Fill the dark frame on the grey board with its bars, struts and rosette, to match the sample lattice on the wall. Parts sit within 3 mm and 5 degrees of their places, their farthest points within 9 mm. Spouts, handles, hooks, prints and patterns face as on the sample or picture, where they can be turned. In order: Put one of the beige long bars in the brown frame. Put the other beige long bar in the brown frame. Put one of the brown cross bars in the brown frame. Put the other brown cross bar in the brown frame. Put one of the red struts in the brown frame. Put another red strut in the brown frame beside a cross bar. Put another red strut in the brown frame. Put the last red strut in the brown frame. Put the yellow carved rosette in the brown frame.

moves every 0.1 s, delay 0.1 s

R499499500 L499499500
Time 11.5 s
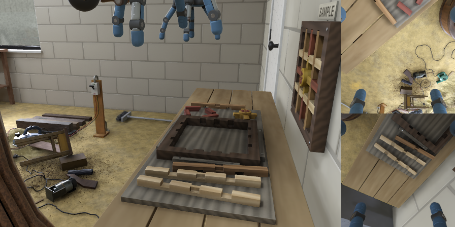C518 R497503401508599509592497460195t500390679i609500679m500609679r391500679e421454320 L519514542500600500484500401196t500610679i610500679m500390679r390500679e427478508

R499501500 L499501500
R499506499e501506500 L499506499e502506500
R498513499e502514500 L498513499e502514500
R498519499e502519500 L498518499e502519500
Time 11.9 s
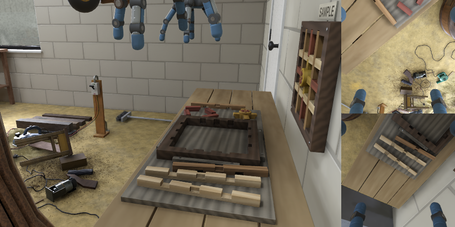C518 R497506401507599509592497460195t500390679i609500679m500609679r391500679e421456320 L519517542500600499484499401196t500610679i610500679m500390679r390500679e427479508

R499523500e501521501 L499522500e501520500
R499524500e500522502 L499524500e501520500
R499521500e501521501 L499522500e502520500
R499520499e501520500 L499520499e502520500
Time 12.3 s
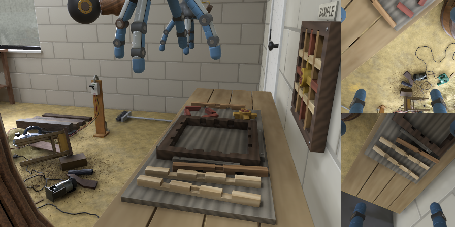C518 R497516401507599509592497460195t500390679i609500679m500609679r391500679e421465321 L519527542500600499484499401196t500610679i610500679m500390679r390500679e426488508

R498520499e501520500 L499519499e502520500
R498519500e502520501 L498519500e502520500
R499520500e502520501 L498519500e502520500
R499520500e502520501 L499520500e502519500
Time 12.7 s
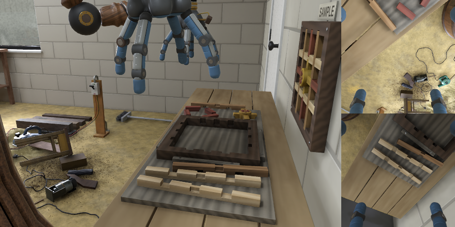C518 R497525401508599509592497460195t500390679i609500679m500609679r391500679e421474321 L519536542500600500484500401196t500610679i610500679m500390679r390500679e426498508

R499519499e501519500 L499519500e502519500
R499519499e502519500 L499518499e502519500
R498519500e502519500 L499518499e502519501
R498515500e503518500 L499515500e503519501
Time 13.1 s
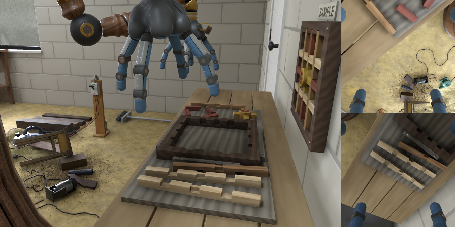C518 R497535401507599509592497460195t500390679i609500679m500609679r391500679e421483321 L519545542500600500484500401196t500610679i610500679m500390679r390500679e426507508

R499509500e504514500 L499509500e504515500
hold
hold
hold
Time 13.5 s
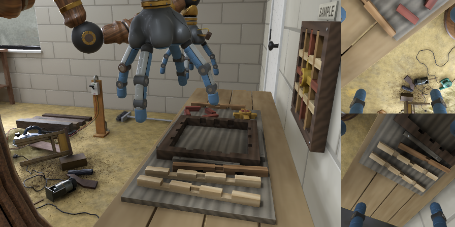C518 R497538401508599509592497460195t500390679i609500679m500609679r391500679e421490320 L519549542500600500484500401196t500610679i610500679m500390679r390500679e427513508

hold
R499500499
R499500498 L499500499t500497500i497500500m500503500r503500500
R497498494501500500500 L499500494500502500500t500491500i491500500m500509500r509500500
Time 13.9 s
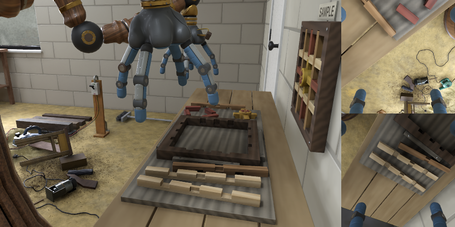C518 R497538401508599509592497460195t500390679i609500679m500609679r391500679e421489320 L519549542500600499484499401196t500610679i610500679m500390679r390500679e427513508

R495496487502499500500 L498501487501505500500t500488500i488500500m500512500r512500500
R493492476503498499500 L498502477501509499500t500490500i489500500m500511500r511500500
R490489465504498499500e476497477 L498502467501513499500t500493500i489500500m500511500r511500500
R487487457505497500500e470495473 L498503458501516500500t500495500i489500500m500511500r511500500
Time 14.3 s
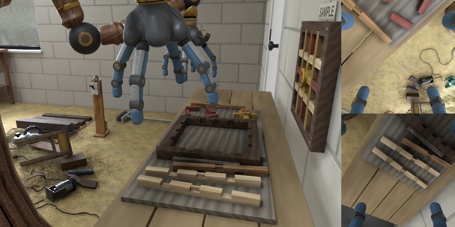C518 R495536393508599513592497462195t500390679i609500679m500609679r391500679e416490316 L519550535501600500474501403173t500596679i596500679m500404679r404500679e425514506

R487486452506496500500e467495474 L498504455501517500500t500495500i489500500m500511500r511500500
R487486452507497500500e466495476 L499505454501518500500t500494500i489500500m500511500r511500500
R487485453506497500500e467493478 L499505455501519500500t500492500i489500500m500511500r511500500
R487485452506497500500e470491480 L498505456501519500500t500492500i489500500m500511500r511500500
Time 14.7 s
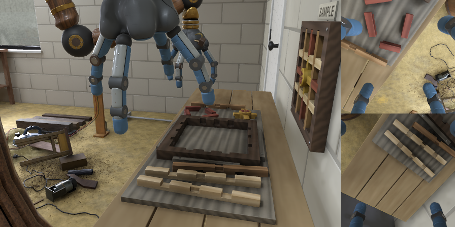C518 R490530372508597522594500466195t500390679i609500679m500609679r391500679e400488304 L519552515501600503449503414152t500589679i582500679m500417679r418500679e421516502

R487485452506497501500 L498506456501518500500t500491500i489500500m500512500r511500500
R486486453506496500500 L498506456501518500500t500491500i488500500m500512500r512500500
R487486453505496500500 L499505457501518501500t500491500i488500500m500512500r512500500
R487485453505497500500 L498505458500518501500t500491500i488500500m500512500r512500500
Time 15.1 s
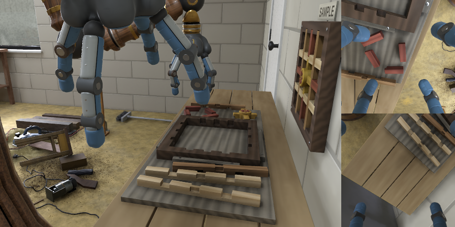C518 R484523351507594532596502472195t500390679i609500679m500609679r391500679e385485296 L519555494502600505426504433127t500578679i569500679m500432679r431500679e418517497

R488485454506497500500e481487486 L498505458500518500500t500491500i488500500m500512500r512500500
R488486458506497500500 L498506458500518500500t500489500i488500500m500512500r512500500
R489487462504497500500 L498505459500518501500t500488500i487500500m500513500r513500500
R491490469503498500500 L498505459500518501500t500488500i487500500m500513500r513500500
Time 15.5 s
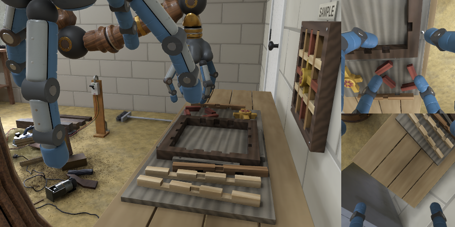C518 R479517331506591541597504477195t500390679i609500679m500609679r391500679e375480291 L518557475502600506410504456100t500565679i554500679m500446679r446500679e419517494

R493492477503499500500 L498506459500518501500t500487500i487500500m500513500r513500500
R495494485502499500500 L498506460500518501500t500487500i487500500m500513500r513500500
R497497492 L497505461500518501500t500487500i487500500m500513500r513500500
R498498498 L497505460499518501500t500487500i494500500m500506500r506500500
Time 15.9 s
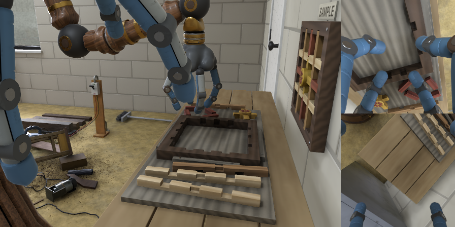C518 R477514321505589545598504480195t500390679i609500679m500609679r391500679e372478288 L518560456502600507401503483068t500549679i539500679m500461679r461500679e422515490

L497506460499518501500t500487499i493500499m500506499r506500499
L497505461500518501500t500490499i498500499m500502499r502500499
L497505462499518501500t500493496i485500494m500515494r515500494
L497505462499519501500t500499500i498500500m500502500r502500500
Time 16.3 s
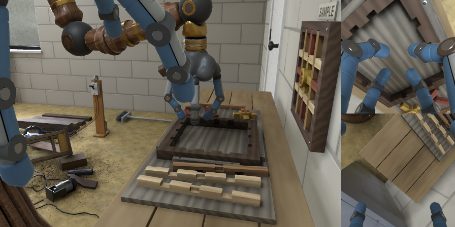C518 R477514320505589545598504480195t500390679i609500679m500609679r391500679e372477288 L517563438501600507401501512046t500534678i532500679m500468679r468500679e427513486

L497505461499519501500t500499500i498500499m500502499r502500499
L497506462499518501500t500488496i486500493m500514493r514500493
L497506463499518501500t500500501i503500501m500497501r497500501
L497505463498518501500t500500501i499500500m500501500r501500500
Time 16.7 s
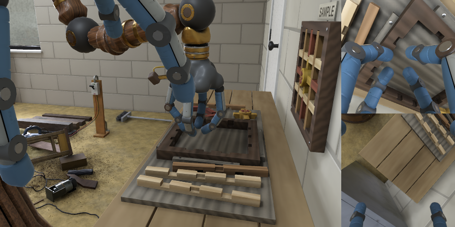C518 R477514320505589545598504480195t500390679i609500679m500609679r391500679e372477288 L516566420501600506408499540028t500526675i521500674m500479674r479500674e433510480

L496505463498518501500t500492497i489500495m500511495r511500495
L496505464498518500500t500501502i506500503m500494503r494500503e516488487
L496505464498518500500t500503502
L496505465498518501500
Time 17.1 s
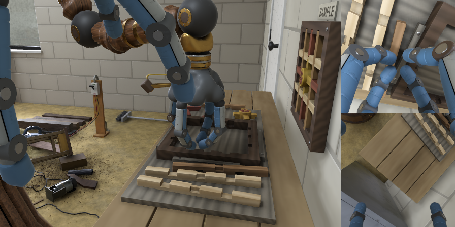C518 R477514320505589545598504480195t500390679i609500679m500609679r391500679e372477288 L515569403501600504423498564028t500526677i521500675m500479675r478500675e439506474

L496505466498518501500r495500502
L497505468498517501500
L497504472498515501500
L497503478498512500500
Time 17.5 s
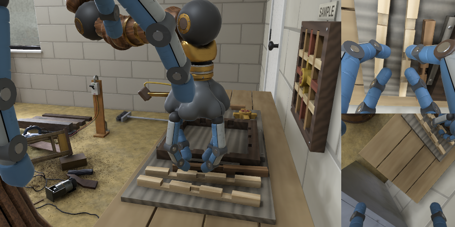C518 R477514320505589545598504480195t500390679i609500679m500609679r391500679e372477288 L514572387500600503443498582041t500530679i530500679m500470679r470500679e445500466

L497502484498509500500
L498501490498506500500
L498500494498504500500
hold
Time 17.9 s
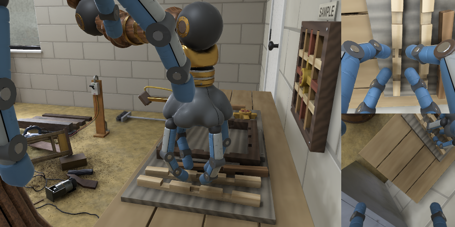C518 R477514321505589545598504480195t500390679i609500679m500609679r391500679e372477288 L513573380500600501454499589041t500530679i530500679m500470679r470500679e448496461

hold
hold
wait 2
R498498502 L499498502
hold
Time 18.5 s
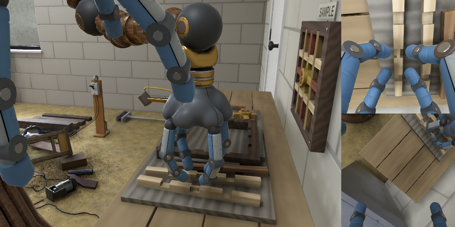C518 R477514321505589545598504480195t500390679i609500679m500609679r391500679e372477288 L513573380500600500455500589041t500530679i530500679m500470679r470500679e447496461

hold
R499499502 L499501502
L499510502501500500500
L499518502
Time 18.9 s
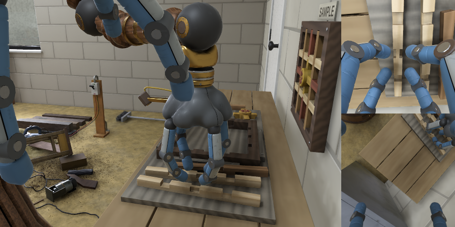C518 R476513321505589545598504480195t500390679i609500679m500609679r391500679e372477288 L513574380500600500455500589041t500530679i530500679m500470679r470500679e447496462

L500518501500500499500
L500514501
L499509501
L499505501
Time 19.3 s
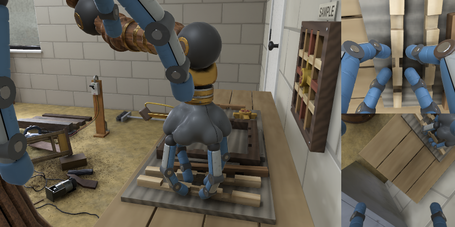C518 R476513321505589545598504480195t500390679i609500679m500609679r391500679e372477288 L513582380500600501455499589041t500530679i530500679m500470679r470500679e447496460

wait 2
L499499501
hold
Lt500497500i497500500m500503500r503500500
Lt500495500i495500500m500505500r505500500
Lt500495500i495500500m500505500r505500500
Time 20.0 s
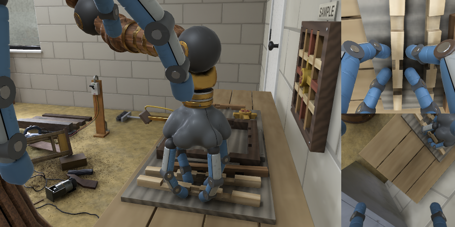C518 R476513321505589545598504480195t500390679i609500679m500609679r391500679e372477288 L513583380500600501455500589040t500530679i530500679m500470679r470500679e447496460

Lt500495500i494500500m500505500r505500500
Lt500495500i494500500m500506500r506500500
Lt500499499i497500498m500503498r503500498
Lt500496497i493501496m499507496r507499496
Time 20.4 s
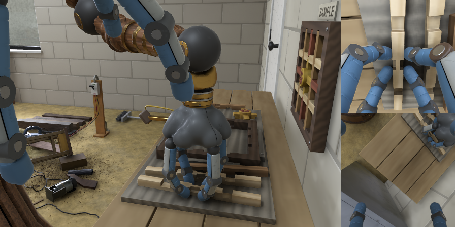C518 R476513321505589545598504480195t500390679i609500679m500609679r391500679e372477288 L513583380500600501455500589030t500525679i525499680m500475680r475500680e447496460

Lt500494496i491501494m499509494r509499494
L499498501m499508496r508499496
L499494501t500495498
L499489502i494503497m498506497r506498497
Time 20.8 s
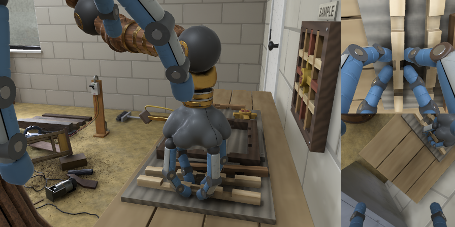C518 R476513321505589545598504480195t500390679i609500679m500609679r391500679e372477288 L513582380500600501455500589027t500524678i523498678m501477678r477501678e447496460

L500481504500502500500
L502474508500505500500i494504497r507497497
L508476521500512500500
L513483533500520501500
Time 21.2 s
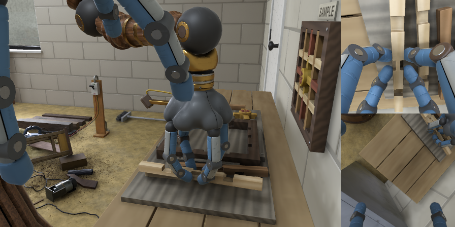C518 R476513321505589545598504480195t500390679i609500679m500609679r391500679e372477288 L514573382501600500461500592027t500524678i523499678m501477678r477501678e447497462

L517491540500525501500
L519497543500527501500i494505497m497506497r506496497
L518499543500528501500
L519498542499528500500
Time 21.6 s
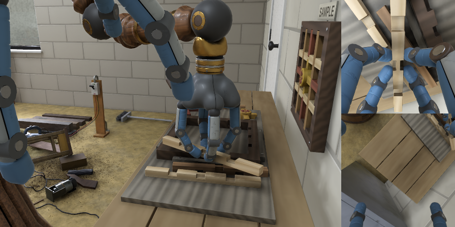C518 R476513321505589545598504480195t500390679i609500679m500609679r391500679e372477288 L522570400500600499499501600027t500524678i523499678m501477678r477501678e448500474

L518499543499528500500
L518500543500528500500t500495497i494505497m496506498
L518500543500527500500
L518499543499527500500
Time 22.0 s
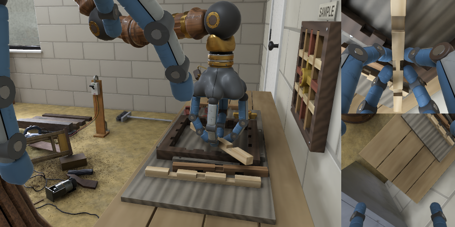C518 R476513321505589545598504480195t500390679i609500679m500609679r391500679e371477288 L531570419500600498541502591027t500524678i523499678m501477678r477501678e449501485

L519499543499527500500e510495525
L518500542500527499500
L516501538500525499500
L513502532499521500500
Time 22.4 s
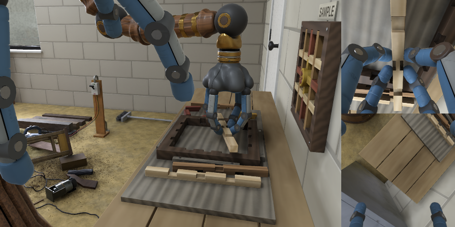C518 R476513321505589545598504480195t500390679i609500679m500609679r391500679e371477288 L539571437499600497575502566027t500524678i523499678m501477678r477501678e452500496

L509502522500514500500m495506497r507496497
L504503512500507500500
L501503505
L500503502500501499500
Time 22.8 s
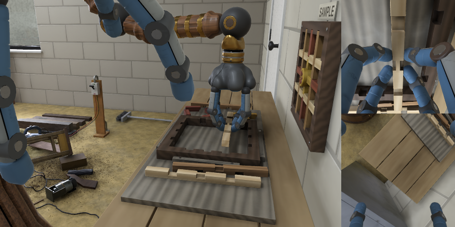C518 R476513321505589545598504480195t500390679i609500679m500609679r391500679e371477288 L543572446498600496586503551027t500524678i523499678m501477678r477501678e454499501

hold
hold
hold
L499503501
L499506500499499499500
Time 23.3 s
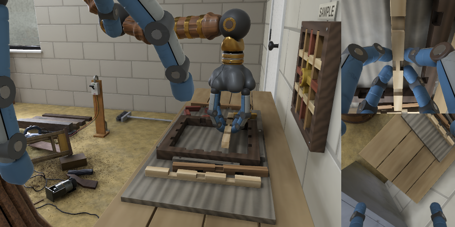C518 R476513321505589545598504480195t500390679i609500679m500609679r391500679e371477288 L543573446499600497586502551027t500524678i523499678m501477678r477501678e453499502

L499506500
L499504501499500499500m494506497r507495497
L499502502
L499501504
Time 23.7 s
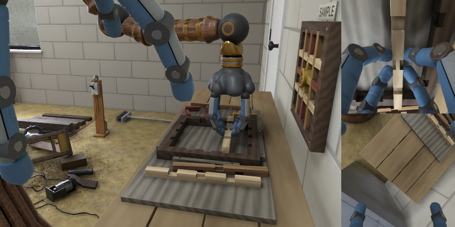C518 R476513321505589545598504480195t500390679i609500679m500609679r391500679e371477288 L543576445500600495586502551027t500524678i523499678m501477678r477501678e452500501

L500501504
L500502502
L499504501
L499504501
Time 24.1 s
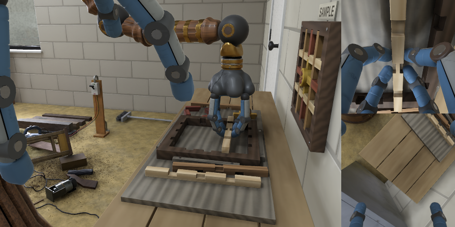C518 R476513321505589545598504480195t500390679i609500679m500609679r391500679e371477288 L543577446500600495586502551027t500524678i523499678m501477678r477501678e452500502

L499502501
hold
hold
L499497502
L499494504
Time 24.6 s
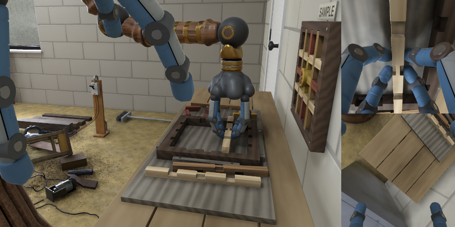C518 R476513321505589545598504480195t500390679i609500679m500609679r391500679e371477288 L543578446500600495586502551028t500524678i523499678m501477678r477501678e452500501

L500494504
L500496503
L500499503
L500503503
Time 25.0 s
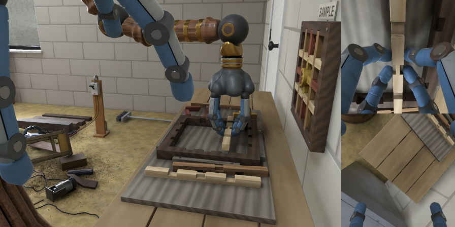C518 R476513321505589545598504480195t500390679i609500679m500609679r391500679e371477288 L543576447500600495586502551028t500524678i523499678m500477678r477501678e452500502

L500504502
L499504501m495508496r507494496
L498505500
L498505500
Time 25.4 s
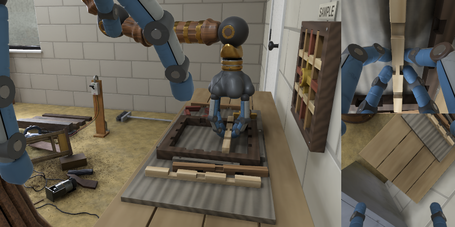C518 R476513321505589545598504480195t500390679i609500679m500609679r391500679e371477288 L544578447500600495586502551027t500523677i523499678m501476678r477501678e452500502

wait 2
L499500500
hold
Lt501494497i492506496m494510495r508494496
L499504501501500500500t501489495i485506493m494516491r515494492
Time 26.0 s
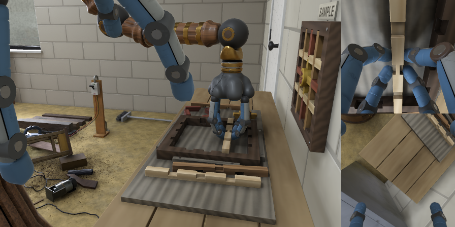C518 R476513321505589545598504480195t500390679i609500679m500609679r391500679e371477288 L543579447500600495586502551027t500523678i523499678m501477678r477501678e452500502

L499508501t501487494i483506491m494519490r517494491
L499509500r517494491
L499508501i483507491
L498507501
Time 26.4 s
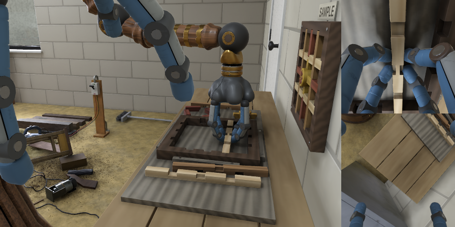C518 R476513321505589545598504480195t500390679i609500679m500609679r391500679e371477288 L544582447500600497586502551025t500522677i522499677m501478677r478501677e453500501

L498507501
hold
hold
L499505501t500494497i491504496m496509496r508496496
L499503501t500501500i499500500m499500500r500500501
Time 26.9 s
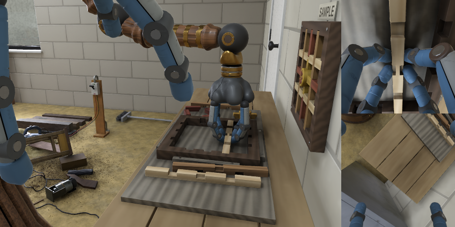C518 R476513321505589545598504480195t500390679i609500679m500609679r391500679e372477288 L544582447501600497586501551025t500522677i522499677m501478677r479501677e453499501

L498501501i501500500m500499500r499500500
L498500501t500502500i501501500m499498500r498500500
L499498502t500502500i502501500m499498500r498499500
L499496502t500502500i503501500m499497500r497499500
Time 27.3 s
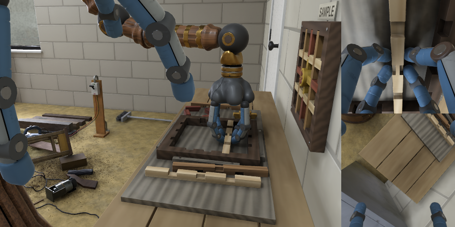C518 R477513321505589545598504480195t500390679i609500679m500609679r391500679e372477288 L543582447500600497586502551029t500525678i524498678m502476678r477502677e453500501

L499492502t500503500i504501500m499497500r496499500
L498489500r497499500
L496482496t500501500i501500500r499500500
L493476489501500500500t500501500i501501500m499498500r498499500
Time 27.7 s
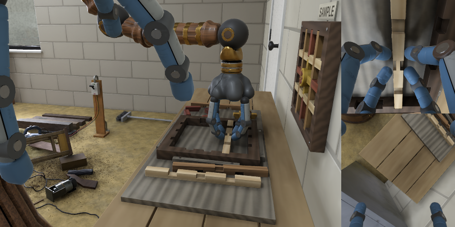C518 R476513321505589545598504480195t500390679i609500679m500609679r391500679e371477288 L543578446500600496586502551035t500528678i528499678m501473678r473501678e452500501

L487479475t500501501i501501501m499498501r498499501
L481486461501499500500t500502501i502501501m499498501r497499501
L477493455m499498501
L475497453501499501500
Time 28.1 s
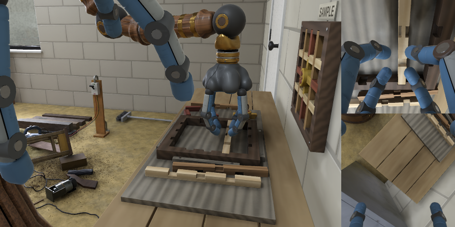C518 R476513321505589545598504480195t500390679i609500679m500609679r391500679e371477288 L537571433501600498585500552039t500529679i529500678m500471678r471500678e452500498

L475500453
L476500454500499500500i501500500
L475500454500499500500
L476501455500499500500
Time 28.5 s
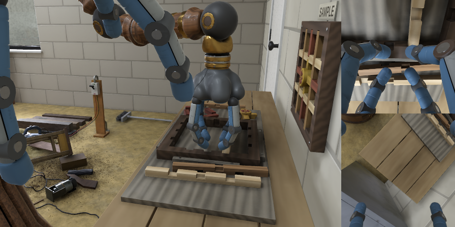C518 R476513321505589545598504480195t500390679i609500679m500609679r391500679e372477288 L526571411500600500584500554040t500530679i530500679m500470679r470500678e452500487

L479505460500499500500
L483508468
L490508481500500500500
L495506493
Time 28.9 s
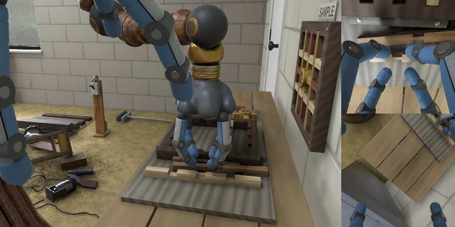C518 R476513321505589545598504480195t500390679i609500679m500609679r391500679e372477288 L518574394500600501584500554040t500530679i530500679m500470679r470500678e453498477

hold
L499500502
hold
hold
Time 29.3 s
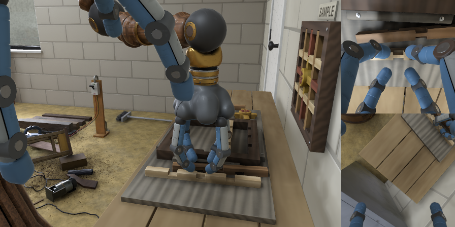C518 R476513321505589545598504480195t500390679i609500679m500609679r391500679e372477288 L517575394500600501584500554040t500530679i530500679m500470679r470500678e453497475

L499505500
L500511500499500499500
L499510500
L498506498
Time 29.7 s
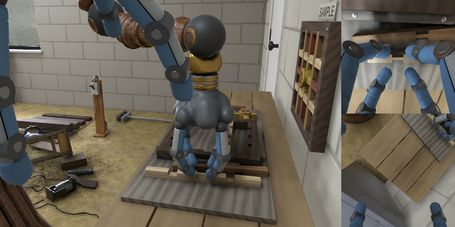C518 R476513321505589545598504480195t500390679i609500679m500609679r391500679e371477288 L518578393500600500584500555040t500530679i530500679m500470679r470500678e452497475

L497504494500500500500
L497504492
L498505496
L499506500
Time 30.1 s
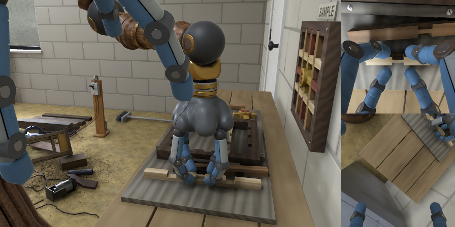C518 R476513321505589545598504480195t500390679i609500679m500609679r391500679e372477288 L517581390500600500584500554040t500530679i530500679m500470679r470500678e452497472

L499504502
hold
hold
hold
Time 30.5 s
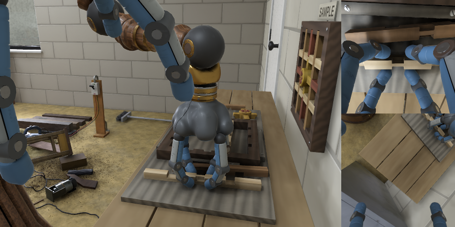C518 R476513321505589545598504480195t500390679i609500679m500609679r391500679e372477288 L517583390500600500584500555040t500530679i530500679m500470679r470500678e452497472

Lt500497500i498500500m500502500r502500500
Lt500495500i496500500m500505500r504500500
Lt500495500i496500500
Lt500495500i495500500m500505500r504500500
Lt500499500i495500500m500505500r504500500
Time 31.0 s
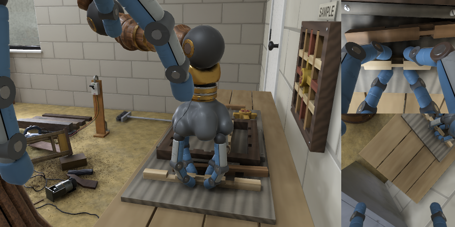C518 R476513321505589545598504480195t500390679i609500679m500609679r391500679e372477288 L517583390500600500584500555032t500525679i527500679m500474679r473500679e452497472

Li495500500m501500500r499500500
Lt500497498i497500498m501504498r503500498
Lt500493497i493500496m501508496r508500496
L500498501t500492497m501510496r510501496
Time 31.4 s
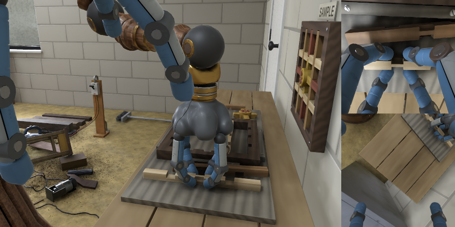C518 R476513321505589545598504480195t500390679i609500679m500609679r391500679e372477288 L517583390500600500584500555029t500524679i524500679m499475679r474500678e452497472

L500494501t500494497i493499496
L499489501i493498497r507503497
L499480503500498500500i493497497
L499474508500495500500t500495498i494497497m501507496
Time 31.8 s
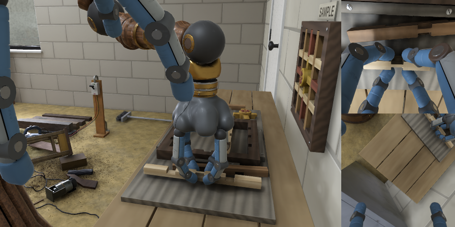C518 R476513321505589545598504480195t500390679i609500679m500609679r391500679e372477288 L517579390500600500584500555026t500523678i523501678m499477679r476499678e452497472

L500477520499487500500
L500484532499478501500
L501492538500474501500i495496497m503506496r507504496
L502497540500473501500
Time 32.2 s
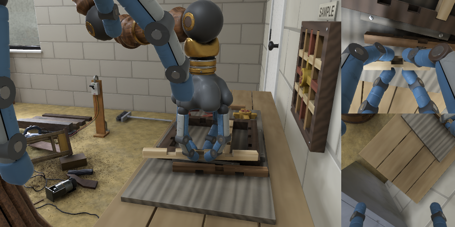C518 R476513321505589545598504480195t500390679i609500679m500609679r391500679e372477288 L517570400500600499568501574026t500523678i523501678m498478678r476499678e449501479

L502500540500472501500
L501500540500471501500
L501500540500472501500
L502500540500472501500m503507498r507505497
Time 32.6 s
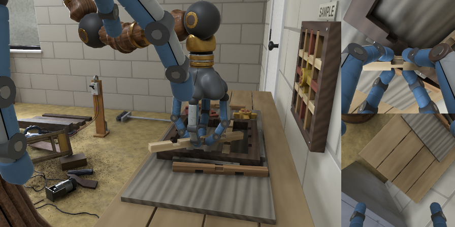C518 R476513321505589545598504480195t500390679i609500679m500609679r391500679e372477288 L518570418500600498530502595026t500523678i523501677m498477677r476499678e440507487

L502500540500472501500
L501499539500472501500
L501500539500472501500
L502500539500473501500
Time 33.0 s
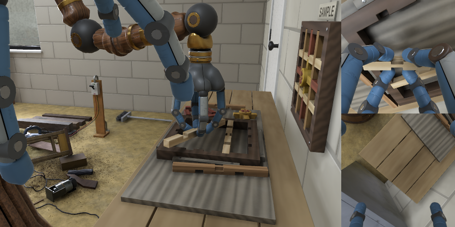C518 R476513321505589545598504480195t500390679i609500679m500609679r391500679e372477288 L519570435499600497486503599026t500523678i523501677m498477678r476499678e432512492

L502501535500476501500i495495498m504507497r508505497
L501503530500480501500
L500504520500486500500
L500504512501492500500
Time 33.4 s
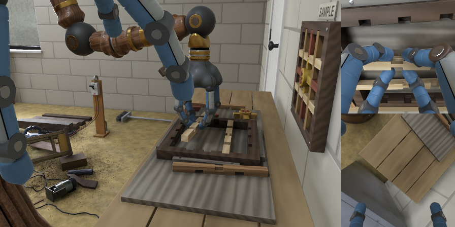C518 R476513321505589545598504480195t500390679i609500679m500609679r391500679e372477288 L520571449499600495453503588026t500523678i523500678m498477678r476499678e426514495

L500504505
L500503502
L499501501m505507497
hold
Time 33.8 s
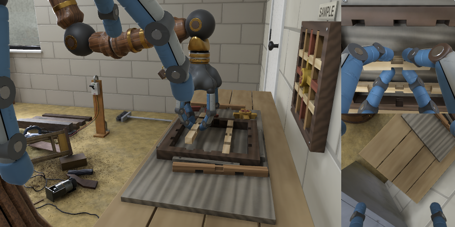C518 R476513321505589545598504480195t500390679i609500679m500609679r391500679e372477288 L520573451499600496449503586026t500523678i523500678m498477678r476499678e425514495

hold
L499499502500499500500
hold
L499500502500499500500
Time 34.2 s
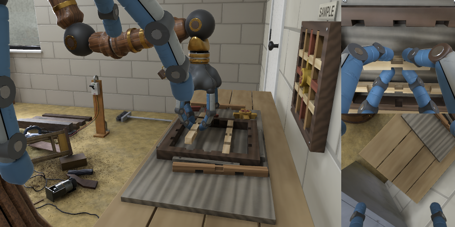C518 R476513321505589545598504480195t500390679i609500679m500609679r391500679e372477288 L520573451499600497448502586026t500523678i524500678m499477678r476499678e425514495

L499501502
L499502502
L499503502
L499503502
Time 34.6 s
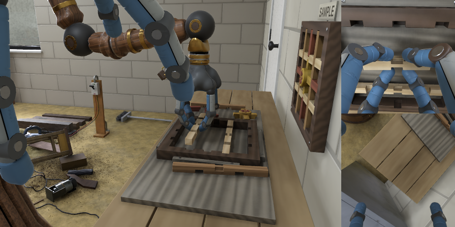C518 R476513321505589545598504480195t500390679i609500679m500609679r391500679e372477288 L520574452499600497448502585026t500523678i524500678m499477679r476499678e425515495

L500502503t499495497m506507496r508505496
L500503504
L500505503
L500505502
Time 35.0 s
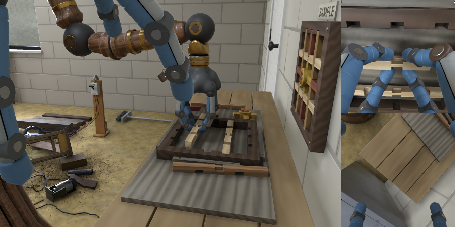C518 R476513321505589545598504480195t500390679i609500679m500609679r391500679e372477288 L520576453499600497448502585026t500522678i524500678m499477678r476499678e425515495

L499504501
L499504501
hold
hold
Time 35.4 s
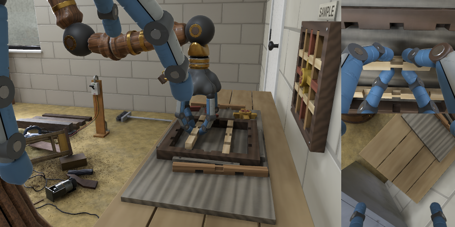C518 R476513321505589545598504480195t500390679i609500679m500609679r391500679e372477288 L520577453499600497448502585026t500522678i524500678m499477678r476499678e425515495

hold
L499498501
L500494501500499500500
L500493501
hold
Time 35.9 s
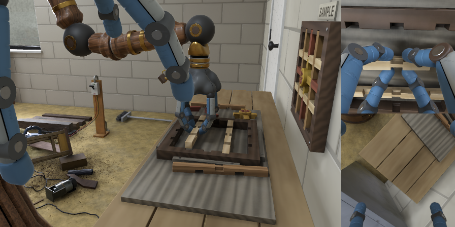C518 R476513321505589545598504480195t500390679i609500679m500609679r391500679e372477288 L520576453499600497447502585026t500523678i524500678m499477678r476499678e425515495

L499499501
L499502501
L499504501
L500505501
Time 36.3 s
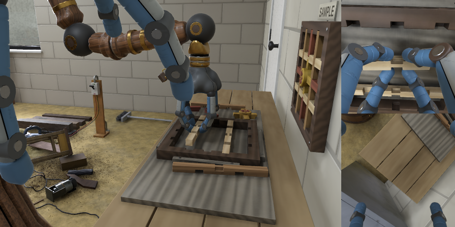C518 R476513321505589545598504480195t500390679i609500679m500609679r391500679e372477288 L520576452499600497447502585026t500523678i524500678m499477678r476499678e425515495

L500504501
L499503501
hold
hold
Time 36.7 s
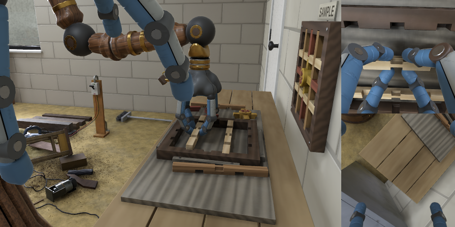C518 R476513321505589545598504480195t500390679i609500679m500609679r391500679e372477288 L521578452499600497447502585026t500523678i524500678m499477678r477499678e425515495

hold
L499503502t499492497i488495494m505513494r512506494
L499506502501500499500t499488494i483495490m505518490r518506490e503499503
L499507501t499488494i482495490m505519489
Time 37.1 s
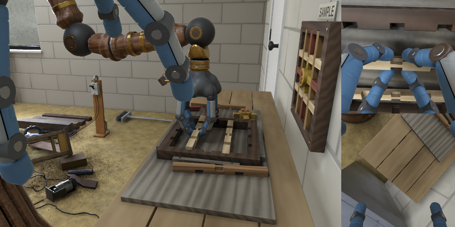C518 R476513321505589545598504480195t500390679i609500679m500609679r391500679e372477288 L521579452499600497447502585025t500522678i523500678m499477678r477499677e425515495

L499507501t499489494r518507490
L499506501t499489494m506519490r517508491
L499505502
hold
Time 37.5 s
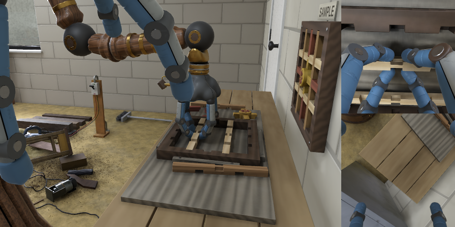C518 R476513321505589545598504480195t500390679i609500679m500609679r391500679e372477288 L520581452500600498447501585024t500521677i523500677m499478677r477499677e425515496

hold
L500503501t500494498i492497496m503509496r509504496
L499502501t500499500i499500500m500501500r501500500
L499501502t500501500i501500500m500499500r499500500
L499500502t500501500i502500500m501498500r499500500
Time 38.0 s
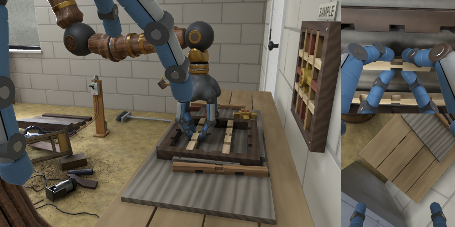C518 R476513321505589545598504480195t500390679i609500679m500609679r391500679e372477288 L520581452500600498447501585025t500522678i523501677m499477678r477498677e425515496

L500498501t500502499m501498499r498501499
L500496501t500503500i503499500m501498500r497501500
L499493501499500500500t500503499i504499500m501497500r496502500
L499489502t500503499r498501500
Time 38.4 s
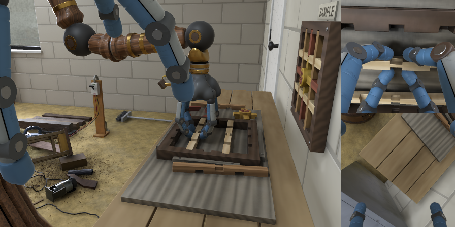C518 R476513321505589545598504480195t500390679i609500679m500609679r391500679e372477288 L521580453500600498447501585031t500525678i526501678m499475678r474498677e425515496

L502482508500496500500t500502500i501500500
L506478518500491500500t500502501i501500501m500498501r499501501
L510482533500483501500t500502501i501500501r498501501
L515489546500476501500t500502501m501498501
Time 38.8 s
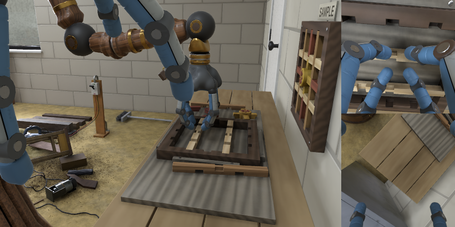C518 R476513321505589545598504480195t500390679i609500679m500609679r391500679e372477288 L522573456500600498441502581036t500528678i528500678m499472678r472499677e425514497

L517495552500473500500i501500501m501498500r498501501
L517499553501473500500
L517500553501473500500
L518499553501473500500
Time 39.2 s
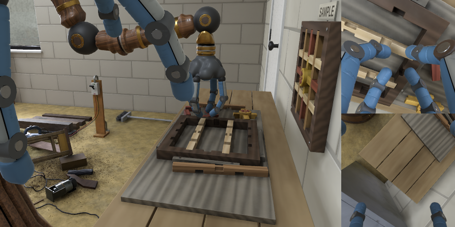C518 R476513321505589545598504480195t500390679i609500679m500609679r391500679e372477288 L529571478500600498414501552040t500530679i530500679m500470679r470500679e428513501

L518499553501472500500
L517500553501472500500
L517499553501473500500
L517499553501473500500
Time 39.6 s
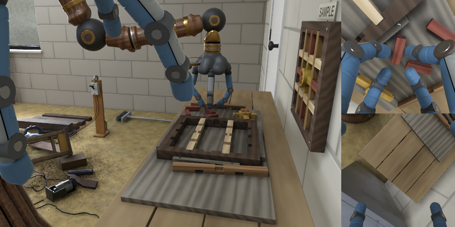C518 R476513321505589545598504480195t500390679i609500679m500609679r391500679e371477288 L537571502500600498401500510041t500530679i530500679m500470679r470500679e433511505

L518500552501473499500
L517502551501474499500
L514505545501477500500
L511508536501481500500
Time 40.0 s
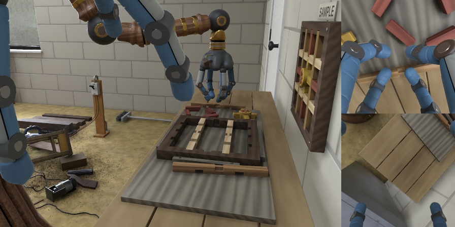C518 R476513321505589545598504480195t500390679i609500679m500609679r391500679e371477288 L545571525500600499405500469041t500530679i530500679m500470679r470500679e442506511

L506508523501488499500
L502506510501495499500
L500503503
hold
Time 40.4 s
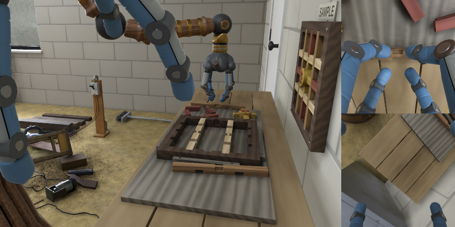C518 R476513321505589545598504480195t500390679i609500679m500609679r391500679e371477288 L549575536500600500413500450041t500530679i530500679m500470679r470500679e447502514

hold
hold
hold
hold
hold
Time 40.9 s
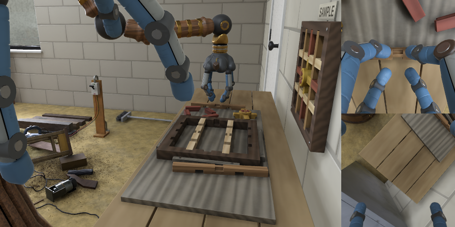C518 R476513321505589545598504480195t500390679i609500679m500609679r391500679e371477288 L549575536500600500413500451041t500530679i530500679m500470679r470500679e447502514

L499500500
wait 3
L499505501
L499511501
L499514500
L499513500
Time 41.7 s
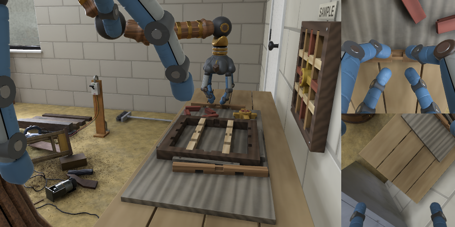C518 R476513321505589545598504480195t500390679i609500679m500609679r391500679e371477288 L549578536500600500413500451041t500530679i530500679m500470679r470500679e447502514

L499509501
L499505501
hold
hold
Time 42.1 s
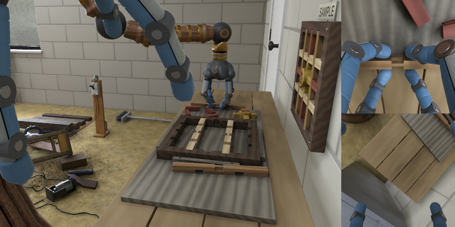C518 R476513321505589545598504480195t500390679i609500679m500609679r391500679e371477288 L549582536500600500413500451041t500530679i530500679m500470679r470500679e447502514

hold
Lt500498500i497500500m500502500r502500500
Lt500496500i494500500m500504500r505500500
Lt500496500m500504500
Lt500496500i494500499m500505500r505500500
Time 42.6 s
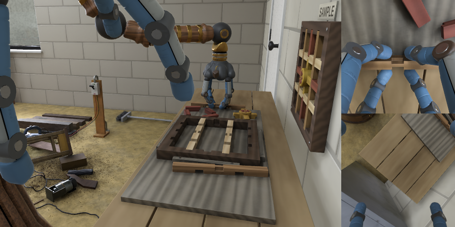C518 R476513321505589545598504480195t500390679i609500679m500609679r391500679e371477288 L549582536500600500413500451036t500527679i527500679m500472679r472500679e447502514

Lt500496500i494500499m500505500r505500500
Lt500499500i498500499m500501499r502500499
Lt500497498i494499497m500505497r506500497
Lt500495497i491499495m501508495r509501495
hold
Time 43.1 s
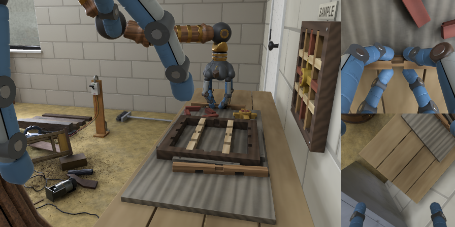C518 R476513321505589545598504480195t500390679i609500679m500609679r391500679e371477288 L549582535500600500413500451031t500525679i523501679m499474679r475500679e447502514

L499495501
L499489500i493498497
L499481498m502506498r507502497
L497475492
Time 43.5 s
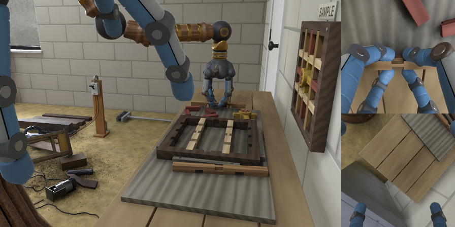C518 R476513321505589545598504480195t500390679i609500679m500609679r391500679e371477288 L549580535500600500413500451029t500524678i522501678m499476677r476499678e447502514

L494477476e494504495
L492484460500500499500
L490492452
L489497448i493497497r507503497
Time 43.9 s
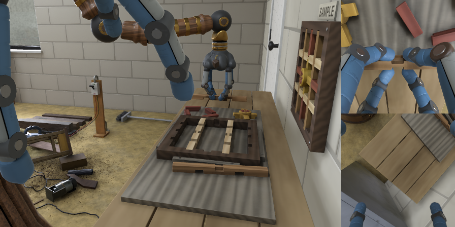C518 R476513321505589545598504480195t500390679i609500679m500609679r391500679e371477288 L547571525501600500413501450029t500524678i522501678m499476678r476499678e443505511

L489499447499499500500
L489499447499499499500
L489500448499500499500
L489500448499500499500i493497497m503506497r507504497
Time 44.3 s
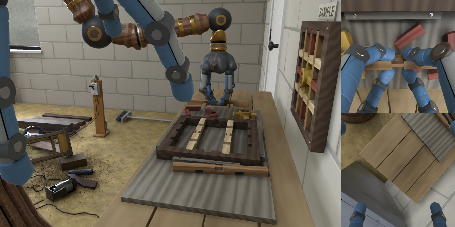C518 R476513321505589545598504480195t500390679i609500679m500609679r391500679e371477288 L543570501502600500414502449029t500524678i522501678m499476678r476499678e437509503

L489500448
L489500449499500499500
L490502454
L491503462
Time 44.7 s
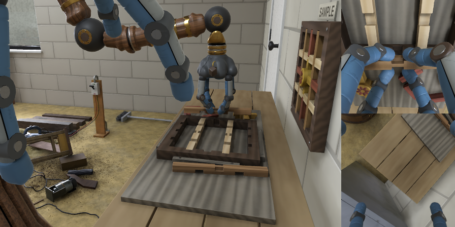C518 R476513321505589545598504480195t500390679i609500679m500609679r391500679e371477288 L539570477504600500414503449029t500524678i522501678m499476678r476500678e433511496

L494503475
L497504487
L498504495t500495497i494496496m504506497r507505496
L499503500499500499500
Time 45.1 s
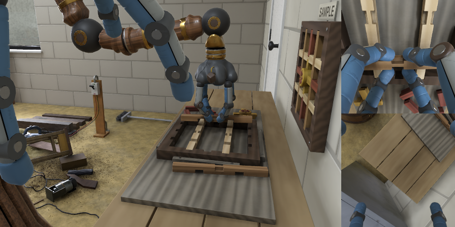C518 R476513321505589545598504480195t500390679i609500679m500609679r391500679e372477288 L536572465504600500414503449029t500524678i522501678m499476678r476500678e433511492

hold
L499500502499500500500
hold
hold
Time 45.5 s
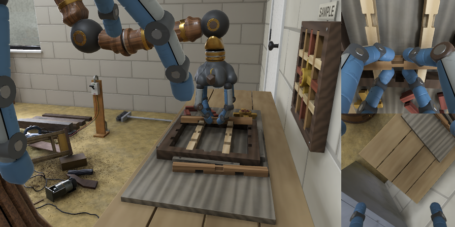C518 R476513321505589545598504480195t500390679i609500679m500609679r391500679e371477288 L536573464504600499414503449029t500524678i522501678m499476678r477500678e432512492

L499500502499500500500
L499502502498501500500
L499503502
L499504502i494495498
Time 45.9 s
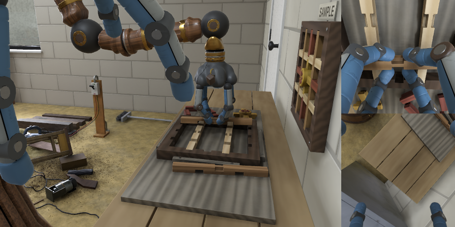C518 R476513321505589545598504480195t500390679i609500679m500609679r391500679e371477288 L536574465504600497414502450029t500524678i522501678m500476678r477500678e432512492

L498503502
L496501502
L496502501
L497504501
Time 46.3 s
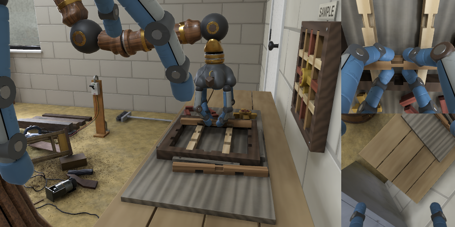C518 R476513321505589545598504480195t500390679i609500679m500609679r391500679e371477288 L535575465504600497413502450029t500524678i523501678m500476678r477500678e431512493

L498505501
L499505501i492496496m504507497
hold
hold
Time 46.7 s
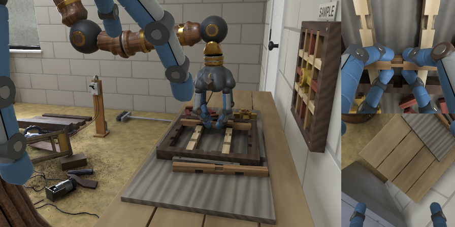C518 R476513321505589545598504480195t500390679i609500679m500609679r391500679e371477288 L535577465504600497413502450029t500524677i523500678m500475678r477499677e431512492

hold
L499501502t500498499i496498498m502504498r503503499
Lt500501500i499500500m500501500r501500500
L499500501500500500500i501500500m500499500r499500500
L498499501t500502500i502500500m500498500r498500500
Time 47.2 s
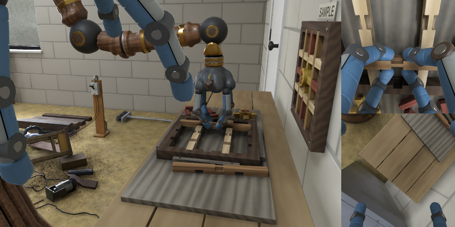C518 R476513321505589545598504480195t500390679i609500679m500609679r391500679e371477288 L535578465504600497413502450030t500525678i523501679m499475678r477499678e431512493

L499498501t500502500i502499500m501497500r497501500
L499495501t500502500i503499500r497501500
L499487501t500502500
L499482500m500499500
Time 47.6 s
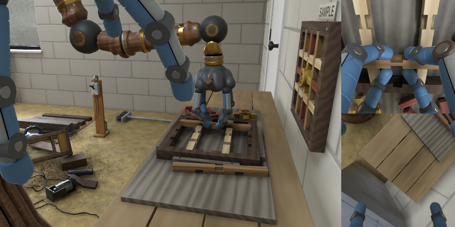C518 R476513321505589545598504480195t500390679i609500679m500609679r391500679e372477288 L535576465504600497413502450036t500527678i526500679m500472678r474499678e431512492

L499486495497500502500i503500500m500499500r498501500
L499493490495500505500t500502501i503500500m500498500r497501501
L499498490495499505500
L499502492496499503500
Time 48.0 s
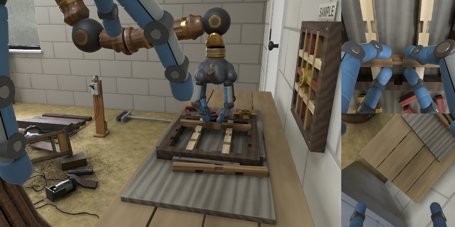C518 R476513321505589545598504480195t500390679i609500679m500609679r391500679e372477288 L535571462500600493414496450039t500529678i529500679m500471678r471500678e433511492

L498508496498500502500i501500500
L498512499
L499513501
L499514501r499500501
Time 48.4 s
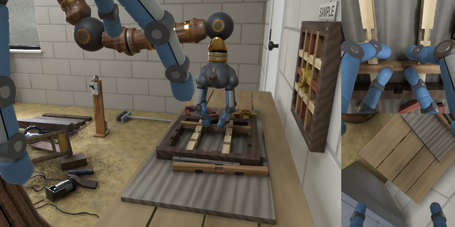C518 R476513321505589545598504480195t500390679i609500679m500609679r391500679e371477288 L534575460497599490414493449040t500530679i530500679m500470678r471500678e435510492

L499512501m499499501r498500501
L498514500m499497502
L498514499m498496503r496498503
Lm497495504r496497504
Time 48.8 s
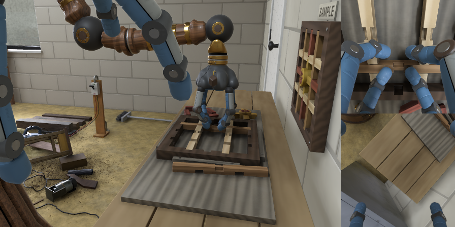C518 R476513321505589545598504480195t500390679i609500679m500609679r391500679e372477288 L535576460498600491414494449037t500530679i530500679m502473676r472503676e435510491

Lr495496504
Lm497493505r495495505
Lr495494505
L496510500m497492505r495494505
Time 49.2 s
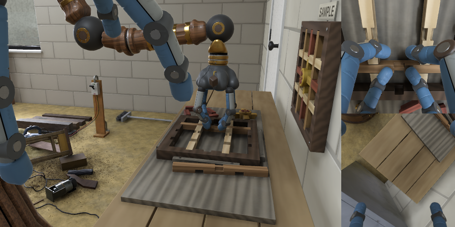C518 R476513321505589545598504480195t500390679i609500679m500609679r391500679e372477288 L535576460498600492414494449037t500530679i530500679m501473677r471503677e436510491

L497505499m497491505r494494505
L497496495r494494504
L497487488498499500500m498492503
L496485471500498499500m500495502
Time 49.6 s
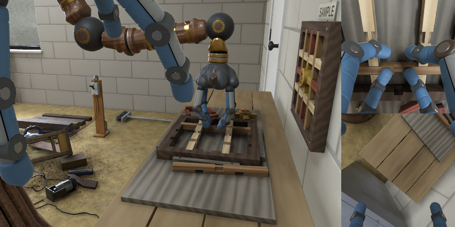C518 R477514321505589545598505479195t500390679i609500679m500609679r391500679e372477288 L534574458497600491414493449044t500530679i530500679m498466681r467497681e435510491

L493489456501498499500m502503498r502503498
L492494449502497499500m502505497r504504497e511492484
L493498448502497500500m502505497e513491482
L494500448502497500500e514490478
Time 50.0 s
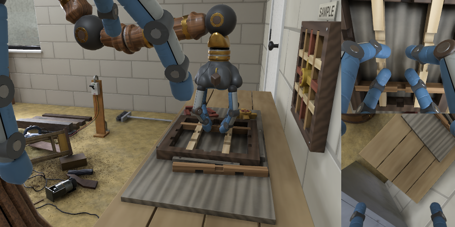C518 R476513321505589545598504480195t500390679i609500679m500609679r391500679e371477288 L532571438499600494416496445043t500530679i530500679m499468680r469499679e437509486

L495500448502497499500
L495500449502497499500
L493501451502497499500
L494504457501498499500
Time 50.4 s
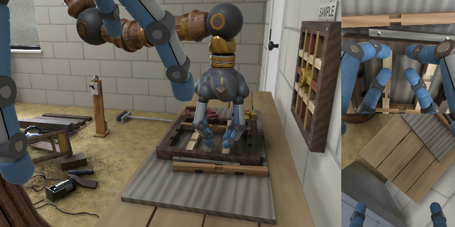C518 R477513321505589545598504480195t500390679i609500679m500609679r391500679e372477288 L530571414499600499419498441041t500530679i530500679m500469679r470500679e443504475

L495507466501498499500
L497508480
L498506492
L499503499
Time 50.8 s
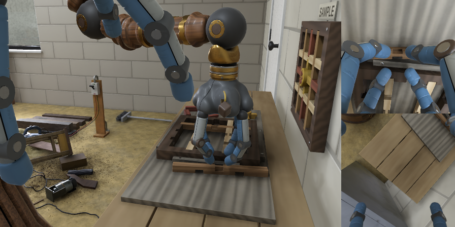C518 R476513321505589545598504480195t500390679i609500679m500609679r391500679e372477288 L529575401500600501421500439041t500530679i530500679m500469679r470500679e446499466

L499500501
hold
hold
L496500500501500503500
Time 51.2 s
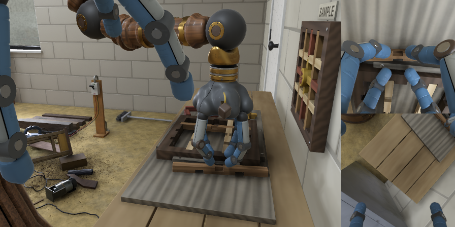C518 R476513321505589545598504480195t500390679i609500679m500609679r391500679e372477288 L529575401500600500421500439041t500530679i530500679m500469679r470500679e446499465

L493500500501500506500
L491502499501500510500
L489505499502500513500
L492505500
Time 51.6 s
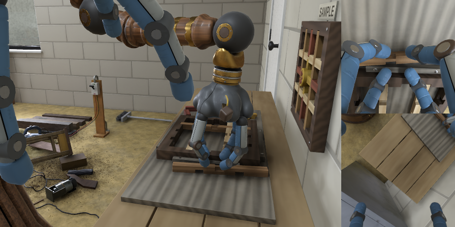C518 R476513321505589545598504480195t500390679i609500679m500609679r391500679e372477288 L525576400488599502421492439041t500530679i530500679m500469679r470500679e450496463

L496505501500500502500
L498504501
L499502501
L499501500
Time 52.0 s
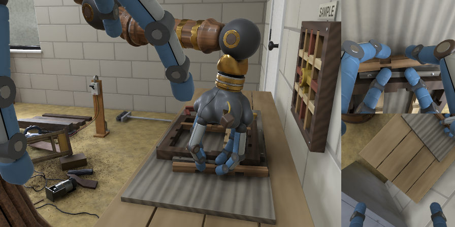C518 R476513321505589545598504480195t500390679i609500679m500609679r391500679e372477288 L524579400483599503422489439041t500530679i530500679m500469679r470500679e453492460

L499500498
L498499495
L498499494
L498499495
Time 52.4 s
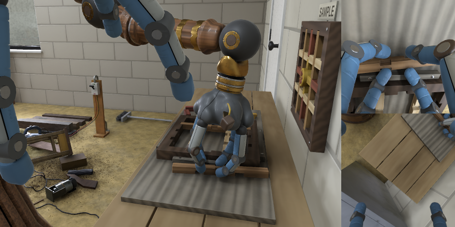C518 R476513321505589545598504480195t500390679i609500679m500609679r391500679e372477288 L524579398483599503421489439041t500530679i530500679m500469679r470500679e453491459

L498498497
L499496499
L501494501499500498500
L506495504499500493500
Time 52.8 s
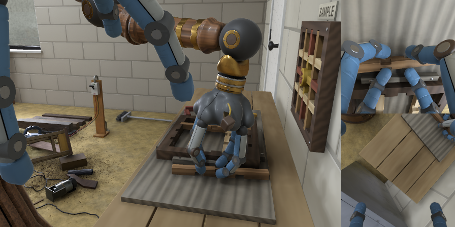C518 R476513321505589545598504480195t500390679i609500679m500609679r391500679e372477288 L524578396484599503421489439041t500530679i530500679m500469679r470500679e453490458

L509497506498500488500
L508498505498500489500
L505499503499500493500
hold
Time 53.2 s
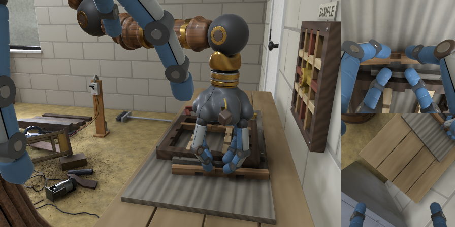C518 R476513321505589545598504480195t500390679i609500679m500609679r391500679e372477288 L528577398498600501421499439041t500530679i530500679m500469679r470500679e448497463

L500499501500500499500
hold
hold
hold
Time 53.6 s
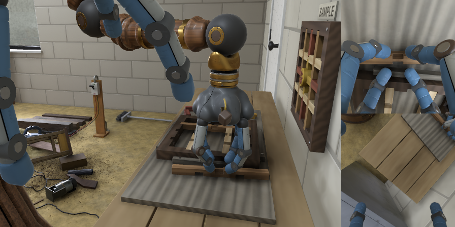C518 R476513321505589545598504480195t500390679i609500679m500609679r391500679e372477288 L528577398500600501421500439041t500530679i530500679m500469679r470500679e447497463

hold
hold
L499499502
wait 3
L500501503
L500503504
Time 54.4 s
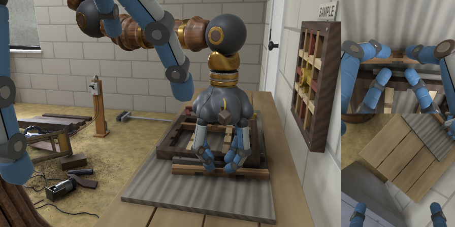C518 R476513321505589545598504480195t500390679i609500679m500609679r391500679e372477288 L528577398500600501421500439041t500530679i530500679m500469679r470500679e447498463

L500504503
L499504501
L499503497
L498503495
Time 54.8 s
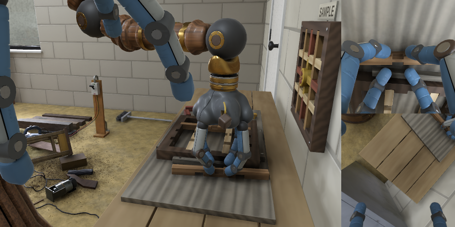C518 R476513321505589545598504480195t500390679i609500679m500609679r391500679e372477288 L529580399500600501421500439041t500530679i530500679m500469679r470500679e447498463

L498505497
L499506500
L499504502499500499500
hold
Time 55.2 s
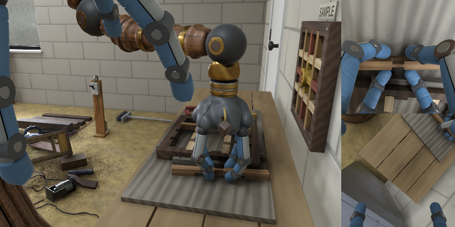C518 R476513321505589545598504480195t500390679i609500679m500609679r391500679e372477288 L528582397500600501421500439041t500530679i530500679m500469679r470500679e448497462

hold
hold
Lt500498500i497500500m500502500r503500500
Lt500496500i495500500m500505500r505500500
Lt500496500
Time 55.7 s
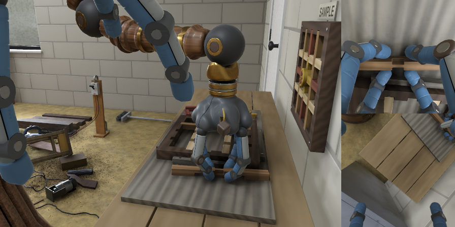C518 R476513321505589545598504480195t500390679i609500679m500609679r391500679e372477288 L528582397501600500421500439039t500529679i529500679m500470679r471500679e447497463

Lt500496500i495500500m500505500r505500500
Lt500496500i495500500m500505500r505500500
Lt500499500i499500500m500501500r501500500
Lt500498498i495499497m500505497r505501497
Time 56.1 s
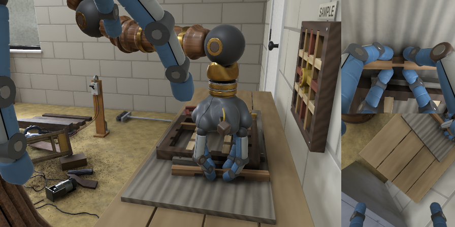C518 R476513321505589545598504480195t500390679i609500679m500609679r391500679e372477288 L528582397500600500421500439031t500525679i525500680m500475680r475499680e447497463

Lt500495497i491499495m500509495r509501495
L500498501
L500494501m501507497
L499489501i493499497m502506497r507502497
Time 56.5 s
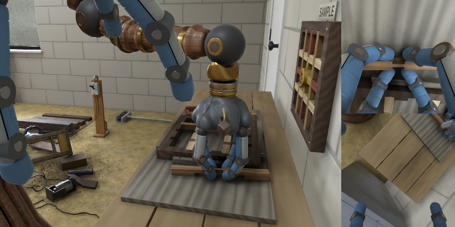C518 R476513321505589545598504480195t500390679i609500679m500609679r391500679e372477288 L529582397500600500421500439028t500524678i523501678m499477678r477499678e447497463

L499481504i494498497m503506497
L499474510500501500500r507503497
L499477525500503499500
L498484542500504499500
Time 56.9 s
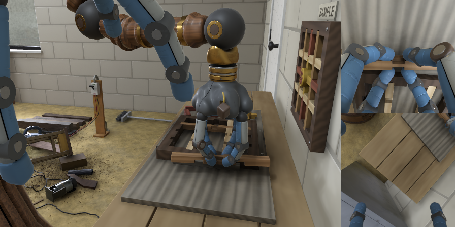C518 R476513321505589545598504480195t500390679i609500679m500609679r391500679e372477288 L529573400501600500420501440028t500524678i523501678m499477678r477499678e446499465

L498492552500504499500
L499497554500505499500
L499501550500505499500e487512526
L498503542500504499500i494497497m504505498r506504497
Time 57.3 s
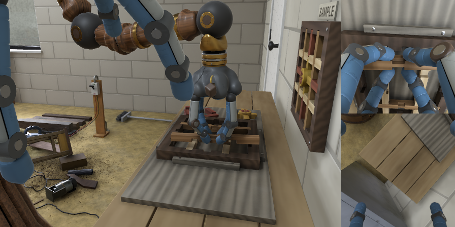C518 R476513321505589545598504480195t500390679i609500679m500609679r391500679e372477288 L528570422504600499416502446028t500524678i523501678m499477678r477499678e438507477

L498505529
L499505516501501500500
L500504507
L499503502
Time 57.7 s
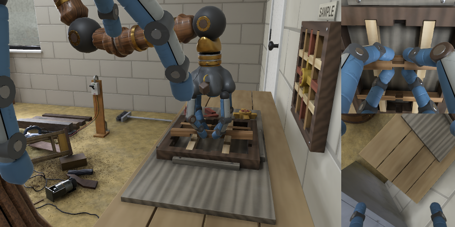C518 R476513321505589545598504480195t500390679i609500679m500609679r391500679e372477288 L528572433504600499414503449028t500524678i523501678m500477678r477499678e433510483

L499501501
Lt500495498i493496497r506505497
hold
hold
L500501501498500500500
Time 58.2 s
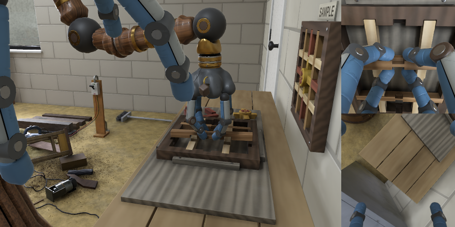C518 R476513321505589545598504480195t500390679i609500679m500609679r391500679e372477288 L528573433504600499414503449028t500524678i523501678m499477678r477499678e433510484

L500503502
L499504502498499500500
L499504501
L498503502
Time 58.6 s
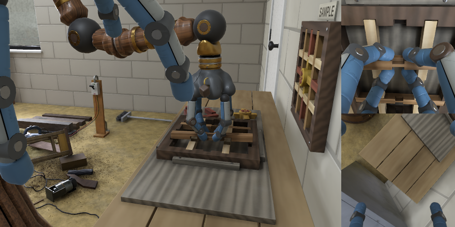C518 R476513321505589545598504480195t500390679i609500679m500609679r391500679e372477288 L528574433504600497414502448028t500524678i523501678m499477678r477499678e432511484

L496501502t500495497m505506497r506506497
L496502502
L497504501
L498505501
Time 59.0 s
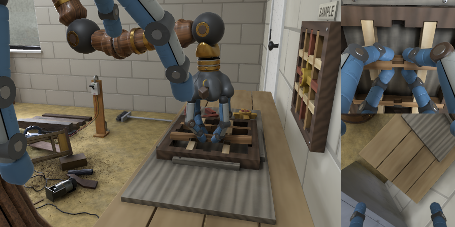C518 R476513321505589545598504480195t500390679i609500679m500609679r391500679e372477288 L527576433504600497415502448028t500524678i523501678m500476678r477499678e431511484

L499504501
L499503501
L499501501500501500500t500496498i492496496
hold
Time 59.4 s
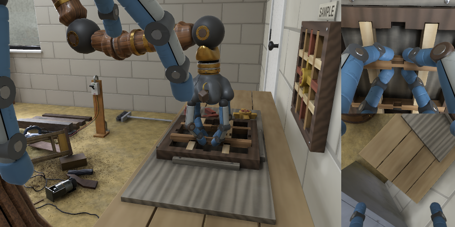C518 R476513321505589545598504480195t500390679i609500679m500609679r391500679e372477288 L527578433504600497415502448028t500524677i524501678m500476678r477499678e432511484

hold
L498500502t500498499i496498498m502503498r503503499
Lt500499500i500500501m500500501r501500500
Lt500501500i501500500m500499500r499500500
L499499501t500502500i502500500m500499500r498501500
L499498501t500503500i502500499m501498499r497501500
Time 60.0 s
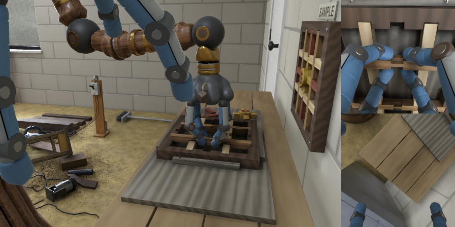C518 R476513321505589545598504480195t500390679i609500679m500609679r391500679e372477288 L527578433504600497414502449031t500525678i525501679m500475679r477498678e432511484

L499495501t500503500i503500500m501497500r497501500
L499488501t500503500i502500500r497501500
L500482500t500501500i503500500m500498500r497501500
L499485496498500502500t500501500m500498500r497501500
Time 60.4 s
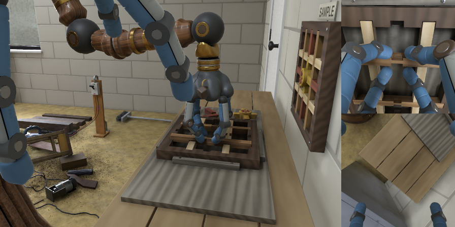C518 R476513321505589545598504480195t500390679i609500679m500609679r391500679e372477288 L527574433504600497414502449037t500529678i528501679m500472679r473499678e431511484

L498493490496500504500t500501501i502499500r497501501
L498499490495501505500
L498502492496501504500t500501501
L498507496m500499500
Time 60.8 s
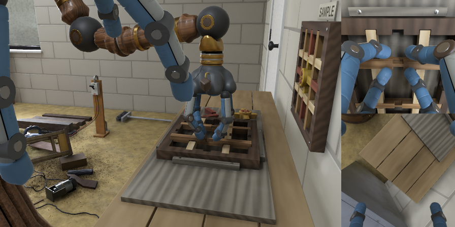C518 R476513321505589545598504480195t500390679i609500679m500609679r391500679e372477288 L526572429498600491414494449040t500530679i530500679m500470679r470500679e434510483

L499511499
L499513501
L499513501
L498512501499500500500r498500501
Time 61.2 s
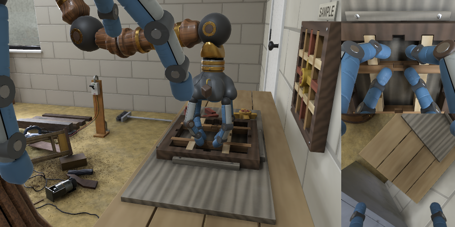C518 R476513321505589545598504480195t500390679i609500679m500609679r391500679e372477288 L527576428498600491414493449039t500530679i530500679m501471678r471501678e435509483

L498514500m499498502
L498514500m498497503r497498503
Lr496497504
Lm498495504r496496504
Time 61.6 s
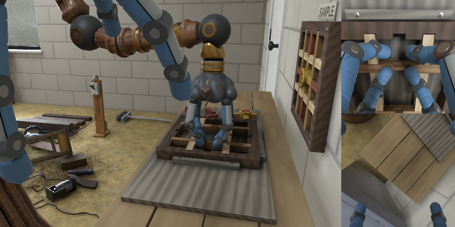C518 R476513321505589545598504480195t500390679i609500679m500609679r391500679e372477288 L527576429498600491414494449037t500530679i530500679m501473677r472503676e436509482

Lm497494504
Lm497493504r495495504
L496509500m497492505r495494505
L496503502
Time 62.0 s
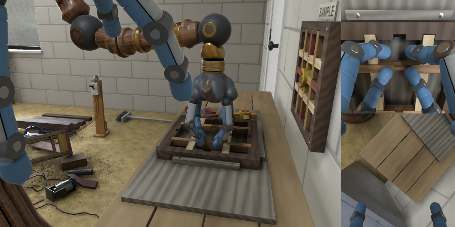C518 R476513321505589545598504480195t500390679i609500679m500609679r391500679e372477288 L527576428498600492414494449038t500530679i530500679m501472677r471502677e436509482

L497494511498499501500m498492504
L498485524499498500500m498493503r495496503
L498484541500497500500m500497501r498500501
L497490556501496500500m501503498r502503498
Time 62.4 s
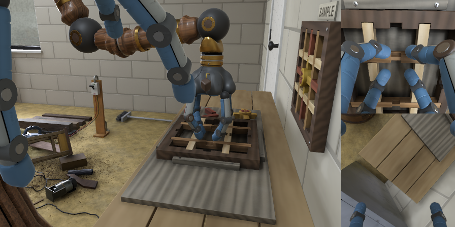C518 R477514321505589545598505480195t500390679i609500679m500609679r391500679e372477288 L526572435498600491415494448046t500530679i530500679m498465682r467497682e433511484

L496497562501495500500m502505497
L497499563502495500500r502502498
L498500562503496500500r501501499
L498500562503495501500
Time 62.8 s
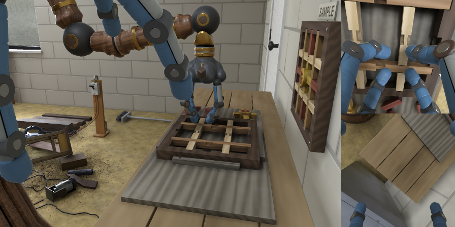C518 R476513321505589545598504480195t500390679i609500679m500609679r391500679e371477288 L525570462499600493419495442042t500530679i530500679m500469679r469500679e426514492

L498500563503495501500
L498500563502495500500
L498499562502495499500
L498500562503495500500
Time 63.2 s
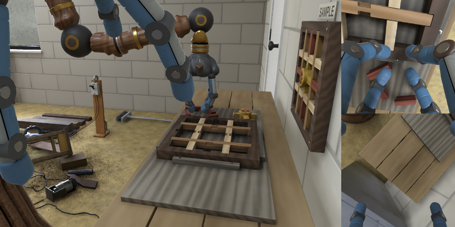C518 R476513321505589545598504480195t500390679i609500679m500609679r391500679e372477288 L524570490499600495424496436041t500530679i530500679m500469679r470500679e422516497

L497501562503495500500
L498501560503496500500
L498505553502496500500
L498509543502497499500
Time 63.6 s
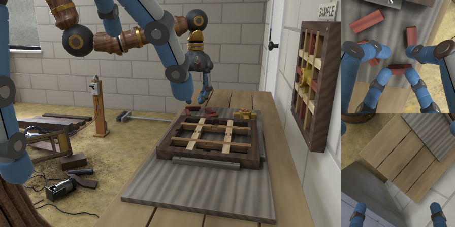C518 R476513321505589545598504480195t500390679i609500679m500609679r391500679e372477288 L523571517500600498428499431041t500530679i530500679m500469679r470500679e421516502

L499509527502498499500
L499507513
L499504504
hold
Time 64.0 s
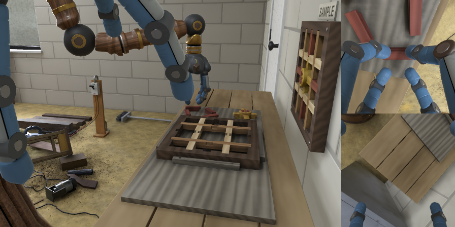C518 R476513321505589545598504480195t500390679i609500679m500609679r391500679e372477288 L523575527500600500430500429041t500530679i530500679m500469679r470500679e421516505

hold
hold
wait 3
L500500500
hold
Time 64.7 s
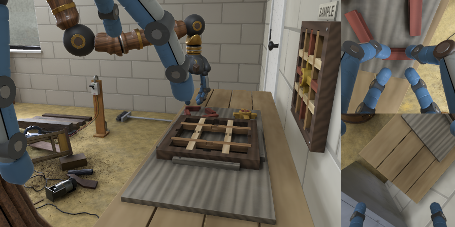C518 R476513321505589545598504480195t500390679i609500679m500609679r391500679e372477288 L523575527500600500430500429041t500530679i530500679m500469679r470500679e421516505

hold
hold
L500505502
L500511502
L500514502
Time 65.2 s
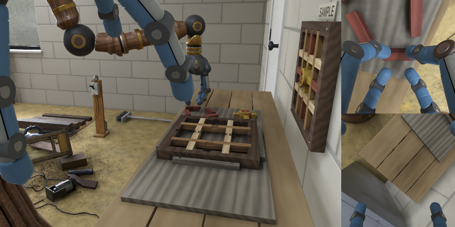C518 R476513321505589545598504480195t500390679i609500679m500609679r391500679e372477288 L523576527500600500430500429041t500530679i530500679m500469679r470500679e421516505

L499513501
L499509501
L499504501
hold
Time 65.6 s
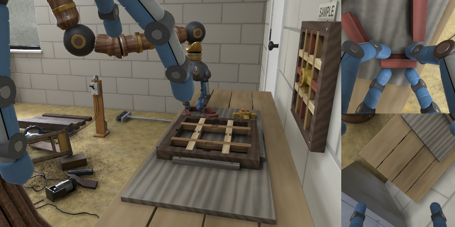C518 R476513321505589545598504480195t500390679i609500679m500609679r391500679e372477288 L523582527500600500430500429041t500530679i530500679m500469679r470500679e421516505

hold
Lt500494500i495500500m500505500r505500500
hold
Lt500494500i495500500m500505500r506500500
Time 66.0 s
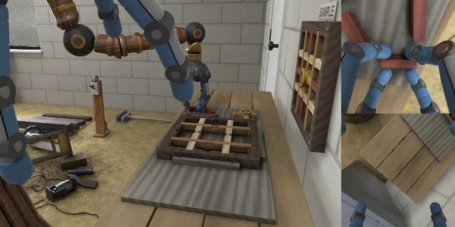C518 R476513321505589545598504480195t500390679i609500679m500609679r391500679e372477288 L523582527500600500430500429036t500527679i528500679m500471679r472500679e421516505

Lt500494500i495500500m500505500r506500500
Lt500499500i495500500m500502500r501500500
Lt500496498i495500498m500505498r506501497
Lt500493496i491500495m500510495r511501494
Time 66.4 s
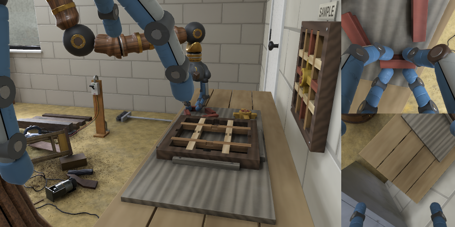C518 R476513321505589545598504480195t500390679i609500679m500609679r391500679e372477288 L523582527500600500430500429030t500524680i524500680m500474680r474499680e421516504

Lt500490494i488499492m501514492r515501492
L499498501t500491495i489498494m501512493r514502493
L499493501i491496496m503509495r512505494
L499486499i493494497m505508496r512507494
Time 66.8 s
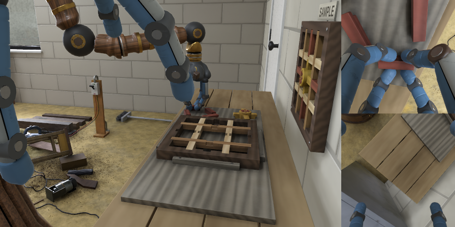C518 R476513321505589545598504480195t500390679i609500679m500609679r391500679e372477288 L523581527500600500430500429022t500520678i520503677m497479677r477496678e421516505

L499478495
L497477483500502500500
L494483465500504500500i493493496r512508494
L491490453500505501500
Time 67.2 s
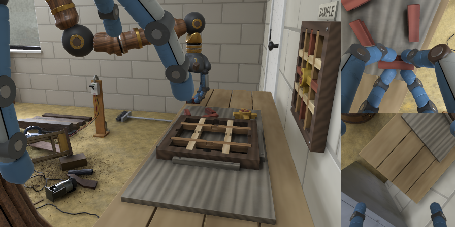C518 R476513321505589545598504480195t500390679i609500679m500609679r391500679e372477288 L523572521501600500429501430022t500520678i520503677m497479677r477496678e420516504

L490496448500505501500i493492496m507508497r512510494
L491499447499505500500
L491500447499506500500
L491500448499506500500
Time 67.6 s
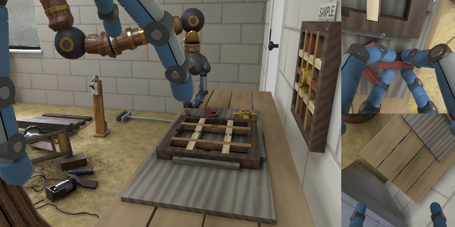C518 R476513321505589545598504480195t500390679i609500679m500609679r391500679e372477288 L519571497500600501423501436023t500520678i520502677m497479677r477497678e416518499

L491500448499506500500t499494497i492491496m508508496r512510494
L491500448499506500500
L491500448499505500500
L491500451500505500500
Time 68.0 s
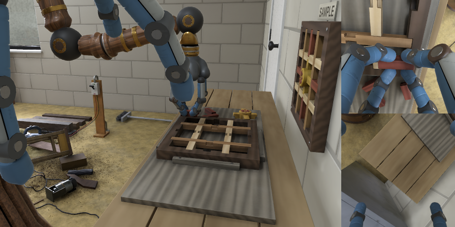C518 R476513321505589545598504480195t500390679i609500679m500609679r391500679e372477288 L515571473501600500418501443023t500521678i521502677m497479677r477497678e414518494

L492502457500505500500e507498495
L494503467499504500500t499493497m509508496
L496503481
L498503491
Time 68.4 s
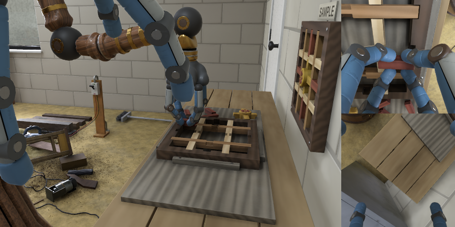C518 R476513321505589545598504480195t500390679i609500679m500609679r391500679e372477288 L512572455500600501414501449023t500521678i521502677m497479677r477497678e415518492

L499503498t499493496m510508496
L500502501499501500500
hold
Lt499493497
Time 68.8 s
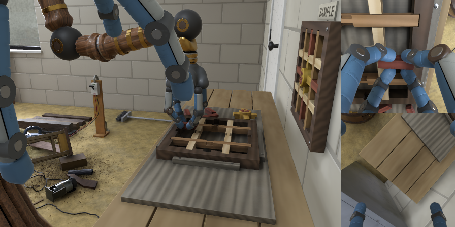C518 R476513321505589545598504480195t500390679i609500679m500609679r391500679e372477288 L512573454500600500414500450023t500521678i521502677m498478677r477497678e415517491

L499500501t499493497
Lt499493497
L498500501500499500500t499493496i492491496m509508495
L498500502500497501500t499493496
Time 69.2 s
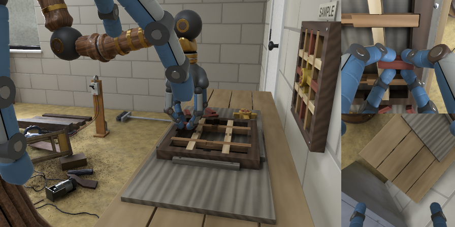C518 R476513321505589545598504480195t500390679i609500679m500609679r391500679e372477288 L512574454500600500414500449023t500521678i521502677m498478677r477497678e415517491

L498501502500496501500t499493496
L498502501500497501500t498493496
L498503501500498501500t498493496m509508496
L499504501t498493496
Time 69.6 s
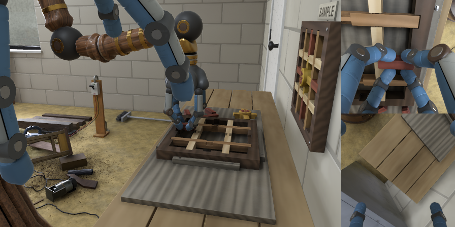C518 R476513321505589545598504480195t500390679i609500679m500609679r391500679e372477288 L512574454499600500416499445023t500521678i521502677m498478677r477497678e416517491

L498504501t498493496
L497502501500500501500t498493497
L497503501501500503500t498493497
L499505501501500506500t498493497
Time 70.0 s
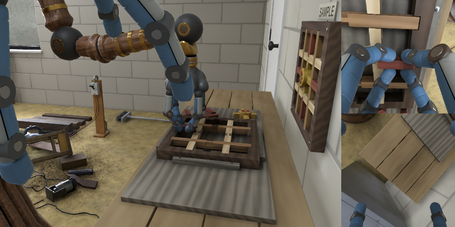C518 R476513321505589545598504480195t500390679i609500679m500609679r391500679e372477288 L511576454497600500417498445023t500520678i521502677m498478677r477497678e416517491

L499505501501500506500t498494496
Lt498494496
Lt498494497
Lt498494497
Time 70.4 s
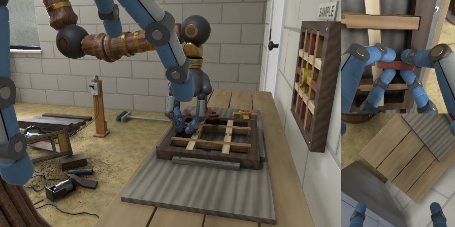C518 R476513321505589545598504480195t500390679i609500679m500609679r391500679e372477288 L511577454491600502417494445023t500520677i521502677m498478677r478497678e421516490

Lt498494497
L499499501t498494497
Lt498494497
Lt498494497
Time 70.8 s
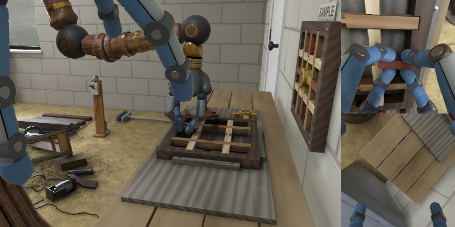C518 R476513321505589545598504480195t500390679i609500679m500609679r391500679e372477288 L511577454491600502417493445023t500520677i521502677m498478677r477497678e421516490

Lt498494497
L499500501t499496498i495496498m504505498r507504497
L497502502t500499500i499499500m501501500r501501500
Lt500501500i501500500m500499500r499500500
L496502502501500501500t500502500i502500500m500499500r498501500
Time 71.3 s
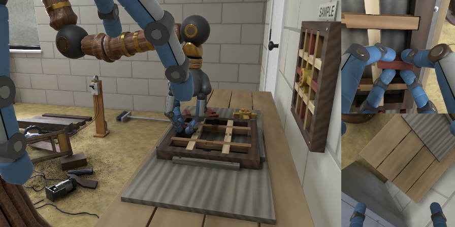C518 R476513321505589545598504480195t500390679i609500679m500609679r391500679e372477288 L511577454491600502417494445024t500521678i521502678m498477678r477495678e420516490

L496501502t500503500i502500500m501498500r498502500
Lt500504501i503500500r497502500
L498494501t500508501i506499500m501495500r494503501
L498484501t500509501i506498500m502494500r492505501
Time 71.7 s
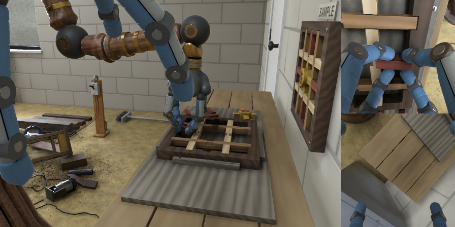C518 R476513321505589545598504480195t500390679i609500679m500609679r391500679e372477288 L511577454490599503417493445029t500524677i524502677m498475678r475495678e420516490

L499479499499501500500t500506501i504498501m502495501r495504501
L500486494495502501500t500502501i503499502m501498501
L500495490493503501500r500501500
L500500491493502501500
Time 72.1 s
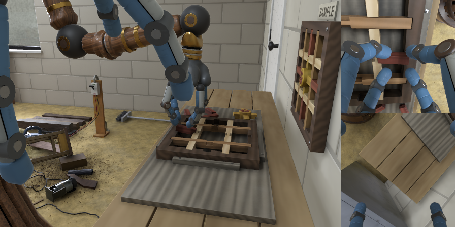C518 R476513321505589545598504480195t500390679i609500679m500609679r391500679e372477288 L510570452490599498416490447042t500531679i530501679m500470679r469500679e421516490

L499504494494501500500
L499508498497501499500
L498511501498501498500
L497512502498500496500
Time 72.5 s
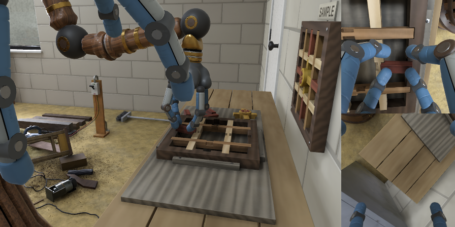C518 R476513321505589545598504480195t500390679i609500679m500609679r391500679e372477288 L511572449490599492415488449041t500531679i531501679m500470679r470501678e420516490

L496514501499500495500r498499502
L496515500499500496500r496498503
L497515500498500497500m499497502r495497504
L497514500m500495504r493497505
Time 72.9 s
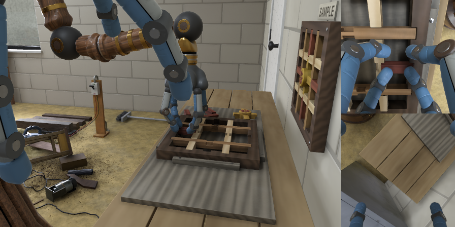C518 R476513321505589545598504480195t500390679i609500679m500609679r391500679e372477288 L511575449497600491414493449038t500531679i531501679m500473676r474502676e416517491

L497511500r493496505
Lm500493505r492495505
Lr492495505
Lm501492505r491495505
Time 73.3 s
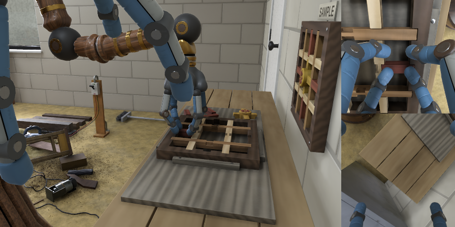C518 R476513321505589545598504480195t500390679i609500679m500609679r391500679e372477288 L511576449498600491414494449038t500531679i531501679m499473677r473502677e414518491

L498511501m501491505r490495505
L499513501m502491504
L499513500m502490504r489495505
L499514500r488494505
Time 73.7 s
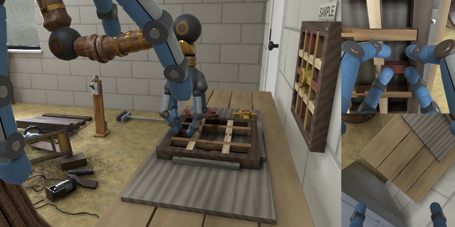C518 R476513321505589545598504480195t500390679i609500679m500609679r391500679e372477288 L511576449498600491414494449038t500531679i531501679m499473678r473502678e415518491

Lm502489505
Lm502488505r487493506
Lm503487505r486493506
Lm503486506
L498511501r485492506
L498507501m504485506
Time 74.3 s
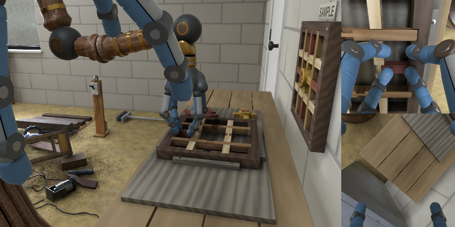C518 R476513321505589545598504480195t500390679i609500679m500609679r391500679e372477288 L511576449498600492414494449038t500531679i531501679m499473678r473501678e415517491

L500500505498502500500m504485506r484492506
L505490515498506500500m505485506r484493506
L511485528499512500500r488497504
L518487543500519498500m499503499r502503499
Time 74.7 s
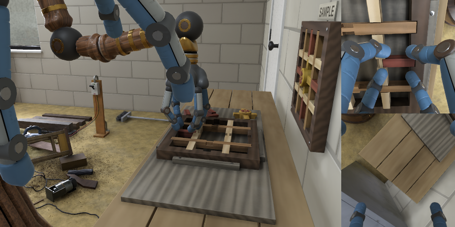C518 R477514321505589545598505480195t500390679i609500679m500609679r391500679e372477288 L512573453497600491411494455052t500531679i531501679m503459683r459494683e415518492

L521493553501523498500m497510496r510506496
L523498557501524498500m497511496r511505496
L524499556502524498500r508503497
L524500556502524498500
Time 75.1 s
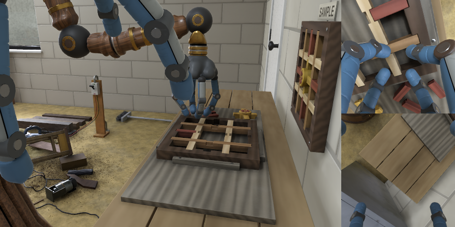C518 R476513321505589545598504480195t500390679i609500679m500609679r391500679e372477288 L522571476498600493401497488044t500531679i531501679m500468680r467499680e421516496

L524500556503524498500m500501499
L523500556503524498500
L522502553503523498500
L519506546503520498500
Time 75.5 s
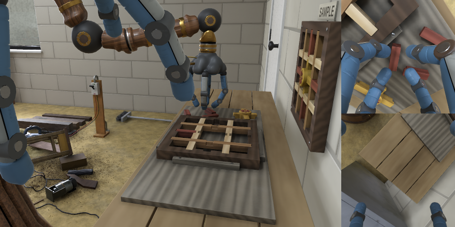C518 R476513321505589545598504480195t500390679i609500679m500609679r391500679e372477288 L533571501498600497403499525042t500531679i531501679m500470679r469500679e429513503

L514509535503515498500
L507509520502508498500
L502506508501503499500
L500503502
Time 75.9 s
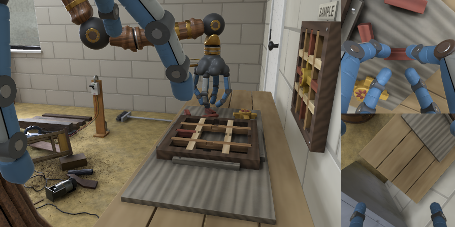C518 R476513321505589545598504480195t500390679i609500679m500609679r391500679e371477288 L538575514500600499410500543042t500531679i531501679m500470679r469500679e434510508

hold
hold
hold
L500505500
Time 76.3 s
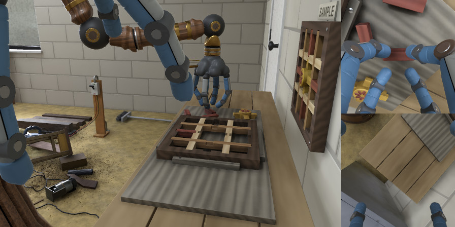C518 R476513321505589545598504480195t500390679i609500679m500609679r391500679e371477288 L539575514500600500410500544042t500531679i531501679m500470679r469500679e434510508

L500511500501501499500
L500513501
L499513501
L499509501
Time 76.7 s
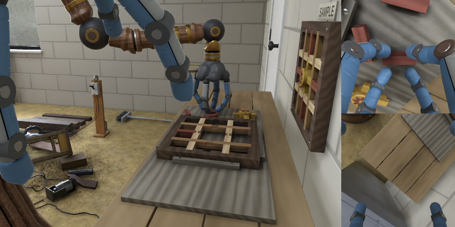C518 R476513321505589545598504480195t500390679i609500679m500609679r391500679e372477288 L539580514501600501410500544042t500531679i531501679m500470679r469500679e434510508

hold
L499500501
hold
L499500501
hold
Lt500497500i496499500m500503500r503500500
Lt500495500i494499500m500505500r506500500
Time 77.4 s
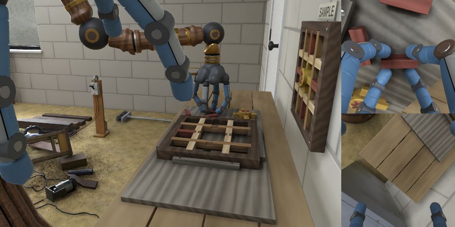C518 R476513321505589545598504480195t500390679i609500679m500609679r391500679e371477288 L539582514501600501410500544042t500531679i530500679m500470679r469500679e434510508

Lt500495500i494500500m500505500
Lt500495500i494500500m500506500r506500500
Lt500494500i493500500m500506500r506500500
Lt500498499i496500498m500504498r504500498
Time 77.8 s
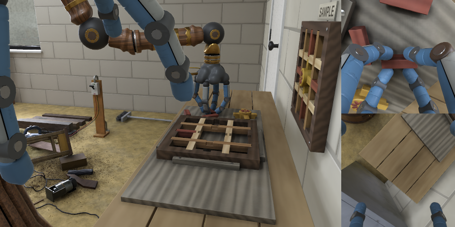C518 R476513321505589545598504480195t500390679i609500679m500609679r391500679e371477288 L539582514501600501410500544031t500525679i525500680m500474680r475499680e434510508

Lt500495497i491499495m501508495r508501495
Lt500492495i487499492m501513492r513502492
L499499501t500491495r513502493
L499495501i489497494m503510495r511503495
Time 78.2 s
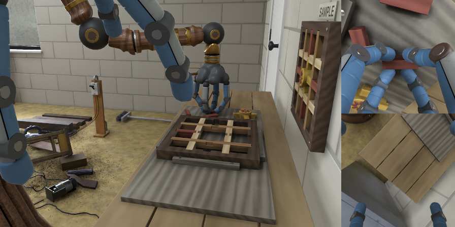C518 R476513321505589545598504480195t500390679i609500679m500609679r391500679e371477288 L539582514501600501410500544026t500523678i521502678m498478677r478498678e434510508

L499489500i491494495m505508496r510506495
L499480495499502500500
L499475487499506500500i491493495r510508495
L499479469500513501500e504498498
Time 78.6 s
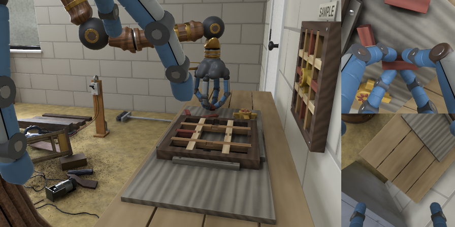C518 R476513321505589545598504480195t500390679i609500679m500609679r391500679e371477288 L539575512501600500411501547023t500522678i520503677m497479677r479497677e434510507

L498488452500519501500i491492496m507507497r510509495
L497495445500523501500
L497498443500523500500
L498501449499521500500i491491495m508508496r510510495
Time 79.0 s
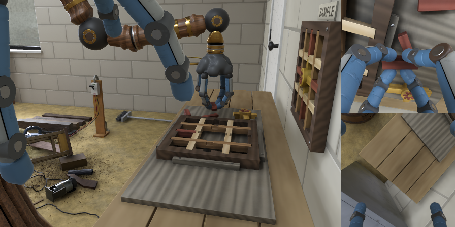C518 R476513321505589545598504480195t500390679i609500679m500609679r391500679e372477288 L538571491500600501429500571024t500522678i520503677m497479677r479497677e435510504

L498503458499518501500
L498503472499512500500
L498504485499507500500
L498504494
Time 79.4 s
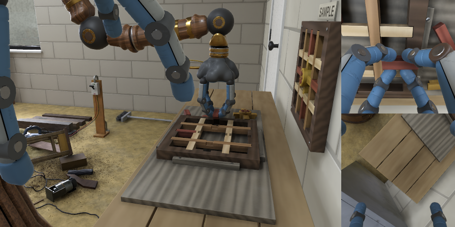C518 R476513321505589545598504480195t500390679i609500679m500609679r391500679e372477288 L538572474500600500448500585024t500522678i520503677m497479677r479497677e437509500

L499503500
L499502501t499493496i491490495m509508496
hold
hold
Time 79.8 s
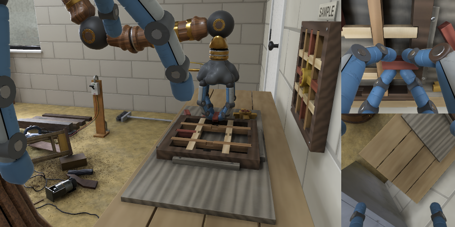C518 R476513321505589545598504480195t500390679i609500679m500609679r391500679e372477288 L538574473500600500449500586024t500522677i520502677m497479677r479497677e437509500

hold
L498501500500499499500
L498504498500498498500
L498505498
L499505500
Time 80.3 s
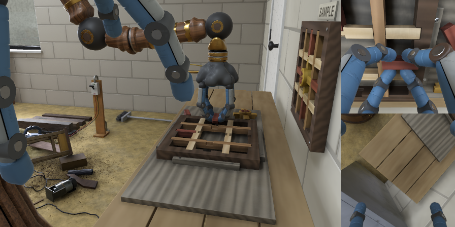C518 R476513321505589545598504480195t500390679i609500679m500609679r391500679e371477288 L537575472501600500448501585024t500522677i520502677m497479677r479497677e436510499

L500503502501500500500
L500502504
L500505504502500499500
L499507503503500499500
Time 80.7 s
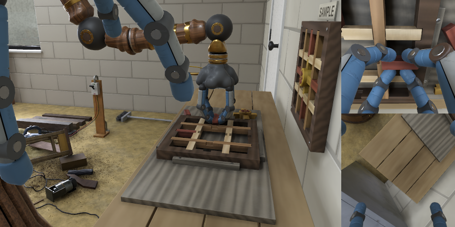C518 R476513321505589545598504480195t500390679i609500679m500609679r391500679e371477288 L538576472501600501448500585024t500522677i520502677m498479677r479497677e436510499

hold
hold
L500502503
L499498503
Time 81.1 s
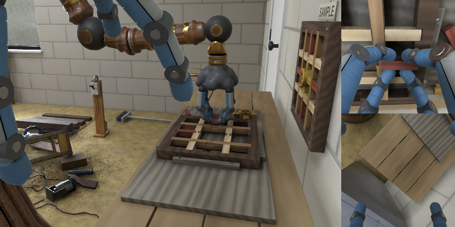C518 R476513321505589545598504480195t500390679i609500679m500609679r391500679e372477288 L538577472502600503448498585024t500521677i520502677m498478677r479496677e436510499

L499492503
L500487503499499500500t499494497m509509495
L499489502497499500500t499493497
L498495501497500500500t499494497
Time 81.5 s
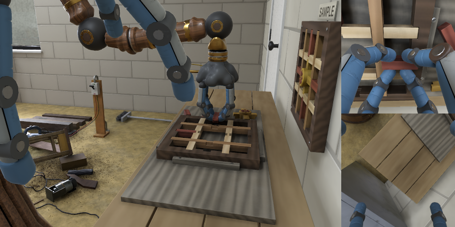C518 R477513321505589545598504480195t500390679i609500679m500609679r391500679e372477288 L538573473502600502447499585024t500522677i520502677m498478677r479497677e436510499

L499500501498500500500t499493497
L500502501t499493497
Lt499493497
Lt499493496
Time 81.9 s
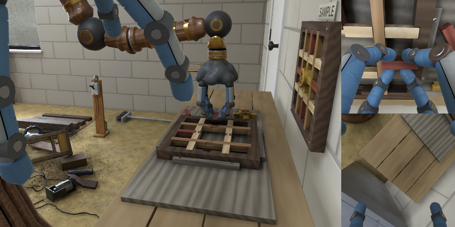C518 R476513321505589545598504480195t500390679i609500679m500609679r391500679e372477288 L538574473502600500447501585024t500522678i520502677m498478677r479497677e435510499

Lt499493496
Lt499493496
L499500501t499493497
L499501500501500500500t499493497
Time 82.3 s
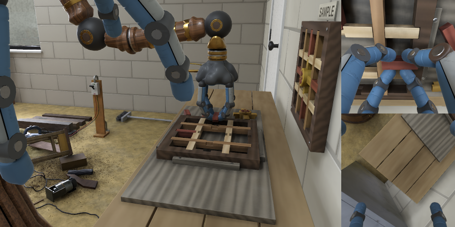C518 R476513321505589545598504480195t500390679i609500679m500609679r391500679e372477288 L538574473502600500447501585024t500522677i520502677m498478677r479497677e435510499

L498503498502500501500t499493497
L498504499t499493496
L499504501501500500500t499493496
L500503502t499493496
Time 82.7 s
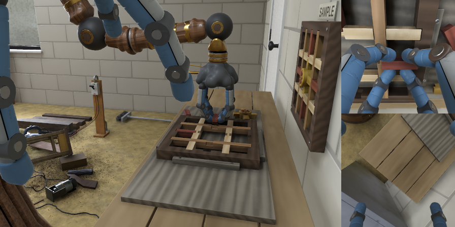C518 R476513321505589545598504480195t500390679i609500679m500609679r391500679e372477288 L537575472501600502447499585024t500522678i520502677m498478677r479497677e436510499

L500503503501500499500t499493497
L499505503502500499500t499493497
L499507502502500499500t499494497
Lt499494496
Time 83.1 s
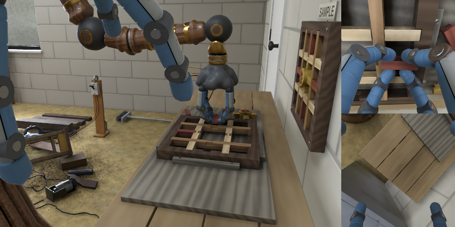C518 R476513321505589545598504480195t500390679i609500679m500609679r391500679e371477288 L537577472502600504447497585024t500521677i521502677m498478677r479496677e436510499

L499504502501500500500t499494497
Lt499494497
Lt499494497
L499503503499500500500t499494497
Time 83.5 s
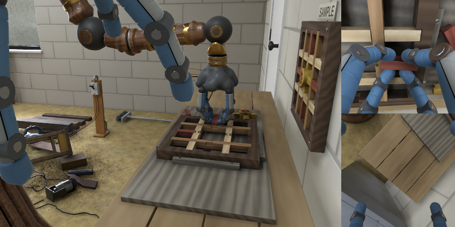C518 R476513321505589545598504480195t500390679i609500679m500609679r391500679e372477288 L537577472502600506447496585024t500521677i521502677m498478677r479496677e436510498

L499500503t499494497
L499496503t499494497
L500490503496500501500t499494497
L500487503493499501500t499493497
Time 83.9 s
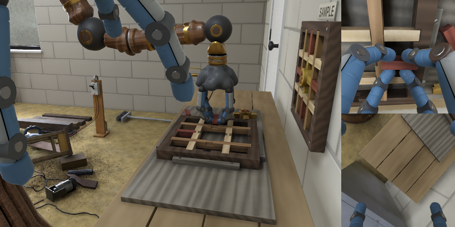C518 R477513321505589545598504480195t500390679i609500679m500609679r391500679e372477288 L537576472502600504447497585024t500522677i521502677m498478677r479496677e435510498

L499489503493499501500t499493497
L498496502494499501500t499493497
L499501501496500501500t499493496
L500502501t499493496
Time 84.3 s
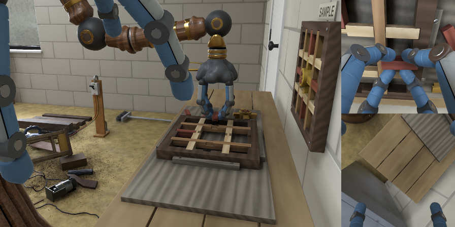C518 R476513321505589545598504480195t500390679i609500679m500609679r391500679e372477288 L537573473500600495446505584024t500522678i521502677m498478677r479496677e435510500

L500501501t499493496
Lt499493497
Lt499493497
Lt499493497
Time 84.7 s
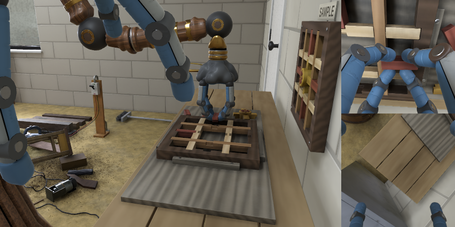C518 R476513321505589545598504480195t500390679i609500679m500609679r391500679e372477288 L538574473500600494447505584024t500522677i521502677m498478677r479496677e435510500

L499500501t499493496
L499501499503500500500t499493496
L499502498505500499500t499493496
L499503499504500499500t499493496
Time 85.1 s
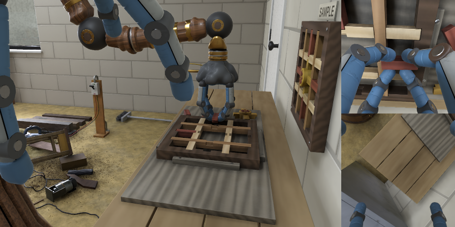C518 R476513321505589545598504480195t500390679i609500679m500609679r391500679e371477288 L537574472500600497447503584024t500522677i521502677m498478677r479496677e436510500

L498505500t499493497
L499504503t499493497
L500503504501500499500t499493497
L500505504502500499500t499493496
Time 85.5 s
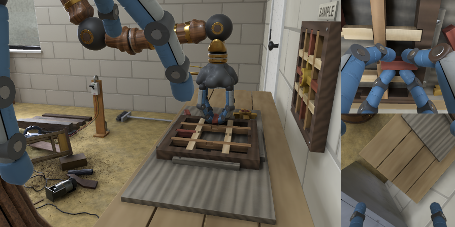C518 R476513321505589545598504480195t500390679i609500679m500609679r391500679e372477288 L537576472501600500447501585024t500521678i521502677m498478677r479496677e436510499

L499507503503500499500t499494496
L499507502t499494496
Lt499494497
Lt499494498
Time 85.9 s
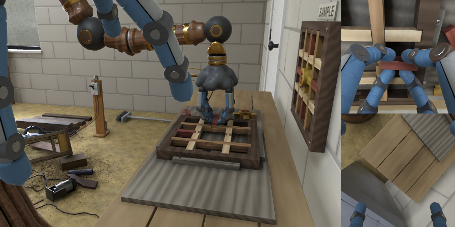C518 R476513321505589545598504480195t500390679i609500679m500609679r391500679e372477288 L537577472502600503447499585024t500521676i521502678m499478677r480496677e435510499

Lt499494498
Lt499494498
L500501503t499494497r508512496
L500499503t499494497
L499498503t499494497
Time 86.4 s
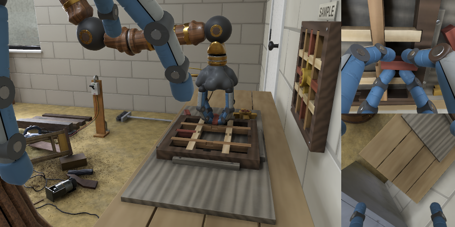C518 R476513321505589545598504480195t500390679i609500679m500609679r391500679e372477288 L537577472502600503447498585024t500521677i521501678m499478677r480496677e435510499

L499498503t499494496
Lt499494496
Lt499493496
Lt499493497
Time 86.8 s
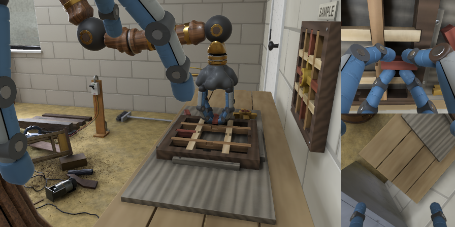C518 R476513321505589545598504480195t500390679i609500679m500609679r391500679e372477288 L537577472502600503447499585024t500522677i521502678m498478677r479496677e435510499

Lt499493497
Lt499493497
L500501502t499493496
L500503502t499493496
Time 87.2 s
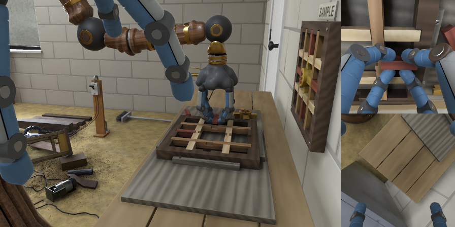C518 R476513321505589545598504480195t500390679i609500679m500609679r391500679e372477288 L537577472502600503447499585024t500521677i521501678m498478677r479496677e435510499

L499504503t499494496
L499504503t499494497
Lt499494497
Lt499494497
Lt499494497
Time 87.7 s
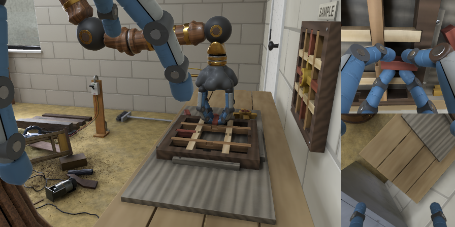C518 R476513321505589545598504480195t500390679i609500679m500609679r391500679e372477288 L537577472502600503447499585024t500521677i521502678m499478677r480496677e435510499

Lt499494497
Lt499495498i492496496m504508497r506508497
L499503503501499500500t500498499i497498499m502503499r502503499
L500502504503499500500t500501500i501500500m500499500r499500500
L500500505504500500500t500502500i502500500m500499500r499501500
L500498505505500499500t500502500i502499500m500498500r498502500
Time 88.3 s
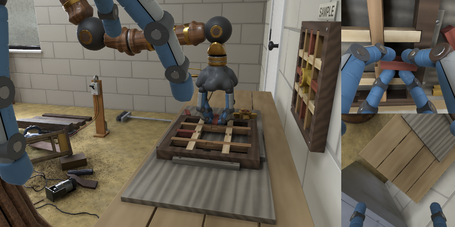C518 R476513321505589545598504480195t500390679i609500679m500609679r391500679e372477288 L537578473502600505446497584026t500522677i522502678m498477678r479494677e436510498

L500496503t500503500i502499499m500498499r498502500
L500494502t500506501i503499500m500497499r497502500
L499486502r497502500
L498480502501500501500t500501500i502500500m500499500
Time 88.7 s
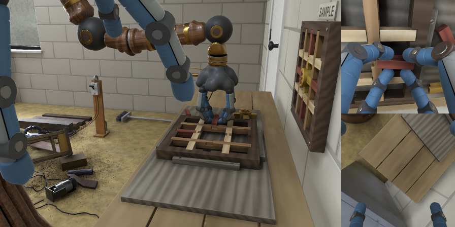C518 R476513321505589545598504480195t500390679i609500679m500609679r391500679e372477288 L538576474503600510446493584031t500525677i525502678m498474677r476495677e436510498

L494484501501501504500t500501501i503500500m501499501r497501501
L489493501500502507500t500502501m501498501r497502501
L489500502500502507500t500503501i503499501m501498501r497503501
L491503503500501506500t500502501m501498501r497503501
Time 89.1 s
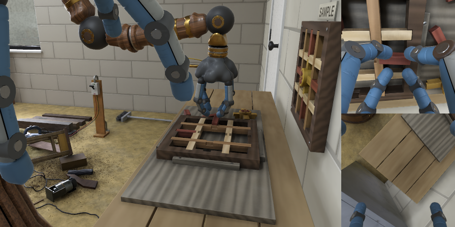C518 R476513321505589545598504480195t500390679i609500679m500609679r391500679e372477288 L535570474498599510448490585036t500528678i528501678m499472678r473497678e437509498

L494506503499500504500
L498509503498500502500t500501501
L500511503497500501500
L499512502495500501500
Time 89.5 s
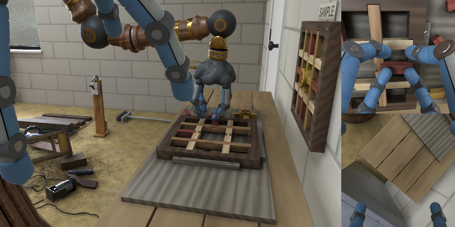C518 R476513321505589545598504480195t500390679i609500679m500609679r391500679e372477288 L533573475492599509449488585040t500530679i529500679m500471678r471500678e438509498

L498515502495500502500m498498502
L498515503497500502500r494498504
L497515503498500502500m498495504r492497505
Lm497493504r491496506
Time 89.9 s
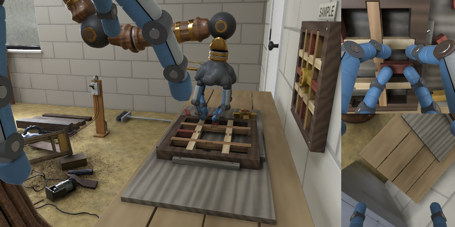C518 R476513321505589545598504480195t500390679i609500679m500609679r391500679e372477288 L534575475492600503450493586037t500530679i529500679m502474676r475503675e439508499

L496511501r489496506
Lm496492504r488496507
Lr487496507
Lm496491504r486496507
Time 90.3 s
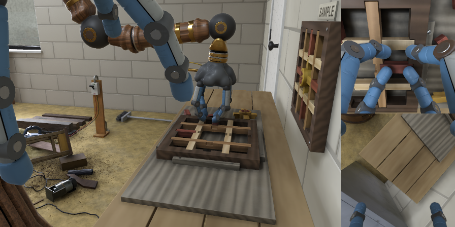C518 R476513321505589545598504480195t500390679i609500679m500609679r391500679e372477288 L533575475492600502449494586038t500530679i529500679m502473677r475501676e438509499

L497511500m496491505r485496507
L497513499m496490505r484495507
L497513500r484495506
L497513500m497489505r484495506
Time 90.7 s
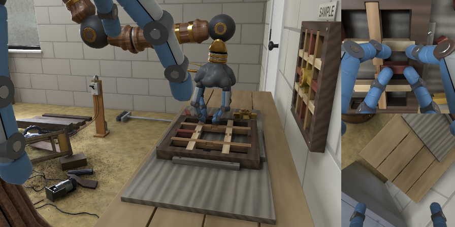C518 R476513321505589545598504480195t500390679i609500679m500609679r391500679e372477288 L533576475492600502449494586038t500530679i529500679m500473678r473501678e438509499

Lm498488505r483495506
Lr482494506
Lm498487506
Lm498486506r481494507
Lm498485506r480493507
L498508500m499484506
L497503502r479493507
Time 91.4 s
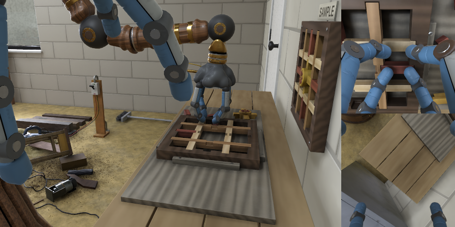C518 R476513321505589545598504480195t500390679i609500679m500609679r391500679e372477288 L533576475492600502449494586038t500530679i529500679m499473677r473501677e438509499

L495494508500498501500m500484506
L491486516500495500500m500486505r482496506
L483487531500492499500m501497501r491499503
L477491545500488497500m502509497r511504497
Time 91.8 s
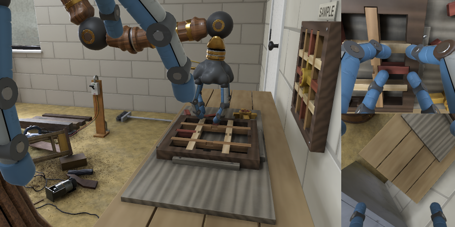C518 R477514321505589545598505480195t500390679i609500679m500609679r391500679e372477288 L531573478492600502446494584053t500530679i529500679m498458683r454494684e435510500

L474497550500486496500m502512496r516506495
L474502550500487496500m501510496r515505494
L478507544500489497500
L484510535500490498500
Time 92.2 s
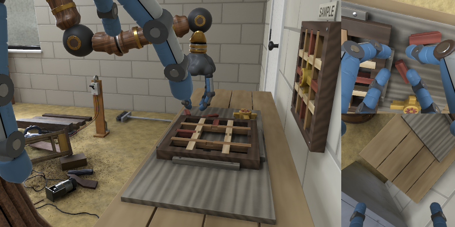C518 R476513321505589545598504480195t500390679i609500679m500609679r391500679e371477288 L521571498497600500431498572043t500530679i530500679m500468680r466499680e419516503

L490509521501494499500
L495507510501498499500
L497504504
hold
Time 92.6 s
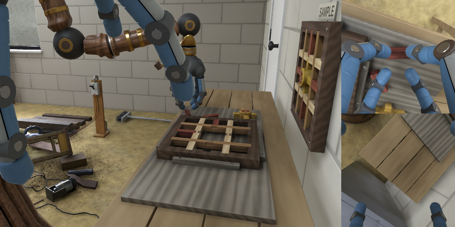C518 R476513321505589545598504480195t500390679i609500679m500609679r391500679e372477288 L516575508500600500424500565042t500530679i530500679m500469679r469500679e413518503

L499500501
hold
L500501501
L500506501500499500500
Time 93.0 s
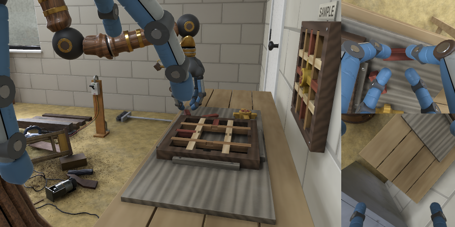C518 R476513321505589545598504480195t500390679i609500679m500609679r391500679e372477288 L516575509500600500424500565042t500530679i530500679m500469679r469500679e412518503

L501512501
L500514501
L499513501
L499509501
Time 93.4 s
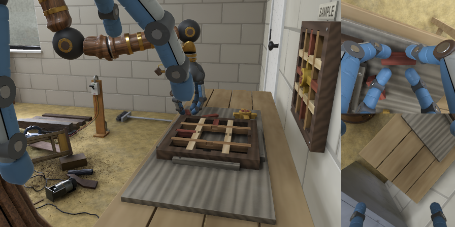C518 R476513321505589545598504480195t500390679i609500679m500609679r391500679e372477288 L516580509500600500424500565042t500530679i530500679m500469679r469500679e413518503

L499504501
L499501501
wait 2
Lt500494500i496500500m500505500r504500500
hold
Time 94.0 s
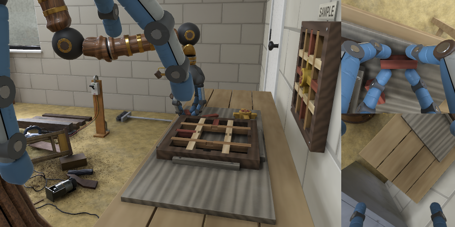C518 R476513321505589545598504480195t500390679i609500679m500609679r391500679e372477288 L516582509500600500424500565042t500530679i530500679m500469679r469500679e412518503

Lt500494500i495500500m500505500r504500500
Lt500494499i495500500m500506499r505500500
Lt500494499i495500500
Lt500498499i498499499m500503499r502501499
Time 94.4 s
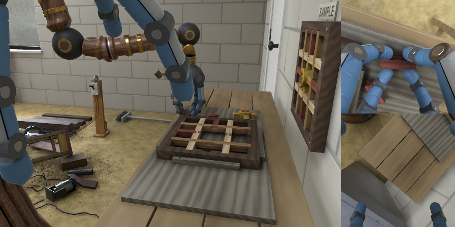C518 R476513321505589545598504480195t500390679i609500679m500609679r391500679e372477288 L516582509500600500424500565030t500524679i525500679m500474679r473500679e412518503

Lt500495497i494499496m501507496r507501496
Lt500492496i489499494m501512494r511502494
L499497501t500491495i488499493m501513493r513502493
L499492501i489498495m502511495
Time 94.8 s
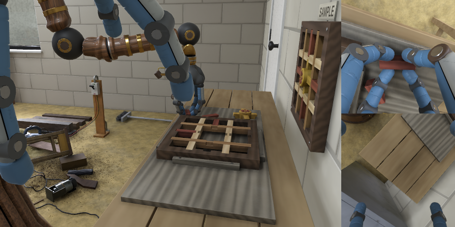C518 R476513321505589545598504480195t500390679i609500679m500609679r391500679e372477288 L516582509500600500424500565025t500522679i523502678m499477678r475498678e412518503

L500485499500501500500i492496496m504510495r511504495
L502476496500504500500i493494497r511506495
L507475488500511500500m505509496
L513482476500521500500
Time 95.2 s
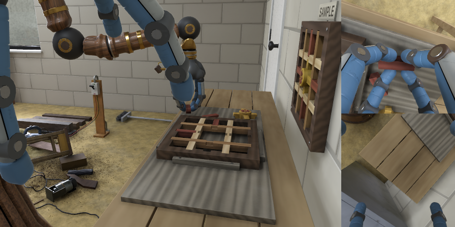C518 R476513321505589545598504480195t500390679i609500679m500609679r391500679e372477288 L517575508500600500426500567022t500520678i520503676m497479677r476497677e413518503

L516491468500527501500i493493497m506509496r511507495
L518497466500529501500
L518499466499530500500e523492503
L518499465499530500500i493492497m507510495r511508495
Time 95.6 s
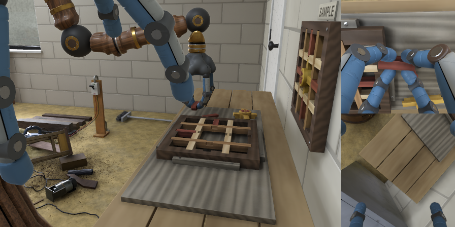C518 R476513321505589545598504480195t500390679i609500679m500609679r391500679e372477288 L524571495500600501456499590022t500520678i520503677m497478677r476497677e421516503

L518499467499530500500
L517499466499530500500t499494497r511509494
L517499466499530499500
L518499465499530499500t499494497i493491496m508510495r511510495
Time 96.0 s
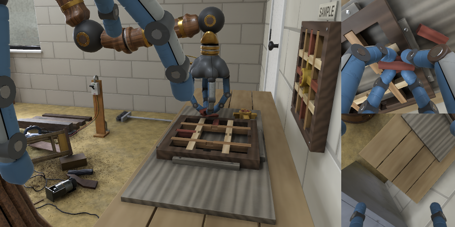C518 R476513321505589545598504480195t500390679i609500679m500609679r391500679e372477288 L532571479499600501502499600023t500520678i520502677m497478677r476497677e432512503

L518499465499529500500
L518499466499529500500
L518499466499530499500
L518499466499530499500
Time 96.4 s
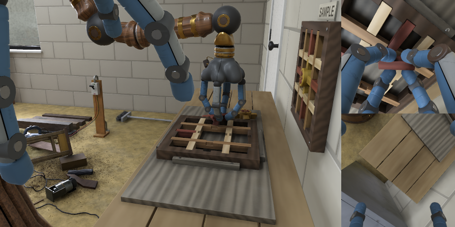C518 R476513321505589545598504480195t500390679i609500679m500609679r391500679e372477288 L541571463499600501547500588023t500520678i520502677m497478677r476498678e444505500

L516500468499528500500t499493496m509509495r511509494
L514501472499525500500
L511502479499519499500
L507502488499511499500
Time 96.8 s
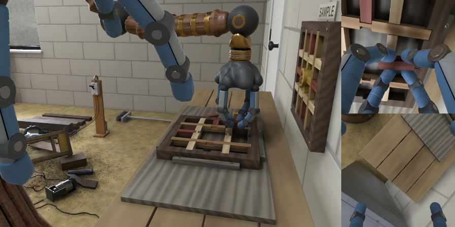C518 R476513321505589545598504480195t500390679i609500679m500609679r391500679e371477288 L549571448499600501580500560023t500520678i520502677m497478677r476498678e456497495

L502503494499505499500t499493496m510509495
L500503499t499493496
L499503501t499493496
L499501502499500500500t499493497
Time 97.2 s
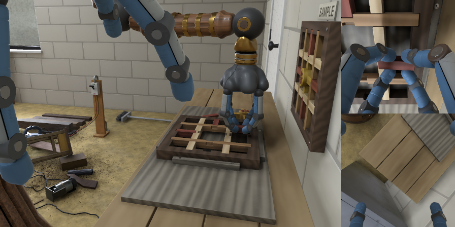C518 R476513321505589545598504480195t500390679i609500679m500609679r391500679e371477288 L551573444500600501586500551023t500521678i520502677m498478677r476498677e459495493

Lt499493497
Lt499493496
Lt498493496
Lt498493496
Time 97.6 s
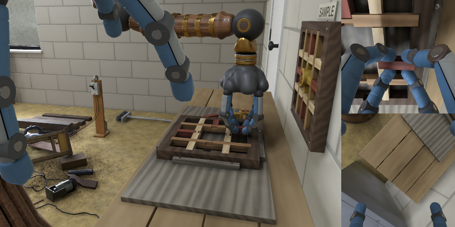C518 R476513321505589545598504480195t500390679i609500679m500609679r391500679e371477288 L551573444500600500586500551023t500521678i520502677m498478677r476498677e459495493

Lt498493496
Lt498493496
L499498501t498493496
Lt498493496
Lt498493497
Lt498493497
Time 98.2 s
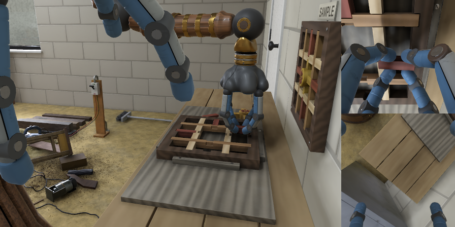C518 R476513321505589545598504480195t500390679i609500679m500609679r391500679e371477288 L551573444500600500586500551023t500521678i520502677m498478677r476498677e459495494

Lt498493496
L500501501500498500500t498493496
L500502501499497501500t498493496
L500502501499497502500t498493496
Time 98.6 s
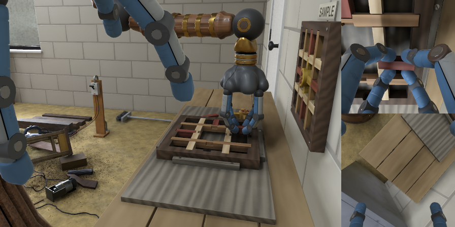C518 R476513321505589545598504480195t500390679i609500679m500609679r391500679e371477288 L551573444499600500585500552023t500521678i520502677m498478677r476498677e459494493

L500503501t498493496
L500503501500499500500t498493496
L500503502t498493497
L501502501499500498500t498493497
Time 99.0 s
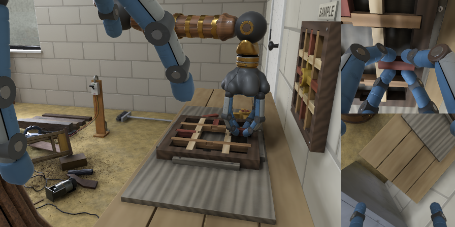C518 R476513321505589545598504480195t500390679i609500679m500609679r391500679e371477288 L551575444497600499584503555023t500521678i520502677m498478677r476498677e460493492

L501501500499500497500t498493497
L500503501499500495500t498493496
L499505501498500494500t498493496
Lt498494497
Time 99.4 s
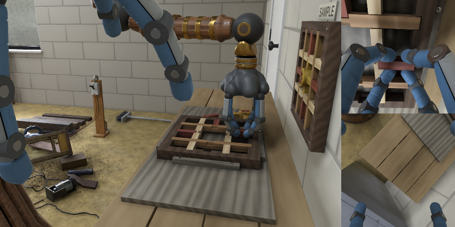C518 R476513321505589545598504480195t500390679i609500679m500609679r391500679e371477288 L552576444502600498584500555023t500520678i520502677m498478677r476498677e458495493

L499503501500500498500t498494497
Lt498494497
Lt498494497
Lt498494497
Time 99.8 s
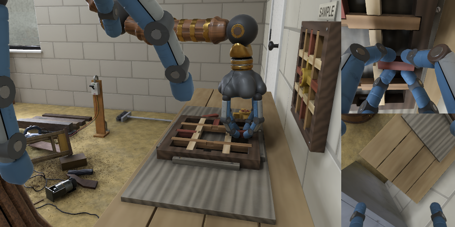C518 R476513321505589545598504480195t500390679i609500679m500609679r391500679e372477288 L552577444506600497583497555023t500520678i521502677m498478677r477497677e456497494

L499501501t498494497
L499500501500499500500t498494497
L500501501500498500500t498494497
Lt498494497
L499502501t498494497r510510495
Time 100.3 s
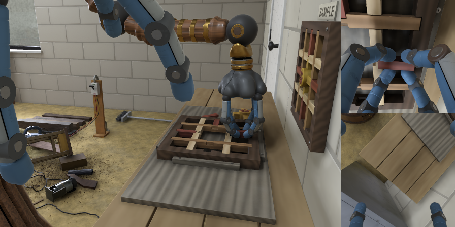C518 R476513321505589545598504480195t500390679i609500679m500609679r391500679e372477288 L552577444506600497583497556023t500520677i521502677m498478677r477497677e455498494

Lt498494497
Lt498494497
Lt498494497
Lt499495498i494496498m504507497r508507497
L500501501t500498499i498498499m502503499r503503499
L500501500500500499500t500501500i501500500m500499500r499500500
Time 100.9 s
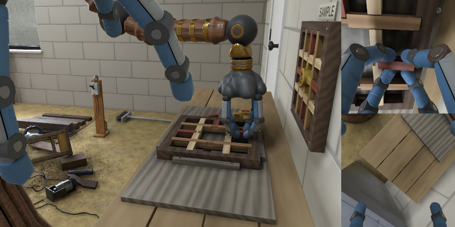C518 R476513321505589545598504480195t500390679i609500679m500609679r391500679e372477288 L552577444506600497582496556023t500520678i521502677m498478677r477497677e455498494

L501501500500500497500t500502500r499501500
L502500500500500496500t500502500i502499500m500498500r498501500
L501498500t500503501i503499500m501498500r497502500
L501495500t500508501i505499500m501496499r494503500
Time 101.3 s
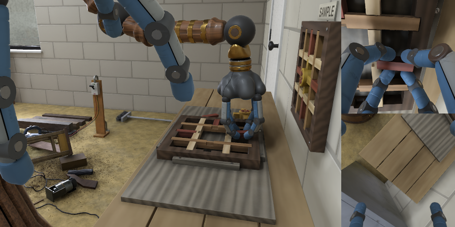C518 R476513321505589545598504480195t500390679i609500679m500609679r391500679e372477288 L552577444509600498582494557025t500520677i522503677m498476678r475495677e454499495

L500487501t500509501i506499501m502495500r493504501
L499479502500501500500i505499502
L498483507503502500500i503499501m501498501r498502501
L498492512507503500500i502499501m500499501r501501501
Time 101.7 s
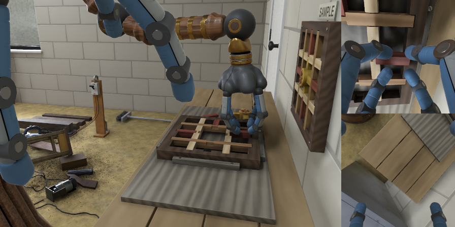C518 R477513321505589545598504480195t500390679i609500679m500609679r391500679e371477288 L553572444510599498583493556039t500530678i528501678m499471678r469499678e454499496

L499499512507503499500m500499501
L499503509506503500500
L499507506504502501500
L500510502502501502500
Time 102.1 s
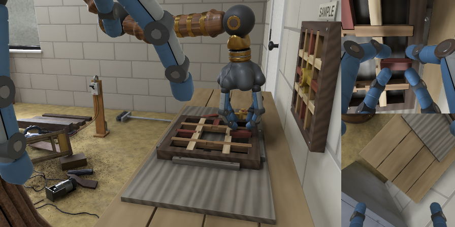C518 R476513321505589545598504480195t500390679i609500679m500609679r391500679e371477288 L553571448510599507585487551042t500531678i530501679m500470679r469500679e454498496

L501511501501500503500
L501513501501500505500
L500518502501500505500r496500503
L499521503502499504500r494499504
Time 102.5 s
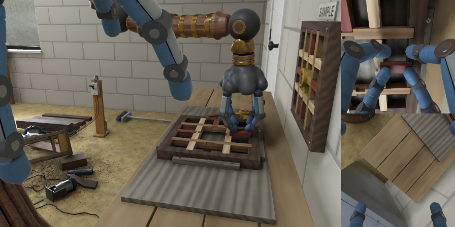C518 R476513321505589545598504480195t500390679i609500679m500609679r391500679e371477288 L553573448506599508586491550040t500531678i530501679m501471678r474501676e459495494

L498518503m498496503r491498505
L498513503m498495504r490498506
L497511503501500500500m498494504r488498506
L497511503m498493505r487498507
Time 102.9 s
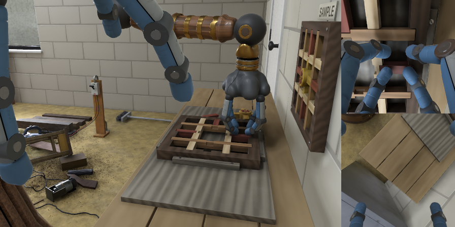C518 R476513321505589545598504480195t500390679i609500679m500609679r391500679e372477288 L554576448502600509586494551038t500531678i530501679m501473676r476501676e461492492

Lm498492505r486498507
L496513503m498492505r484498507
L496515503m498491506r484499507
L496516502m498490506r483499507
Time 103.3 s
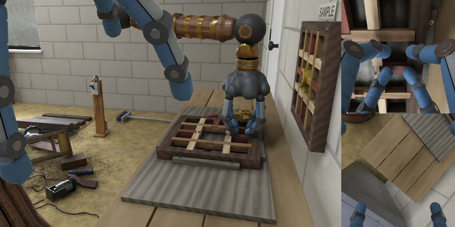C518 R476513321505589545598504480195t500390679i609500679m500609679r391500679e372477288 L554576448502600509586494551038t500531678i530501679m500473677r475500677e461493492

L496517502r482498507
L496517503m498488506r481498507
Lm498487507r479498508
Lm499486507r478498507
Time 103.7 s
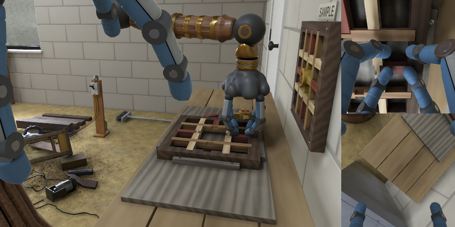C518 R476513321505589545598504480195t500390679i609500679m500609679r391500679e372477288 L554576448502600508586494550038t500531678i530501679m500474677r475501677e461493492

Lm499486507r478498508
L496516502m499485507r477498508
L496512502m500484507r476498508
L496506503m500483508r475498508
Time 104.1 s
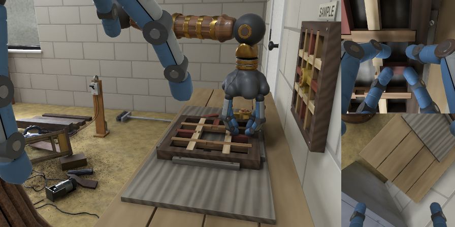C518 R476513321505589545598504480195t500390679i609500679m500609679r391500679e372477288 L553576449502600508586494551038t500531678i530501679m498473677r473500677e461493492

L494496507502498500500
L491487514501495499500m503484506r478500507
L487486532500488499500r487500503
L483489549498482499500m501506497r509501497
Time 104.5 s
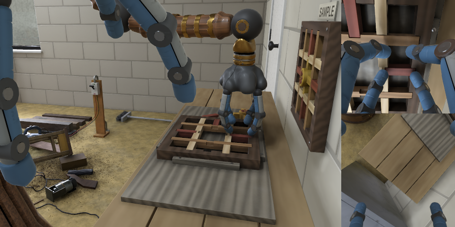C518 R477514321505589545598505480195t500390679i609500679m500609679r391500679e372477288 L552572453502600509583493556054t500531678i530501679m499457684r450498685e458496495

L481495557497479499500m500512495r518502495
L481500558497478500500m500512495r518502495
L483502558497478501500
L483503556497479501500r505500498
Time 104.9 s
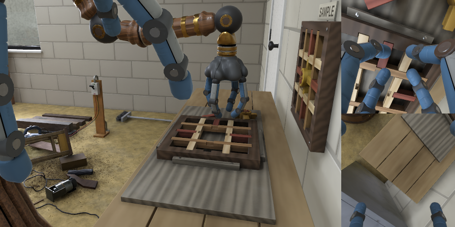C518 R476513321505589545598504480195t500390679i609500679m500609679r391500679e371477288 L544570478501600504561496579043t500531678i530501679m500468680r466500680e445505505

L485506550497482500500
L487509540498486500500
L491509525499491501500
L496508512500496501500
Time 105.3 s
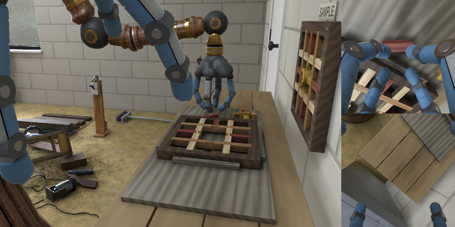C518 R476513321505589545598504480195t500390679i609500679m500609679r391500679e371477288 L538573497501600500539500592042t500531678i530501679m500469679r469500679e434510510

hold
L499501502
hold
L499500501
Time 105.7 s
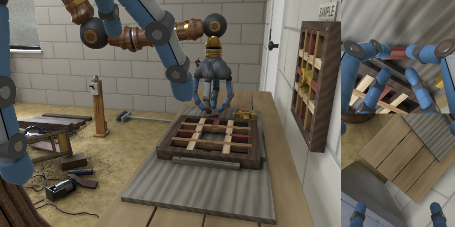C518 R476513321505589545598504480195t500390679i609500679m500609679r391500679e372477288 L537575499500600500538500593042t500531678i530501679m500469679r469500679e434510511

hold
L498500502497499499500
L497501503495499497500
L496506504495500497500
L496511503495500498500
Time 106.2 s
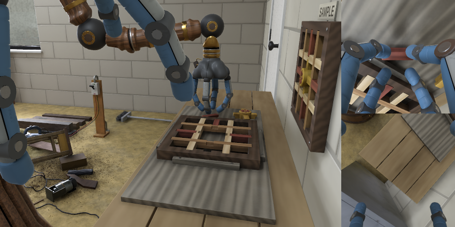C518 R476513321505589545598504480195t500390679i609500679m500609679r391500679e372477288 L537576499502600495537503593042t500531678i530501679m500469679r469500679e431511511

L498511502
L499507502
L500504501
L499503501
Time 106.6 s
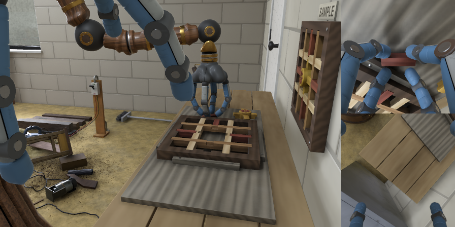C518 R476513321505589545598504480195t500390679i609500679m500609679r391500679e372477288 L536580500503600492537506593042t500531678i530501679m500469679r469500679e429512511

L498502502
L498500504
L497499507
L496500508
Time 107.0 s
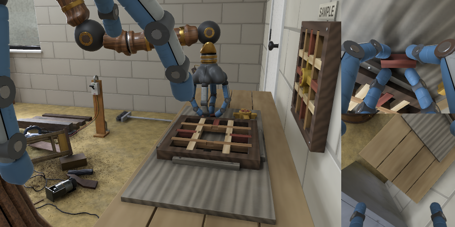C518 R476513321505589545598504480195t500390679i609500679m500609679r391500679e372477288 L536580500504600492537506593042t500531678i530501679m500469679r469500679e429512511

L496500507
L497499505
L498497503
L499495502
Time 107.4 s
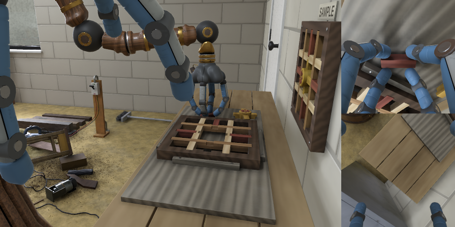C518 R476513321505589545598504480195t500390679i609500679m500609679r391500679e372477288 L535580503504600492537506593042t500531678i530501679m500469679r469500679e428512511

L500493500503500501500
L501492499505500502500
L501494498505501502500
L501497499504501502500
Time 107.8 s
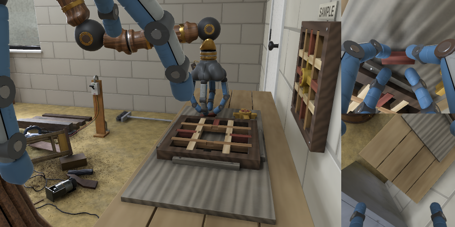C518 R476513321505589545598504480195t500390679i609500679m500609679r391500679e372477288 L535577503502600497537502593042t500531678i530501679m500469679r469500679e429512511

hold
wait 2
L499500501
hold
hold
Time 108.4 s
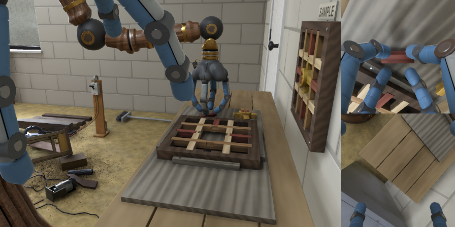C518 R476513321505589545598504480195t500390679i609500679m500609679r391500679e371477288 L535577502500600500537500593042t500531678i530501679m500469679r469500679e431511511

L499501500
hold
L499500501
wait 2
L501501501
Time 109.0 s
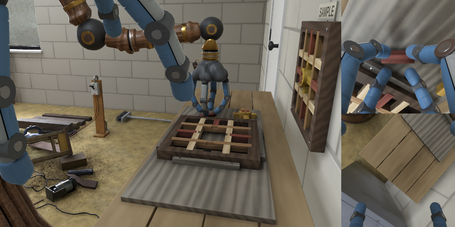C518 R476513321505589545598504480195t500390679i609500679m500609679r391500679e371477288 L535577502500600500537500593042t500531678i530501679m500469679r469500679e431511511

L502503501501500500500
L501507502
L499510502
L499508502
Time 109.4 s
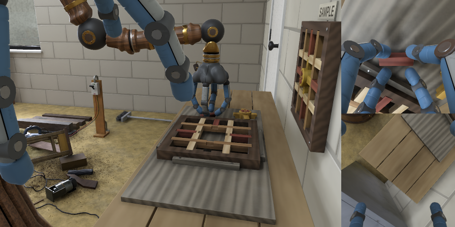C518 R476513321505589545598504480195t500390679i609500679m500609679r391500679e372477288 L536580502500600501537500593042t500531678i530501679m500469679r469500679e432511511

L499504501
hold
hold
L499499501
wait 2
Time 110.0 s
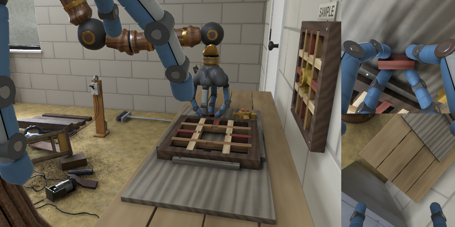C518 R476513321505589545598504480195t500390679i609500679m500609679r391500679e371477288 L536582503500600501537500593042t500531678i530501679m500469679r469500679e432511511

hold
Lt500496500i495499500m500506500r505500500
hold
Lt500496501i495500500m500506500r505500500
Lt500496501i495500500m500506500r506500500
Lt500495500i499500500m500501499r506500500
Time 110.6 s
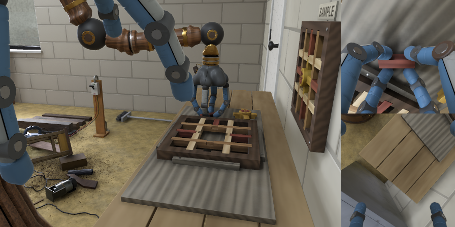C518 R476513321505589545598504480195t500390679i609500679m500609679r391500679e371477288 L536582503500600501537500593033t500527679i526500679m500474679r474500679e432511511

Lt500498499i498500499m500503499r502500499
Lt500496497i493500496m501508496r506501496
Lt500493496i487499494m501513494r510501494
Lt500491495i485499493m501515493r513501493
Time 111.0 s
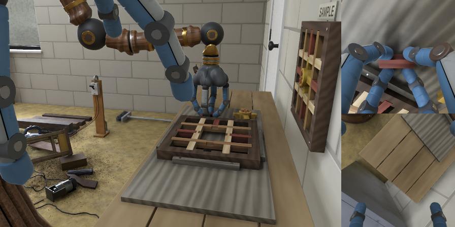C518 R476513321505589545598504480195t500390679i609500679m500609679r391500679e372477288 L536582503500600501537500593029t500525679i525501679m499476679r476499679e432511511

Li488497494m502512494r512503494
L499497501i490495495m505510495r510505495
L499493501i491493495r509507495
L499486499500499500500m506510495
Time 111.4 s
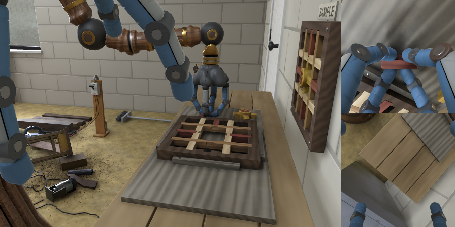C518 R476513321505589545598504480195t500390679i609500679m500609679r391500679e371477288 L536581503500600501537499593023t500523677i520504677m497480678r479496677e431511511

L498477494500497500500i491492495r509508495
L496476480499493500500
L494483462499487500500i491492495m507510495r509509496
L492491450500483500500
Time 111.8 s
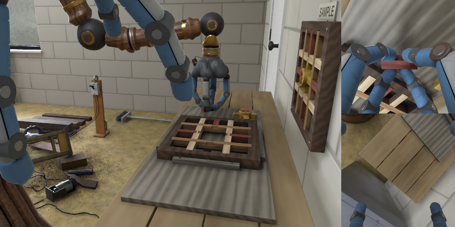C518 R476513321505589545598504480195t500390679i609500679m500609679r391500679e371477288 L535573498500600500532500595023t500523677i520503677m497480678r479497677e431511510

L491496445500481500500i491491495m508510495r509510496
L491499444500481500500
L492500445499481500500
L492500445499481500500i491490495m509510495
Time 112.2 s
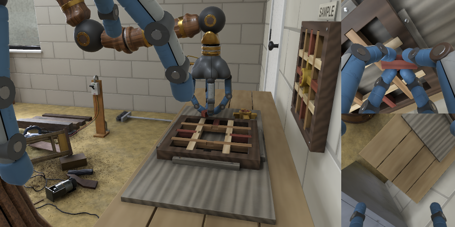C518 R476513321505589545598504480195t500390679i609500679m500609679r391500679e372477288 L532571474500600501504499600023t500523677i520503677m497480678r479497677e431512502

L492499445499481500500e511495484
L491500445499481500500
L491500445499481500500
L492500448499482500500m510510494r509510495
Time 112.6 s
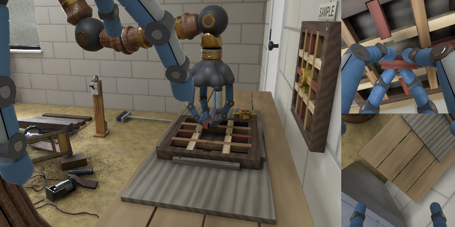C518 R476513321505589545598504480195t500390679i609500679m500609679r391500679e372477288 L529571449500600501474499597023t500523677i521503677m497480678r479497677e435510494

L493501455499484500500
L495502466499488499500
L496503480499493499500
L497504491499497500500
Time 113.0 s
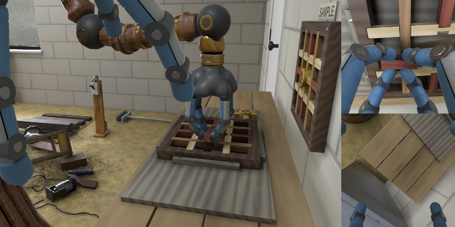C518 R476513321505589545598504480195t500390679i609500679m500609679r391500679e372477288 L526572428500600501452499588023t500523677i521503677m497480677r479497677e439508485

L499503498
L500502501499500500500
hold
L499499502499500500500
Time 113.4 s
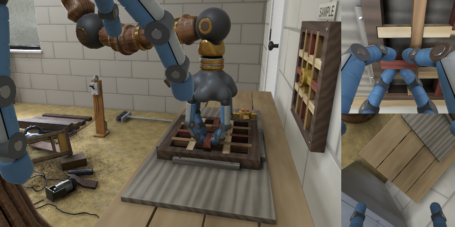C518 R476513321505589545598504480195t500390679i609500679m500609679r391500679e372477288 L526573425500600500449500586023t500523677i521503677m497480677r479497677e439507484

hold
hold
hold
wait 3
L499500500500499500500
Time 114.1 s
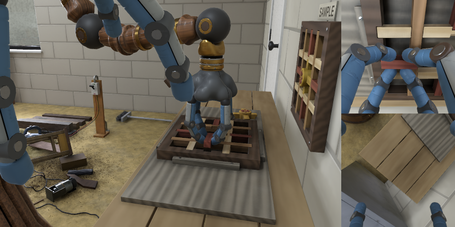C518 R476513321505589545598504480195t500390679i609500679m500609679r391500679e372477288 L526573425500600500449500586023t500523677i521503677m497480677r479497677e439508484

L498500499500497500500
L498501499
L499502499500499499500
L499503500500499499500
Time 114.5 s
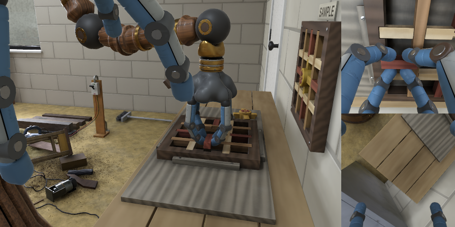C518 R476513321505589545598504480195t500390679i609500679m500609679r391500679e372477288 L525574425500600500447500585023t500523677i521503677m497480677r479497677e439508484

L499503500
L499503500499500500500
L499502499498500501500
L499504501496500501500
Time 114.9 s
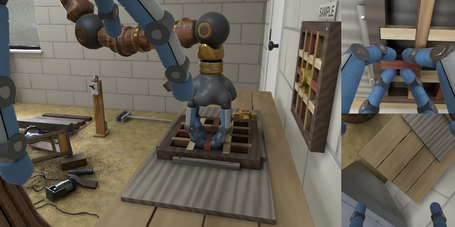C518 R476513321505589545598504480195t500390679i609500679m500609679r391500679e372477288 L525576424500600499446501584023t500523677i521503677m497480677r479497677e439508483

L499506502495500501500
L499505502496500501500
L498504501
hold
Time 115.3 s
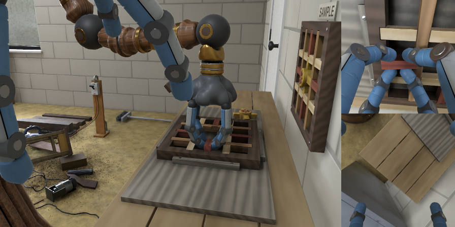C518 R476513321505589545598504480195t500390679i609500679m500609679r391500679e372477288 L526577424499600493446505584023t500523677i520503677m497480677r479498677e438508485

hold
L498503500t499494497i493493497m507507497r507504496
L498502500499500501500t500498499i498497499m503502499r503502499
L498501499498500501500t500501500i501500500m500499500r499500500
L498500499498500501500t500501500i502499500m500498500
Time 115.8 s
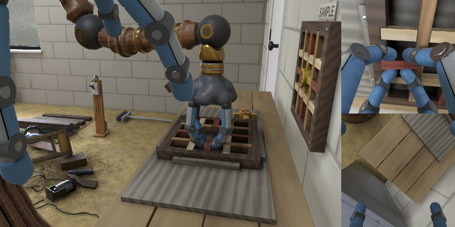C518 R476513321505589545598504480195t500390679i609500679m500609679r391500679e372477288 L526577424498600492446506584024t500524678i521504677m496480677r478497677e438508485

L497499499498500500500t500502500i502499500m501498500r498500500
L498495500t500502500i503499500m501497500r498501500
L499486501t500503500i504499500m501496500r497501500
L499478502500500501500t500502500m501497500r498501499
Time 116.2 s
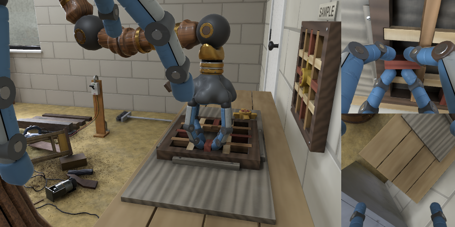C518 R476513321505589545598504480195t500390679i609500679m500609679r391500679e371477288 L525576423498599490446507584030t500526678i523504677m496477677r475497678e437509485

L494483505501502503500i503499501m502496501r497501500
L491492507503503506500t500502500i504498501m502496501r497501500
L490499507503503507500t500502501i504498502m502496502r497502502
L492503505502502505500t500502501i503498501m502497501r497501501
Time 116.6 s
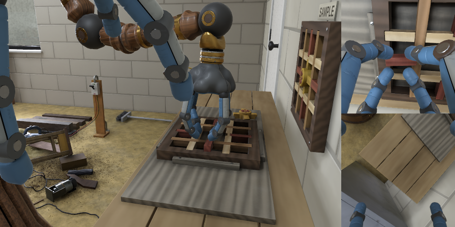C518 R476513321505589545598504480195t500390679i609500679m500609679r391500679e372477288 L522570425492599492448502586037t500529678i527502677m498473678r472499678e439508485

L494507503502501503500m501498501r498501501
L497510501502500500500
L499511499504500499500i501499501
L498513500505500499500m500497501
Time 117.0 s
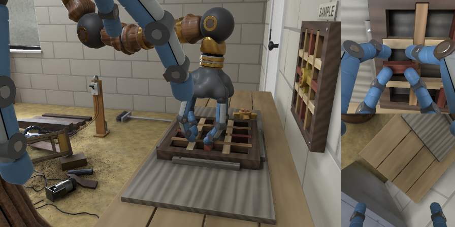C518 R476513321505589545598504480195t500390679i609500679m500609679r391500679e372477288 L521573425489599496449498586038t500530679i529501678m501473677r470500679e440507484

L497518500505500499500m499495502
L496522501504500500500
L496519502m497492505r496499503
L496514502m497490506r495499504
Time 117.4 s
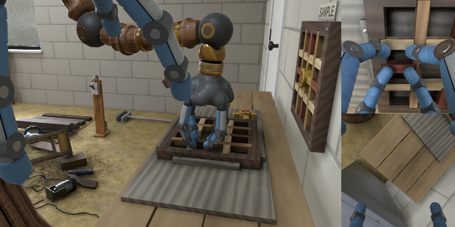C518 R476513321505589545598504480195t500390679i609500679m500609679r391500679e372477288 L521576425492600502449494586035t500530679i531500679m502475675r474501676e441506483

Lm496489507r493499505
Lm496487507r492498505
Lm496486507r491498505
Lm495485507r490499506
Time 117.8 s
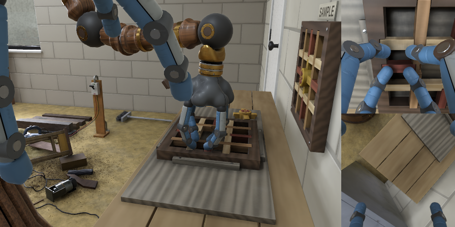C518 R476513321505589545598504480195t500390679i609500679m500609679r391500679e372477288 L521576425492600501449495586036t500530679i530500679m502475676r474500676e441506483

L496511502t500503500i503500500m495481507r486498506
L496507502t500505500i506500500m495477507r482498506
L497501504t500505500m495475506r480499506
L503492510i503500500m496474506r479500505
L510485519500499501500m498479504r483501504
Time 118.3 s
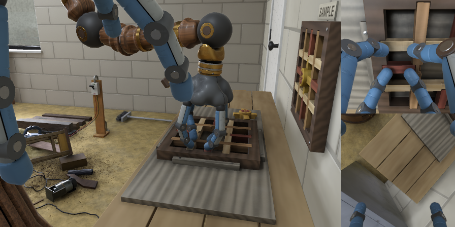C518 R476513321505589545598504480195t500390679i609500679m500609679r391500679e372477288 L521575425491600502449494586048t500535679i535500679m498467679r467498679e440507483

L519486532500498500500m500496500r497501500
L526491544500498499500m503511497r508501497
L529496550500498498500m503515497r511501497
L530498550500498498500
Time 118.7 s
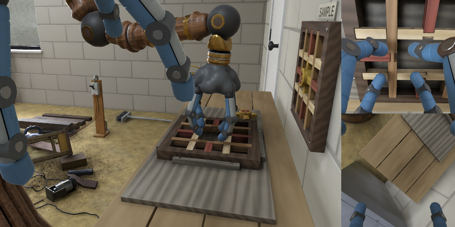C518 R477513321505589545598504480195t500390679i609500679m500609679r391500679e372477288 L529571438491600502448494585064t500536679i536500679m497453682r456499681e443506487

L530499549500498498500m501506498r505500499
L530499549500498498500
L529500549500498498500
L530499549500497497500
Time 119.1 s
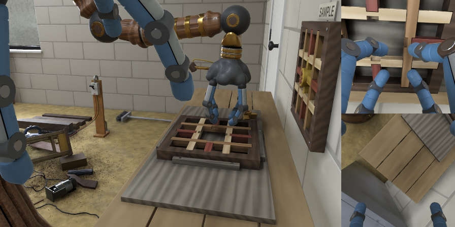C518 R476513321505589545598504480195t500390679i609500679m500609679r391500679e371477288 L543571461494600501445496583052t500536679i536500679m500464679r464500679e448503494

L529499550
L530499550500498497500
L530500549500498497500
L528502547501498498500
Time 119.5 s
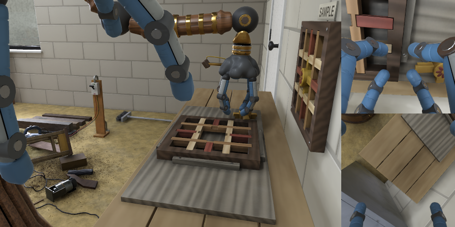C518 R476513321505589545598504480195t500390679i609500679m500609679r391500679e371477288 L557571483497600500442498581052t500536679i536500679m500464679r464500679e456497502

L524505541501498498500
L519508533500498498500
L511508519500499498500
L504506508
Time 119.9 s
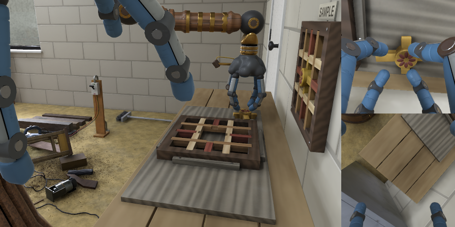C518 R476513321505589545598504480195t500390679i609500679m500609679r391500679e371477288 L568573501499600500439499580052t500536679i536500679m500464679r464500679e465488507

L499503503
hold
hold
hold
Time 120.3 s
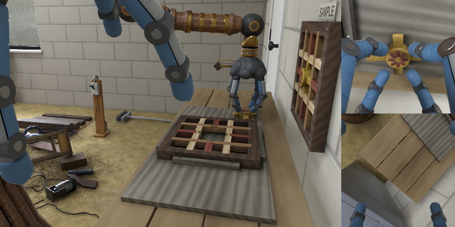C518 R476513321505589545598504480195t500390679i609500679m500609679r391500679e371477288 L569575503500600500439500579052t500536679i536500679m500464679r464500679e466487507

L501506500
L501512500
L500513501
L499512501
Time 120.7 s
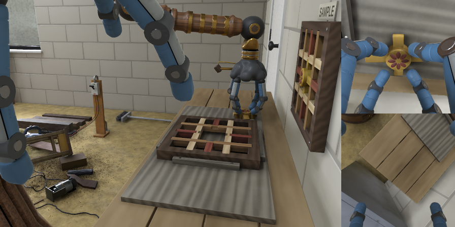C518 R476513321505589545598504480195t500390679i609500679m500609679r391500679e371477288 L570578503500600500439500579052t500536679i536500679m500464679r464500679e467486507

L498505501500499499500
L498498501
hold
hold
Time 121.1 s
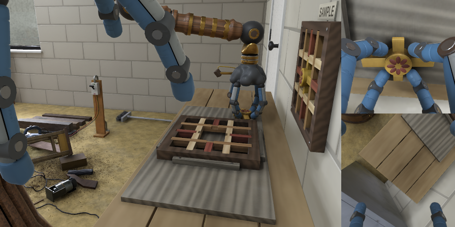C518 R476513321505589545598504480195t500390679i609500679m500609679r391500679e371477288 L570581503500600500439500579052t500536679i536500679m500464679r464500679e468486506

hold
L499499500
hold
hold
L498498501
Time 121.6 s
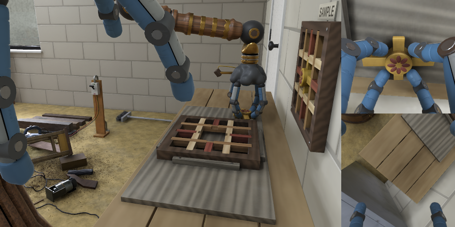C518 R476513321505589545598504480195t500390679i609500679m500609679r391500679e371477288 L570581503500600500439500579052t500536679i536500679m500464679r464500679e468486506

hold
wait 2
Lt500495500i495500500m500504500r505500500
hold
Lt500495500i495500500m500504500r506500500
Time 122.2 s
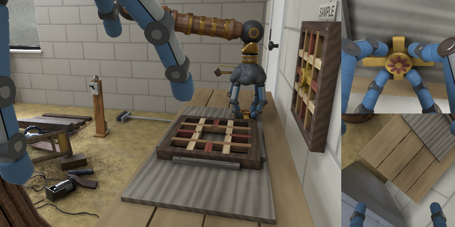C518 R476513321505589545598504480195t500390679i609500679m500609679r391500679e371477288 L570580503500600500439500579050t500535679i535500679m500465679r465500679e468486506

Lt500495500i494500500m500504500r506500500
Lt500497500i498500500m500504500r501500500
Li497500499m500501500r503500499
Lt500495497i491500495m500508496r510500495
Lt500490494i484500492m500514493r517500492
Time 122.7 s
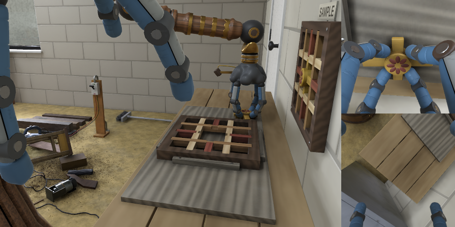C518 R476513321505589545598504480195t500390679i609500679m500609679r391500679e371477288 L570580503500600500439500579042t500530680i531500680m500469679r469500680e468486506

Lt500487493i481500490m500518491r520500490
Lt500488494i482500491m500517492
L498496501
L498492501t500489495
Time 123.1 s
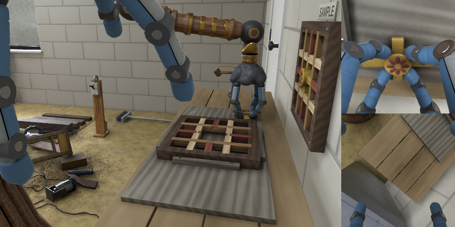C518 R476513321505589545598504480195t500390679i609500679m500609679r391500679e371477288 L570580503500600500439500579039t500529678i529500678m500470678r471500679e468486506

L497485499
L495476495500501500500e496503504
L487475484
L476482469500502500500
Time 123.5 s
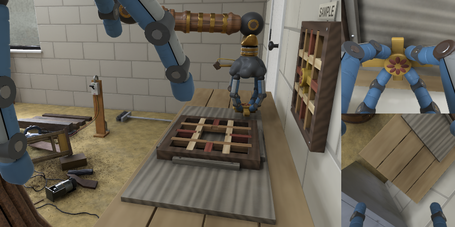C518 R476513321505589545598504480195t500390679i609500679m500609679r391500679e371477288 L569572501501600501439500579039t500529678i529500678m500470678r471500679e465489508

L468491457499503501500
L466496453499503501500
L466499453500504501500
L465501453500504501500
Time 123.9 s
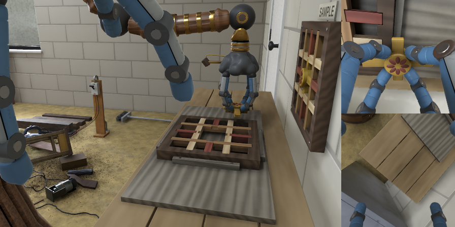C518 R476513321505589545598504480195t500390679i609500679m500609679r391500679e371477288 L555569481501600500442500582039t500529678i529500678m500470678r471500679e453499503

L465501454499503501500
L465500454499503501500
L468500457499503500500
L472502462500503500500
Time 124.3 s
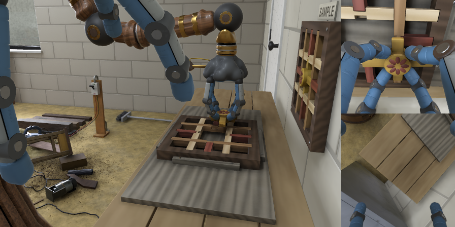C518 R476513321505589545598504480195t500390679i609500679m500609679r391500679e371477288 L540569460500600500447500585039t500529678i529500678m500470678r471500679e443506497

L478503471500502501500
L486504483499501501500
L493504493
L497503499
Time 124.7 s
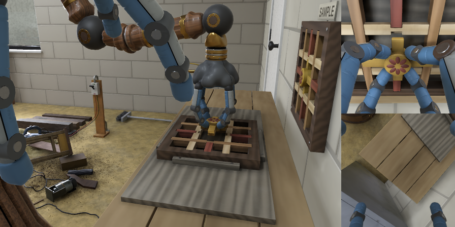C518 R476513321505589545598504480195t500390679i609500679m500609679r391500679e372477288 L532571449500600500449500586039t500529678i529500678m500470678r471500679e437509493

L499502501
hold
hold
L499499501
hold
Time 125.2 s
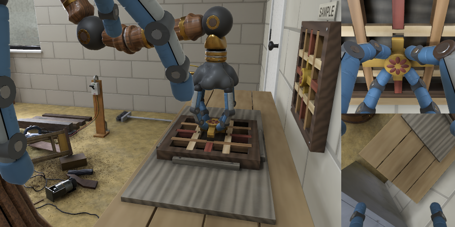C518 R476513321505589545598504480195t500390679i609500679m500609679r391500679e371477288 L532572448500600500449500586039t500529678i529500678m500470678r471500679e437509492

hold
Li483501492r519501491
L500500502
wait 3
L499501501500500499500
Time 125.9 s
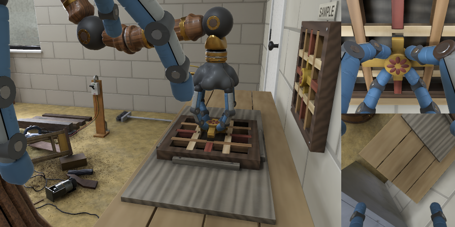C518 R476513321505589545598504480195t500390679i609500679m500609679r391500679e371477288 L532572449500600500449500586039t500529678i529500678m500470678r471500679e437509493

L499503501
L499505501
L499507501
L499506501
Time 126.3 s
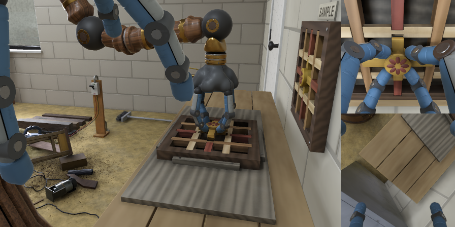C518 R476513321505589545598504480195t500390679i609500679m500609679r391500679e371477288 L532574449500600500449500586039t500529678i529500678m500470678r471500679e437509493

L499506501
L499507501
L499507501
hold
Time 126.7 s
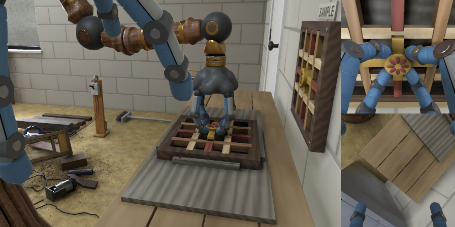C518 R476513321505589545598504480195t500390679i609500679m500609679r391500679e372477288 L532575449501600500449500586039t500529678i529500678m500470678r471500679e437509492

hold
L499509501t500486493i479501489m500521489r523500488
L499512501t500476487i466500480m500533480r535500478
L498513501t500471482i459500473m500540473r543500471
L498511501t500471482i458500472m500540473
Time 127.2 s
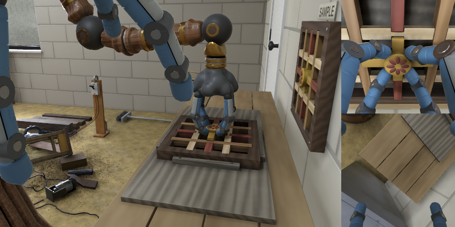C518 R476513321505589545598504480195t500390679i609500679m500609679r391500679e372477288 L532577449500600500449500586038t500528678i529500678m500471677r472500678e437509492

L498509501
hold
hold
hold
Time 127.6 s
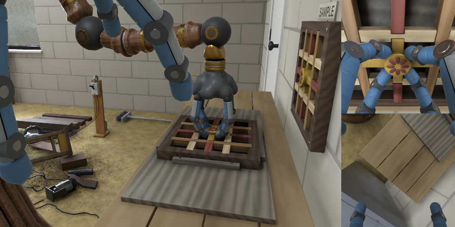C518 R476513321505589545598504480195t500390679i609500679m500609679r391500679e372477288 L532578449501600500449501586037t500528678i529500678m500471677r472500678e436510492

L499508501
L499510501
L498510501
L498511501
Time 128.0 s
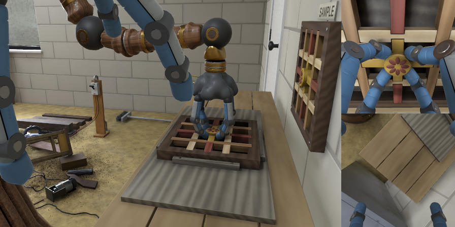C518 R476513321505589545598504480195t500390679i609500679m500609679r391500679e372477288 L532579449501600500449500586037t500528677i529500678m500471677r472500678e437509492

hold
hold
L498508501t500485492i477500488m500522489r523500488
L498505501t500499500i499500500m500501500r501500500
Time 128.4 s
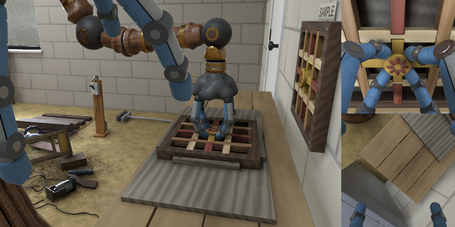C518 R476513321505589545598504480195t500390679i609500679m500609679r391500679e372477288 L532579449500600500449500586037t500528677i529500678m500471677r472500678e437509492

L498503501t500501500i501500500m500499500r499500500
L498500501t500501500i501500500m500499500r499500500
L498498501t500501499i501500499m500499499r499500499
L498496501t500502499i501500499m500498499r498500499
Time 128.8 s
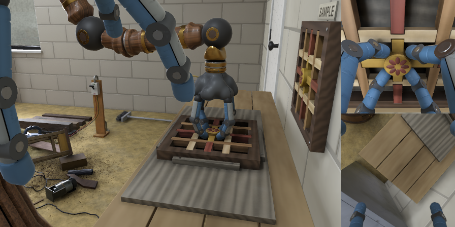C518 R477513321505589545598504480195t500390679i609500679m500609679r391500679e372477288 L532579449500600500449500586043t500531678i532500678m500469678r469500678e436510492

L499493501t500509500i509500500m500491500r490500500
L499489501t500516501i515500501m500483501r482500500
L499480501t500519501i519500501m500480502r480500501
L499472501t500515501i516500501m500484502r484500501
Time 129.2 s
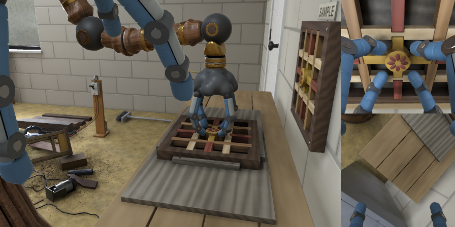C518 R476513321505589545598504480195t500390679i609500679m500609679r391500679e371477288 L532575449501600500449501586066t500543678i542500678m500457678r457500678e436510492

L499468501m500492501
L499467502500500499500
L498467502499500498500r499500500
L497467502499500498500
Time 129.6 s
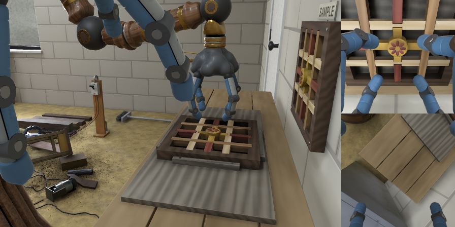C518 R476513321505589545598504480195t500390679i609500679m500609679r391500679e372477288 L532560449502600499449502586089t500554679i554500679m500446679r445500679e437509493

L496468502499500497500
L495468502499500495500
L493469503498500493500
L492470504498500491500
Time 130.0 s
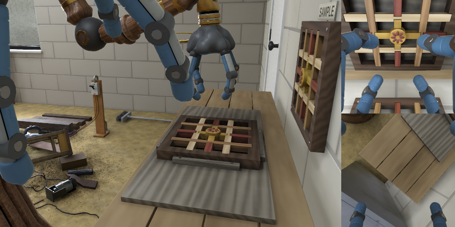C518 R476513321505589545598504480195t500390679i609500679m500609679r391500679e372477288 L530546449509600497449507586089t500554679i554500679m500446679r445500679e435510493

L488475504497500487500
L485482505495500483500
L483491506494500481500e446518505
L483498506494500480500
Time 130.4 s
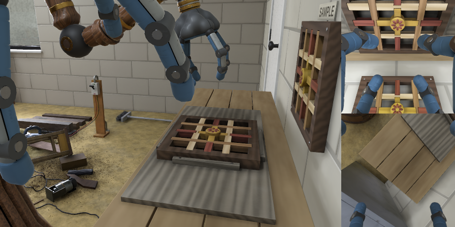C518 R476513321505589545598504480195t500390679i609500679m500609679r391500679e372477288 L526536451531595491453523585089t500554679i554500679m500446679r445500679e422516494

L484501506493500480500
L484502505493501480500
L485501506494500482500
L489501505496500487500
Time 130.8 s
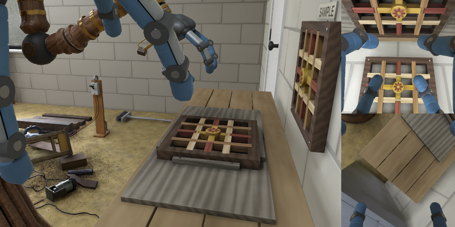C518 R476513321505589545598504480195t500390679i609500679m500609679r391500679e372477288 L520536452557580482463544582089t500554679i554500679m500446679r445500679e392521492

L494501503497500493500
L498501502499500497500
L499501502500500499500
hold
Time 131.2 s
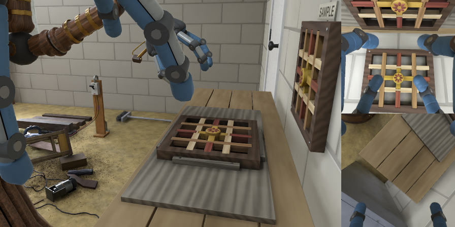C518 R476513321505589545598504480195t500390679i609500679m500609679r391500679e372477288 L518535453564574480468550580089t500554679i554500679m500446679r445500679e378521490

hold
hold
hold
hold
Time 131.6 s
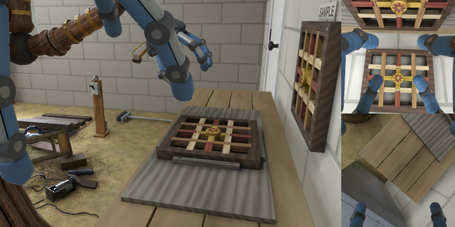C518 R476513321505589545598504480195t500390679i609500679m500609679r391500679e372477288 L518536453564574480468550580089t500554679i554500679m500446679r445500679e377521490

hold
hold
hold
hold
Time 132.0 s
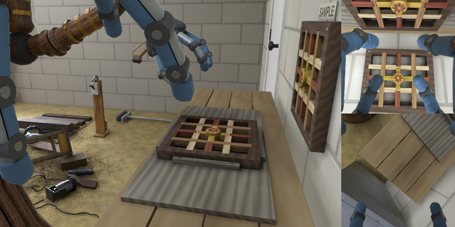C518 R476513321505589545598504480195t500390679i609500679m500609679r391500679e372477288 L518536453564574480468550580089t500554679i554500679m500446679r445500679e377521490

hold
hold
hold
hold
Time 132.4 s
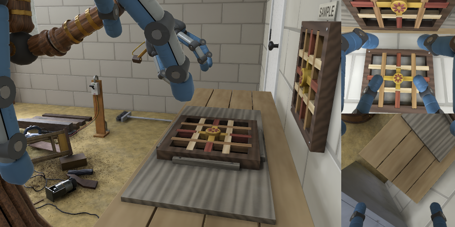C518 R476513321505589545598504480195t500390679i609500679m500609679r391500679e372477288 L518536453564574480468550580089t500554679i554500679m500446679r445500679e377521490

done
